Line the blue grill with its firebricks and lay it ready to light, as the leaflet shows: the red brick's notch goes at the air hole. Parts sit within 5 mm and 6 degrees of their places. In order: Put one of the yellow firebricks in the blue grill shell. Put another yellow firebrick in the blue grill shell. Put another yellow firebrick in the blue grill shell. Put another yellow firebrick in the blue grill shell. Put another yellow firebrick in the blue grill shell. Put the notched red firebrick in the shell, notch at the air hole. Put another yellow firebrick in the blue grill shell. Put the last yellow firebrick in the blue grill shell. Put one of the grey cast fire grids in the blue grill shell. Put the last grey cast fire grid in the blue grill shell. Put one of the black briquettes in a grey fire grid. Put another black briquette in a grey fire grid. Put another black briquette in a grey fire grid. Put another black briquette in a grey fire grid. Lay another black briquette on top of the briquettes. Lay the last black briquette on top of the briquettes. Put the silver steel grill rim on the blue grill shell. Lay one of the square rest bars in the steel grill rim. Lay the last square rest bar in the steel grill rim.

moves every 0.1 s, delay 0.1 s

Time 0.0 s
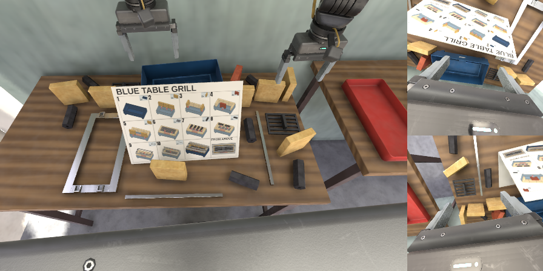C559 R568598355500600500400500491110e612512315 L466586364500600500400500491110e429507314

hold
L503503500500505500500
L508507500500512500500
L511510500500518500500
L512510501500519500500
L511510501500520500500
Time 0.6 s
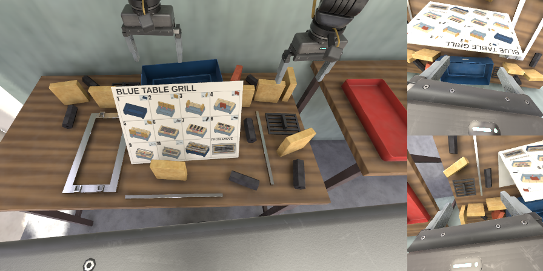C559 R569598355500600500400500491110e612512315 L470589364500600500401500510110e432508315

L510509500500520500460
L509508500500520500460
L509508500500520500460
L510508500500520500460
L509508500500520500470
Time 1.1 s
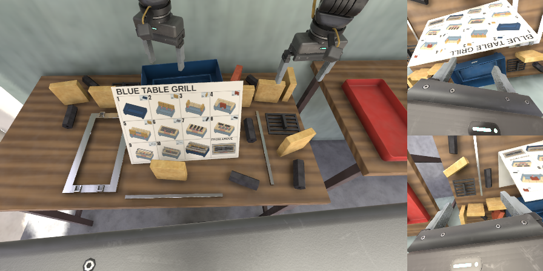C559 R569598355500600500400500491110e612512315 L475593364500600500409500542067e436510316

L509507500500520500500e509499499
L509507501500520500500e510498498
L509507501500520500500
L509508500500520500500
L509508500500520500500
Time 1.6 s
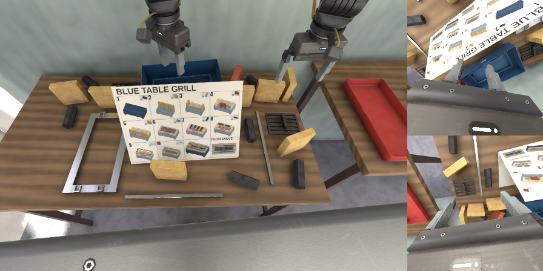C559 R569598355500600500400500491110e612512315 L479597365500600500428500570052e441510316

L509509500500519500500
L510509501500520500500
L510509501500520500500
L511509501501520499500
L512510500500519499500
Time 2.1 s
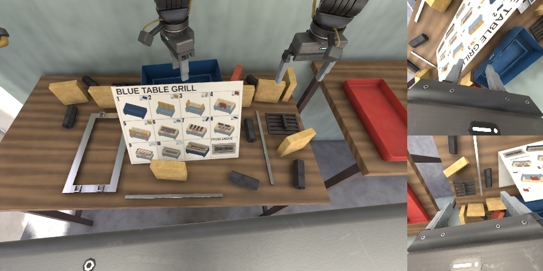C559 R568598355500600500400500491110e612512315 L484601365500600500455500589052e446511316

L510509500500515500500e506508502
L505505500500508500500
hold
hold
hold
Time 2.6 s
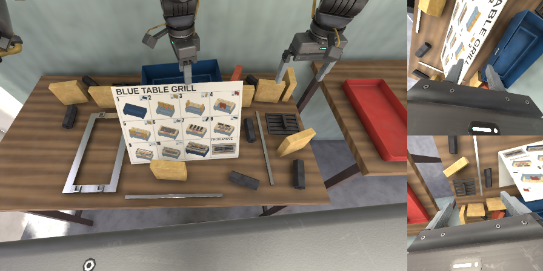C559 R569598355500600500400500491110e612512315 L486603365500600500468500595052e448514317

hold
hold
B504500495
B514500482
L501500501 B527499464
R502502503 B539498448
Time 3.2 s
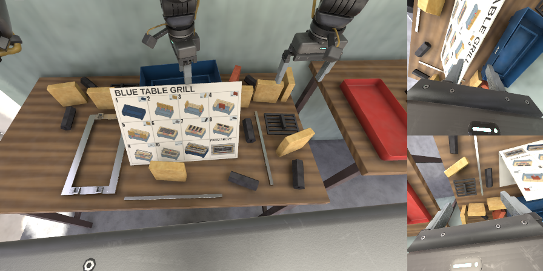C558 R569597355500600500400500491110e614512316 L486603365500600500468500595052e450514321

R504503504 L504503505 B548497438
B553497433
L502501501 B552497433
B548497437
B540498447
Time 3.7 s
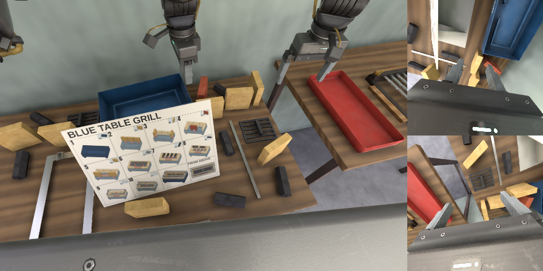C559 R569598354500600500400500491110e614511313 L487604365500600499468501595052e450514319

B528499464
R499499498 B514499482
R497498497 L497498497
R496497496 L496497495
hold
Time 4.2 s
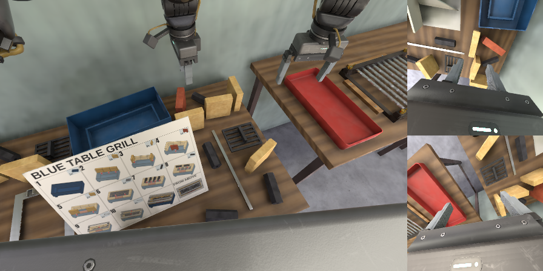C559 R568598355500600500400500491110e612512314 L486604365500600499468500595052e448514316

hold
hold
hold
hold
hold
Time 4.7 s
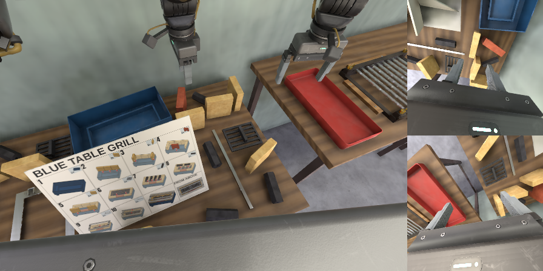C559 R568598355500600500400500491110e612512314 L486604365500600500468500595052e447514316

hold
hold
R498508496500492500500 L501519501 B500500500
R495514491500485500500 L501537500e497528511
R493518487500480500500 L500552498e497538514
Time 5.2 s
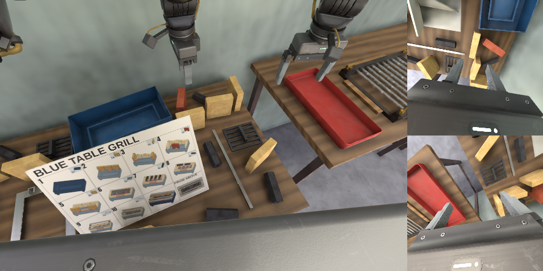C559 R568600354500600500401500485110e612513315 L486607365500600500468500595052e448518319

R493516488500479500500 L500554499e498541513
R494515488500479500500 L500556499e500546512
R494514489500479500500 L501554499
R495514490500479500500 L501548499
R495513490500479500460 L501537499e501533504
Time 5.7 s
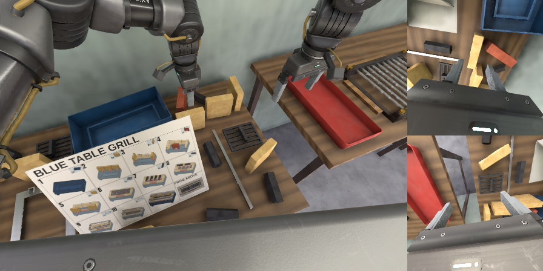C559 R565607348500600500412500452110e612515317 L487633364500600499468501595052e448538323

R495513490500480500460 L500522499
R495512490500480500460
R495512491500479500460 L499501500
R495512491500479500473
R495512491500480500500e497503503
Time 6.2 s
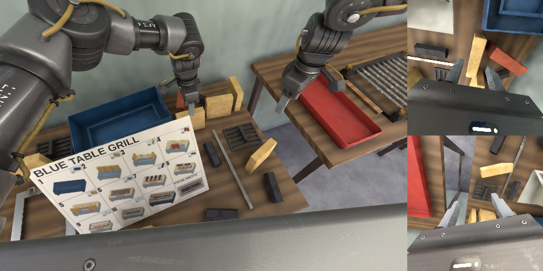C559 R563614344500600500434500425057e612519318 L487641364500600500468500595052e448544324

R496512491500480500500e496502503
R496512491500479500500
R495511491500479500500
R495512491500480500500
R495511492500480500500e498511505
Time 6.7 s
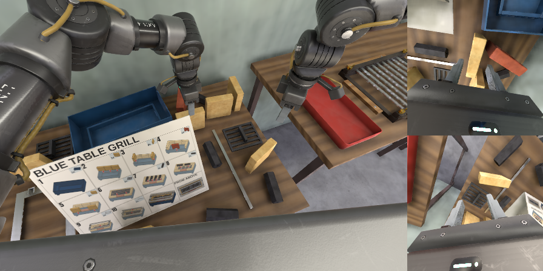C559 R561619340500600500463500407052e610520320 L487641364500600500468500595052e448544324

R495512492500479500500e502516505
R495512491500479500500
R496512491500479500500
R495511491500480500500
R495512491500480500500
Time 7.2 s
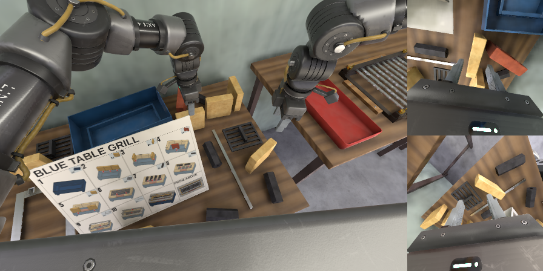C559 R558625336500600500497500400052e609526322 L487641364500600500468500595052e447544324

R495512491500480500500
R496513491500479500500
R495513490500479500500
R495513490500479500500
R494514490500480500500e492507506
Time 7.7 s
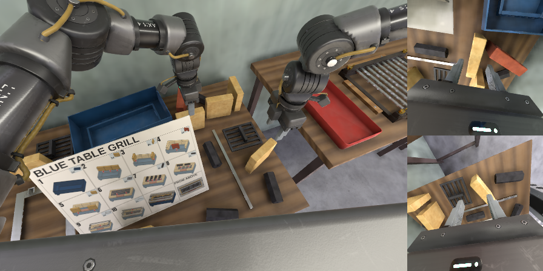C559 R556631331500600500531500405052e607531325 L487641364500600500468500595052e447544324

R494515490500480500500e492507506
R494516489500479500500
R493517487500479500500
R493516487500481500500
R496511491500487500500
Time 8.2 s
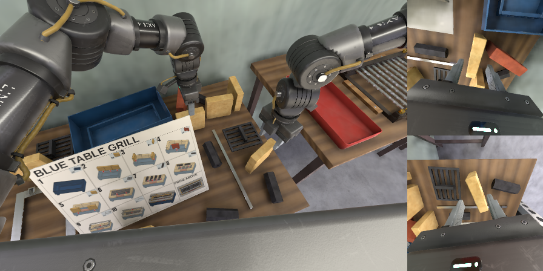C559 R553639326500600500561500421052e603536328 L487641364500600500468500595052e448544324

hold
hold
hold
L500513500
L500526500
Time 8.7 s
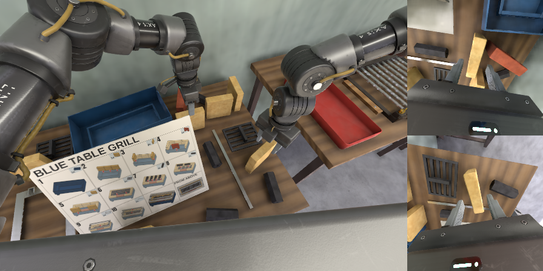C559 R552641324500600500568500426052e602537328 L487642365500600500468500595052e448545324

L500532500500501500500
L501526501e504524499
L500518500e502520500
L500512499e501514500
L499506500
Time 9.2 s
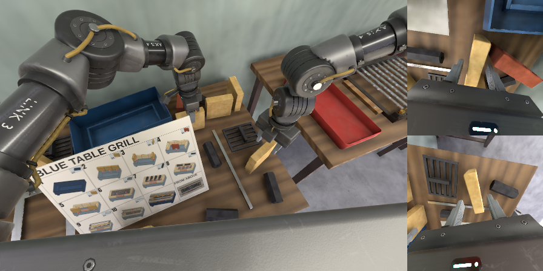C559 R552642324500600500567500426052e602538328 L487654364500600500468500595052e450556324

hold
hold
L500499500500500500460
L500500500500500500460
L500500500500500500460
L500500499500500500460
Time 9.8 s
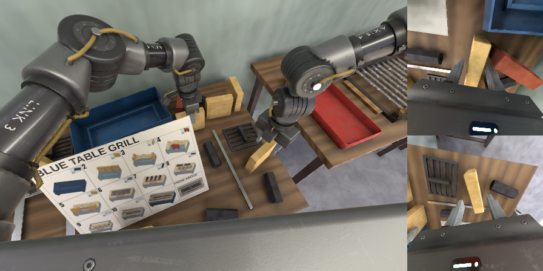C559 R552641324500600500567500426052e602537328 L487655365500600500468500595035e450556324

L500500500500500500470
hold
L500493500
L500481500
L500464500
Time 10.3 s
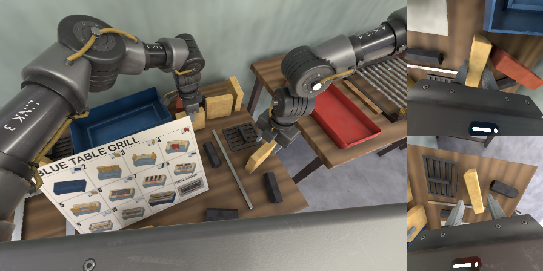C559 R553641324500600500567500426052e602537328 L487653364500600499469500595030e449555324

L500449500
L500439499
L501435499
L495436501500499500500e491455495
L485441502500498500500e485458494
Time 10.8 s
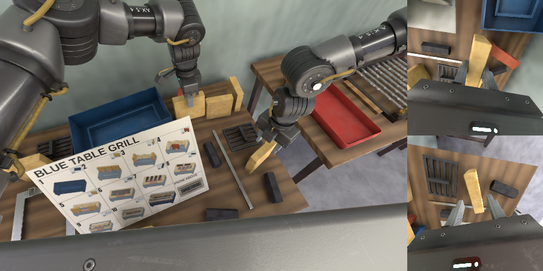C559 R552641324500600500567500426052e602537328 L487627364500600500468500595030e445536323

L470449504500497500500e476465495
L458457506500497500500e466470494
L448467507500497500500e461476494
L443474508501497500500e460481494
L442480508500496500500e460486493
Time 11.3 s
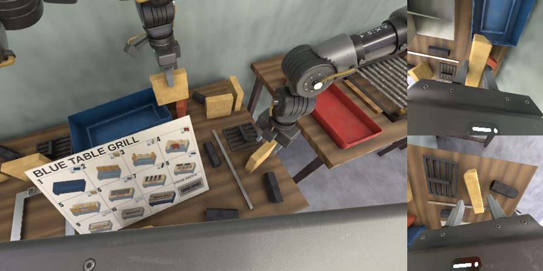C559 R553641324500600500567500426052e603537328 L467608367500600500464500593030e430523321

L441485508500496500500e461490492
R500500499 L441489508500496500500e465493492
L441492508501496501500e467496492
L440495508500496501500e470498492
L440498508500496500500e472500493
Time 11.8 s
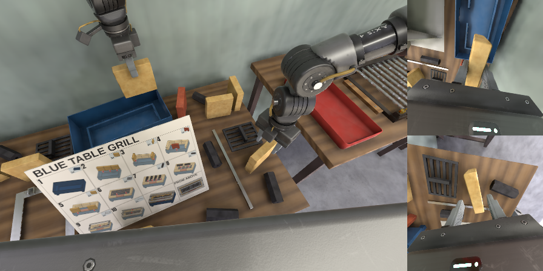C559 R552641324500600500567500426052e603537328 L439604371500600500458500591030e413520317

L440504507500497500500e474504494
L443509507501497500500e476508495
L451515506e482512498
L464519505500498500500e488516500
L480517502e494514502
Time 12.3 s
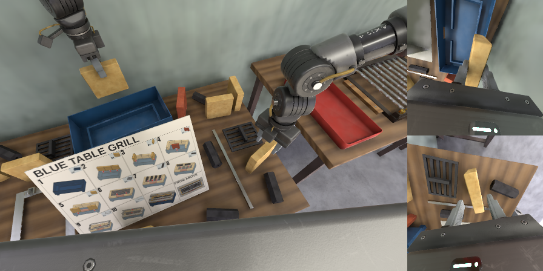C559 R553641324500600500567500426052e603537328 L414610375500600500454500589030e403525315

L492509500500499501500e497507501
Le499501500
hold
L501496499
hold
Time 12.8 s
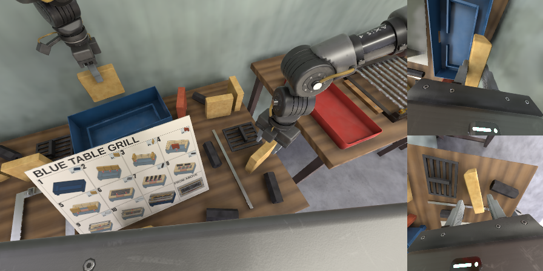C559 R552641324500600500567500426052e602537328 L411613375499600500453500588030e401528316

hold
L501516499
L501534499
L500541499
L499533501
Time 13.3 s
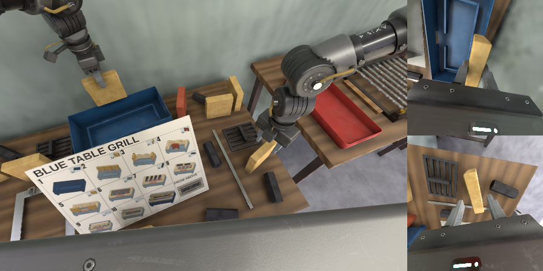C559 R552641324500600500567500426052e602537328 L411624375499600500453500588030e401534317

L500526500
L501524499
L501524500501500500500
L500523500
L499521500
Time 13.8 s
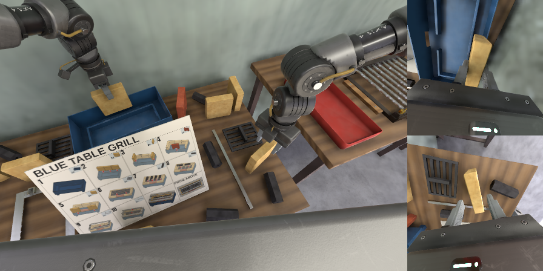C559 R552641324500600500567500426052e602537328 L411638376500600500453500588030e402544318

L499517500
L500513500
L500510500
L500507500
L500504500
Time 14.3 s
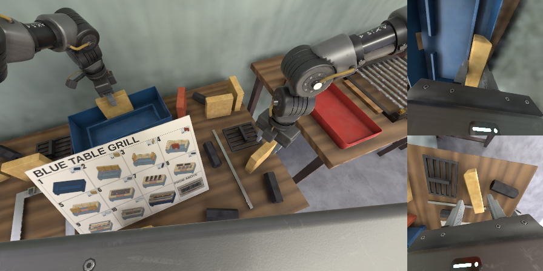C559 R552641324500600500567500426052e603537328 L411645375500600500453500588030e403549319

hold
hold
hold
R500513500e504518501
R500526499e504533502
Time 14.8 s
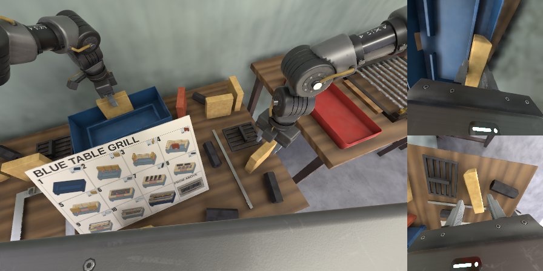C559 R552642324500600500568500426052e603539328 L411646376500600500453500588030e403550319

R501532499e503534502
R501527500e499523502
R500518500
R499512499
R500507499
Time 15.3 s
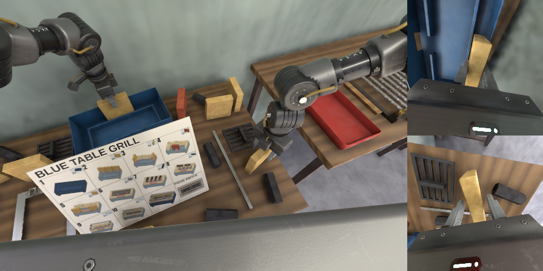C559 R553655324500600500567500426052e603551329 L411647376500600500453500588030e403551319

hold
hold
R500499500500500500460 L500501500500500500514
R500499500500500500460
R500500500500500500460
R500500500500500500460
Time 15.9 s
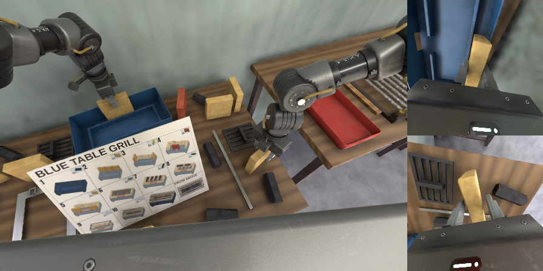C559 R552655324500600500567500426034e603552330 L411647376500600500453500588042e403551320

hold
hold
R501498500500501501500 L500497499
R502484502500503501500 L500484499
R505468506499507500500 L501471499500501500500
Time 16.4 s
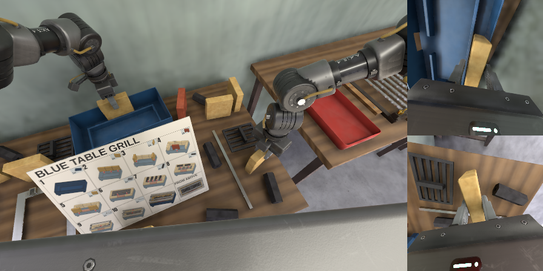C559 R553655324500600500567500426030e604551329 L411647376500600500453500588044e403550319

R511456516500513500500 L503466497500507500500
R517454524500518500500 L503472493500514500500
R522458530501520500500 L505480490500518500500
R523464532501521500500 L508486489500520500500e490488494
R523471531501521500500e515480486 L509491487500521500500e489494494
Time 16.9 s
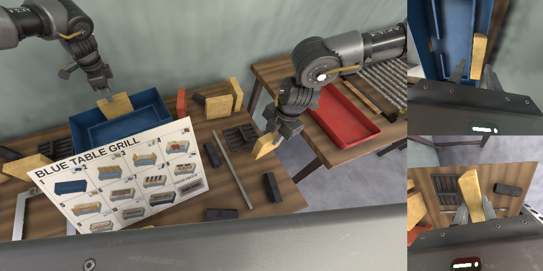C559 R560637334500600499547500412030e613537323 L413634373499600500470499595044e399540317

R522473530500522500500e511483488 L508493487499521499500
R521474530500521500500e509484490 L508493487500520499500
R522475530501521500500e508487491 L507496486500520500500
R523477530501521499500 L508497486500520500500
R524477531501521499500 L509497487500521500500
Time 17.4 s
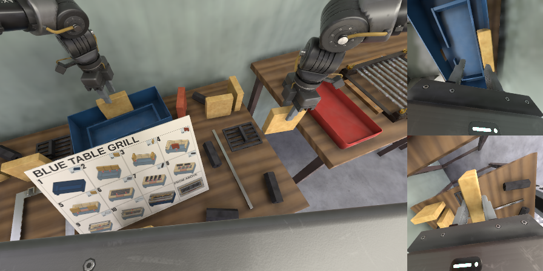C559 R571624348499600500513500401030e618529318 L417630367500600500504500600044e395535314

R523478532500521500500 L509498487500520500500
R524478534500521500500 L508499487500520500500
R526479536501521500500 L508501486499520500500
R528481537501520499500 L509503486499521500500
R527487535501518499500 L509509486500521500500
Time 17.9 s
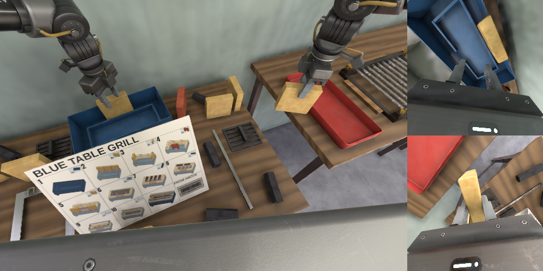C559 R583615365499600499478499402030e617527318 L421630361500600500537500593044e393532313

R522494529500514500500 L508512488500519499500e494510499
R513499517 L504510492500512500500
L501504496
R499497500501500499500 L499500498500501500500
hold
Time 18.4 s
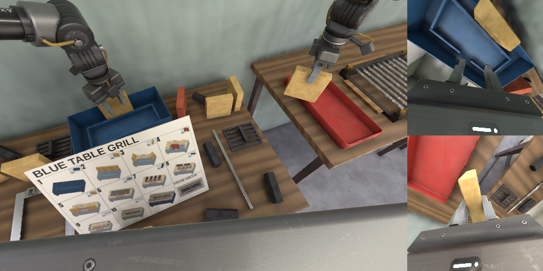C559 R590614374499600499463499407030e614528320 L424633357499600500556500583044e392535312

hold
hold
hold
B499500499
R500497499 B491500495
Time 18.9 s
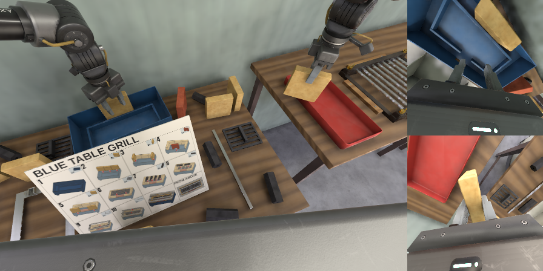C559 R590614374500600500463500407030e613528320 L424633357500600500556500583044e392535313

B477500488
B466501481
B467501481
B479500488
B492500500
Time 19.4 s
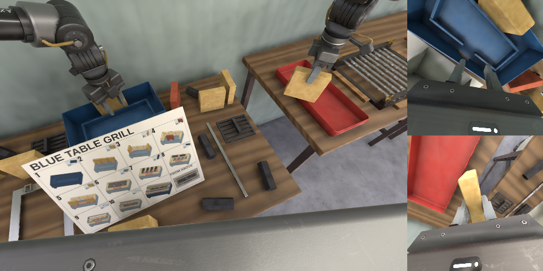C558 R590614375500600500463500407030e613528320 L423633358500600500556500583044e391535314

B499500511
L496508509 B501500522
L497502502 B501500533
R499493494 B500500542
R498492493 B500500551
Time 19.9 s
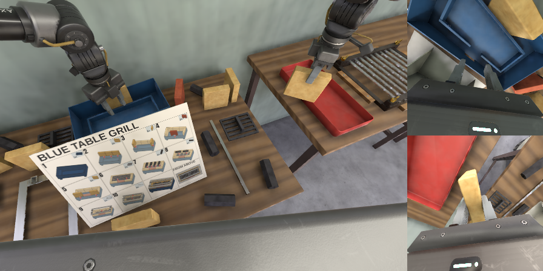C559 R590615374500600499463499407030e612528320 L423634357500600499556501583044e390535309

L498498495 B500500560
B500500567
B500500573
R498498501 B500500578
B500500582
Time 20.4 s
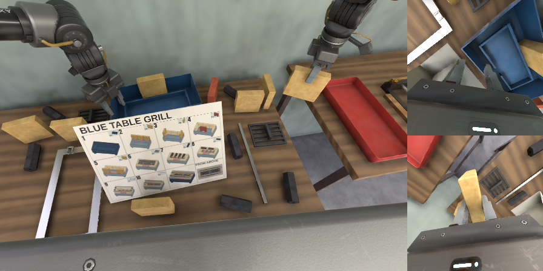C559 R589614374500600500463500407030e610528323 L423634357500600499556501583044e389535308

B500500584
B500500585
L499500500 B500500584
B500500583
B500500578
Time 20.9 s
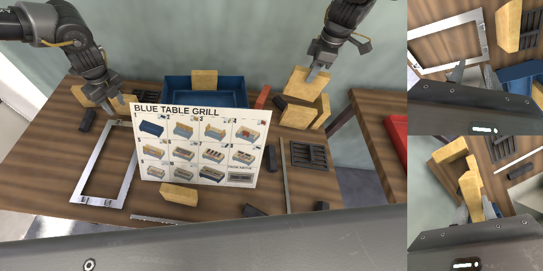C559 R589614375500600500463500407030e610528323 L423633357500600500556500583044e389535309

B500500573
R500496497 B500500566
B500500558
B500500551
R501497499 L502499499 B500500541
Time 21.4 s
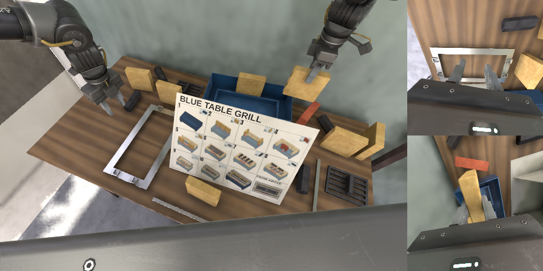C559 R589614375500600500463500407030e611528322 L423633357500600500556500583044e390535311

B500500531
R501496498 L501499499 B500500519
R502497498 L501499500 B500500509
R503497498 L502499500
hold
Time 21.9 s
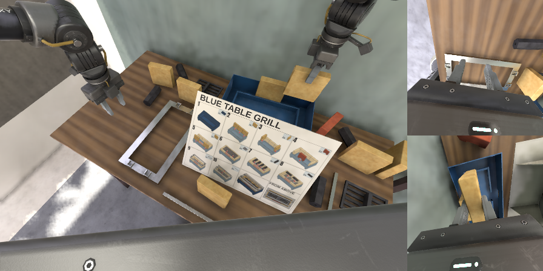C559 R590614375500600500463500407030e614528320 L424633357500600500556500583044e392535313

hold
hold
hold
R510496513 L514501487
R521496527 L530502475
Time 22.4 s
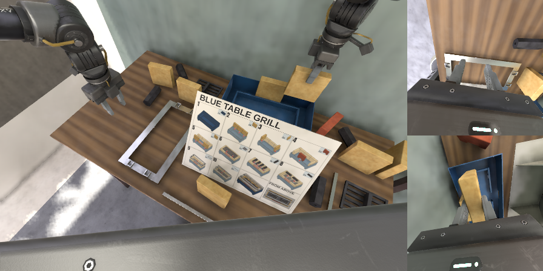C559 R590614375500600500463500407030e613528321 L424633357500600500556500583044e392535313

R526497533 L543503466
R521498529 L545504465
R513497518 L547504463
L546504462500500500508e524502511
L546503461e529503512
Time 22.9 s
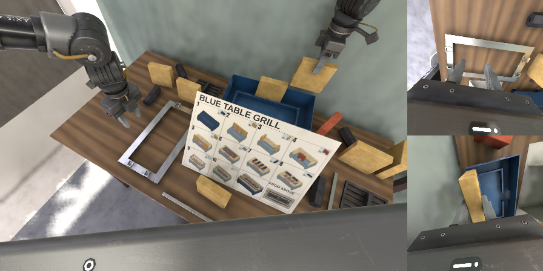C559 R599614387500600500463500407030e603531326 L444635341500600500556500583044e398536316

L547503461e530502512
L547504462
L547504463
L547504463
R499496499 L546504462
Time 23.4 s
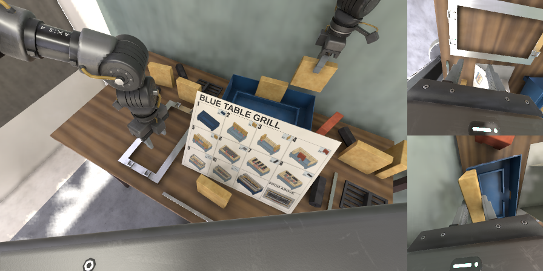C559 R599614387500600500463500407030e603531326 L467637324499600500556500583052e416539322

L546504461
L546503462e553507505
L546503463e556504502
L547504462
L546504462
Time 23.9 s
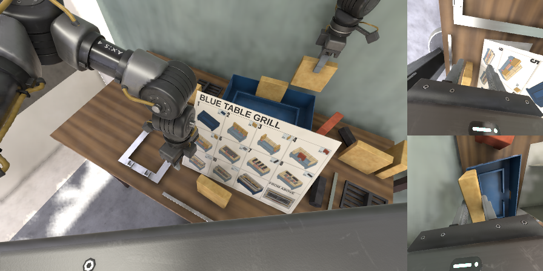C559 R599614387500600500463500407030e603531326 L489639306499600500556500583052e442542324

L544504463
L538503469
L530502475
L517501486
L506500494
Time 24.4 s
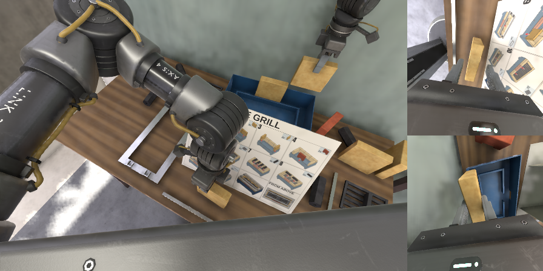C559 R599614387500600500463500407030e603531326 L507641292499600500556500583052e462545321

hold
hold
hold
hold
R499496498 L499499498
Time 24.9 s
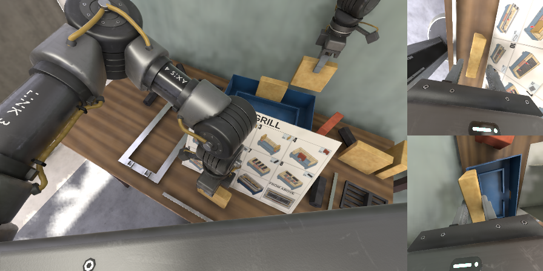C559 R599614387500600500463500407030e604531326 L508641291500600500556500583052e463545321

hold
hold
hold
R500499499
R501503499
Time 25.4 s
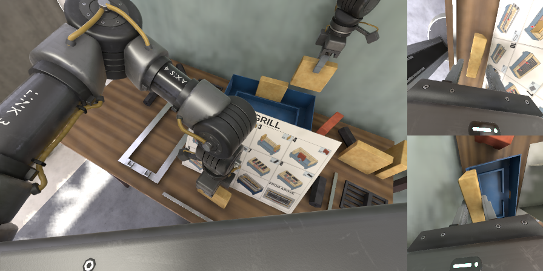C559 R599614387500600500463500407030e604531326 L508641291500600500556500583052e463545321

R501513499
R499521499
R498527498
R498527499
R499527499
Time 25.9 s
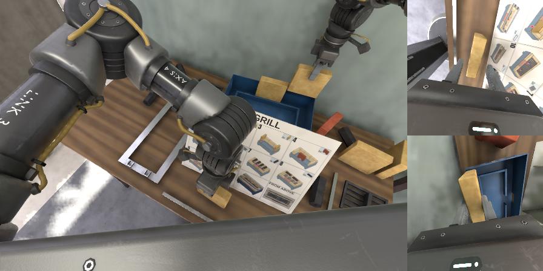C559 R599625387500600500463500407030e604537327 L508641291500600500556500583052e462545321

R500527500
R500527500
R501527500
R500524499
R500519499
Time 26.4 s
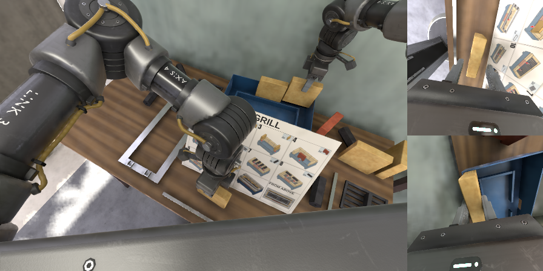C559 R600639387500600500463500407030e603547329 L508641291500600500556500583052e463545321

R499513499
R499510499
R499507499
R499504498
R499500499
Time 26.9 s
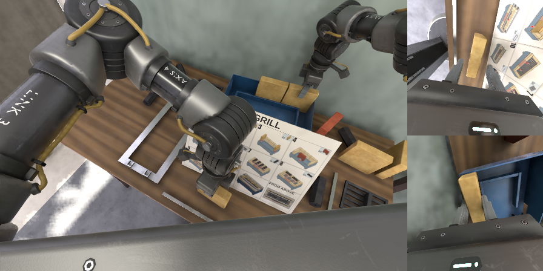C559 R599645387500600500463500407030e602551329 L508641291500600500556500583052e463545321

hold
hold
L500513500
L500526500
L500532500
L500526500
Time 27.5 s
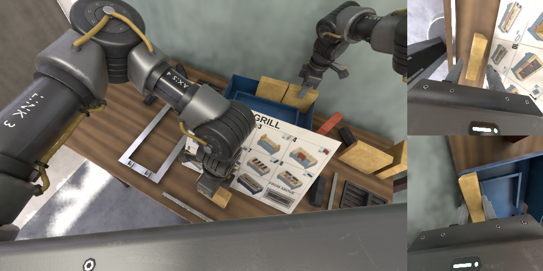C559 R599645387500600500463500407030e602551329 L508647291500600500556500583052e463552321

L500518500
L499513499
hold
hold
hold
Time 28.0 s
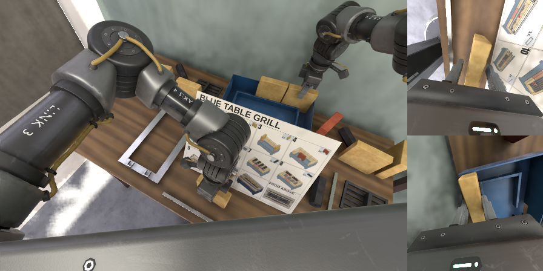C559 R599646387500600500463500407030e602551329 L508654291500600500556500583052e464557320

R500501499500500500514 L500500500500501499460
L500500500500501499460
L499500499500500500460
L499500500500500500460
L500500500500500500470
R500500500
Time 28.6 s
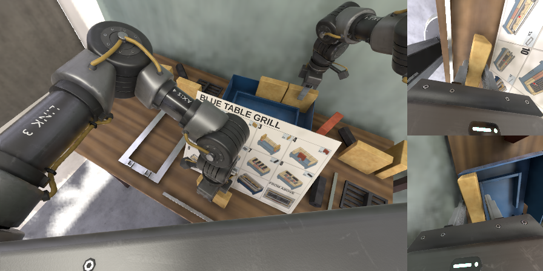C559 R600646387500600500463500407044e602552329 L508654291500600500556500583030e463557321

R499497500 L499498500
R499485500 L492488502500499500500
R500471500500499500500 L483476506500497500500e483476506
R501464497500494500500 L470466514500494500500
R502468493500487500500 L460462521500491500500
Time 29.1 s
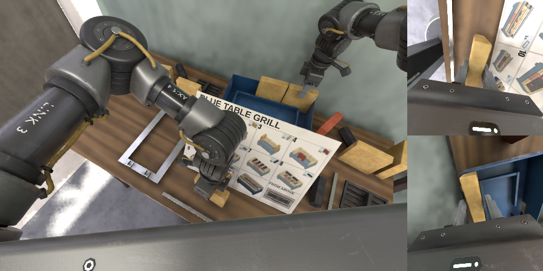C559 R599639387500600500464500407044e604546328 L504649293500600500554500584030e457550322

R504477488500482500500 L456464528500489500500
R506484486500481500500 L458466534500488500500
R509490483500481500500 L461468537500487500500
R509494482500480500500 L463468539501487500500
R508496481500480500500 L464468541501486500500
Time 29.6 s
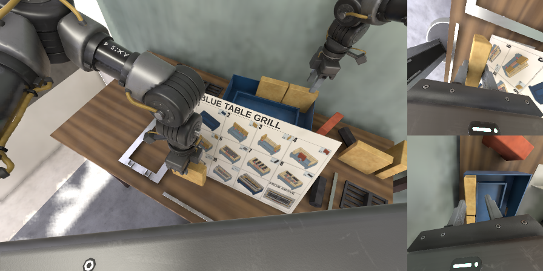C559 R602630381500600500492500400044e613538323 L485634307500600499537501593030e430536324

R507497482500480500500 L466470543501486500500e457475490
R508498483500480500500e518500488 L468471546500485500500e464477489
R508500483499480500500e517502488 L470473548500486500500e471479489
R509502483499480500500 L473474551500486500500
R509502483500480500500 L475476553501486500500
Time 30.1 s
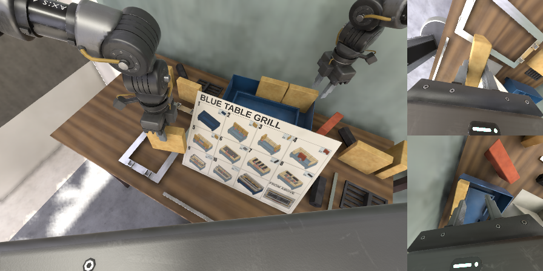C559 R606629373500600500525500403044e622537317 L469621329501600499515501599030e413527319

R508502483500480500500 L477478554501486501500
R507502482500481500500 L480482555501487501500
R508502483500481500500e516505487 L485486557501489500500
R508503482500480500500e516504486 L490491557501490500500
R510504481500480500500 L496497550501492500500
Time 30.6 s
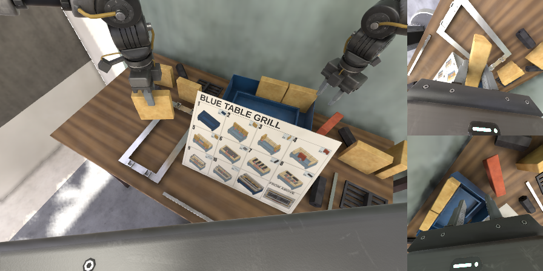C559 R610631365500600500555500417044e630538311 L459613356501600499494501600030e415525319

R509504481500480500500 L502501538501494500500
R510505478500481500500 L502501521
R509505478500482500500 L501499508
R506503484500488500500
L501497498
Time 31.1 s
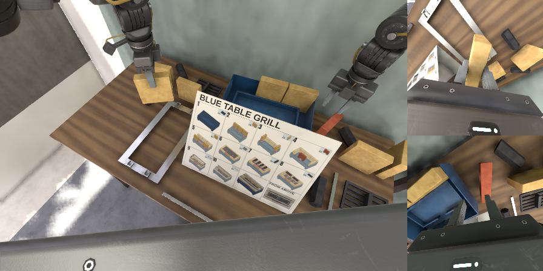C559 R614633356500600501579500438044e636538303 L459613369501600500487500599030e422527321

R500500498
hold
hold
hold
hold
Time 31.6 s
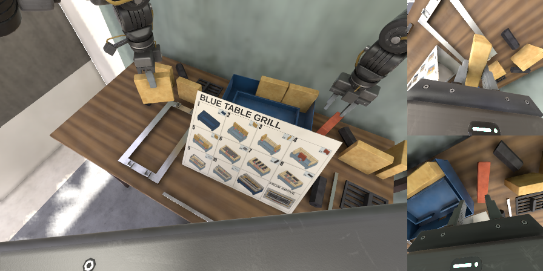C559 R615633355500600500580500440044e636538303 L459613369501600500487500599030e423527321

R501499499 L501497498
hold
hold
hold
hold
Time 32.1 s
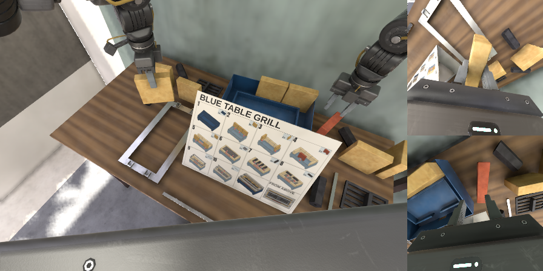C559 R615633355500600500580500440044e636538303 L459613369501600500487500599030e423527321

B502500497
B507500487
B514500472
R502501500 L502497501 B522499456
L504498502 B528499444
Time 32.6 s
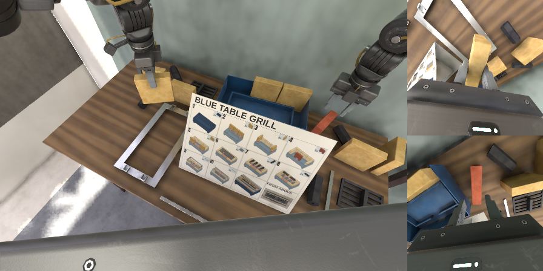C559 R615633355501600501580500440044e637538304 L459613369501600500487500599030e423527322

R504502500 B533498434
L503498500 B537498428
B539497423
B539497423
R501500499 B537497426
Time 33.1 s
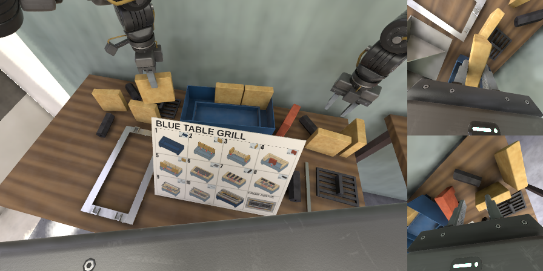C559 R616633354500600500580500440044e637538303 L460614369501600500487500599030e424527321

B535498433
B530498443
B524499454
R498498498 L498496497 B517499468
B509500482
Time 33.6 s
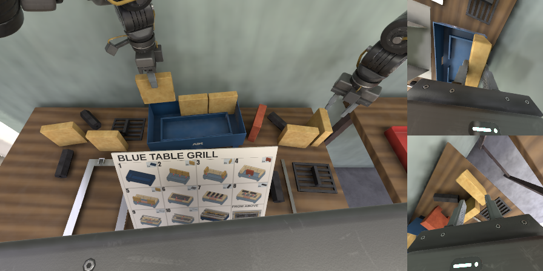C559 R615633354500600500580500440044e636538302 L460614368500600500487500599030e423527320

R498498498500500500500 L497496497
R498498499 L497496497
hold
R499499500
hold
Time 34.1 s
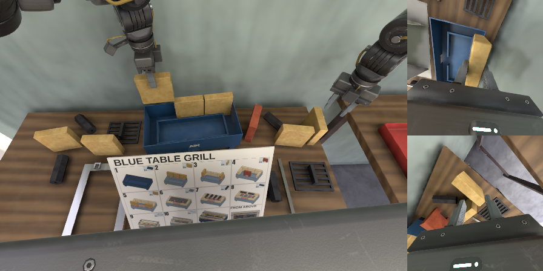C559 R615633355500600500580500440044e636538304 L459613369501600500487500599030e423527321

hold
hold
hold
hold
hold
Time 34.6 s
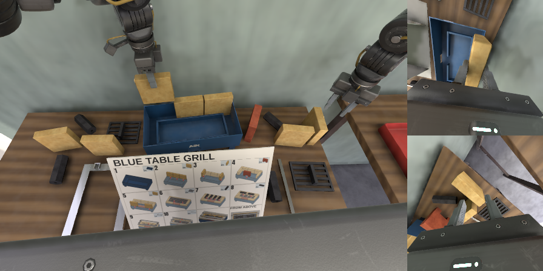C559 R615633355500600500580500440044e636538304 L459613369501600500487500599030e423527321

L500497500
L496497500
L492499501500499500500
L492509500
L497520500
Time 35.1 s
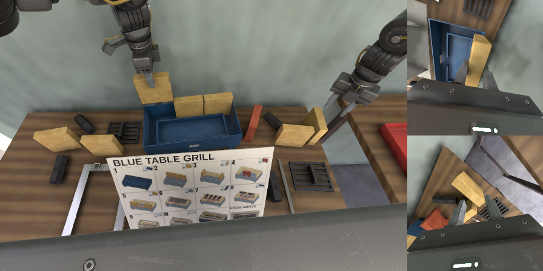C559 R615633355500600500580500440044e636538304 L457615369501600500486500599030e421528321

L501528499
L502530499
L501529499
L500529499
L499528500
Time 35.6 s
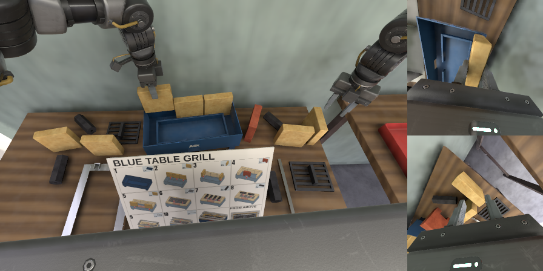C559 R615633355500600500580500440044e636538303 L457630369501600500486500599030e422539323

L498528500
L499524500
L499521499
L501515499
L500511499
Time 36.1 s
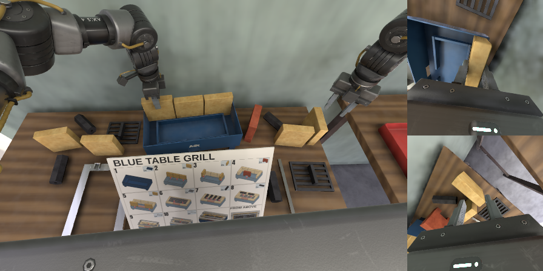C559 R615633355500600500580500440044e636538303 L457642369501600500486500599030e423548324

L500507499
L500505499
L500501499
hold
hold
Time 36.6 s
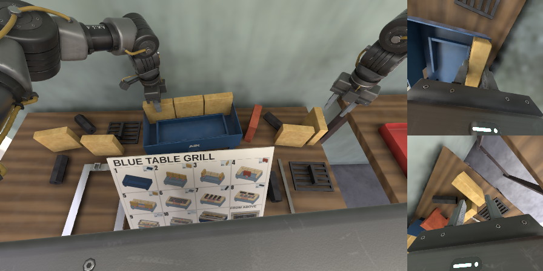C559 R615633355500600500580500440044e636538304 L457645369500600500486500599030e423550324

hold
L500501499500500500514
hold
hold
hold
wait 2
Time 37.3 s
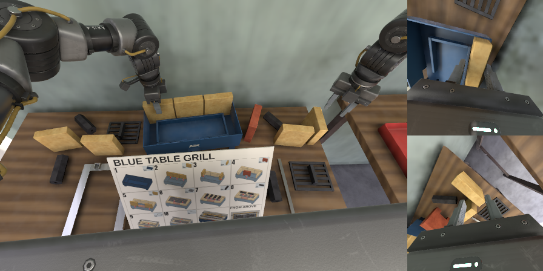C559 R615633355500600500580500440044e636538304 L457646369500600500486500599044e423550324

R499502500500496500500 L500491500
R497505502500488500500e499506503 L500475500e499480498
R496508503500482500508e498509504 L490464498
R495509503500479500500 L473464492500499500500
R495509502500479500500 L456474487500499500508
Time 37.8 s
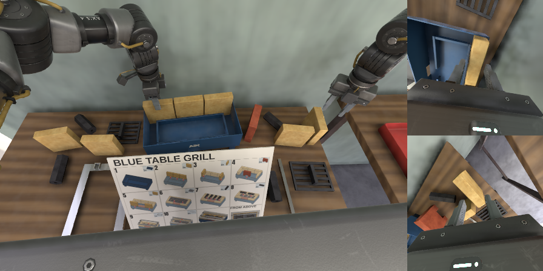C559 R614635356500600500589500454049e635540305 L455636369500600500486500599044e418541323

R494507503500479500500 L445485484500499500500
R495508503500479500500 L440495483500499500500
R495509503500479500500e497509504 L440500482499499500500e450494480
R497509503500483500500 L441502483499499500500e454497479
L441504483499499500500e456497477
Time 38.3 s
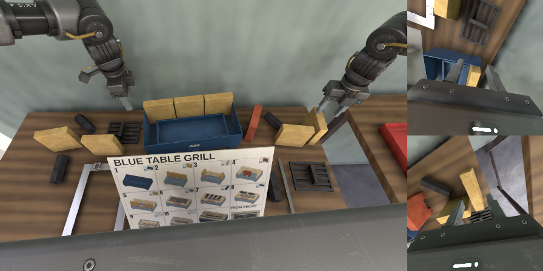C559 R612640357500600500599500487052e634543308 L429631361500600500484500599052e394537314

L440505482500498500500
L439506482
R499499499 L439507482
L440508483500499501500
L440508483500498501500
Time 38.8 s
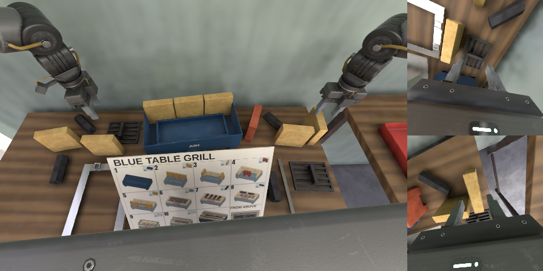C559 R611640358500600500600500492052e633543308 L400634353501600500482500598052e374538302

L442508483
L441509483
L442510483500499500500
L446509484
L454508487e483513481
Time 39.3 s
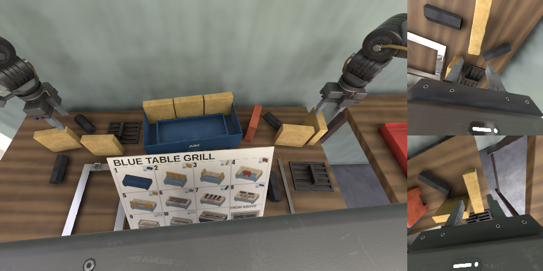C559 R611640358500600500600500492052e633543308 L372639345500600500480500598052e362542289

L469505491e490513488
L484503495
hold
hold
hold
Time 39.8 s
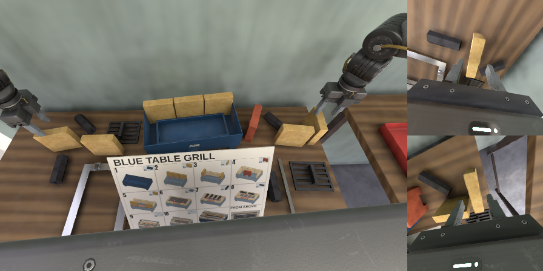C559 R611640357500600500600500492052e633543308 L361640341500600501480500598052e359545286

hold
hold
L500500501
R500500501 L500501502
hold
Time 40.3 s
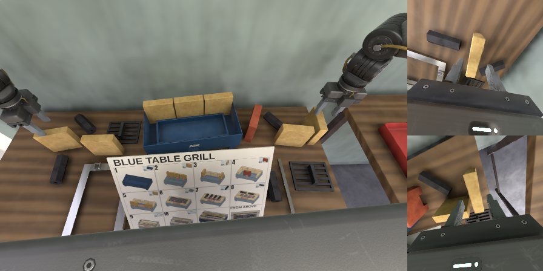C559 R611640358500600500600500492052e633543308 L361640342500600501480499598052e359545286

hold
hold
R500514499
R500526499501501500500
R500532499
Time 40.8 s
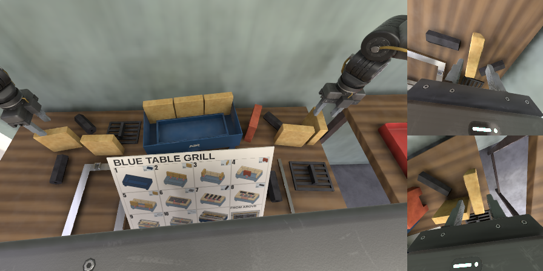C559 R612645358500600500600500491052e633546309 L361641342500600501480499598052e359545286

R500526500
R500519500
R500512500
R499505500
hold
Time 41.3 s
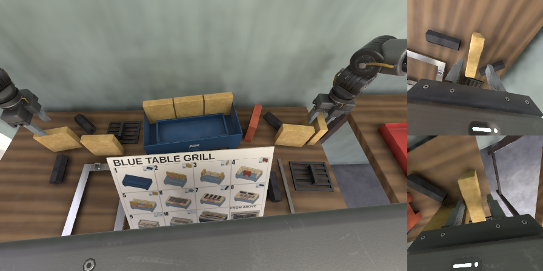C559 R611654358500600500600500491052e632551310 L361641342500600501480499598052e359545286

hold
R500500500500500500460
R500500500500500500460
R500500500500500500460
R500500499500500500460
R500500500500500500468
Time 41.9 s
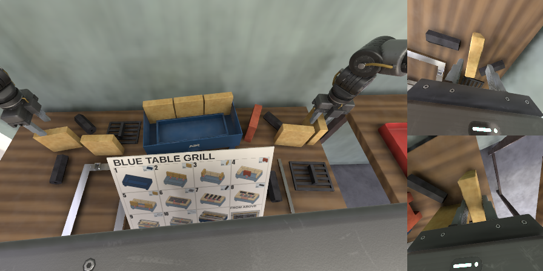C559 R611654358500600500600500491030e631551310 L361641342500600500480500598052e359545286

hold
R500498500
R500488500
R500474500
R499457500
R499444499
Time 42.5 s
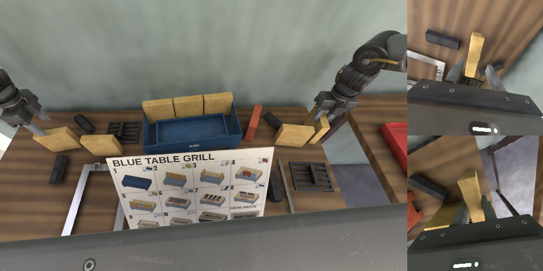C559 R611646357500600500600500491030e632547308 L361640342500600500480500598052e359545286

R499438499
R499438500e503469492
R494439500500499500500e499469495
R488441501500498500500e494464497
R474446501500496500500e488465502
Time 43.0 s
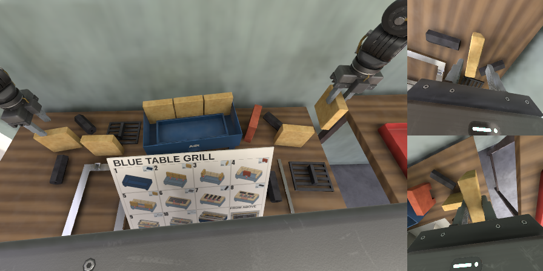C559 R609619357500600500600500492030e634533304 L361641342500600500480500598052e359545286

R462454501500496500500e481464507
R451465501500496500500e474467513
R446476503500496500500e471474517
R442485503500495500500e469483520
R441491503500495500500e467489522
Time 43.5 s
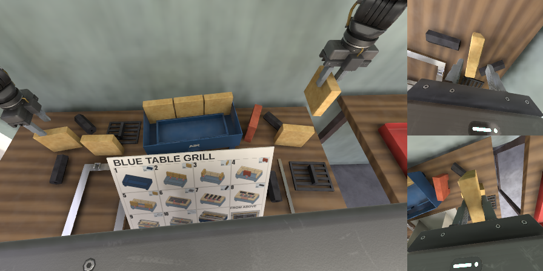C559 R588605359500600500600500499030e622519311 L361641342500600500480500598052e359545286

R441497502500495500500e465493523
R441500501500495500500e463496523
R441503501501495500500e461499523
R441504502501495500500e458501523
R442507502500495500500e456503522
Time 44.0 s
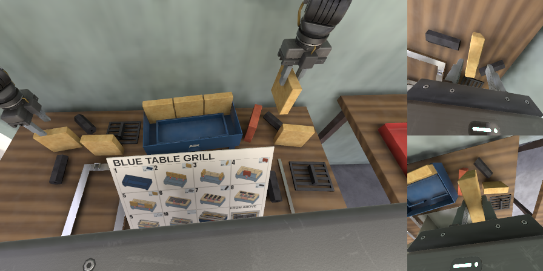C559 R560606360500600500600500507030e604518322 L361641342500600500480500598052e359545286

R441508502500495500500e454504521
R443510502500496500500e453507519
R445510502500497500500e453507516
R452510501500497501500e459507512
R462508500e468505508
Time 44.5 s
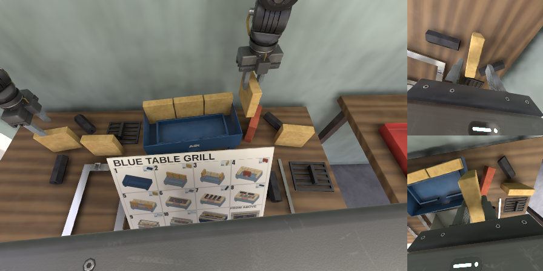C559 R533612361500600500599500513030e582521331 L361641342500600500480500598052e359545286

R479503500
R493500499500499500500
hold
hold
hold
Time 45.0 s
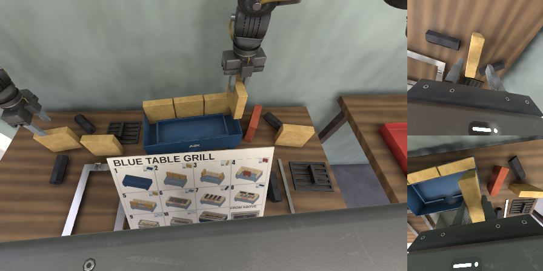C559 R527614361500600500599500515030e577523332 L361641342500600500480500598052e359545286

hold
R499499499
R500503499501501500500
R500513499
R500521500
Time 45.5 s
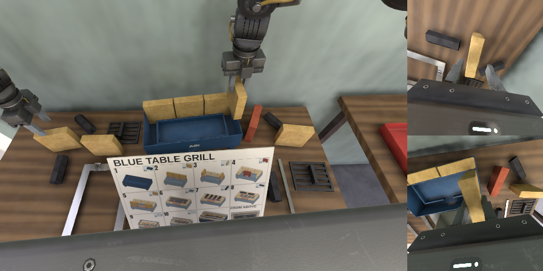C559 R527616361500600501599500514030e578524332 L361641342500600500480500598052e359545286

R499527500
R499528500
R499528500
R500527500
R501527499
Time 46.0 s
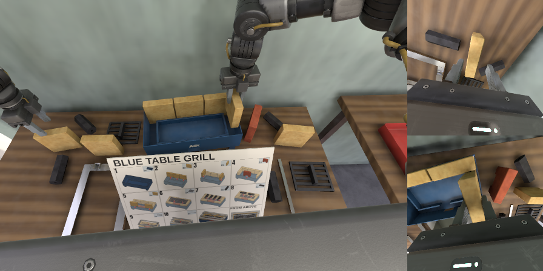C559 R527630361500600500599500514030e576534335 L361641342500600500480500598052e359545286

R502527500
R501524500
R501520500
R500514499
R500511499
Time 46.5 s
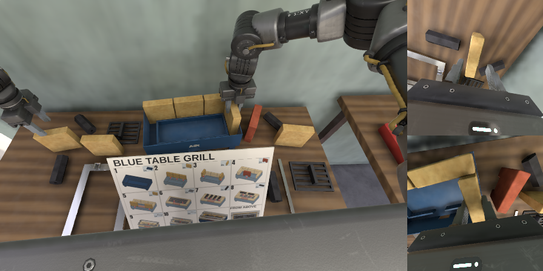C559 R527643361500600501599500514030e575543336 L361641342500600500480500598052e359545286

R500507499
R500505500
hold
hold
hold
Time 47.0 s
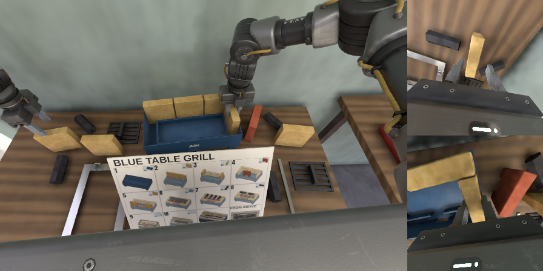C559 R528645362500600501599500514030e574545336 L361641342500600501480500598052e359545286

hold
L501513498499500500500
L502525496
L501530496
L500525498
L500518499
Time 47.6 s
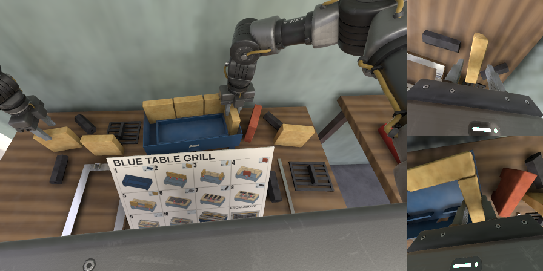C559 R528645361500600501599500514030e574545336 L362649341500600499480501598052e360551288

L500512499
L500505500
hold
hold
R500501499500500500514 L500500499500500500460
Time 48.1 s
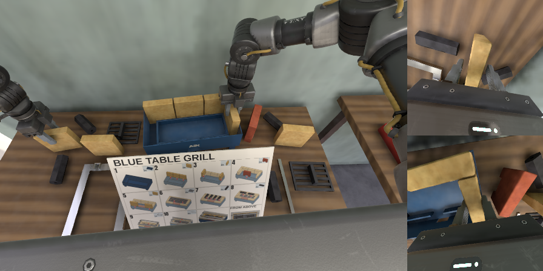C559 R528645362500600501599500514030e574545336 L362654341500600500480500598052e360553288

L500500499500500500460
L500500499500500500460
L500499500500500500460
L500500500500500500470
hold
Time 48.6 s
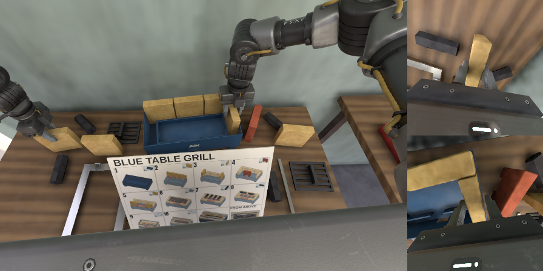C559 R527646362500600501599500514044e574545337 L362654341500600500480500598030e360553288

R500497500 L500497500
R500484500e501487499 L503485503500503500500
R502470500500501500500e506475497 L508471508500506500500
R513462499500507500500 L517458515500512500500
R527465497500514500508 L524451518500517500500
R537476498500519501500 L530452520500520500500
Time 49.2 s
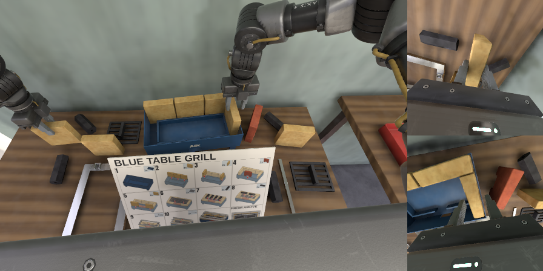C559 R532633361500600501600500506044e581536335 L367642345500600499494501600030e364545291

R540490498500520500500 L532458520501520500500
R539504498500521500500 L533466517500520500500
R535514498499520500500 L533470516500521500500e518477514
R527524498499518500500 L533473513500521500500e518481514
R518527499500514500500 L535475512501521500500e518482513
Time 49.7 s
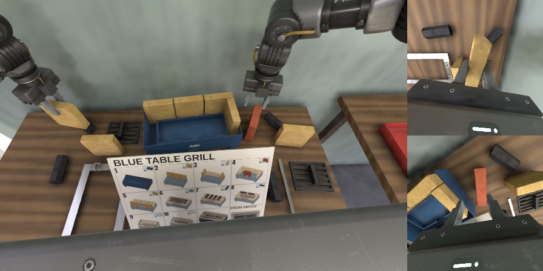C559 R548635361500600500596500473052e595538331 L382626353500600499528501596030e371535297

R509520499500509500500 L537478510500520500500e518484512
R503509499 L537481508500520500500e519484512
L537483507500520500500e519486512
L538484505500521499500e518489511
L539485504500521499500e519489511
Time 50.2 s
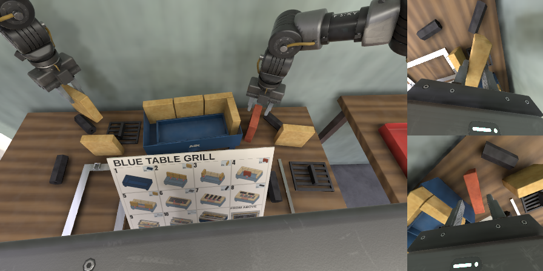C559 R550641360500600500594500466052e596542331 L399618358500600499558501581030e380529303

L540487503500521500500e520488510
L540489502501520500500e521489511
L541490501500520500500e521490510
L542492498500520500500e521492510
L543492497500521500500e523491510
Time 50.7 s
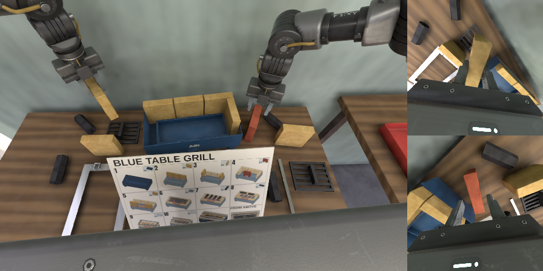C559 R550641360500600500594500466052e596542331 L418614359500600499582501557030e390524309

L545493494500521499500e523492510
L547494492500520499500e523493509
L549496487500520500500e524494509
L548497483500519500500e524493508
L542496481500516500500
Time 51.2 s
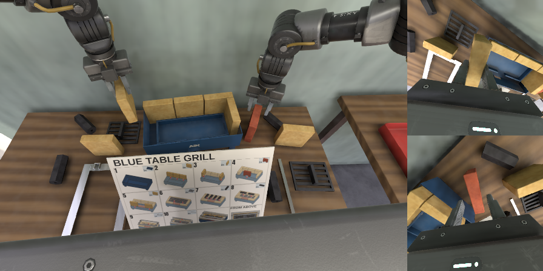C559 R550641360500600500594500466052e596542331 L441613354500600499597500526030e401521313

L532496482500512500500
L518497488500507500500
hold
hold
hold
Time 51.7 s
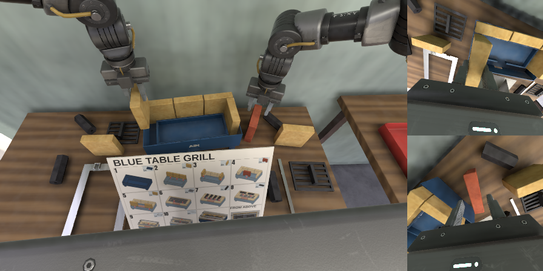C559 R550641360500600500594500466052e596542331 L449613350500600499599500515030e405521315

L500497499
L501498498501500500500
L501500497
L500507497
L500517499
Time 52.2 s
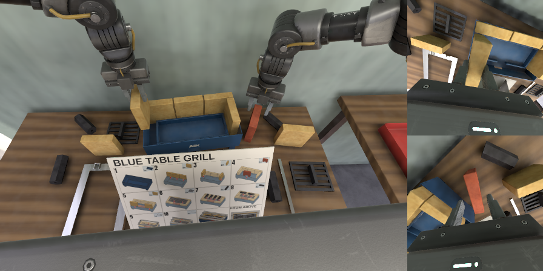C559 R550641360500600500594500466052e596542331 L449615349500600500599500515030e404521315

L500525500
L502528500
L502528500
L500528499
L499528499
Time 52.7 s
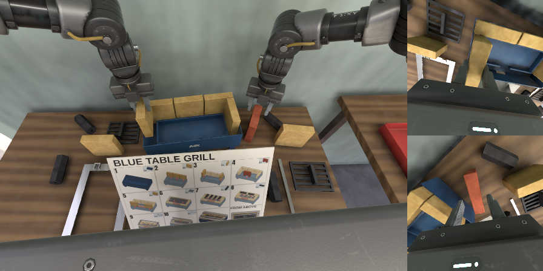C559 R550641360500600500594500466052e596542331 L450629349500600500599500515030e405531318

L498528499
L499526499e504517504
L500522499e503513503
L500517499e505512503
L500512499e503510502
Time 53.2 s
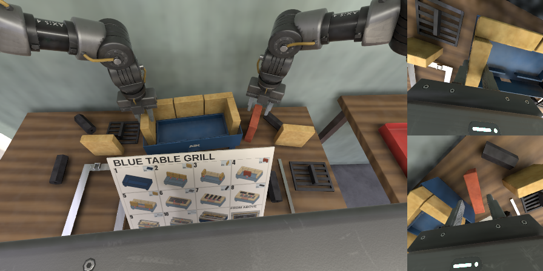C559 R550641360500600500594500466052e596542331 L449642349500600500599500515030e406540320

L500509499e501508501
L500506499e502505501
L500503500e503504501
Le500500500
hold
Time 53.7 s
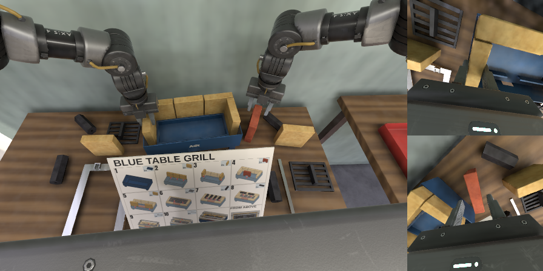C559 R550641361500600500594500466052e596542332 L449645350500600500599500515030e407543320

hold
hold
R500512500
R500525500
R501532499
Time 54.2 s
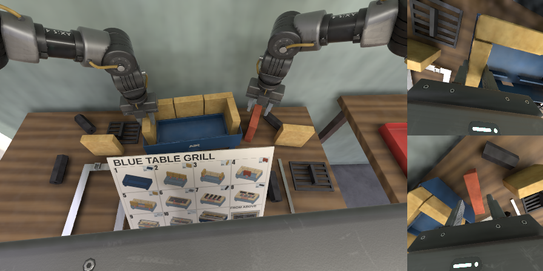C559 R550645361500600500594500466052e595545332 L449645350500600500599500515030e407542320

R501526500
R500518499
R500512499
hold
R500502500
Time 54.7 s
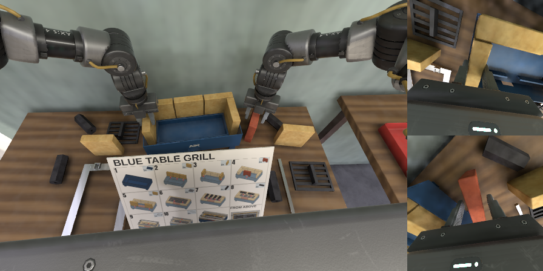C559 R550653360500600500594500466052e594551333 L449645350500600500599500515030e407542320

hold
R500500500500500500460 L500501499500500500514
R500500500500500500460
R500500500500500500460
R500500500500500500465
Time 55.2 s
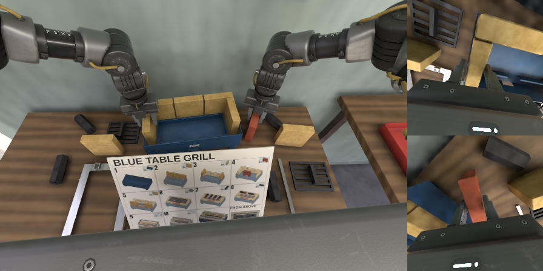C559 R550654361500600500594500466030e594551333 L449645350500600500599500515044e407543320

hold
hold
R500493500 L500492500
R500481500e501483499 L500478500
R499465500e504472498 L499466500500497500500
R499451499e506466496 L497461498500490500500
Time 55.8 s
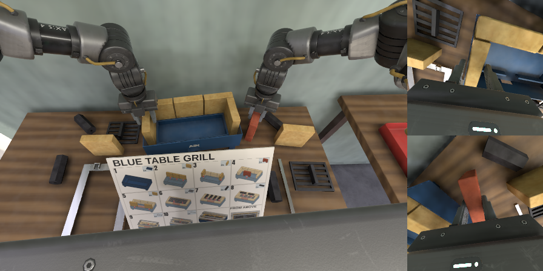C559 R550648360500600500594500466030e594546332 L449639349500600500599500516044e405538319

R499441498 L491465495500484500508
R500437499 L485473493500481500500
R500435500 L480482493500481500500
R499437500500501499500 L478490493500480500500
R492440498500506500500e495457490 L477495492500480500500
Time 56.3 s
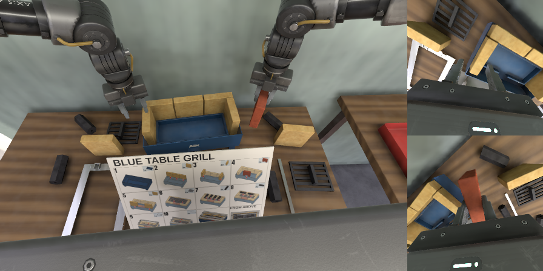C559 R550621360500600500594500466030e598529328 L442627347500600500590500544052e397531315

R481446493500513500500e486458492 L477499491500480500500
R470459488501518500500e478464495 L477502491500480500500
R461473485501520500500e471473499 L477504492500480500500
R458486484500521500500e469484503 L477505492500480500500
R459494484499521500500e469494506 L478506493500480500500
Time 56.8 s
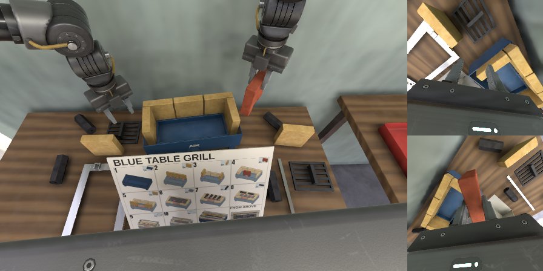C559 R537604355500600500581500441030e588514327 L432628344500600500570500571052e387533310

R460499484500521500500e470501507 L480507493500480500500
R461502484500521500500e471504507 L480507493500480500500
R461503484500521500500e470506507 L480508492500480500500
R462503484500521500500e469506506 L479508492500480500500
R462505485500521500500e467503504 L479510492500481500500
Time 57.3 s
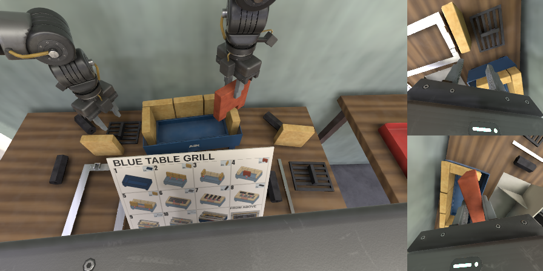C559 R518605348501600500555500417030e573517330 L422632340500600500543500590052e379537305

R461507485500521501500e464498501 L478510492500481500500
R459509484500521500500e461501501 L478511492500480500500
R457510482500521500500e459507501 L477512491500480500500
R457510482500519500500e460512501 L476513491500480500500
R461510484500515500500e465512500 L475514491500482500500
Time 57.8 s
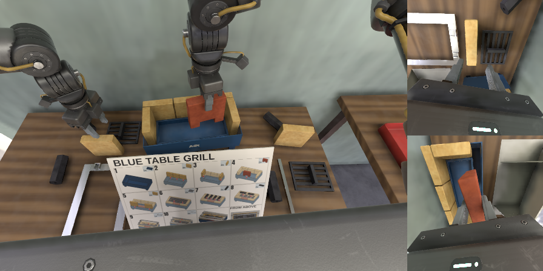C559 R498611340501600500524500403030e555519331 L411637337500600500512500599052e371541299

R472507488500510500500e474509499 L480511493500486500500
R486503494500505501500e487504499 L489506495
hold
hold
L502499500
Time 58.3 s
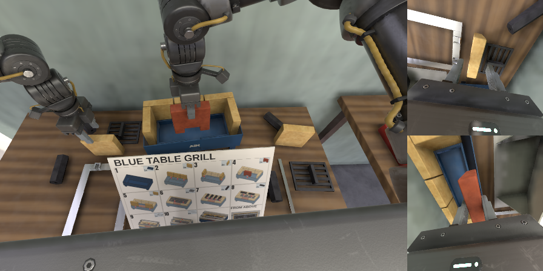C559 R491613337500600500515500401030e548522331 L406640335500600500499500600052e367544296

hold
R499497499 L499500500500499500500
hold
R499497498
R500497499
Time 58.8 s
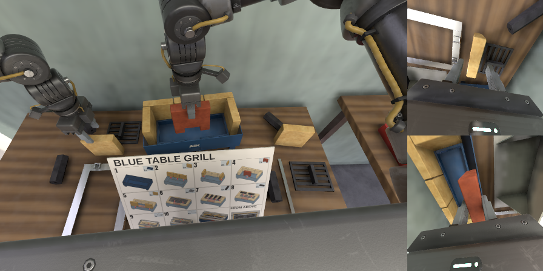C559 R491613337500600500515500401030e548522331 L406641335500600500498500600052e368544296

hold
hold
hold
R501516499
R502533499
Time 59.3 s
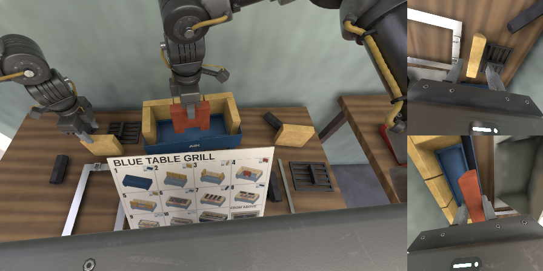C559 R491615337500600500515500401030e548523331 L406640335500600500498500600052e368544296

R502541499500500499500
R501533500
R500526499
R500524498
R501524497e496517502
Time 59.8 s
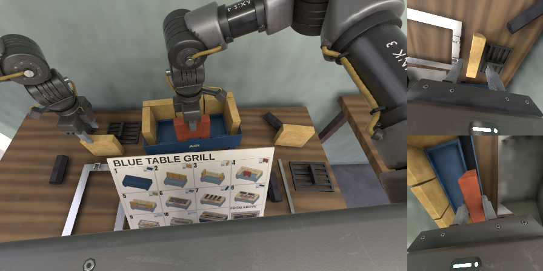C559 R491632337501600500515500401030e546535334 L406640335500600500498500600052e368544296

R501524499e498516502
R501522499e496516501
R500518500e498513501
R500513499e497508500
R500510499
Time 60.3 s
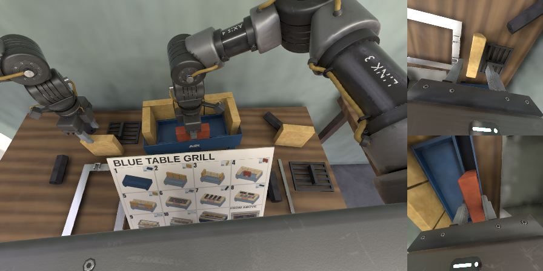C559 R491643337501600500515500401030e544543334 L406640335500600500498500600052e368544296

R500507499
R500504500
hold
hold
L500513500
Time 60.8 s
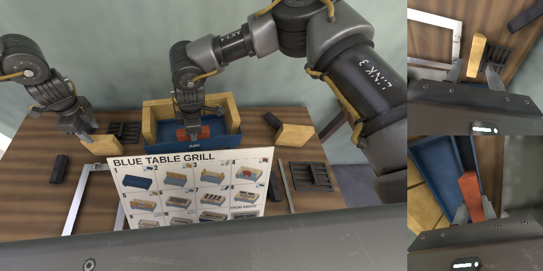C559 R491645337500600500515500401030e544544334 L406640335500600500498500600052e367543296

L500526500
L500532499e505516506
L500526500e505513505
L500518500
L501512499
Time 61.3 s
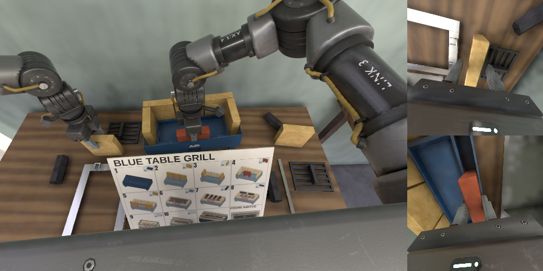C559 R491646337500600500515500401030e544545334 L406653335500600500499500600052e369551298

hold
hold
hold
R500501499500500500514 L500500500500500500460
L500500500500500500460
L500500500500500500460
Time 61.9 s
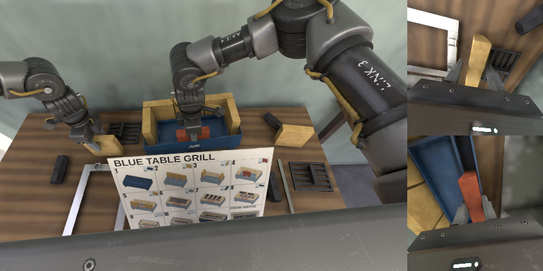C559 R491646337500600500515500401033e544545335 L406654335500600500498500600039e369552298

L500500500500500500461
hold
hold
R500491500 L501492498
R500476500 L503478494
R510465501500501500500 L509461489500499500500
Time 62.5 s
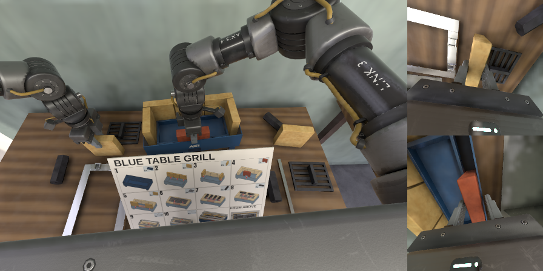C559 R491644337500600500515500401044e544543334 L406653334500600500498500600030e369550297

R527464501500502500500 L517447483
R546473502500503500508 L524445478500498501500e501467497
R556484504500504500500 L531446478500497500500e506468500
R561495505500504500500 L536452480500497500500e513466505
R562500506500505500500 L541455483500497500500e521461510
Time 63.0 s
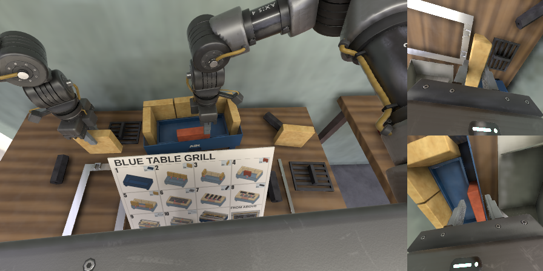C559 R508631339500600500511500401052e564534336 L415631326500600500495500600030e369536297

R561502505500505500500e557497495 L546462485500497500500e532462517
R561503505500505500500e555498492 L552467489500497500500e537468521
R561505505500505500500e554500489 L556474495500497500500e543476525
R561506505500505500500e553503487 L558480503500497500500e549482526
R561507505500505500500e553504484 L559487512500497500500e553488527
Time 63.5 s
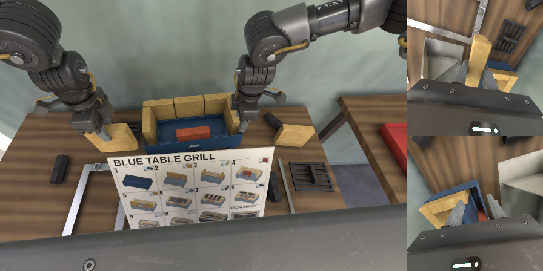C559 R537633341500600500502500400052e592533332 L438616321499600500490500599030e387522307

R561508505500505499500 L557491520500497499500e553492524
R560508505500505500500 L549495524
R560508505500505500500 L537496525500498499500
R560508505500505500500 L523497520501499500500
R559509504500505499500 L510498511
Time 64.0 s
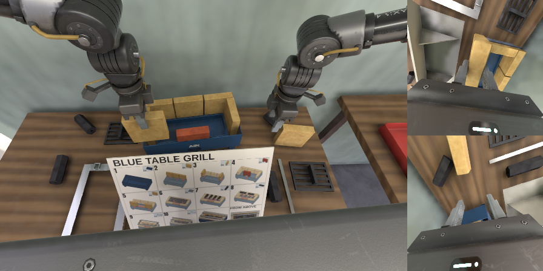C559 R565636344500600500494500400052e616536321 L461613331500600499486501599030e407521316

R554509504500504499500e537514475
R545507503
R531505502500502500500
R515502501 L500497499
R504501500
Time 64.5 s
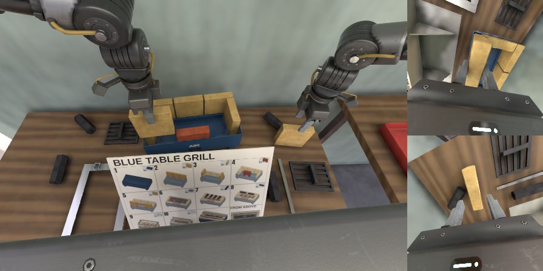C559 R587640346500600500489500401052e628541312 L462613333500600500486500599030e408521316

hold
hold
hold
hold
R501500499 L500497499
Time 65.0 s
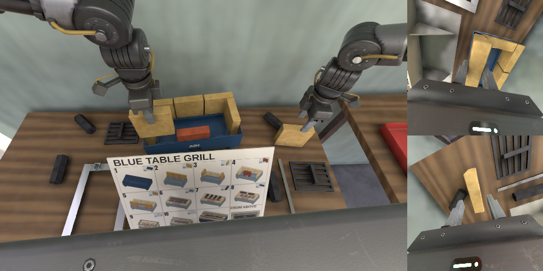C559 R587640346500600500489500401052e628541312 L463613333500600500486500599030e408521316

L500497499
R501500499
hold
hold
L500499499
L500503499
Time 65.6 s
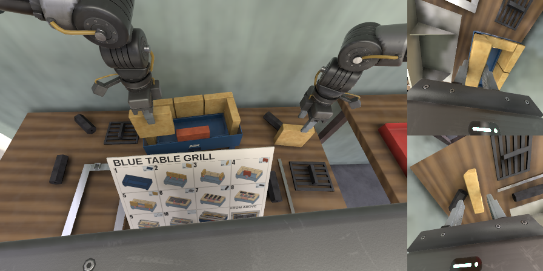C559 R588640346500600500489500401052e629541312 L463613333500600500486500599030e408521316

L500513499
L501522500
L501527501
L501528501499500500500
L500528499e504521506
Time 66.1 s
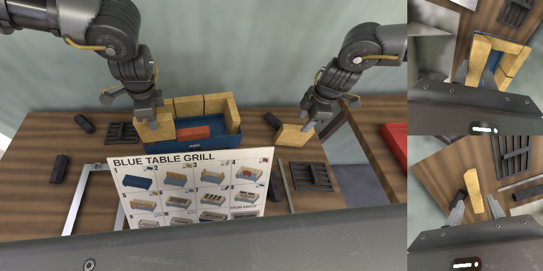C559 R588640346500600500489500401052e629541312 L463624333500600500486500599030e409529319

L499528498e503520505
L499527497e502519504
L499527498e503521504
L500523499e502518503
L500520499e501515502
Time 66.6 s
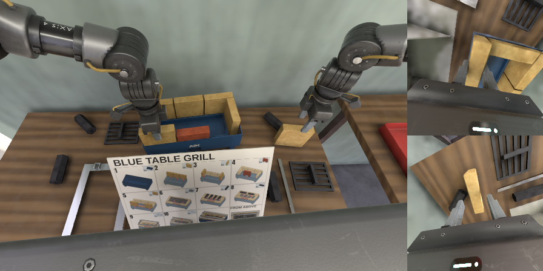C559 R588640346500600500489500401052e629541312 L463639332500600499486500599030e411540321

L500515499e502511502
L500511499e501510501
L500507499e502504501
L499506499
hold
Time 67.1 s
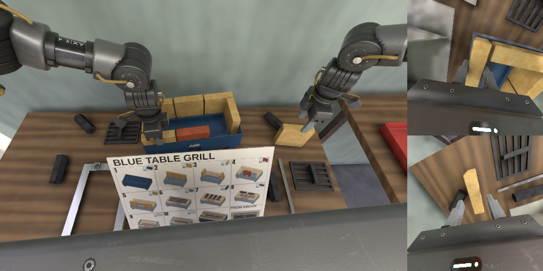C559 R588640346500600500489500401052e629541312 L463645332500600500486500599030e411544322

L500499499
hold
hold
R500513500 L500499499500500500500
R499526500
R499532500
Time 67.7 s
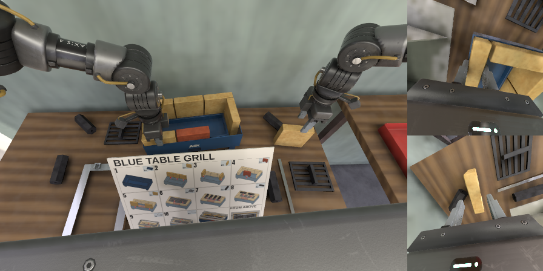C559 R588643346500600500489500401052e628544313 L463645333500600500486500599030e411545322

R499526500e499523502 Le501499500
R500518500e502519501
R501512499
R500506500
hold
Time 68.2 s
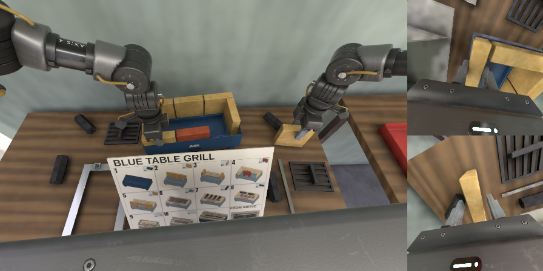C559 R588654346500600500489500401052e627551314 L462645332500600500486500599030e411544322

hold
R500499499500500500460 L500501500500500500514
R500499499500499500460
R500500500500500500460
R500500500500500500466
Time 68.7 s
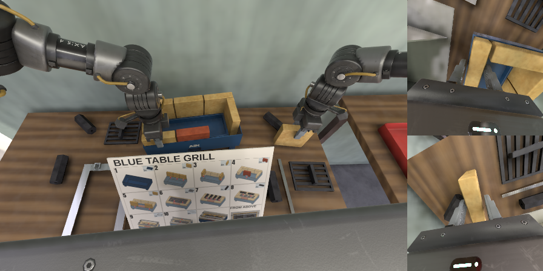C559 R587654346500600500489500401030e627551314 L462645333500600500486500599044e411545322

R500500500
hold
R499498499 L500497500
R497487496 L500483500
R492474491500499500500 L498469499500501500500
R483462484501497500500 L487465494500508500500
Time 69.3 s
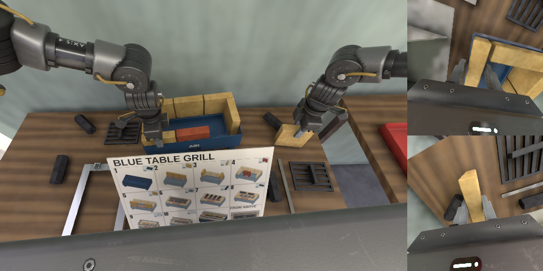C559 R587652345500600500489500401030e628549313 L462642332500600500486500599044e410541321

R473456476501496500500 L474473488500515500490
R465456475500496500500 L465484489500520500500
R461459478500495500500e485475510 L464492493499521500500
R457465482500495500500e475474516 L466498499499522500500
R455467485500494500500e469475519 L469502502500522500500
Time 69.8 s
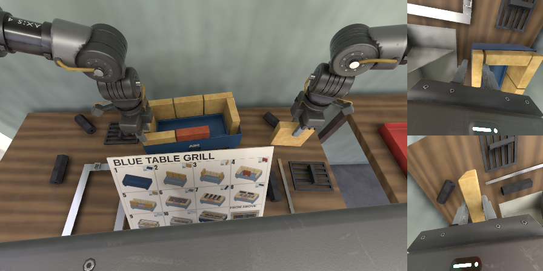C559 R573634335500600501496501400030e623539316 L450632329500600500512500599034e397534315

R452469488499494500500e463475521 L471505504500521500500
R449470491500494500500e455468521 L472507505500521500500e482500491
R447473495500494500500e450467520 L473509507500522500500e485501492
R446476499500494500500e449473518 L474511509500522500500e487503493
R446479504500495501500e450481516 L477512510500521500500e489506493
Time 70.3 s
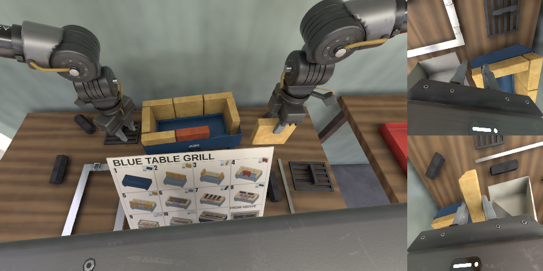C559 R550621330501600500505500400030e602526326 L436635332500600499547501588034e388534311

R447481509500495501500e450485513 L479513511500521500500e491506496
R448484515500495501500e451489511 L481513512501522500500
R451487520501496500500e453492509 L481515512501522500500
R460491522501497500500e461496507 L481515513501521500500e492516496
R471494520501498500500e471498504 L482516514500521500500e493518498
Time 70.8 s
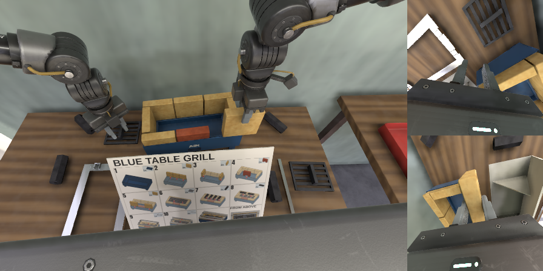C559 R525614337501600500513500401030e579521331 L426642337500600500575500566034e384538309

R485497512e485500502 L483516515500521500500
R495498505e494498500 L485517517500522500500
L486517519501522500500e501517502
L487519519501522500500e503520503
L488520522501521500500e507520505
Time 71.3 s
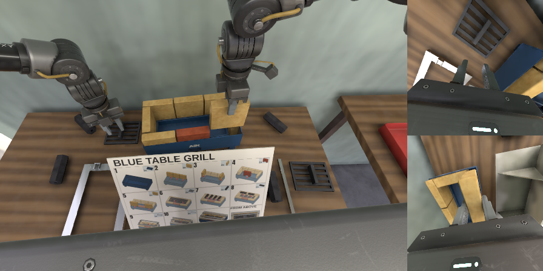C559 R520613341500600500514500401030e575521332 L419650346500600499593500536034e384546310

L488522524500521500500
L491521526500520500500e515521509
L494519524501517500500
L498512516501511500500
R500497499
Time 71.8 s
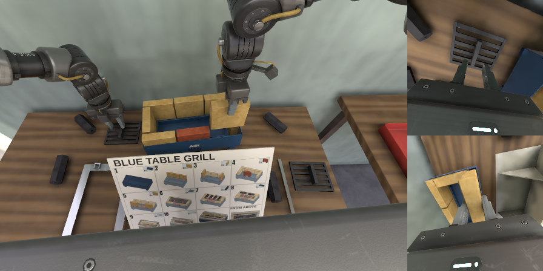C559 R520614341500600500514500401030e575521331 L414661357500600499600500505034e391555313

hold
hold
hold
R500500499
R501503499
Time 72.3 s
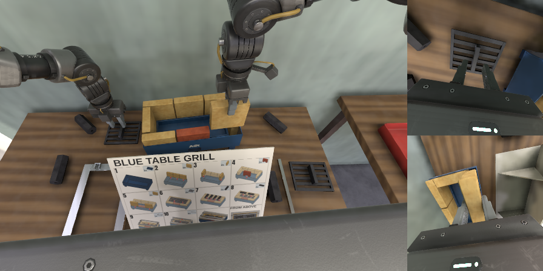C559 R520614341500600500514500401030e575521332 L414661358500600500600500503034e391555314

R500513499
R500521500
R499527500
R499528501
R499528500
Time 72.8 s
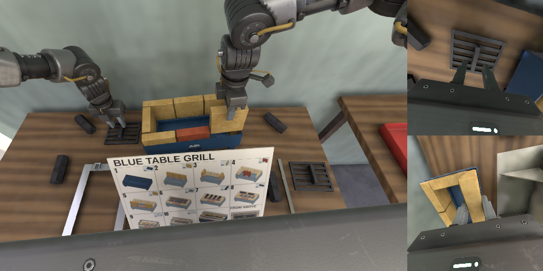C559 R520623341500600500514500401030e574529334 L414661358500600500600500503034e391555314

R501528498500499500500
R501527497
R501527498e496519503
R500523499e496516502
R501519499e498514502
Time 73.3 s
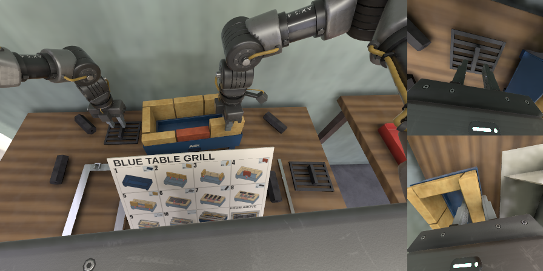C559 R520638341500600500515500401030e572539336 L414661358500600500600500503034e391555314

R500515500e497512501
R500511500e497509501
R500509499e499506501
R500503499e499504500
R500501499e500502500
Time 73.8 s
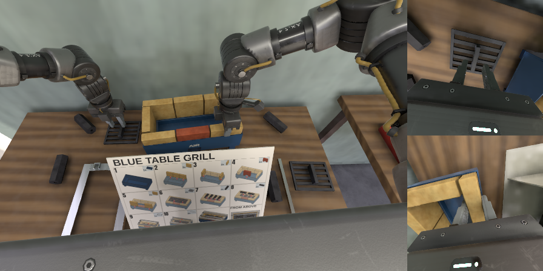C559 R520646341500600500515500401030e572545336 L414661358500600500600500503034e391555314

Re501501500
hold
hold
hold
L500511500
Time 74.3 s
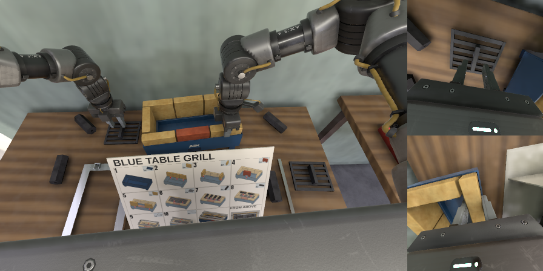C559 R520645341500600500515500401030e572544337 L414661358500600500600500503034e391555314

L500522500
L500527499
L500522500
L500515500
L500510500
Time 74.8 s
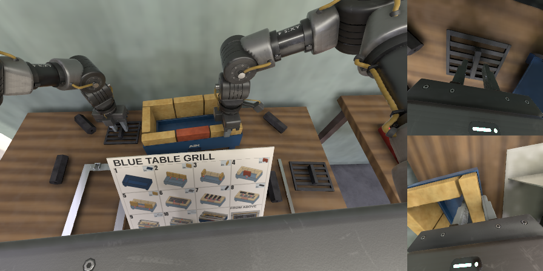C559 R520645341500600500515500401030e572544336 L414670358500600499600500503034e394562314

L500504500
hold
hold
R500502499500500500514 L500500500501500500466
hold
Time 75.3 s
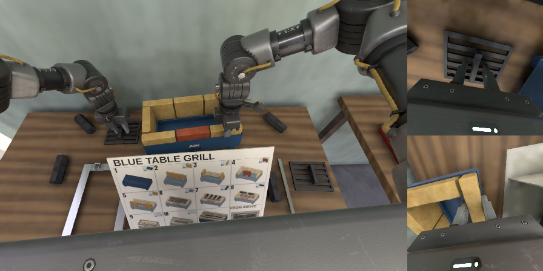C559 R520645341500600500515500401033e572544337 L414672358500600500600500503034e394563314

hold
hold
hold
hold
R501491500 L500493500
R501477500e503480498 L500482500
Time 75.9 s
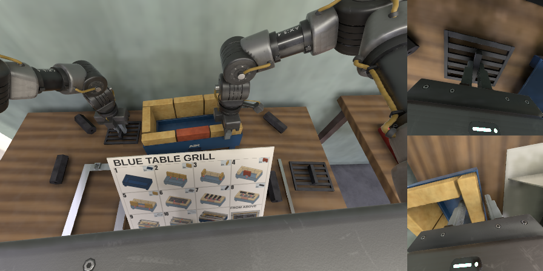C559 R520646341500600500515500401044e572544337 L414672358500600500600500503012e393563314

R507464498500497500500 L500466500
R518459492500491500500 L501453499
R532467486500485500490 L501443499
R542483483500481500500 L502439499
R547499482499480500500 L505438500500499500500
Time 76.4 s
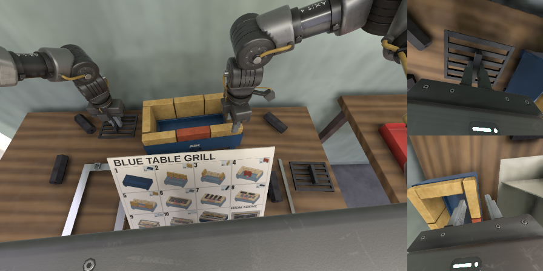C559 R528630338500600501528501404039e584532333 L414654358500600501600500503012e389549313

R546508483499480500500e541501489 L509442499e498461496
R543511483499480500500e539503489 L520446499499498500500e506464499
R540513483500479500500 L532454497499498500500e515470504
R539514484500480500500 L543462495500497500500e520478507
R539515485500480500500 L551470494500497500500e524483509
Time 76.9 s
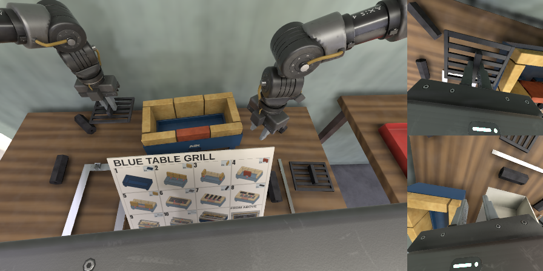C559 R548635330500600500559500419034e603534328 L423630357500600500600500506012e392534312

R538515486500480500500 L555478494500497500500e530489512
R537516485500479500500 L556484495500498500500e534491513
R537517485500479500500e538522480 L557491494500497500500e538497514
R537517485500480500500e539524477 L557495494500497500500e538500513
R537517485500480500500e537523475 L557503493500497500500e540505513
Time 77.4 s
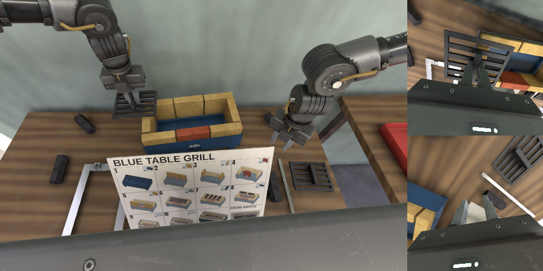C559 R566642323500600500582500443034e620543319 L449622355500600500599501511012e408531318

R537518486501480500500e536522472 L555509494e540509512
R538519485501480499500e537524468 L546517495500498500500e536513510
R539520484500480499500e535522466 L532521496e528518508
R541522484500480500500e534516463 L517518498e516515505
R542523483500480500500e533513460 L506509499e505507502
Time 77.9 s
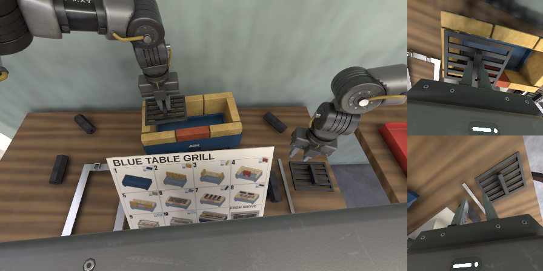C559 R584652317500600500596500473034e637552304 L470630352499600500599501514012e422538323

R541523483500482500500e532516457
R536520485500485500500e524516462
R526514490501490500500e515510473
R513506495 L500498499
hold
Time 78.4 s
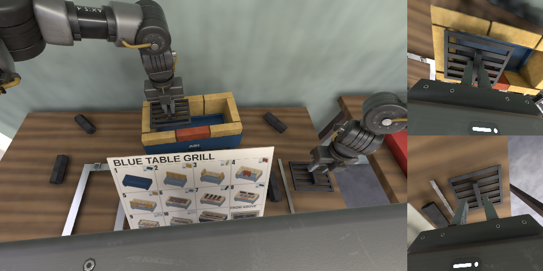C559 R601661310500600500600500497034e647558289 L471632353499600500599501514012e423538324

hold
hold
hold
hold
L500500500501499500500
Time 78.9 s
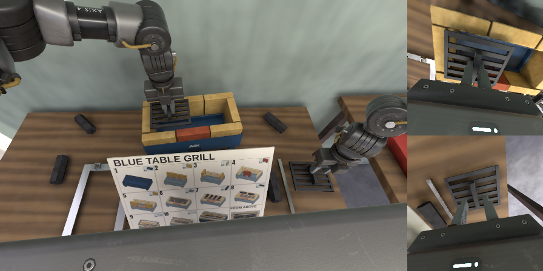C559 R601661310500600500600500498034e647558288 L471632352500600500599501514012e423539323

L499504500
L499513500
L500521500
L500526499
L500528499
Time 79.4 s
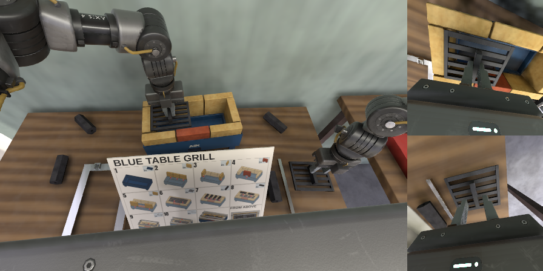C559 R601661310500600500600500498034e648558288 L471638353500600501599500515012e424544324

L500527500
L500527500
L500524499
L500519499e504511500
L501514500e504508500
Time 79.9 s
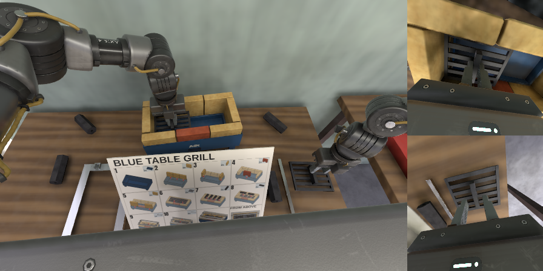C559 R601661310500600500600500498034e647558288 L471652353499600500599500515012e426553324

L500511500e503507500
L500508499e500506499
L500504500e500503499
L500501499e499501499
L500500499500500500500e501498500
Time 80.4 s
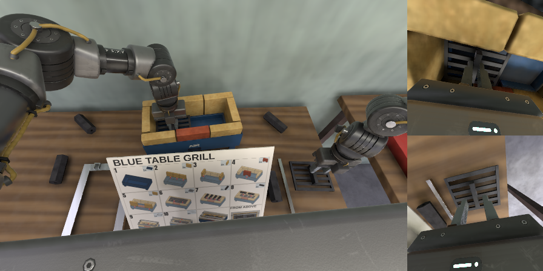C559 R601661310500600500600500498034e647558288 L471657353500600501599500515012e427556324

hold
hold
hold
R499511500
R499522499
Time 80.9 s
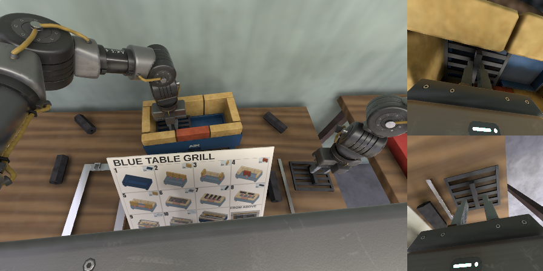C559 R601662310500600500600500498034e647558289 L471657353500600501599500515012e427556325

R499526499
R500522500
R500515500500500500500
R500510499
R500505499
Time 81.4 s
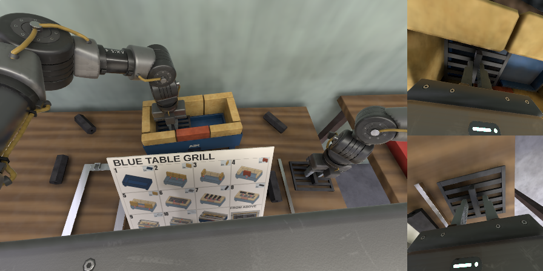C559 R601672310500600500600500498034e645563291 L471657353500600501599500515012e427555325

hold
hold
R500499500500500500466 L500502500500500500514
hold
hold
hold
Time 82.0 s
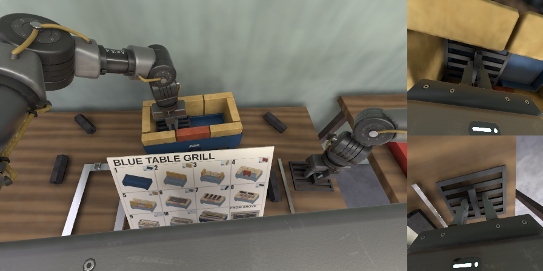C559 R601672310500600500600500498019e645564292 L471657353500600501599500515023e427556325

hold
hold
R499497500 L500497500
R499484501 L499486500
R497468502500499500500 L499472500
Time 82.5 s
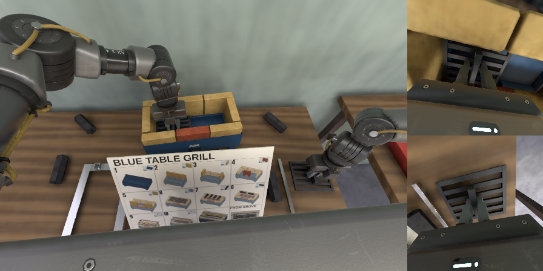C559 R601671310500600500600500498012e645563291 L471656353500600501599500515026e426555324

R489453505e503476501 L499457500
R480446508500498500500e496473511 L498449498
R471447514500498500500 L491446499500498500500
R464453518500498500500 L482451501499495500538
R458460521500498500500 L466464503499492500500
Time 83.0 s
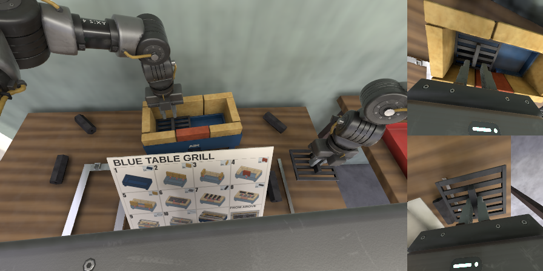C559 R591649315499600500600501500012e642552297 L468633353500600501598500518026e420539323

R454465523500497499500 L453480503499491500500
R452468524500497500500 L443494503500490500500
R450471525500497500500e457478540 L440501504500489500500
R449475525500497500500e452474538 L441507504500488500500
R449478525500497500500e449471535 L443510504500487500500
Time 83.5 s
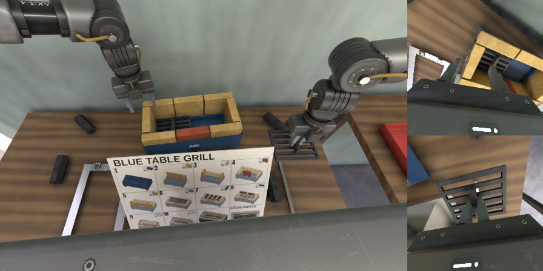C559 R569635326500600500600500504012e623542316 L443629355500600501594500534064e401537317

R448481526500497500500e449474531 L443514504500487500500
R448482526500497500500e449482527 L443515504500486500500
R446484526501497500500e448488524 L443518503500486500500
R447486526501497500500e450490520 L445519503500486500500
R447489526e449492517 L446521503500487500500
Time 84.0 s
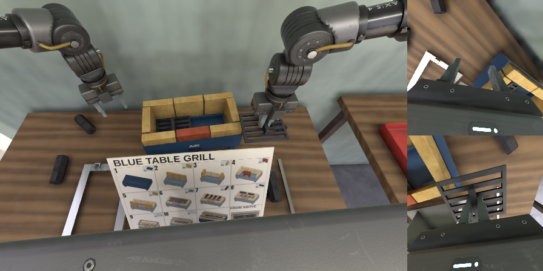C559 R544628339500600500600500509012e598534329 L416637357500600500584500555064e385542310

R447491527500498501500e447496515 L447521504500488500500
R446493527500498501500e446499513 L447525503500488500500
R446496527501497500500e445500510 L448527503500488500500
R447501526501497500500e444503507 L451530503500489500500
R450505525e445506504 L455531503501490501500
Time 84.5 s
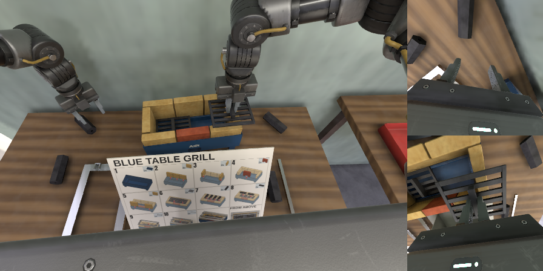C559 R518626352500600499599500513012e572534335 L391649358501600499571500570064e378551306

R460511520e455512503 L465531502501492501500
R473516514501499500500e466513501 L478528501501494501500
R487512507 L490517501
hold
L500498500500500500500
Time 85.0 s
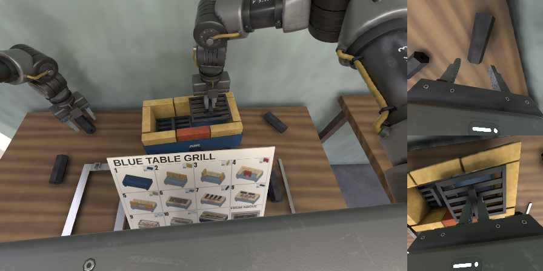C559 R506631358500600500599500515012e557538335 L381660359500600500565500576064e379558305

L501498498
hold
R500499499
R501501498 L500500500
R502508497
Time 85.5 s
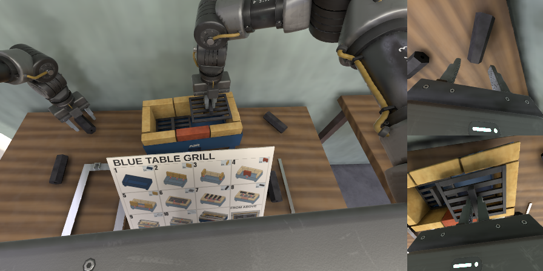C559 R506632358500600500599500515012e558538336 L381660359500600500565500576064e379558306

R502517498
R501525499
R500528500
R500528500
R500528500
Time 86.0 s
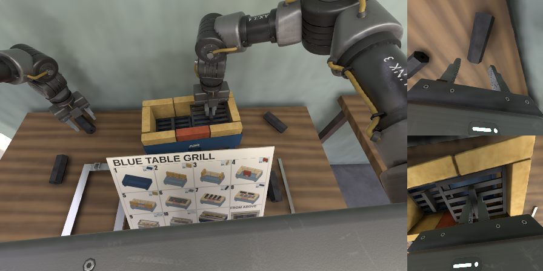C559 R506644358500600500599500515012e557547336 L381660359500600500565500576064e379558306

R500525499
R500522499
R500517500
R500513500
R500509499
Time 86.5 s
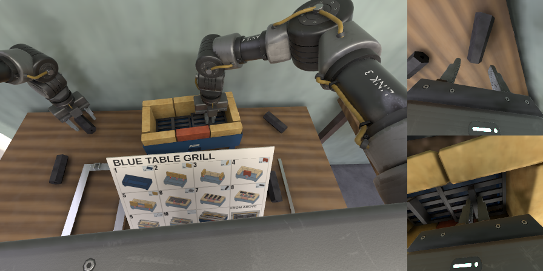C559 R506655358500600500599500515012e555555336 L381660359500600500565500576064e379558306

R500506499
R500503499
hold
hold
hold
L500512500
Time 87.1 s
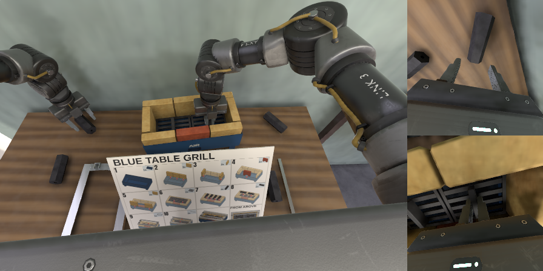C559 R506657358500600500599500515012e554556336 L381660359500600500565500576064e379559306

L500523500
L500529499
L500523500
L500517500
L500511500
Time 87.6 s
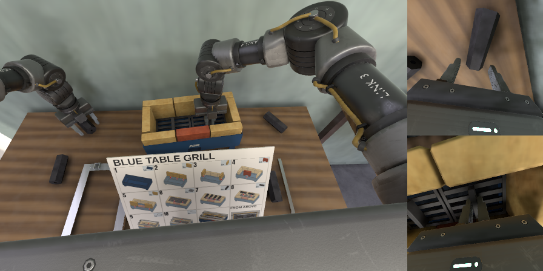C559 R506657358500600500599500515012e554556336 L381670359500600500565500576064e382566307

hold
hold
L500500500
R500502500500500500514 L500500500500500500470
hold
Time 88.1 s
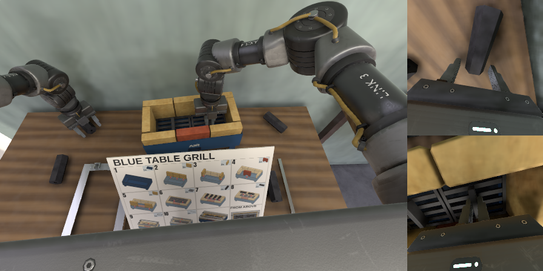C559 R506657358500600500599500515014e554556336 L381672359500600500565500576064e383568308

hold
hold
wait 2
R501497500 L500497500
R501485500 L501484499500501500504
R500470500 L503467499500503500500
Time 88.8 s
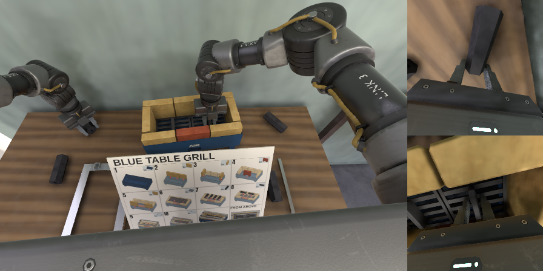C559 R506657358500600500599500515026e555556336 L381671359500600500565500576041e382566307

R500454500 L510452498500506500500
R502445498e508459500 L518447495500508500500e487458495
R510443493499498500500 L529449493500510500500
R520446487499496500538 L538453491500512500500
R533455482499494500500 L546460489500513500500
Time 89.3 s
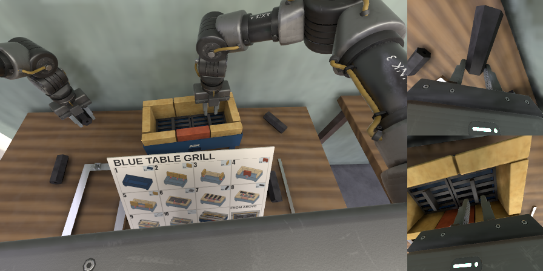C559 R508635357500600500599500516026e562538336 L389650358500600500574500568041e377549305

R544463482500492500500 L550464488500513500500
R553478484500491500500 L553470488499513500500
R558493488499490500500 L555475488499514500500
R560509494499490500500 L557480487499514500500e520482512
R558519500499490500500 L557482487500514500500
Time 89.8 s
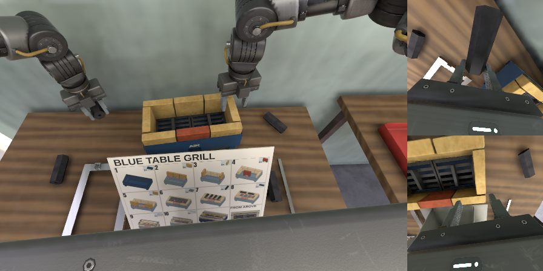C559 R531623350500600500595500530064e587531333 L413635352500600500587500550041e382540308

R555527504500490500500e543513489 L559485487500514500500
R553532507500490500500e536517490 L559488487500514500500
R550536510500490500500e533519490 L559491486500513500500
R548538513500490500500 L559493486500512499500
R545539516500490500500 L559497486500511499500
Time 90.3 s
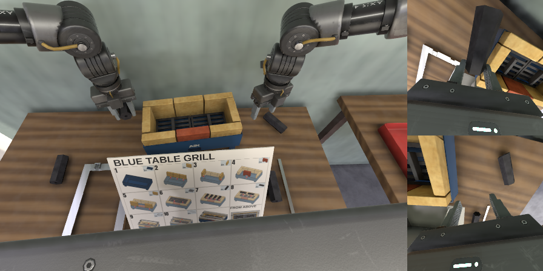C559 R556637353500600499589501545064e605539328 L441629346499600501596500529041e397535315

R542539519500490500500 L557500487499510500500
R539540523501491500500 L548506489500509500500
R535538526501492500500 L536509492500506500500
R529532526501494499500e498525502 L520508495
R519523522501496499500e496523502 L507503498500501499500
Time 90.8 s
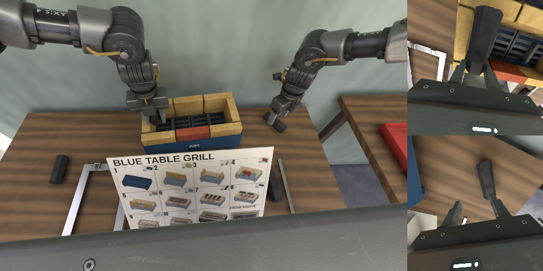C559 R575656363499600499581501558064e608551326 L463631340500600500599500515041e412537321

R510512513
hold
hold
hold
R500500500
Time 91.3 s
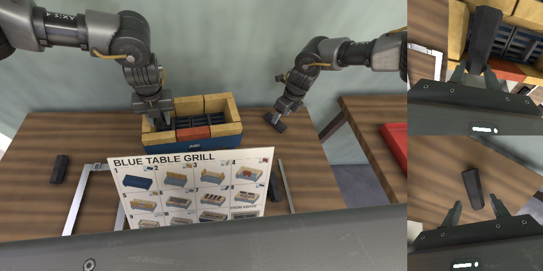C559 R579660368500600500580500560064e608555327 L465632340501600500599499515041e412538321

hold
hold
R499500500 L499500500
hold
hold
R500500501
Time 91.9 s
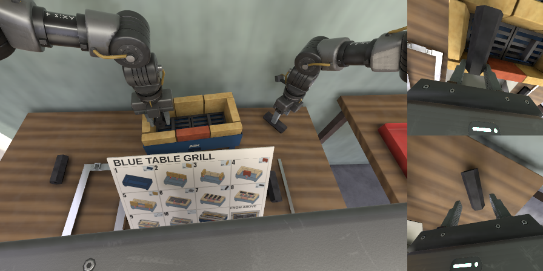C559 R579660368500600500580500560064e608555327 L464632340500600500599500515041e412538321

hold
R500500500 L500499500
L500503500
L500510500500501501500
L500519499
L500525500
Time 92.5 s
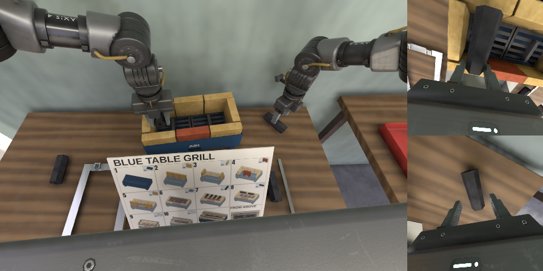C559 R579660368500600500580500560064e608555327 L464634340500600500599500514041e413540322

L500529500
L500531499501500500500e506521502
L499530498e503518502
L499525499
L499520499
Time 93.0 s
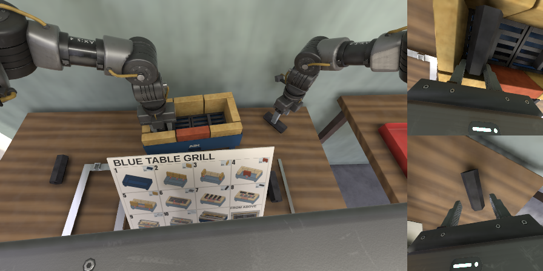C559 R579660368500600500580500560064e608555327 L464648340499600500599501514041e415550323

L500516500
L500513499
L500509500
L500505500
L500502500
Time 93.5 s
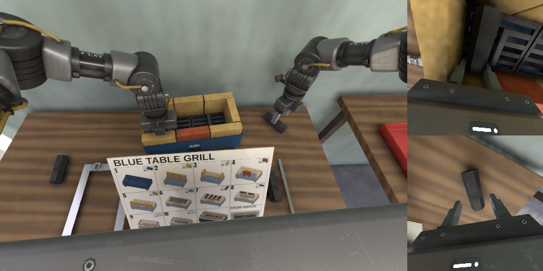C559 R579661368500600500580500560064e608555327 L464655340499600500599501514041e415554323

hold
hold
R499512500
R499523499
R500528499499499501500
R500523500 L500501500500500500510
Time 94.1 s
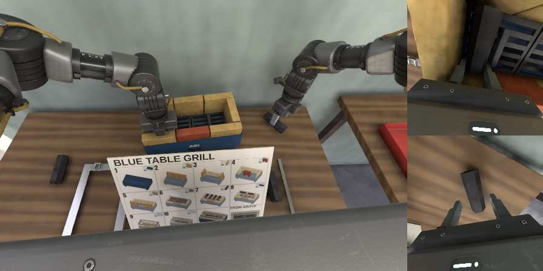C559 R579666368500600500580500560064e606560328 L464655340500600500599500514041e415554323

R500517500500500500500 L500501500500500500503
R500511499501500500470
R500506499 L499500500
R500499500 L500496500
R500485501 L500483500
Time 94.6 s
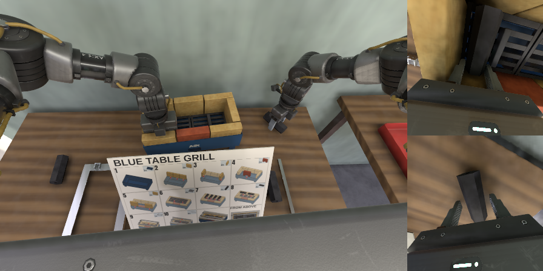C559 R579673368499600500579501561056e605563327 L464656340500600500599500514044e415554323

R499470500500501500500 L500469500
R495457494500502500500 L499454499500499500500
R489451487500503500500 L500448499500497500500
R481450480500505500500 L498453498500490500500
R475453477499506500504e505469497 L497464498499483500500e496476496
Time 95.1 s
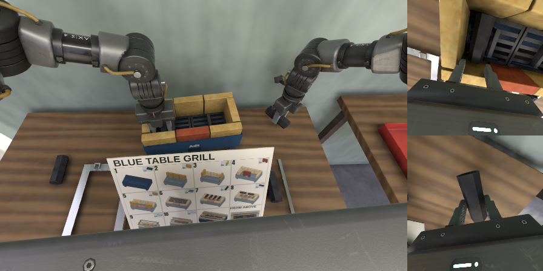C559 R576656365499600500581500559041e610551325 L464638340500600501599500517044e412541322

R468457476499507500500 L494474497499479500500e493478495
R464461478499508500500 L491480497500479500500e494475494
R458465478499509500500 L487484495500479500500e489480493
R454468479499509500500 L484487494500478500500
R450473481499509500500 L482492492500478500500
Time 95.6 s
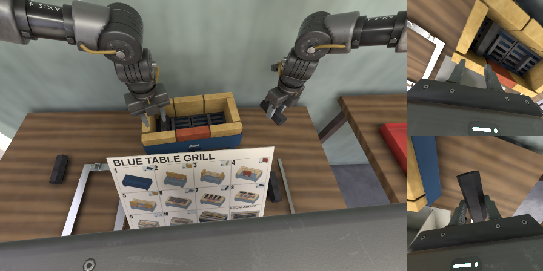C559 R560637354499600500588501548041e606540327 L460626338500600500588500548044e407531319

R447477485500510500500 L481496493500478500500
R445483488500510500500e459488514 L481500493500479500500
R444487490500509500500e451482513 L482503493499479500500
R442491493499509500500e447484512 L483504492500479500500
R441494497500509500500e445493511 L482505492500478500500
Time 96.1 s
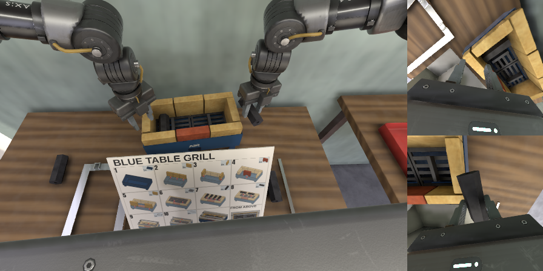C559 R535627348500600500594500533041e586533333 L451625335500600500565500576044e398532315

R442499500500509500500e446502509 L482507492500479500500
R443502505500508500500e445505506 L482508492500479500500
R444507510500508500500 L482510492500479500500
R447508514500507501500 L481510492500478500500
R457509515501505501500 L479512492500479500500
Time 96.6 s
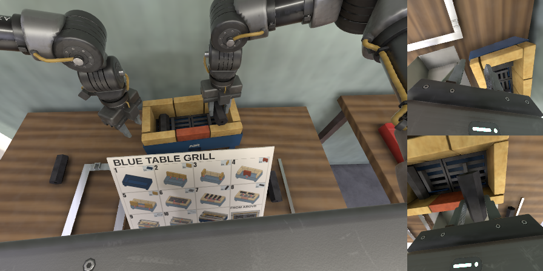C559 R507628350500600499598500519041e559536336 L443629331500600500534500594044e389536312

R469508515501503500500 L479513491500480500500
R484505510501502500500 L487509493500487500500
R494502505 L495503497
hold
hold
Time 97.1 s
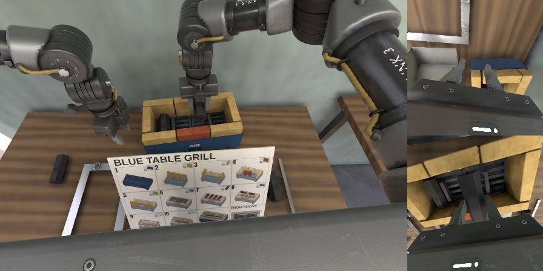C559 R497631354500600500599500515041e550539335 L437633328500600500512500599044e385539309

hold
R500499499
R500500499
R500506500500500501500
R501514500
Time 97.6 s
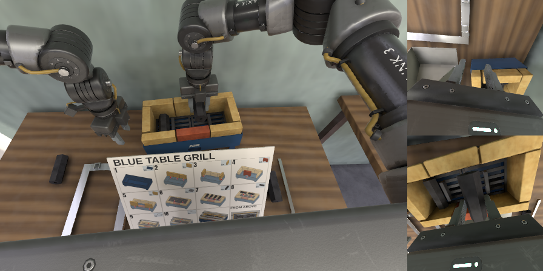C559 R497631354500600500599501515041e550539335 L437633328500600500512500599044e384539309

R501523500
R500528500500500501500
R500531500
R500530500
R500527500
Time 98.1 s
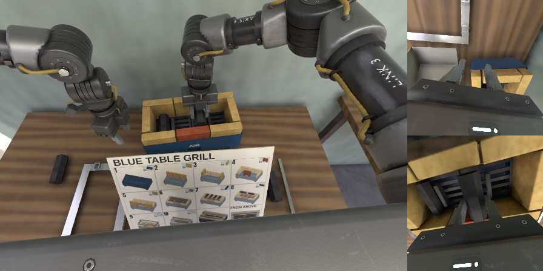C559 R497643354498600499599502515041e550548336 L437633328500600500512500599044e384539309

R500523499
R500518499
R501515500
R500510500
R500507500
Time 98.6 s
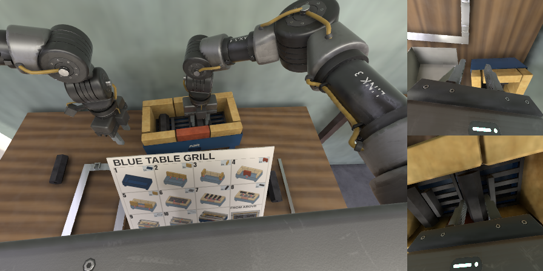C559 R497653354498600499599502515041e548555336 L437633328500600500512500599044e384539309

R500503500 L500500500
hold
hold
R500501500500500500510
R500501500500500500503
R500500500
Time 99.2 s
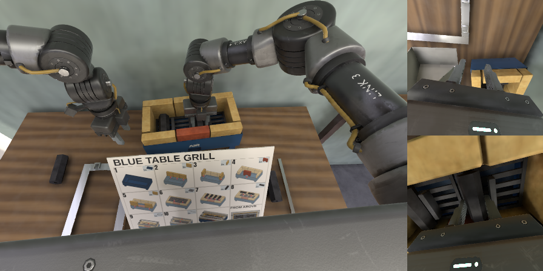C559 R497654355498600500599502515041e548556336 L436633328500600500512500599044e384540309

hold
R500492500 L503490499500499500520e506487501
R500479500 L510473497500497500500e512468501
R500463500 L521459493500494500500e518458502
R501452499 L533456488500493500500
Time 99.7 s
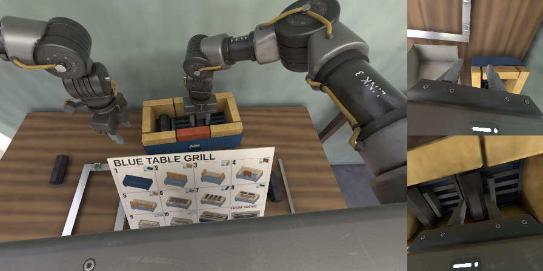C559 R497648354498600500599502515044e550551336 L440625327500600500508500600064e388531309

R509450500500499499500 L543460484499492500500
R522456502500496499500 L548466483499491501500
R538469503500494499500e536470500 L551471483499490501500
R550481504500492500500 L554474482500490500500
R557492504499491500500 L556477481500490500500e548479508
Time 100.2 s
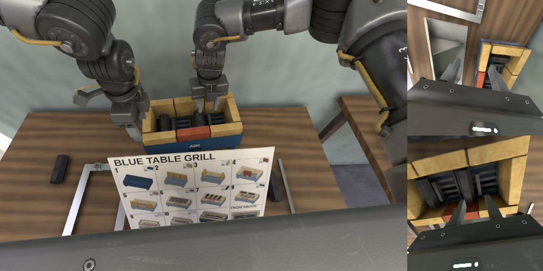C559 R509630355499600500598501522044e563536336 L462609320499600500493500600064e406518314

R558498504499490500500 L556479481500490500500e551480506
R558502504500489499500 L556481481500490500500e553482504
R557504504500489499500 L555482481499490499500e553486501
R557506505500490499500 L555484481499491499500
R556508505500491499500 L556485480500491500500
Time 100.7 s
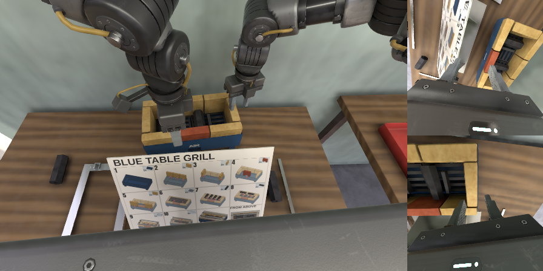C559 R536631358499600500592501538044e586534333 L489599311499600500477500597064e431510316

R551508504500493499500 L552488482500493500500e552482489
R543507503500494500500 L545490484500494500500e545481486
R530504501500496500500 L531493490
R514502500 L515496494
hold
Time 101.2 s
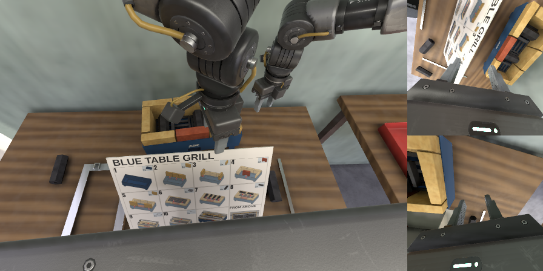C559 R554634359499600500589501546044e599535330 L507595304499600500469500595064e449504312

R498500501
hold
hold
B497500493
B493500482
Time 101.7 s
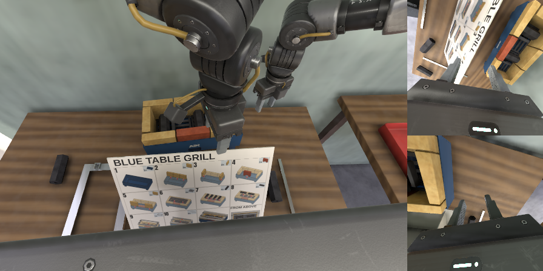C559 R554634359500600500589500546044e599535329 L507595304499600500469500595064e450504311

B487500469
R502499498 B483501457
B478501446
L502500498 B474501436
R501499498 B471502431
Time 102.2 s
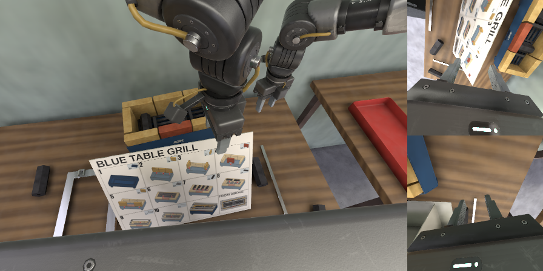C559 R554634359500600500589500546044e599535329 L507595304499600500469500595064e450504311

L500500499 B469502423
B468502421
R500499499 B468502421
B469502422
B470502425
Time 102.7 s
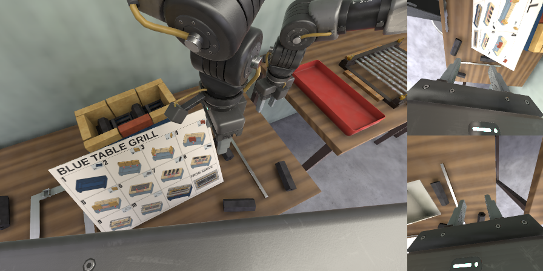C559 R554634359500600500589500546044e599535329 L507595304499600500469500595064e450504312

B472502431
B475502439
B480501450
R498500501 B484501461
B489501473
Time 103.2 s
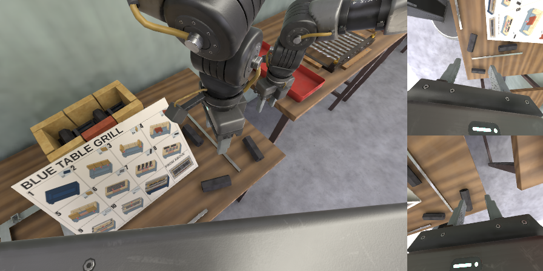C559 R554633359499600500589500546044e599535330 L507595305499600500469500595064e449504312

B494500485
R497500501 L498500501
hold
hold
hold
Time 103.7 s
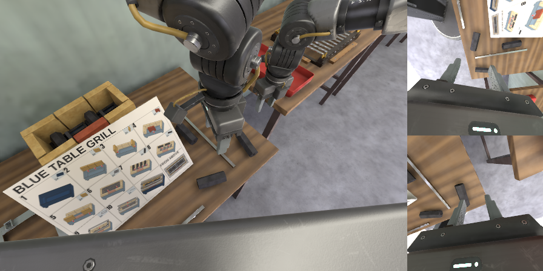C559 R554634359500600500589500546044e599535329 L507595304499600500469500595064e450504311

R501500499
hold
hold
hold
L499520500
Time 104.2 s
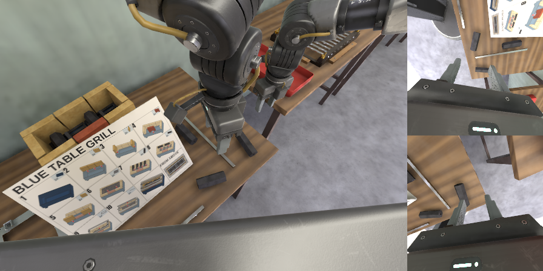C559 R554634359500600500589500546044e599535329 L507595304499600500469500595064e450504312

L500540500
L500556500
L501559501
L500562500e513544514
L500561499e513544511
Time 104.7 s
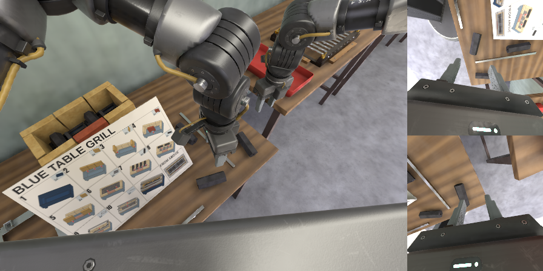C559 R554634359500600500589500546044e599535329 L507619304499600499469500595064e455522318

L499561499e512547509
L500561500e509549508
L500560500500501499500e504554507
L500559501e500561505
L499552500e494562503
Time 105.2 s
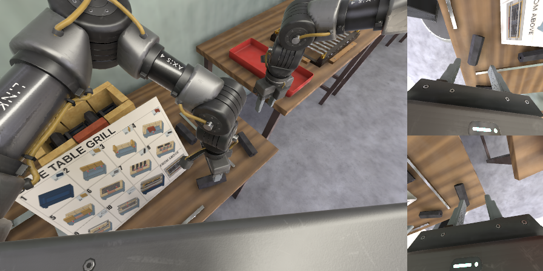C559 R554634359500600500589500546044e599535329 L507649304500600499470501595064e459547322

L499542500e495549500
L499523499e497528499
L500509499
hold
hold
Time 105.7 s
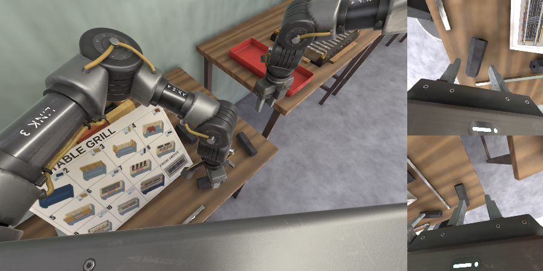C559 R554633359500600500589500546044e599535329 L507660304500600499470501595064e457560322

hold
L500512501
L501523501e496528497
L501528500e497534495
L500524500
L499517500501500500500
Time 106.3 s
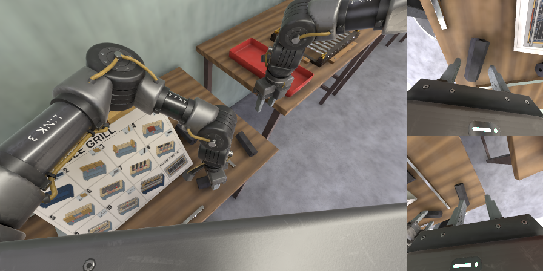C559 R554634359500600500589500546044e599535329 L508668305500600499470501595064e457570320

L500512499
hold
hold
hold
L500500500500500500470
hold
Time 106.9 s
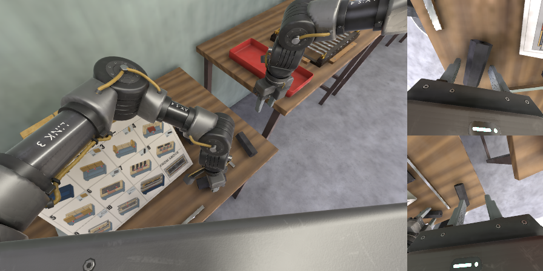C559 R554634359500600500589500546044e599535329 L508672304500600500470500595064e457573320

L500500500
hold
hold
hold
R498507493 L499493500
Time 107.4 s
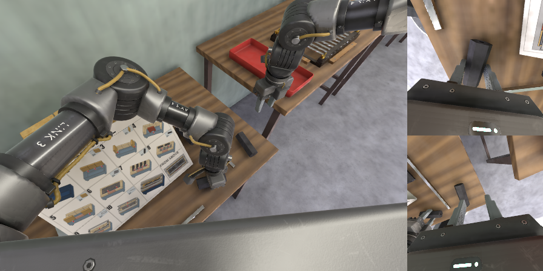C559 R554634359500600500589500546044e599535329 L508672305500600500470500595041e457573320

R496519480 L499482500500500500504
R494531468500500500520 L500469500
R493536461 L501461500
R492538460500501500500 L500454500e498464506
R492539459 L500447500e498459505
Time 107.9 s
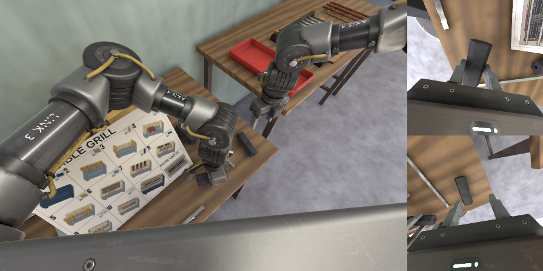C559 R551647345500600500589500546064e600545330 L508658305500600500470500595041e456563322

R492536462 L500441500e499446504
R493530468 L500439500e498440501
R495520478 L500440499e498439497
R498510489 L500439499e498437492
L495441505500501500500e489440491
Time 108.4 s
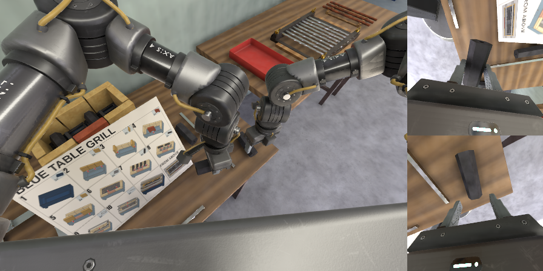C559 R549660332500600500589500545064e598554331 L507629305500600500470500595041e455535322

R500500500 L486446515500504500500e477449492
L476453524499507500500e464461494
R499500500 L468458529499509500500e458467494
L463463530500510500500e455472493
L458468530500510500500e454475491
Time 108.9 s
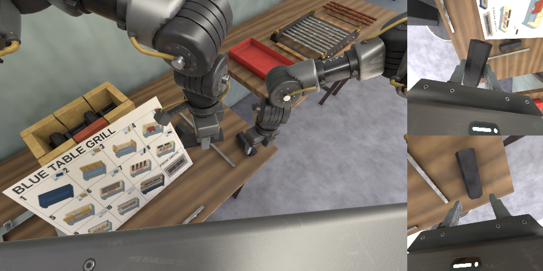C559 R549660332500600500589500545064e598555331 L496607315500600500481500598041e439515318

L455472529500511500500
L452476529500512500500
L450481527500513500500
L447485526500513501500e458485484
L445489525500513501500e461482481
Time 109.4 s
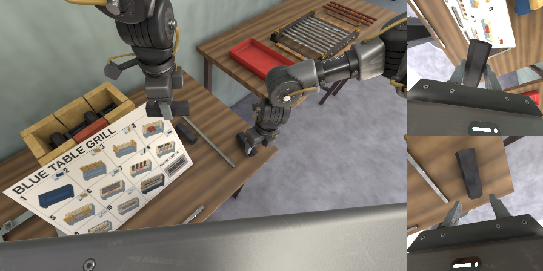C559 R549660332500600500589500545064e598555331 L473596328500600499501501600041e416508312

L444492524501513500500e462486481
L444496522501514500500e461495484
L443501521501514500500e463502486
L443505520500514501500e466505487
L443508518500513501500e468507488
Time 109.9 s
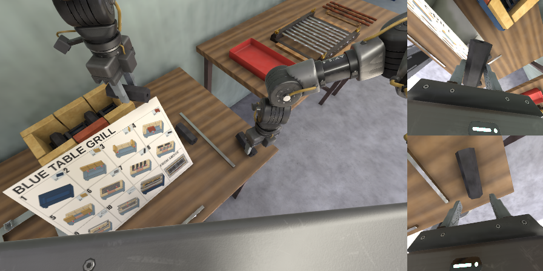C559 R549660332500600500589500545064e598555331 L446595339500600500523500597041e398505305

L443511516500514500500e467512489
L443514514501514500500e467515489
L444519512500514500500
L445522510500513501500
L446526509500513501500
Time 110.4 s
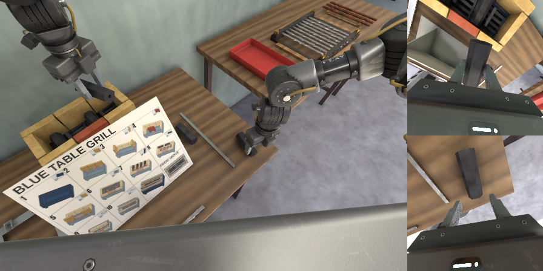C559 R549660332500600500589500545064e599555331 L419603346500600499545500589041e383512300

L448528507501512500500
L450532504501511500500e474529492
L451536502501511500500
L455539500500511500500e478533493
L459540498500510500500e480534493
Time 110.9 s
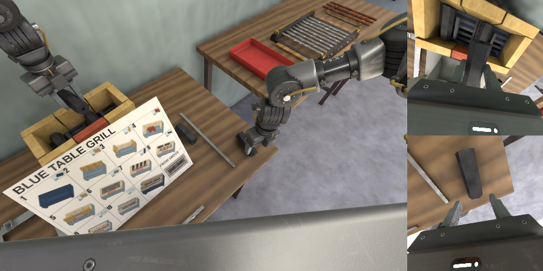C559 R549660332500600500589500545064e599555331 L395619348501600500561500579041e372525296

L467536496501508501500e483531493
L476529496501505501500e487525494
L485519497501503500500e492517496
L493509498
L498502499500501500500
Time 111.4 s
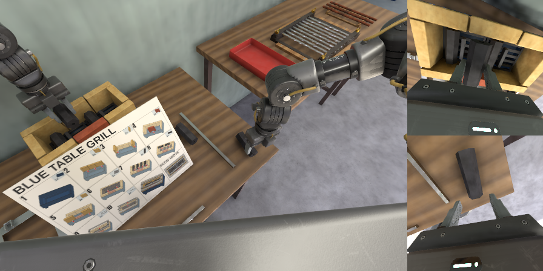C559 R549660332500600500589500545064e599555331 L384631346500600500568500574041e366536293

hold
hold
hold
hold
L501506499
L501514498
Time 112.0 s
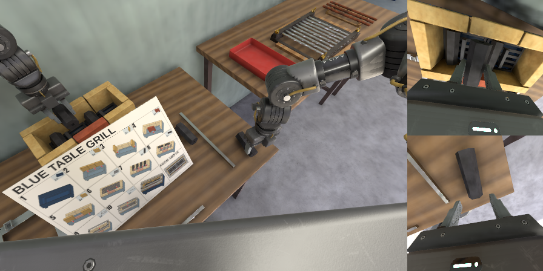C559 R549660332500600500589500545064e598555331 L384632346500600500568500573041e366536293

L501523498
L500528499
L500531500
L500531500
L500528500
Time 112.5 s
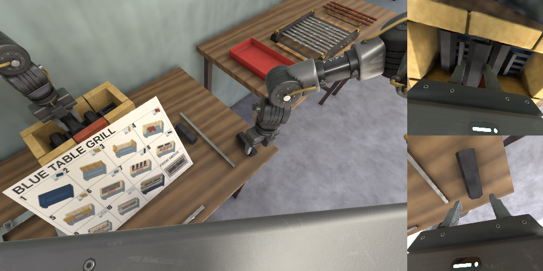C559 R549660332500600500589500545064e598555331 L384645346500600500568500573041e367544296

L500523500
L500518500
L500514499
L500510499
L500507499
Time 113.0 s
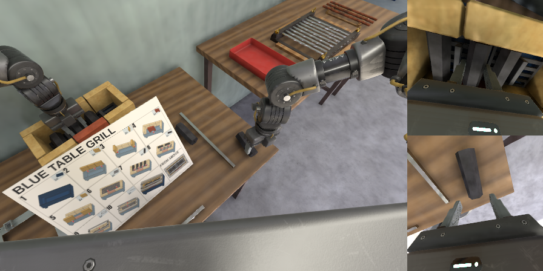C559 R549660332500600500589500545064e598555331 L384654346500600500568500573041e368550297

L500504500
hold
hold
hold
R500512500
R500524500
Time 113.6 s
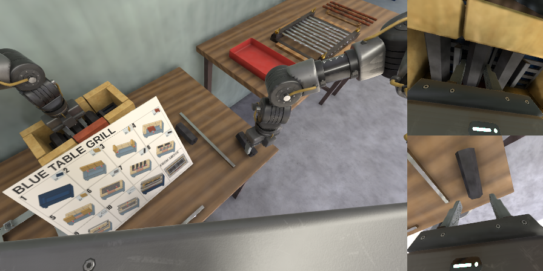C559 R549660332500600500589500545064e598555331 L384655346500600500568500573041e368551297

R500529500
R500524500 L500501500500500500510
R500517500 L500501500500500500503
R500512500501500500470
R499506500 L500500500
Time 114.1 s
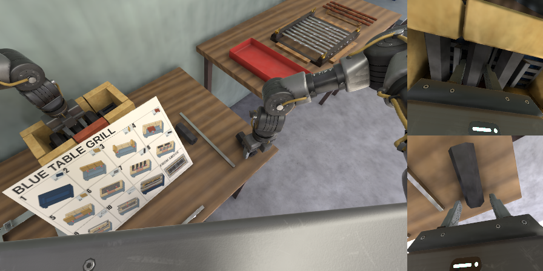C559 R549671332500600500589500545064e597564331 L384655346500600500568500573044e368551297

R500500500500501500500 L500496500
R499483502500502500500e500485502 L500484500
R497467507500503500500e501472503 L501470499
R491455517500505500500e498465504 L500456499
R486453527500507500500e492466505 L500451499500502500500
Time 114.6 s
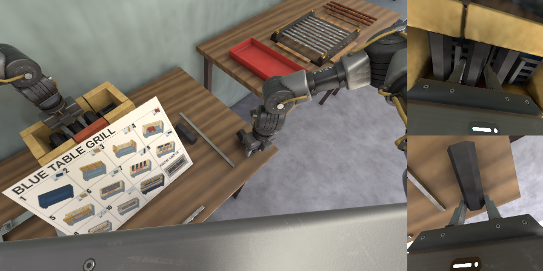C559 R548665334500600500590500543041e596556331 L384648346500600500568500573044e367545295

R481455537500510500504e485467506 L500460499500509500500
R480459542500511500500 L501476498500516500500
R478462545500511500500 L501486498500520500500
R478466545500511500500 L501490498500520500500
R476467546501511500500 L501490498500521500500e499496498
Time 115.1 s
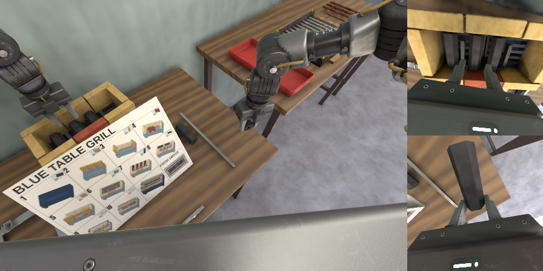C559 R539645352500600499596500528041e587543334 L384633345500600501581500558044e365537292

R477468546501510500500 L501490498499521500500e499497498
R480474540501508500500 L501490498499521500500e500496499
R484479533501505500500 L502490498500520500500e500492498
R490488520501503500500 L502489498500521500500
L502488497500519500500
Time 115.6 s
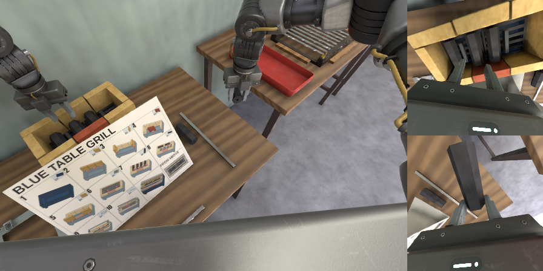C559 R529632371500600500599500514041e573538336 L385629344500600500596500527044e365534291

L501491498500513500500
hold
L500499500
hold
hold
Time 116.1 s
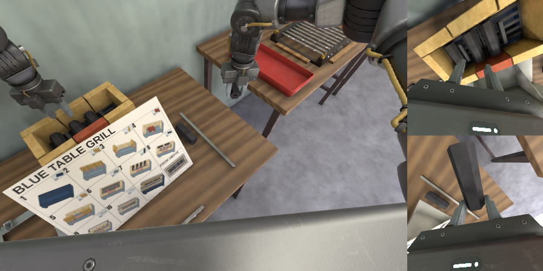C559 R529631372500600500599500514041e573538336 L385626344500600500599500512044e365532291

B500500503
B500500510
R500499500 B500500521
L499500499 B500500534
R497499500 L498501498 B500500545
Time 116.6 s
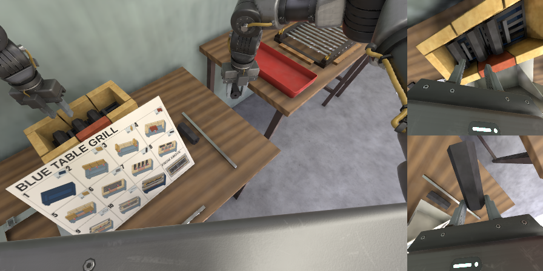C559 R529632372499600500599501514041e571538337 L385626344500600500599500512044e363532289

B500500555
L498500498 B500500563
B500500570
R500499500 B500500575
R499499500 B500500580
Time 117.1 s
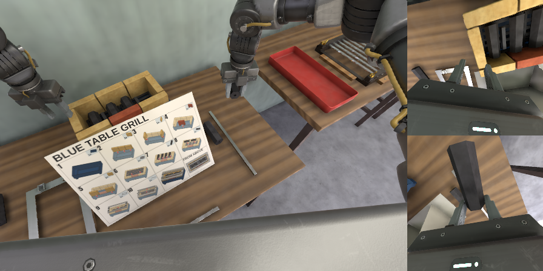C559 R529632372500600500599500514041e569538338 L385626343500600500599500512044e363532287

L499500499 B500500584
B500500583
B500500582
B500500580
B500500576
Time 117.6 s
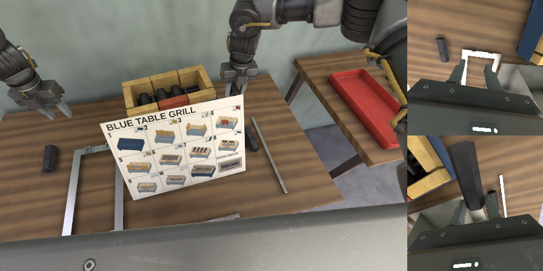C559 R528631372500600500599500514041e569538338 L385626343500600500599500512044e363532286

L501499500 B500500569
B500500561
B500500553
R502500500 L502499500 B500500543
B500500532
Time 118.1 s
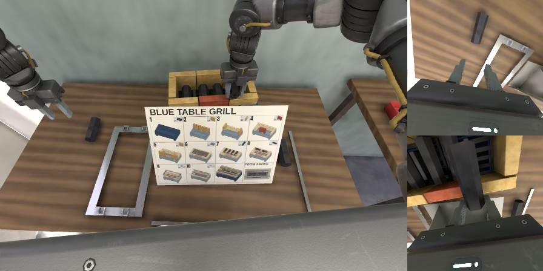C559 R528631372500600500599500514041e571538337 L385626343500600500599500512044e364532289

R503500499 L502499501 B500500520
L502500501 B501500507
L502500501 B507500491
L502500501 B517499471
R503501502 L503500503 B527499454
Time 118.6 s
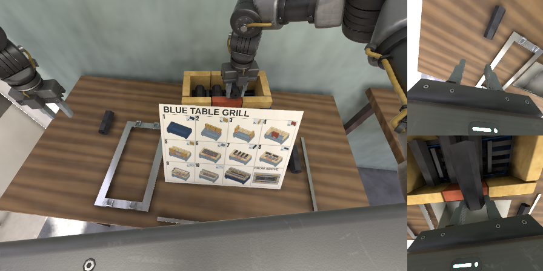C558 R529631372500600501599500514041e575538337 L385626344500600501599499512044e366532296

B531499450
B528499456
L500500500 B518499470
R498495495
R496494493 L497497492
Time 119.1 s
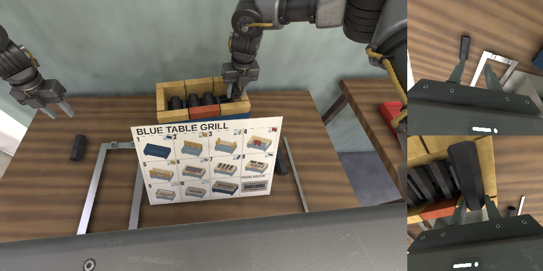C559 R529633371499600499599501514041e573538333 L385626343500600499599500512044e365532288

R497495493
hold
hold
hold
hold
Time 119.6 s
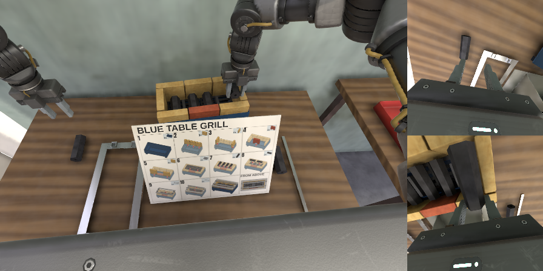C559 R529632372500600500599500514041e573538336 L385626344500600500599500512044e365532291

hold
hold
hold
hold
R492501502500499500500 L496517498
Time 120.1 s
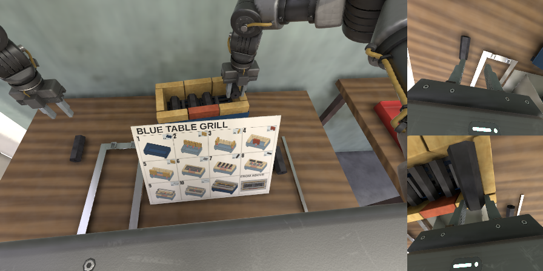C559 R529631372500600500599500514041e573538336 L385626344500600500599500512044e365532291

R485500502500497500500 L490533493500499500520
R484499501 L484547488e490535496
L482550488
L483551488500499500500
R502500500 L486549489
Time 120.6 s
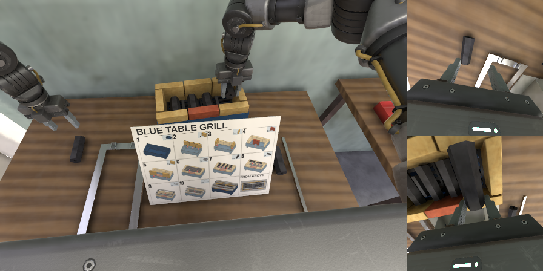C559 R525632372500600500599500516041e569539336 L380644340500600500599500513064e362546290

L489541491
L490533492501499500500
L493519496
L496508498
L500501500500500500500
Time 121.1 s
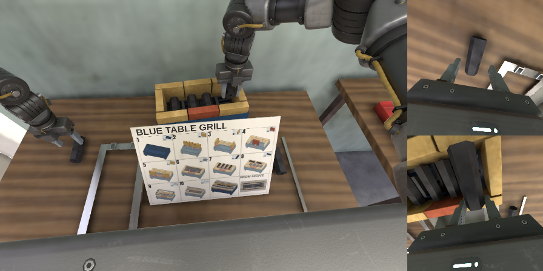C559 R525632372500600500599500516041e569539336 L375660337500600500599500515064e361555289

hold
hold
hold
R500507500
R500515500
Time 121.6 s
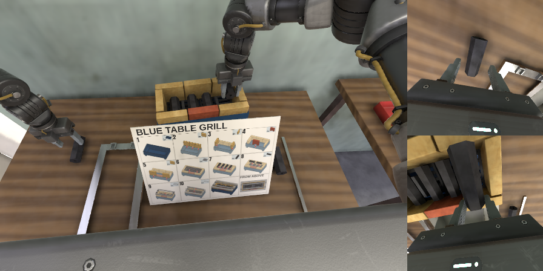C559 R525632372500600500599500516041e568539336 L375661336500600500599500515064e361555289

R501524499500499500500
R500528500 L501499500
R500531499
R501530499
R501527499
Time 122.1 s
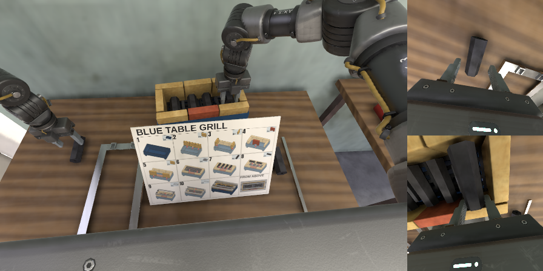C559 R525645372500600500599500517041e567549337 L375660336500600500599500515064e361555289

R501523499
R500518500
R501514499
R501509500
R500507500
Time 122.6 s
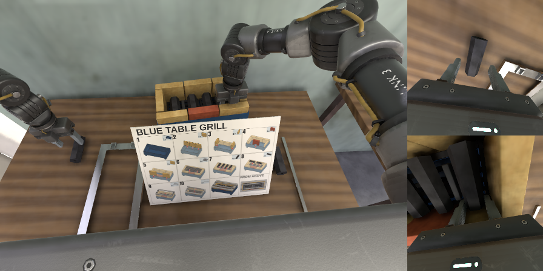C559 R525654372500600500599500517041e566555337 L375660336500600500599500515064e361555289

R500504500
hold
hold
L500512500
L500524500
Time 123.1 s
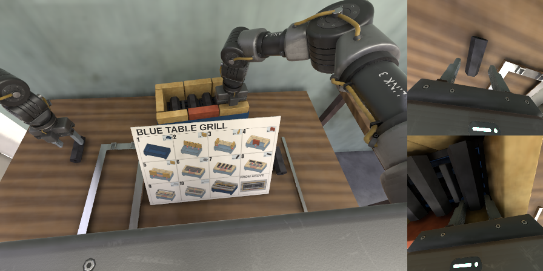C559 R525656372500600500599500517041e565556337 L375660336500600500599500515064e361555289

L500529499
R500500500500500500510 L500524500
R500500500500500500503 L500516500
L500511500500500501470
L500505500
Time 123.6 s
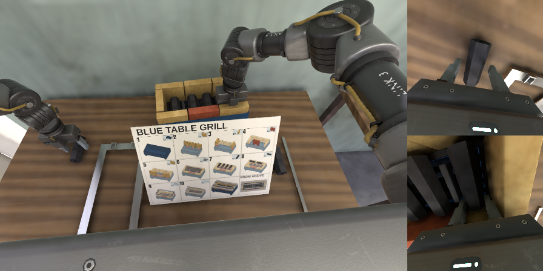C559 R525656372500600500599500517047e565556337 L375672336500600500599500515064e364562291

R502497500 L500499500
R500486500 L502484501501498500500
R500473500 L504468502501495500500e493479495
R500459500 L512454505500490500500e496471498
R501451500 L521449507500486500500
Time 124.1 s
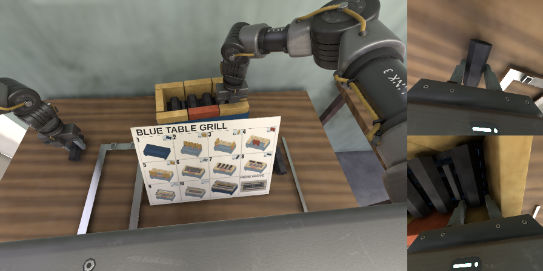C559 R525649372500600500599500517044e568549337 L376665337500600500598500519041e362556290

R505446502 L533451512500482500500
R511449504 L540458514500480500504
R526458508500501500500 L545466517499479500500
R539469512499502500505 L547471517499480500500
R551477511e533481492 L548475518499480500500
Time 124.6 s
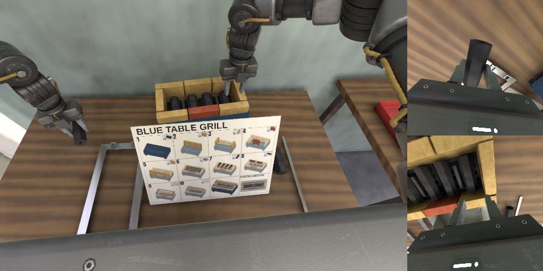C559 R531626374500600501599500516044e576535335 L392645343500600500588500548041e368547297

R556483507500502500500e536484491 L548479517500479500500
R558490498 L547482517500479500500
R557498491500502499500 L547484517500479500500e533488525
R553507482 L547486517500479500500e537485525
R549515475499502500500 L547488518500479500500e537487523
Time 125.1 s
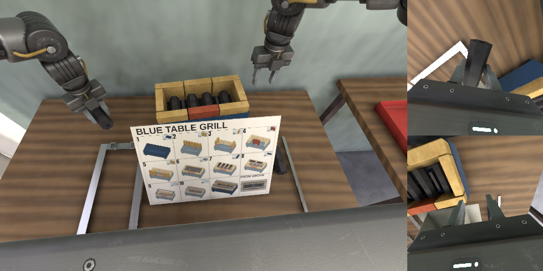C559 R557621375500600500599500514049e596530330 L415635351500600499566501575041e383542309

R543524468500502500500 L547490517500479500500e537492521
R535528463500503500500 L547490517500479500500e540490520
R526531459 L547491517501479500500e542493519
R519533457500502500500 L547492518501479500500e544498518
R512536455500502500500 L550494518500479500500e549499517
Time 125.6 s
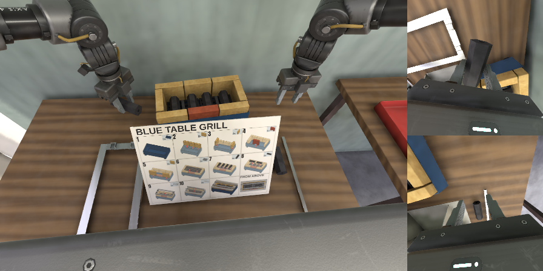C559 R575633358500600500599500510049e616537321 L437631360499600500536500593041e402539318

R507536455 L551495519500479500500e553496515
R501537455499502500500 L554496520501480500500
R497536455 L555496521501480500500
R492534456500502501500 L556499521500481500500
R489531458 L555503520500482500500
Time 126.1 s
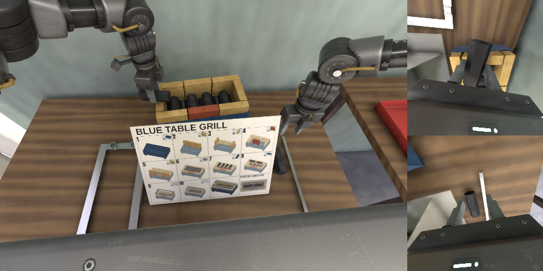C559 R576650337500600500600500507049e623549317 L462628369499600500503500600041e430541324

R489525467 L547506517501486500500
R490519475 L536509513501489500500
R493510486 L519506508
R496504494
Re497496502 L499500501
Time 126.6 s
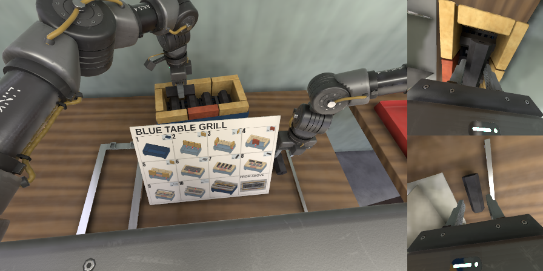C559 R572660324500600500600500506049e622556317 L480631376499600500484500599041e452547323

hold
R500499500
hold
R500500499500501500500
L500500500
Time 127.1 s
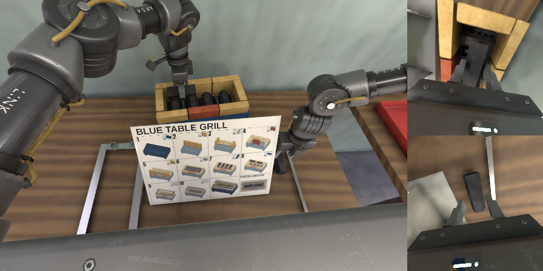C559 R572660324500600500600500506049e622554318 L480632376500600500484500599041e452547324

L499505500500499499500
L499512500499499499500
L500519500
L501523500
L500522500
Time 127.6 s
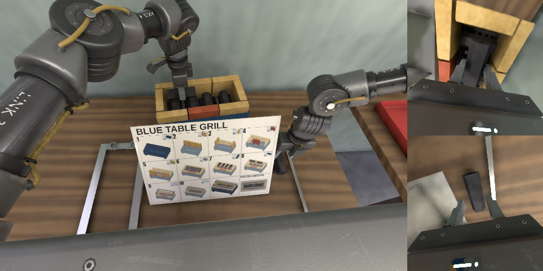C559 R572660324500600500600500506049e622555318 L480637376501600499483501599041e454552323

L500518500
R500499500 L500514500
L499511499
L499508500
R500500500 L500506500
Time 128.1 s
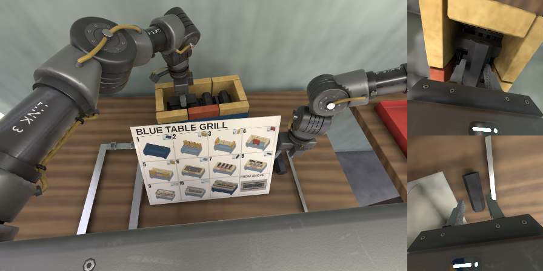C559 R572660324500600500600500506049e622554318 L480645376500600499483501599041e455557323

hold
hold
hold
R500512500e499513499
R499524500e500527497
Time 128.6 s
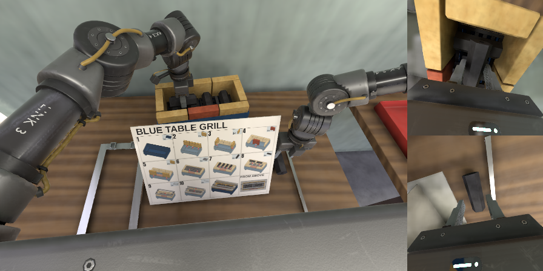C559 R572661324500600500600500506049e622556318 L480646376500600499483501599041e456558323

R500529499e499529497
R500524500e497520499
R500517500500499500500e497512500
R500511500e497509500
R500505500500500500500
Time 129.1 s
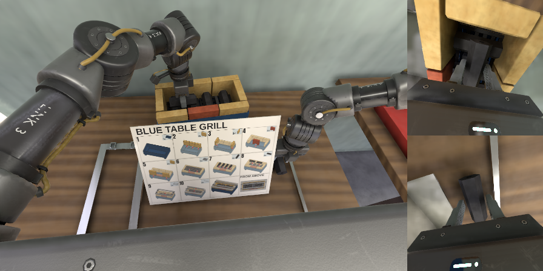C559 R572672324500600500600500506049e621565318 L480646376500600499483501599041e456558323

hold
hold
R499500500500500500485 L500501499500500500513
hold
hold
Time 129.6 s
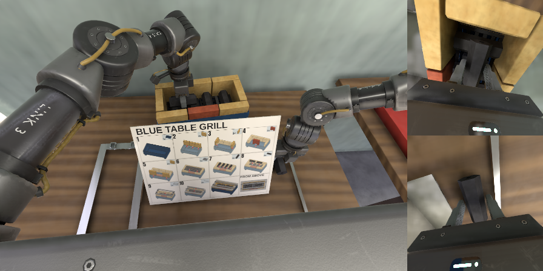C559 R572672324500600500600500506048e621565318 L480646376500600499483501599054e455558323

L499500500
hold
hold
R500497501 L500497500
R502486506500502500504 L500484500
R505473514500505500500 L497470500500501500500
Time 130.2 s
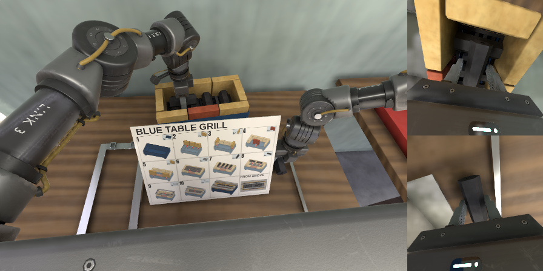C559 R572671324500600500600500506041e621564317 L480645376500600499483501599054e455557323

R508463526500510500500 L482462496500506500500
R508459536500515500500 L466465490500512500495e443463507
R506457543500519500500 L452475484500517500500e430465503
R502458546500520499500 L447486478499519500500e430475498
R499461546500521499500 L449496474499521500500e434486494
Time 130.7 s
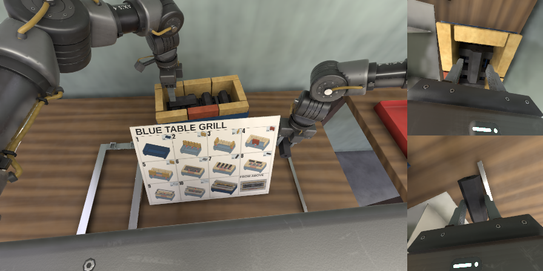C559 R575654339499600500599501484041e622552318 L467631372500600500500500600049e430542325

R495463546500521499500 L453502472499521500500e440491491
R491466543500522500500 L458508471500521500500e447495489
R487468542500521500500 L460510471500521500500e451496487
R482471541500521500500 L462512471500521499500e455500486
R477474540500521499500e463483518 L465514472499521499500e462501487
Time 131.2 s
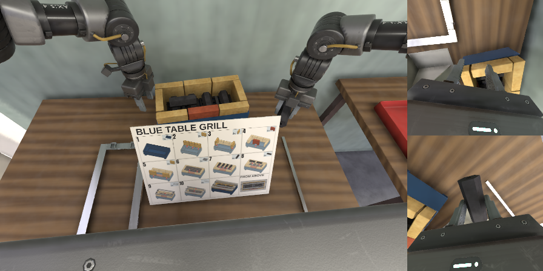C559 R572637360500600499587500451041e611543325 L446633359500600500534500594049e404539319

R472478537501521499500e457482519 L467516472499520500500
R469479536501521499500e455486518 L468516471500521500500
R464483532501521500500e453494517 L470517470500521500500
R459486530500522500500e447496516 L471517469500521500500
R453491526500522500500e442496514 L472518469500520500500
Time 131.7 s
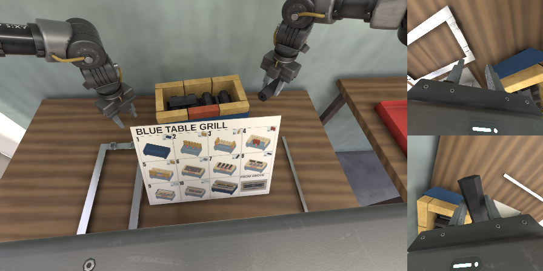C559 R557627378500600499564500423041e589538333 L431641345500600500564500577049e388540312

R449495522501521500500e442500511 L471519469500520500500
R444499515501521500500 L472519468500521500500e469515480
R441505507500521500500 L472520466500521500500e469518478
R441509500500520500500e445510502 L473520465500521500500e469518475
R444513494500517500500 L474520463500521500500e470520474
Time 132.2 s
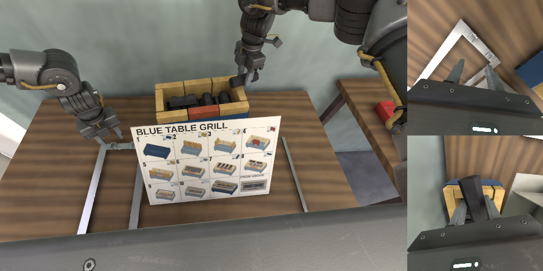C559 R532627385500600499533499406041e561541337 L417650330500600500586500550049e373547302

R454512491501513500500e473506500 L474520460500521500500e468522469
R467510490501509500500e476510497 L475520457500520500500
R482506494500505500500 L476519452500520500500
L480516451500519500500e472519462
R500499500 L485511456500515500500e475514465
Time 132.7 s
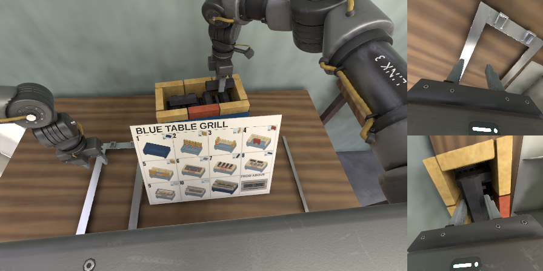C559 R514630382500600499517499401041e550543336 L405658310500600500598500518049e359555286

L490506465500511500500
L495503479
hold
L501500499499500500500
hold
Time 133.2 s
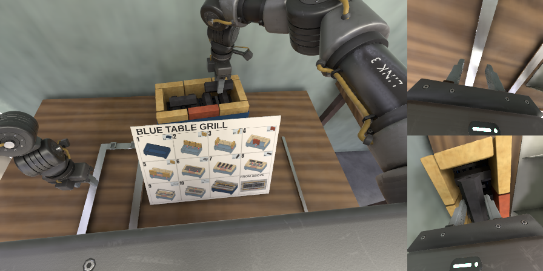C559 R514632382500600499517499401041e550544336 L402662298500600500600500505049e354559279

hold
R500506499
R500513499500501500500
R501521499
R500523500
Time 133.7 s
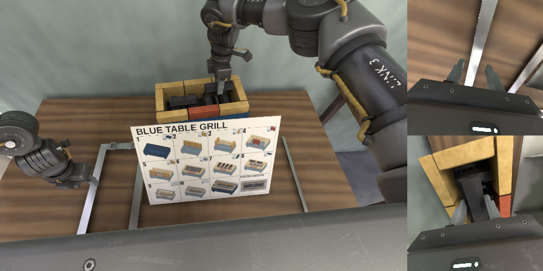C559 R514635382500600499516499401041e550547336 L402662298500600500600500505049e354559279

R500522500
R500518500
R500513500501500500500
R500511499
R500508500
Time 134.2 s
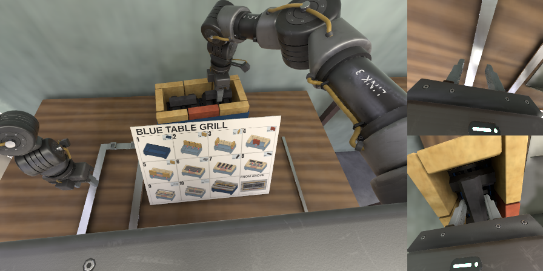C559 R514644382500600500516500401041e549553336 L402662298500600499600500505049e355559279

R501506500
hold
hold
hold
hold
L500512501
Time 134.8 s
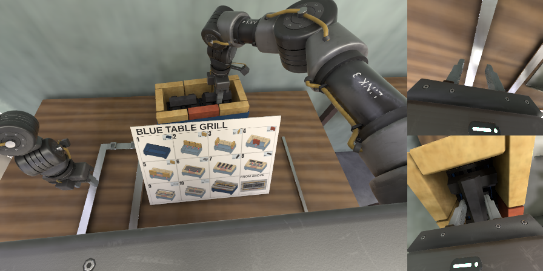C559 R515646382500600500516500401041e549554336 L402662298500600499600500505049e354559279

L500524501501500500500
L500529500
L500524500
L500517500
L500511500
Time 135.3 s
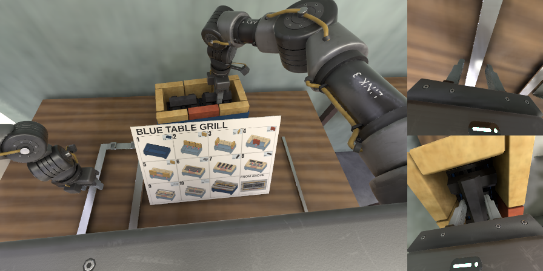C559 R515646382500600500516500401041e549554336 L402673298500600500600500505049e356566280

L500506500
hold
hold
R500501500500500500513 L500499500500500500460
L500499500500500500460
L500499500500500500460
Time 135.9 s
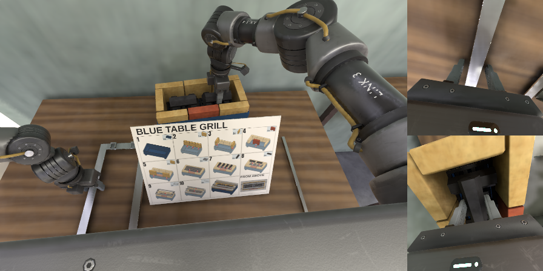C559 R514646382500600500516500401041e548554336 L402674298500600500600500505047e356567280

L500500500500500500461
hold
hold
R500497500 L500497500
R500484500 L498484501
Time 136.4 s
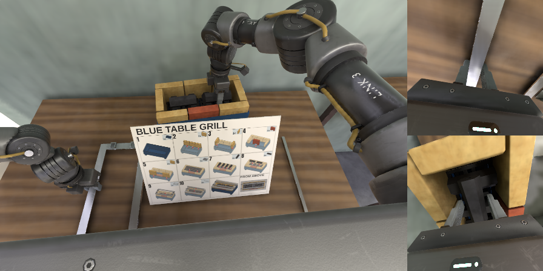C559 R514646382500600500516500401054e548554336 L402674298500600500600500505027e356566280

R503469500500499500500 L496468502500498500500
R519462503500495500500 L492451504500495499500
R538467504500490500480 L488442504500491499500e485463481
R554476504500486500500 L488437504500489499500e487461480
R559485500500484500500 L494436503501488500500
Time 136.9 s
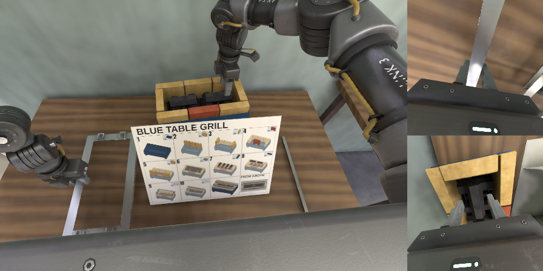C559 R526632384500600500527500404044e561543337 L397653300499600500599501515027e352553275

R560495494499482500500 L499437501500487500500
R560502487499481500500 L500436500500486500500e496465487
R557508481500480500500 L501436500500486499500e499458487
R554513476500479500500 L503437500501486500500e503452489
R550517472500479500500 L509437502501485500500e509450494
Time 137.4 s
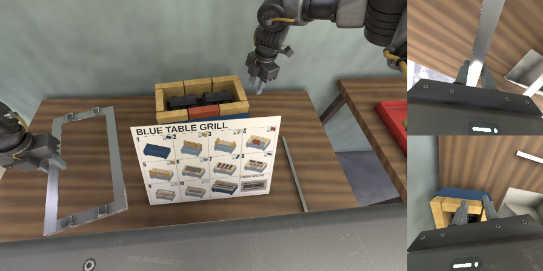C559 R554633377500600500556500417034e589539333 L396624300498600499592502538027e351534269

R546520470500479500500 L517440505500484500500e515449501
R541523467500479500500 L528447513500484499500e523449511
R539525465500479500500 L538456519500484500500e531453523
R535526463499479500500e541515481 L549469520500484500500e538463534
R532526461499479500500 L556480517501484499500e543472538
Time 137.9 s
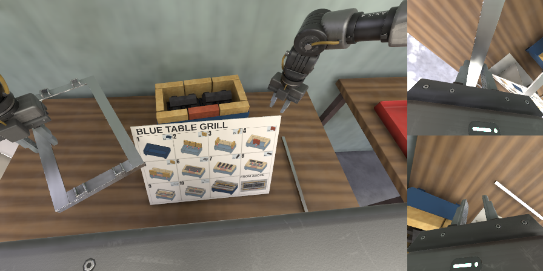C559 R573644362500600500581500442034e610542325 L410601306496600497578505563027e363512278

R529527458500479500500e538521478 L561490513501484499500e544479540
R526527455500479500500e538522475 L562495511501483499500e547484540
R522527451500479500500e535524474 L562498511500483499500e550489539
R519526449500479500500e533525473 L560498516501483499500e550493535
R515524446500480500500 L556498526501484498500e548497531
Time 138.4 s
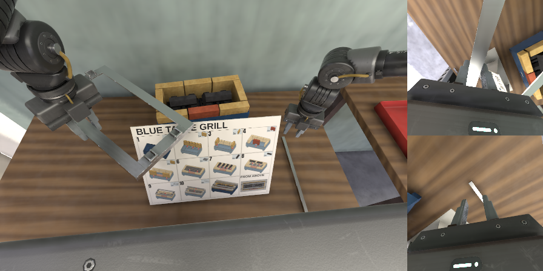C559 R585657340501600500596499473034e627553314 L438599312496600495556507583027e388504298

R510522444500481501500 L550498536501484498500e545501527
R503518443500483500500 L545498543501484499500e545504525
R498514444499485500500e515517482 L540498547501483499500e543506522
R494508453499488500500e511518485 L539499549502484499500e542507519
R494504464500491500500 L538501550502484499500e544510518
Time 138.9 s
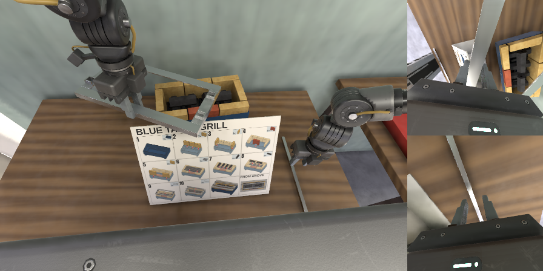C559 R587666314500600500600500500034e636561304 L460599331498600492530508595027e410507310

R495501481 L539507547502485500500e547515518
R498500492 L539515544502485500500e547520518
L540526536502485500500e546528518
L540534527502486499500e543532516
L541539517502487499500
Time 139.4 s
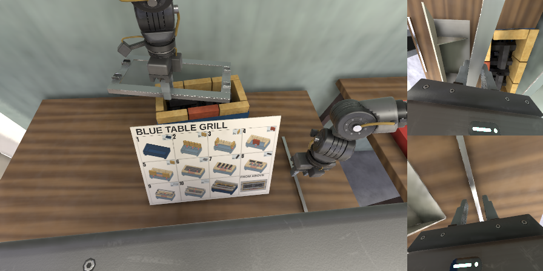C559 R585666309500600500600500504034e636563303 L479609349499600491504509599027e433518319

R500499499 L542540513502488500500
L541538514502488500500
L538533517502490500500
L531525518503493500500
L522516515503495500500
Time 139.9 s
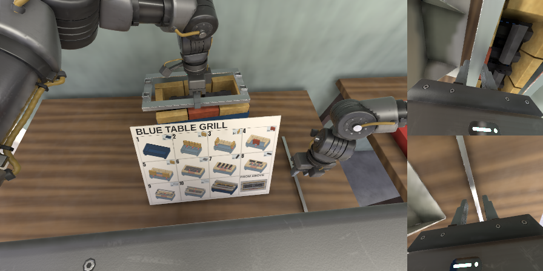C559 R585666309500600500600500504034e636563303 L498626356501599490486510598027e455535321

L511507510
hold
hold
hold
hold
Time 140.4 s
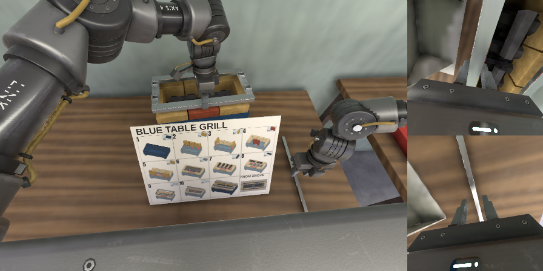C559 R586666309500600500600500504034e637563303 L501629359502600491484509598027e459538321

L499504502504500500500
L498509502506499500500
L497511502
L498508501
L500507500
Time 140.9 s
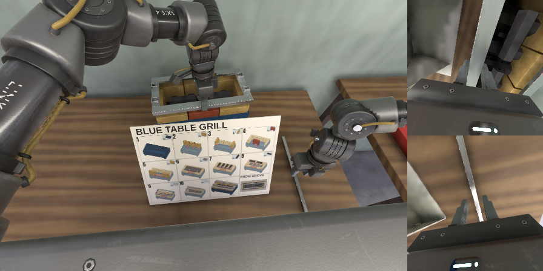C559 R586666309500600500600500504034e637563303 L500633359502600495483506598027e457540322

L501506500
L500505501
L500505501
L499505500
L500503500
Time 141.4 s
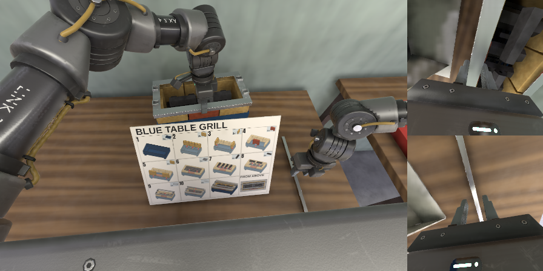C559 R585666309500600500600500504034e637563303 L500637359502600495483506598027e458543322

L500501500
L500499500502500501500
hold
hold
L500498500502500500509
hold
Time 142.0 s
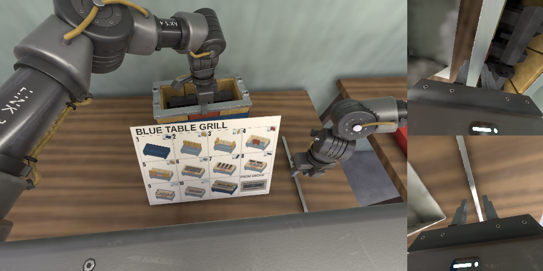C559 R585666309500600500600500504034e636563303 L500637359501600495483505598027e458544322

hold
hold
L499498500500500500509
L499498500500500500500
hold
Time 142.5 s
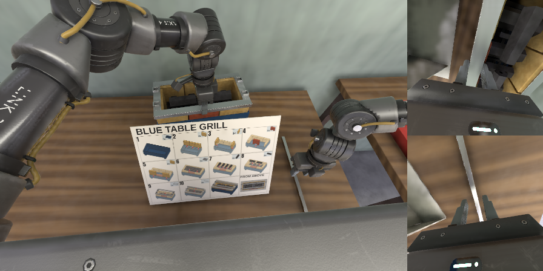C559 R585666309500600500600500504034e636563303 L500637360501600496483504599027e457543322

hold
L500501499499500500500
L500501499499500500511
L500501500499500500500
hold
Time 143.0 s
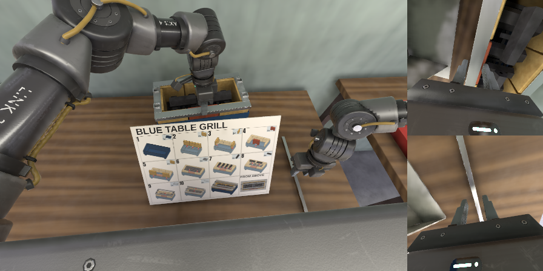C559 R585666309500600500600500504034e637563303 L500637360502600496483505598038e458544322

L500500500
hold
hold
R500509500499500501500
R500517500
R500521500
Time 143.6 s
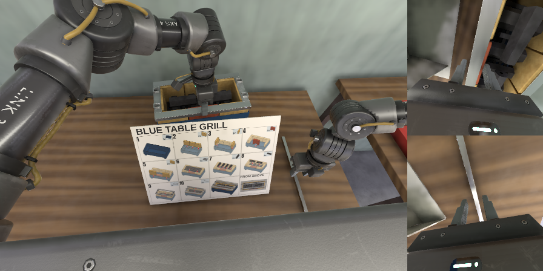C559 R586669309500600499600500504034e636565303 L500637360502600495483505598038e458544322

R500517500
R500512500
R500508500
hold
hold
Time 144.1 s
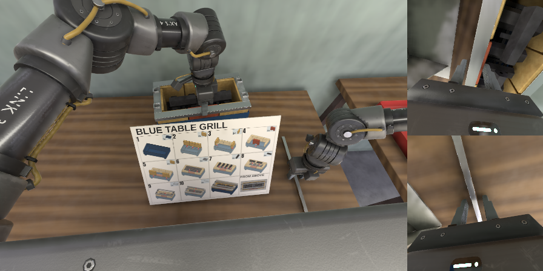C559 R586674309500600499600500504034e635568303 L500637360502600495483505598038e458544322

hold
R500500499500500500466
hold
hold
hold
hold
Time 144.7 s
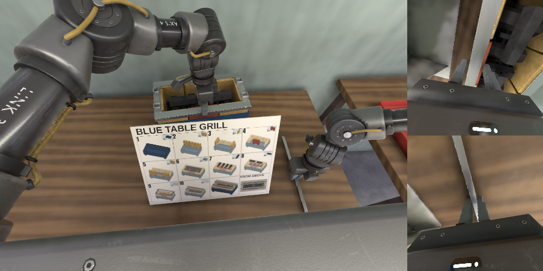C559 R586675309500600499600500504012e635568303 L500637360502600495483505598038e458544322

hold
R501495504500501500500 L494493500
R505487511500503500500 L483482500
R509479525500507500500 L468475502501500500540
R512477539500511500500 L453477502502500500540
R511476549500516499500 L442483502503500501540
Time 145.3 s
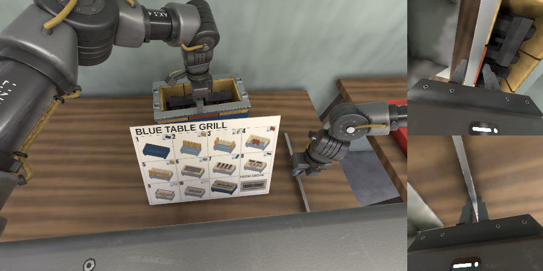C559 R588670315499600499600501499011e636564303 L492631360501600496483504599039e446537324

R508475552500518499500e493480512 L437488502503500501540
R503472551500520499500 L441492502502500501539
R499471549501520500500 L450494502e459488495
R496470545501520500500 L466496501501500501500
R493471542500520500500 L483497500
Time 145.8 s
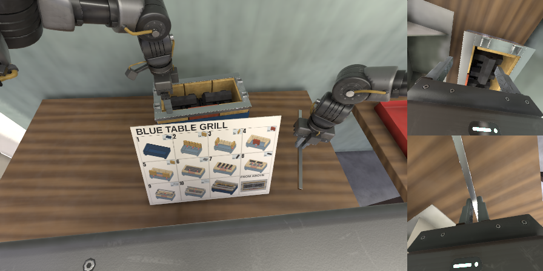C559 R591657339499600499595500468011e632555309 L466626361500600500483500599100e424531322

R490471540500520499500
R487472539500520499500
R484472537500520499500
R481472535500520500500e474484520
R478472533500520500500e470477521
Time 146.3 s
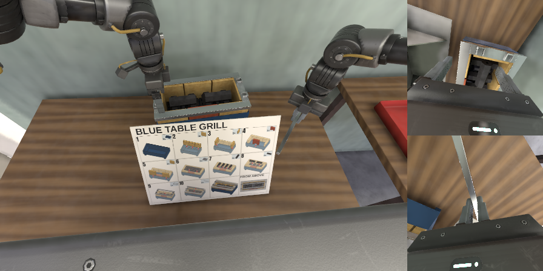C559 R584644358500600499579500438011e621549319 L463625361500600501483499599100e422530322

R477472533501520500500e468478520
R475473532501519499500e466479519
R473476531500519499500e462482519
R469476530500520500500e459486519
R465478529500520500500e456489518
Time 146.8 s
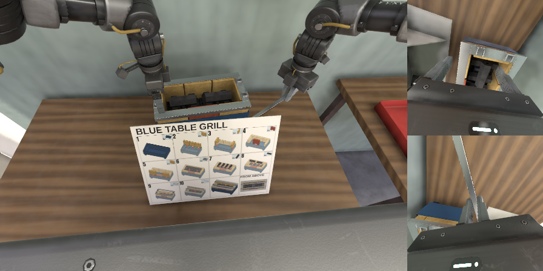C559 R573631373500600499554499416011e604540328 L464626361499600501483499599100e422530322

R461481526501520500500e452489517
R457485524501520499500e449491515
R452490522501520500500e446498514
R447497518500520500500e442503512
R445504513500518500500e443506509
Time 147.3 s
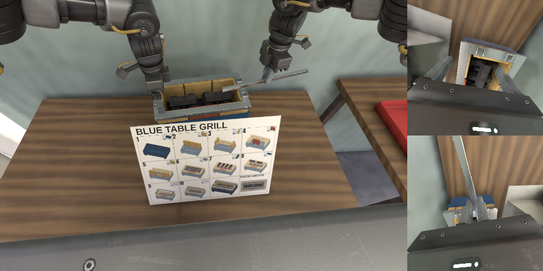C559 R553624385500600500523500403011e579538335 L464626361499600501483499599100e423530322

R447511507500517500500e448512506
R454515502501514500500e458515503
R464516498500511500500
R477510498501506500500
R490505498
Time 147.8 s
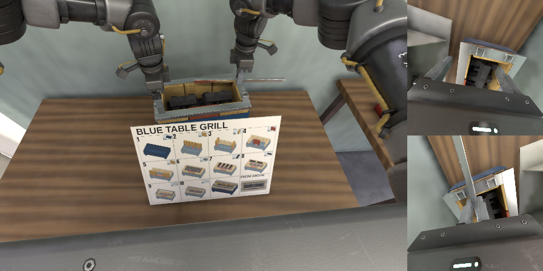C559 R531630387500600499498499400011e560544337 L464626361500600501483499599100e423530322

hold
hold
R500499500
R500499500500501500500 B500500501
B500500511
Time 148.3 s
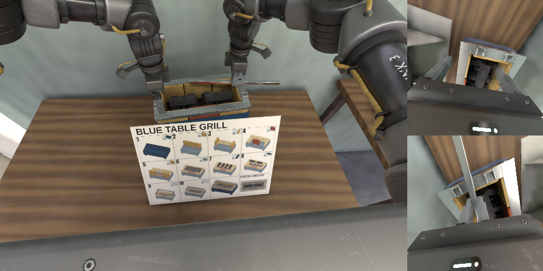C559 R529631387500600500498500400011e560544337 L464626361499600501483499599100e422530322

B500500529
R497499500 L498500499 B500500547
B500500556
L495500499 B500500556
B500500544
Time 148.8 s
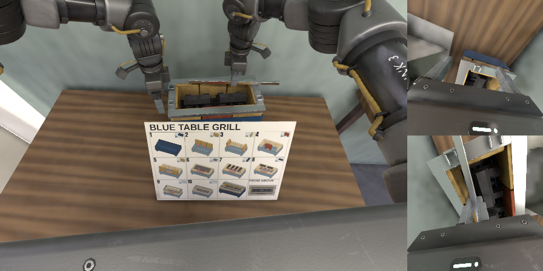C559 R529631387500600500497500400011e557544338 L463626361499600501483499599100e420530320

L502499499 B501500525
L506499500
R505500500
hold
hold
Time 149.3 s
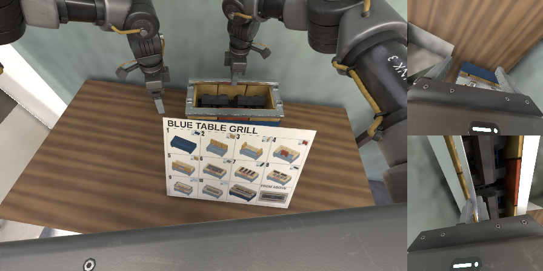C559 R529631387500600500497500400011e559544337 L463626361499600501483499599100e422531322

hold
hold
hold
hold
hold
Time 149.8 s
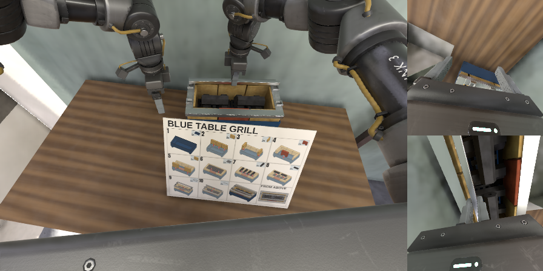C559 R529631387500600500497500400011e560544337 L463626361500600501483499599100e423531322

hold
hold
R498502499
R498505499
R498508499
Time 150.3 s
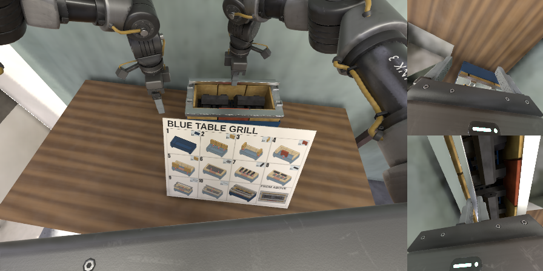C559 R529631387500600500497500400011e559545337 L463626361500600501483499599100e423531322

R499508499
R499508499
R500508500
R500507500
R500505500
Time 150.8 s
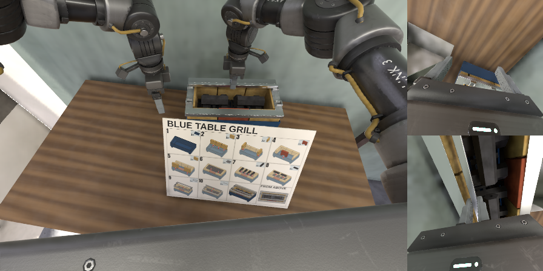C559 R528636387500600500497500400011e559548337 L463626361500600501483499599100e423531322

hold
R500501500
R500500499
hold
hold
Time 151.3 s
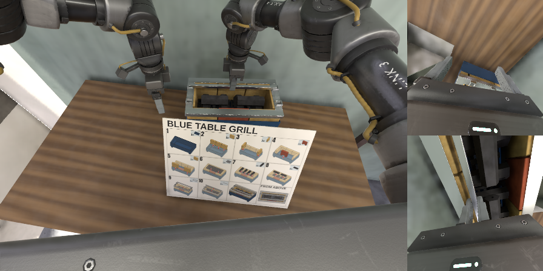C559 R528637387499600500497500400011e559548337 L463626361500600501483499599100e423531322

R500500500500500500511
hold
hold
hold
R500493500
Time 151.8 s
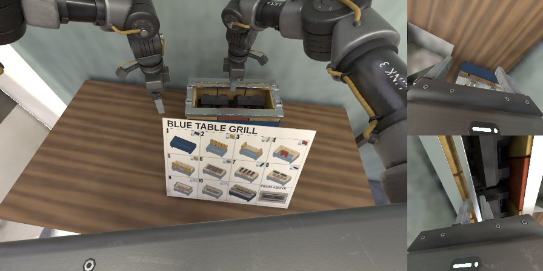C559 R528637387499600500497500400022e559548337 L463626361500600501483499599100e423531322

R500481500
R500469500
R500461499
R500454499e500465496
R501446500e498458494
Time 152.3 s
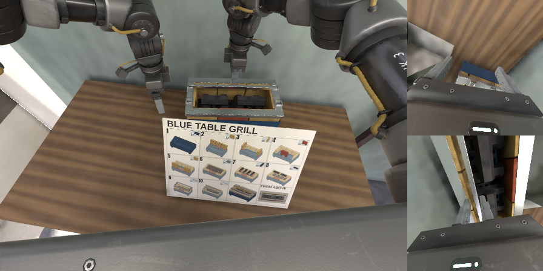C559 R528623387499600500497500400022e560538336 L463626361500600501483499599100e423531322

R500440500e494453491
R500439499e492455489
R500439499e488456486
R500439499e483461486
R499439497500496500500e484461483
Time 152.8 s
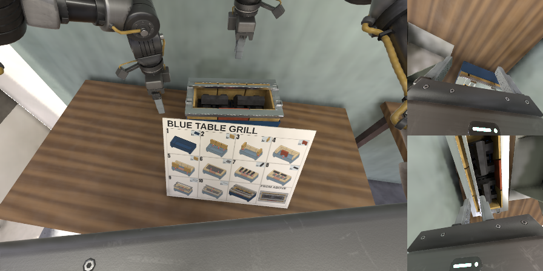C559 R528594387499600500497500400022e556517331 L463626361500600501483499599100e423530322

R498443491500490500500e488460482
R498453481500484500512e502459481
R496467468500481500500
R495483459500479500500
R494495457500479500500
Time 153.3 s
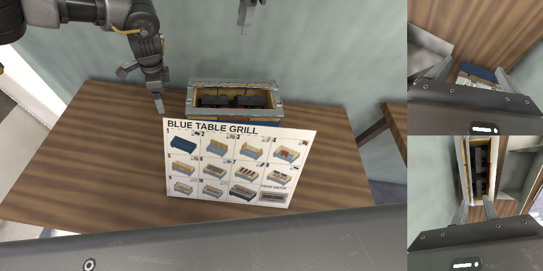C559 R527574377500600500521501402034e561499322 L464626361500600501483499599100e423531322

R494503458499479500500
R493508460499479500500
R493511461499479500500
R494514463500479500500e517495495
R495515464500479500500
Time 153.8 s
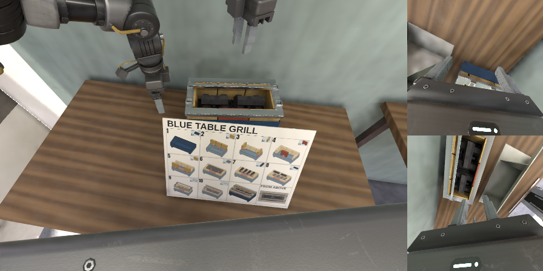C559 R524578358500600500554500416034e573495319 L463626361500600501483499599100e423530322

R495515466500479500500
R495515467499479500500
R495516469499479500500
R495517470499479500500
R495518470500479500500
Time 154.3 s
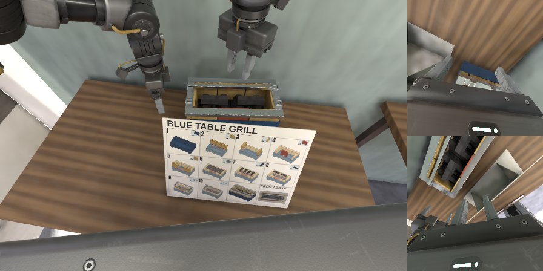C559 R521586342500600500579500439034e576495319 L463626361500600501483499599100e423530322

R495518470500479500500
R495518471500479500500
R495519472499479500500
R495519472499480500500e494504504
R495520473499480500500e492504504
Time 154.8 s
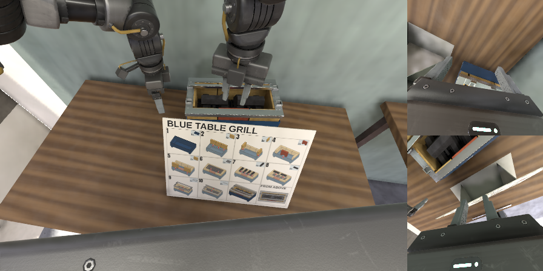C559 R519595328500600500595500470034e575498320 L463626361500600501483499599100e423530322

R496520473500480500500
R496521473500479500500
R496520474500479501500
R496522474500479501500
R496522474500479500500
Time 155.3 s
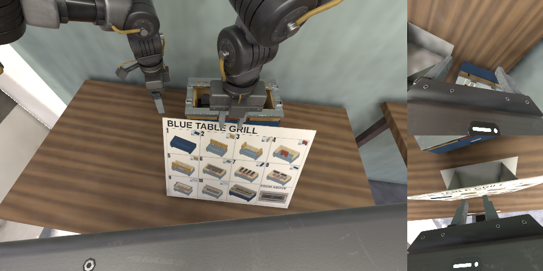C559 R517605316500600500600500504034e569502324 L463626361500600501483499599100e423530322

R496523474500479500500
R496523474500479500500
R496524475500479500500e475516508
R496525476500479500500e472517507
R496526475500479500500
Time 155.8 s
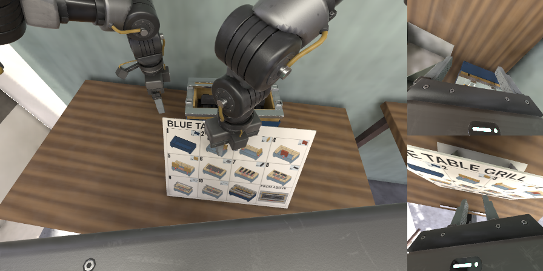C559 R515616304500600500592500538034e558509327 L463626361500600501483499599100e423531322

R496527475500479500500
R496528476500479500500
R496530476500479500500
R496531476500479500500
R497533476500479500500
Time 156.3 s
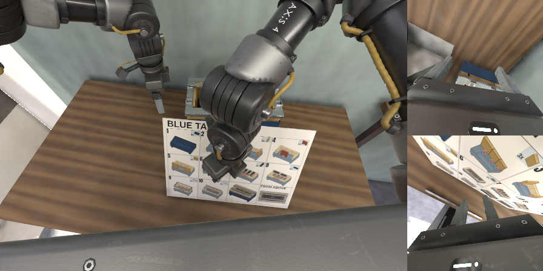C559 R513630292500600500573500568034e543524330 L463626361499600501483499599100e423531322

R498527482500484500500
R498515490500491500500
R500504497500497500500
R500500500
hold
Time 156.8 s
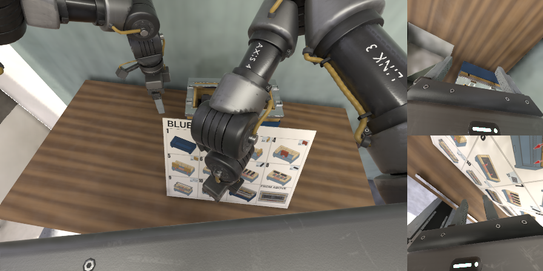C559 R513637287500600500562500578034e536532331 L463626361500600501483499599100e423531322

R500502499500499500500
R499515493500492500500e490516500
R499530486500485500500e483537500
R498542483500481500500e485559501
R497544485500481500500e495570501
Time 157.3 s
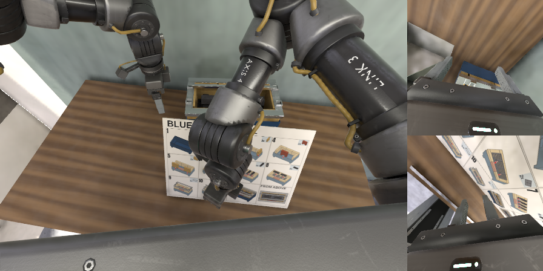C559 R512647283500600500549500587034e532544331 L464626361500600501483499599100e423531322

R499540490500483500500e504564500
R500533493500487501500e508550499
R501518497501493501500
R500508499500497500500
hold
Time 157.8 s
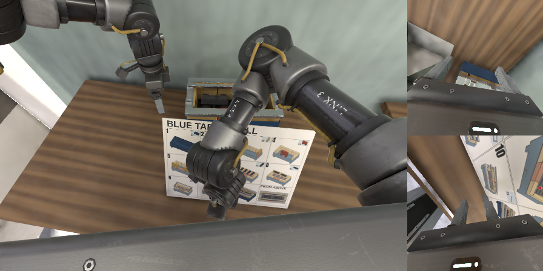C559 R512660280500600500532500595034e533564331 L463626361499600501483499599100e422530322

R499500500500500500500
hold
hold
B496500504
B484500515
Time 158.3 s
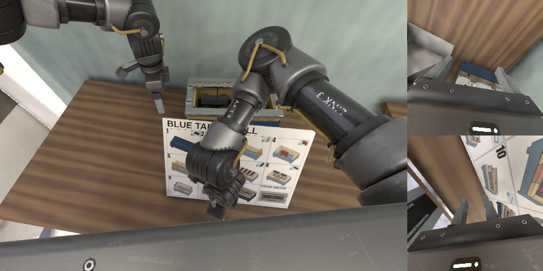C559 R512660280500600500532500595034e533564330 L463626361499600501483499599100e422530322

R500499499 B468499530
L498497495 B455498541
B449498545
B451498543
L501499499 B462499533
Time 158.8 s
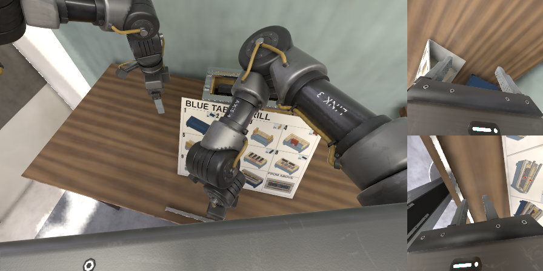C558 R512659281500600500532500595034e534564333 L464625362500600501483499599100e423531324

L502503505 B478500519
L503504507
hold
hold
hold
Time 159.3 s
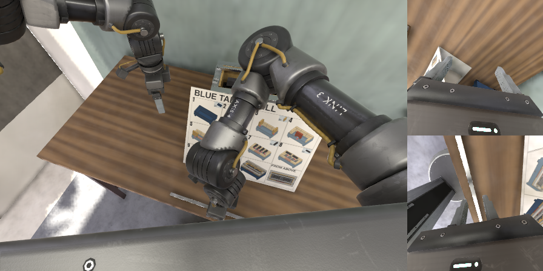C559 R512660280500600500532500595034e533564329 L463626361499600501483499599100e422530321

hold
hold
L500501501
hold
hold
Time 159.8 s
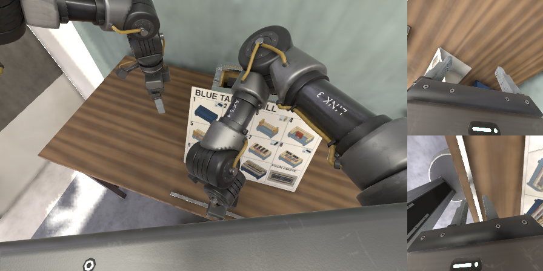C559 R512660280500600500532500595034e533564330 L463626361500600501483499599100e422530322

hold
R500502499
R500515498
R501528497
R501533497
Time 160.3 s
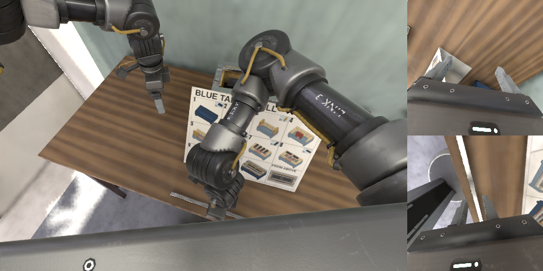C559 R512665280500600500532500595034e534569330 L463626361500600501483499599100e423531322

R500529499e511532495
R499520500e513527496
R500513499e512522497
R501507500
hold
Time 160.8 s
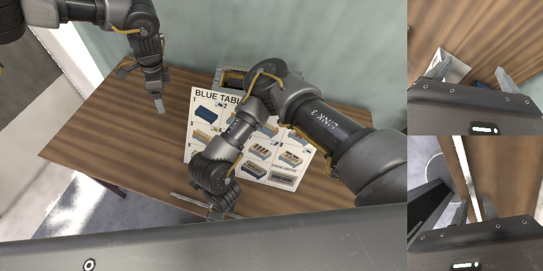C559 R512674279500600500532500595034e539581329 L463626361500600501483499599100e422530322

hold
R499500500500500500466
hold
hold
hold
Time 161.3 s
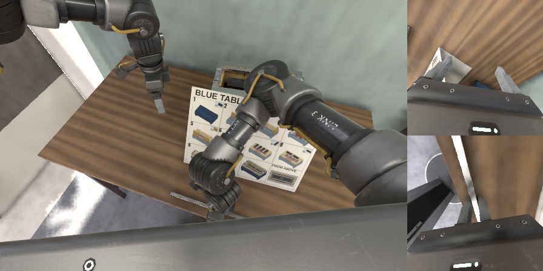C559 R512674279500600500532500595011e539581329 L463625361500600501483499599100e423530322

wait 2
R500497500
R500485503
R500470507
R501456516500499500500
R503449523
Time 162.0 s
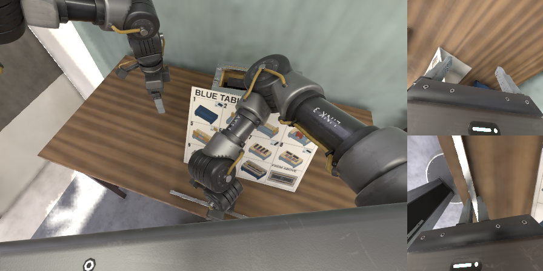C559 R512667281500600500532500595011e539572331 L463626361500600501483499599100e422530322

R506449531500499500500
R508451535500499500500
R510454538
R512455540500499500500
R515457540500499500500e547452501
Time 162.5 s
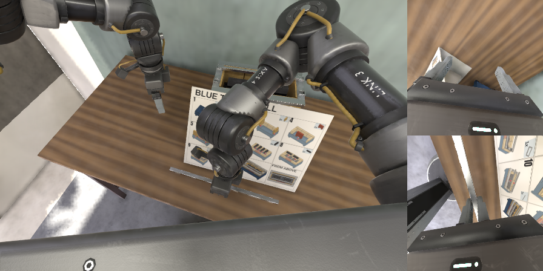C559 R515644297500600500530500595011e555547337 L463626361500600501483499599100e422530322

R518458539500498500500e548454497
R523458537
R528458535
R530459533500499500500
R530459535
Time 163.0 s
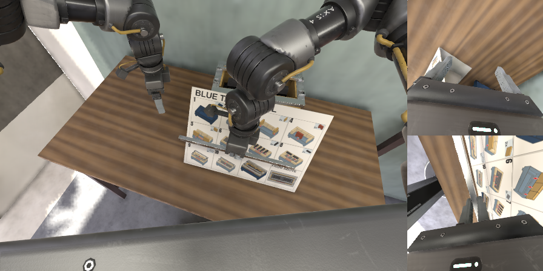C559 R526624315499600500528500596011e580528333 L463626361500600501483499599100e423531322

R527460537500498499500e540468481
R523461539e529463479
R518463544501498500500e519465480
R515468548
R515477552501499500500
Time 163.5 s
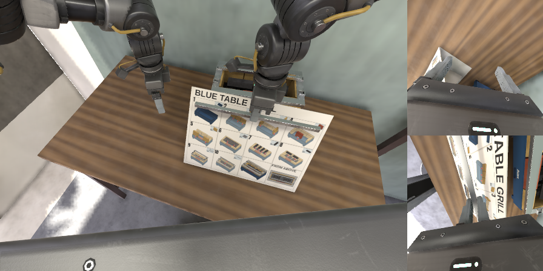C559 R537605334499600500525500597011e594513324 L463626361500600501483499599100e422530322

R516487556500499500500
R516500557
R515511556500499499500
R514523553501499499500
R512531549501498499500
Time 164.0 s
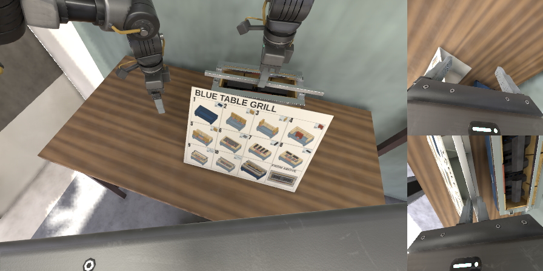C559 R544603360499600499523501597011e591516327 L463626361499600501483499599100e422530322

R512538545
R513541542501499500500
R514544538501499500500
R514542534
R511536526
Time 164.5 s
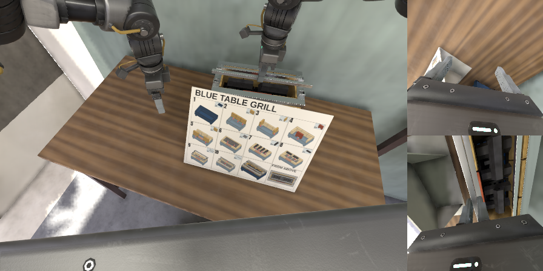C559 R551621381499600499521501598011e582531333 L463626361499600501483499599100e422530322

R509527518
R505515509
hold
hold
R499500499
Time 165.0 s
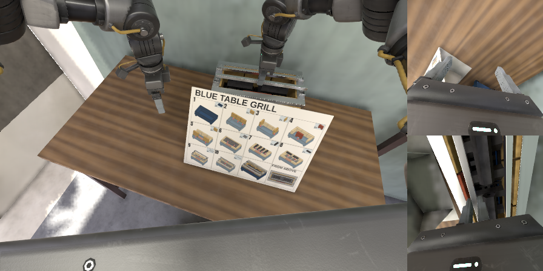C559 R554630387500600500521500598011e579537335 L463626361500600501483499599100e422530322

hold
R499502499
R499506499500499500500
R498509499
R499510500
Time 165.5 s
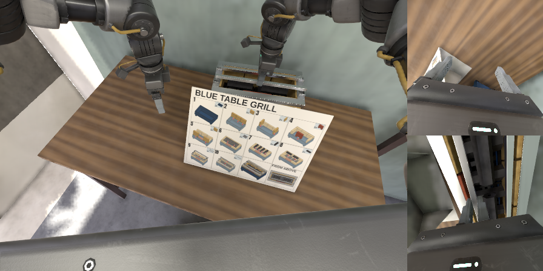C559 R554632387500600500520500598011e579538335 L463626361500600501483499599100e422530322

R499508500
R500508500
R500507499
R500506499
R500504500
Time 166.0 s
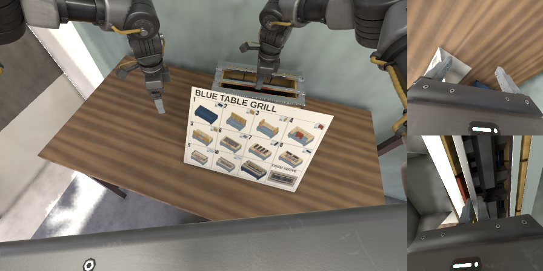C559 R553636387500600500520500598011e578541336 L463626361500600501483499599100e422530322

hold
R500501500
hold
hold
R500501500500500500511
hold
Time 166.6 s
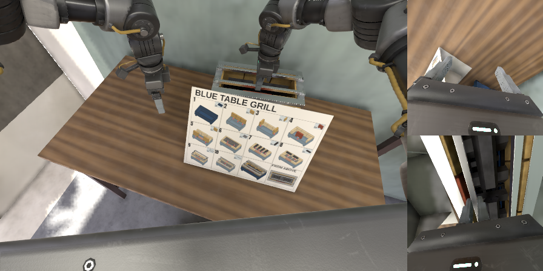C559 R553637387500600500520500598012e578541336 L463626361500600501483499599100e422531322

hold
hold
R501491499
R503475499
R512460498501500500540
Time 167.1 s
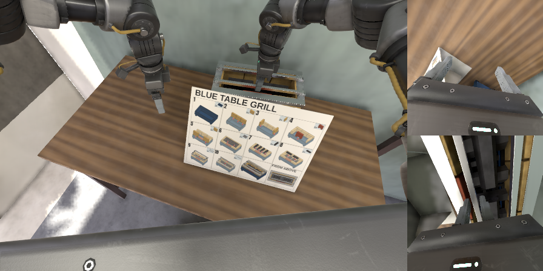C559 R554634387500600500520500598022e579539335 L463626361500600501483499599100e423530322

R525454495500500500540
R538455492500500500540
R547460490500500500540
R552465490500500500540
R554469489499500500532
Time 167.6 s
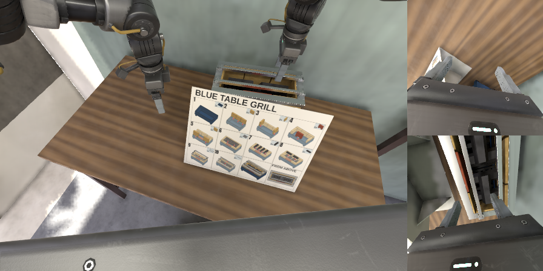C559 R571614384500600501520499598082e595525329 L463626361500600501483499599100e422531322

R549473490
R543479491
R530486494
R516493497
hold
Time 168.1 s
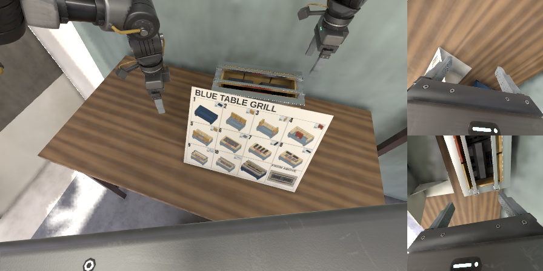C559 R589605381499600500520500598100e605519322 L463626361499600501483499599100e422531322

hold
hold
hold
hold
hold
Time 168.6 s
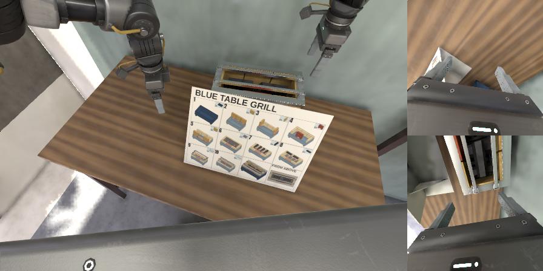C559 R589605381500600500520500598100e605519322 L463626361500600501483499599100e422530322

hold
hold
hold
hold
hold
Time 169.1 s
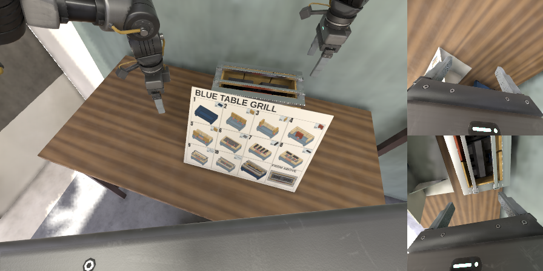C559 R589605381500600500520500598100e605519322 L463626361500600501483499599100e422530322

hold
hold
hold
hold
hold
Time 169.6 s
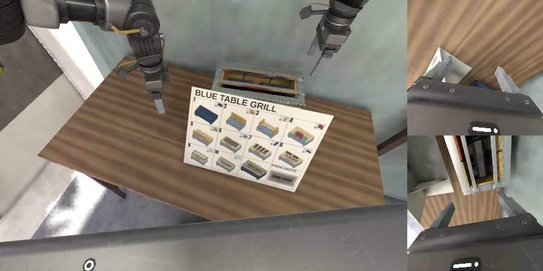C559 R589605381500600500520500598100e605519322 L463626361500600501483499599100e422530322

done
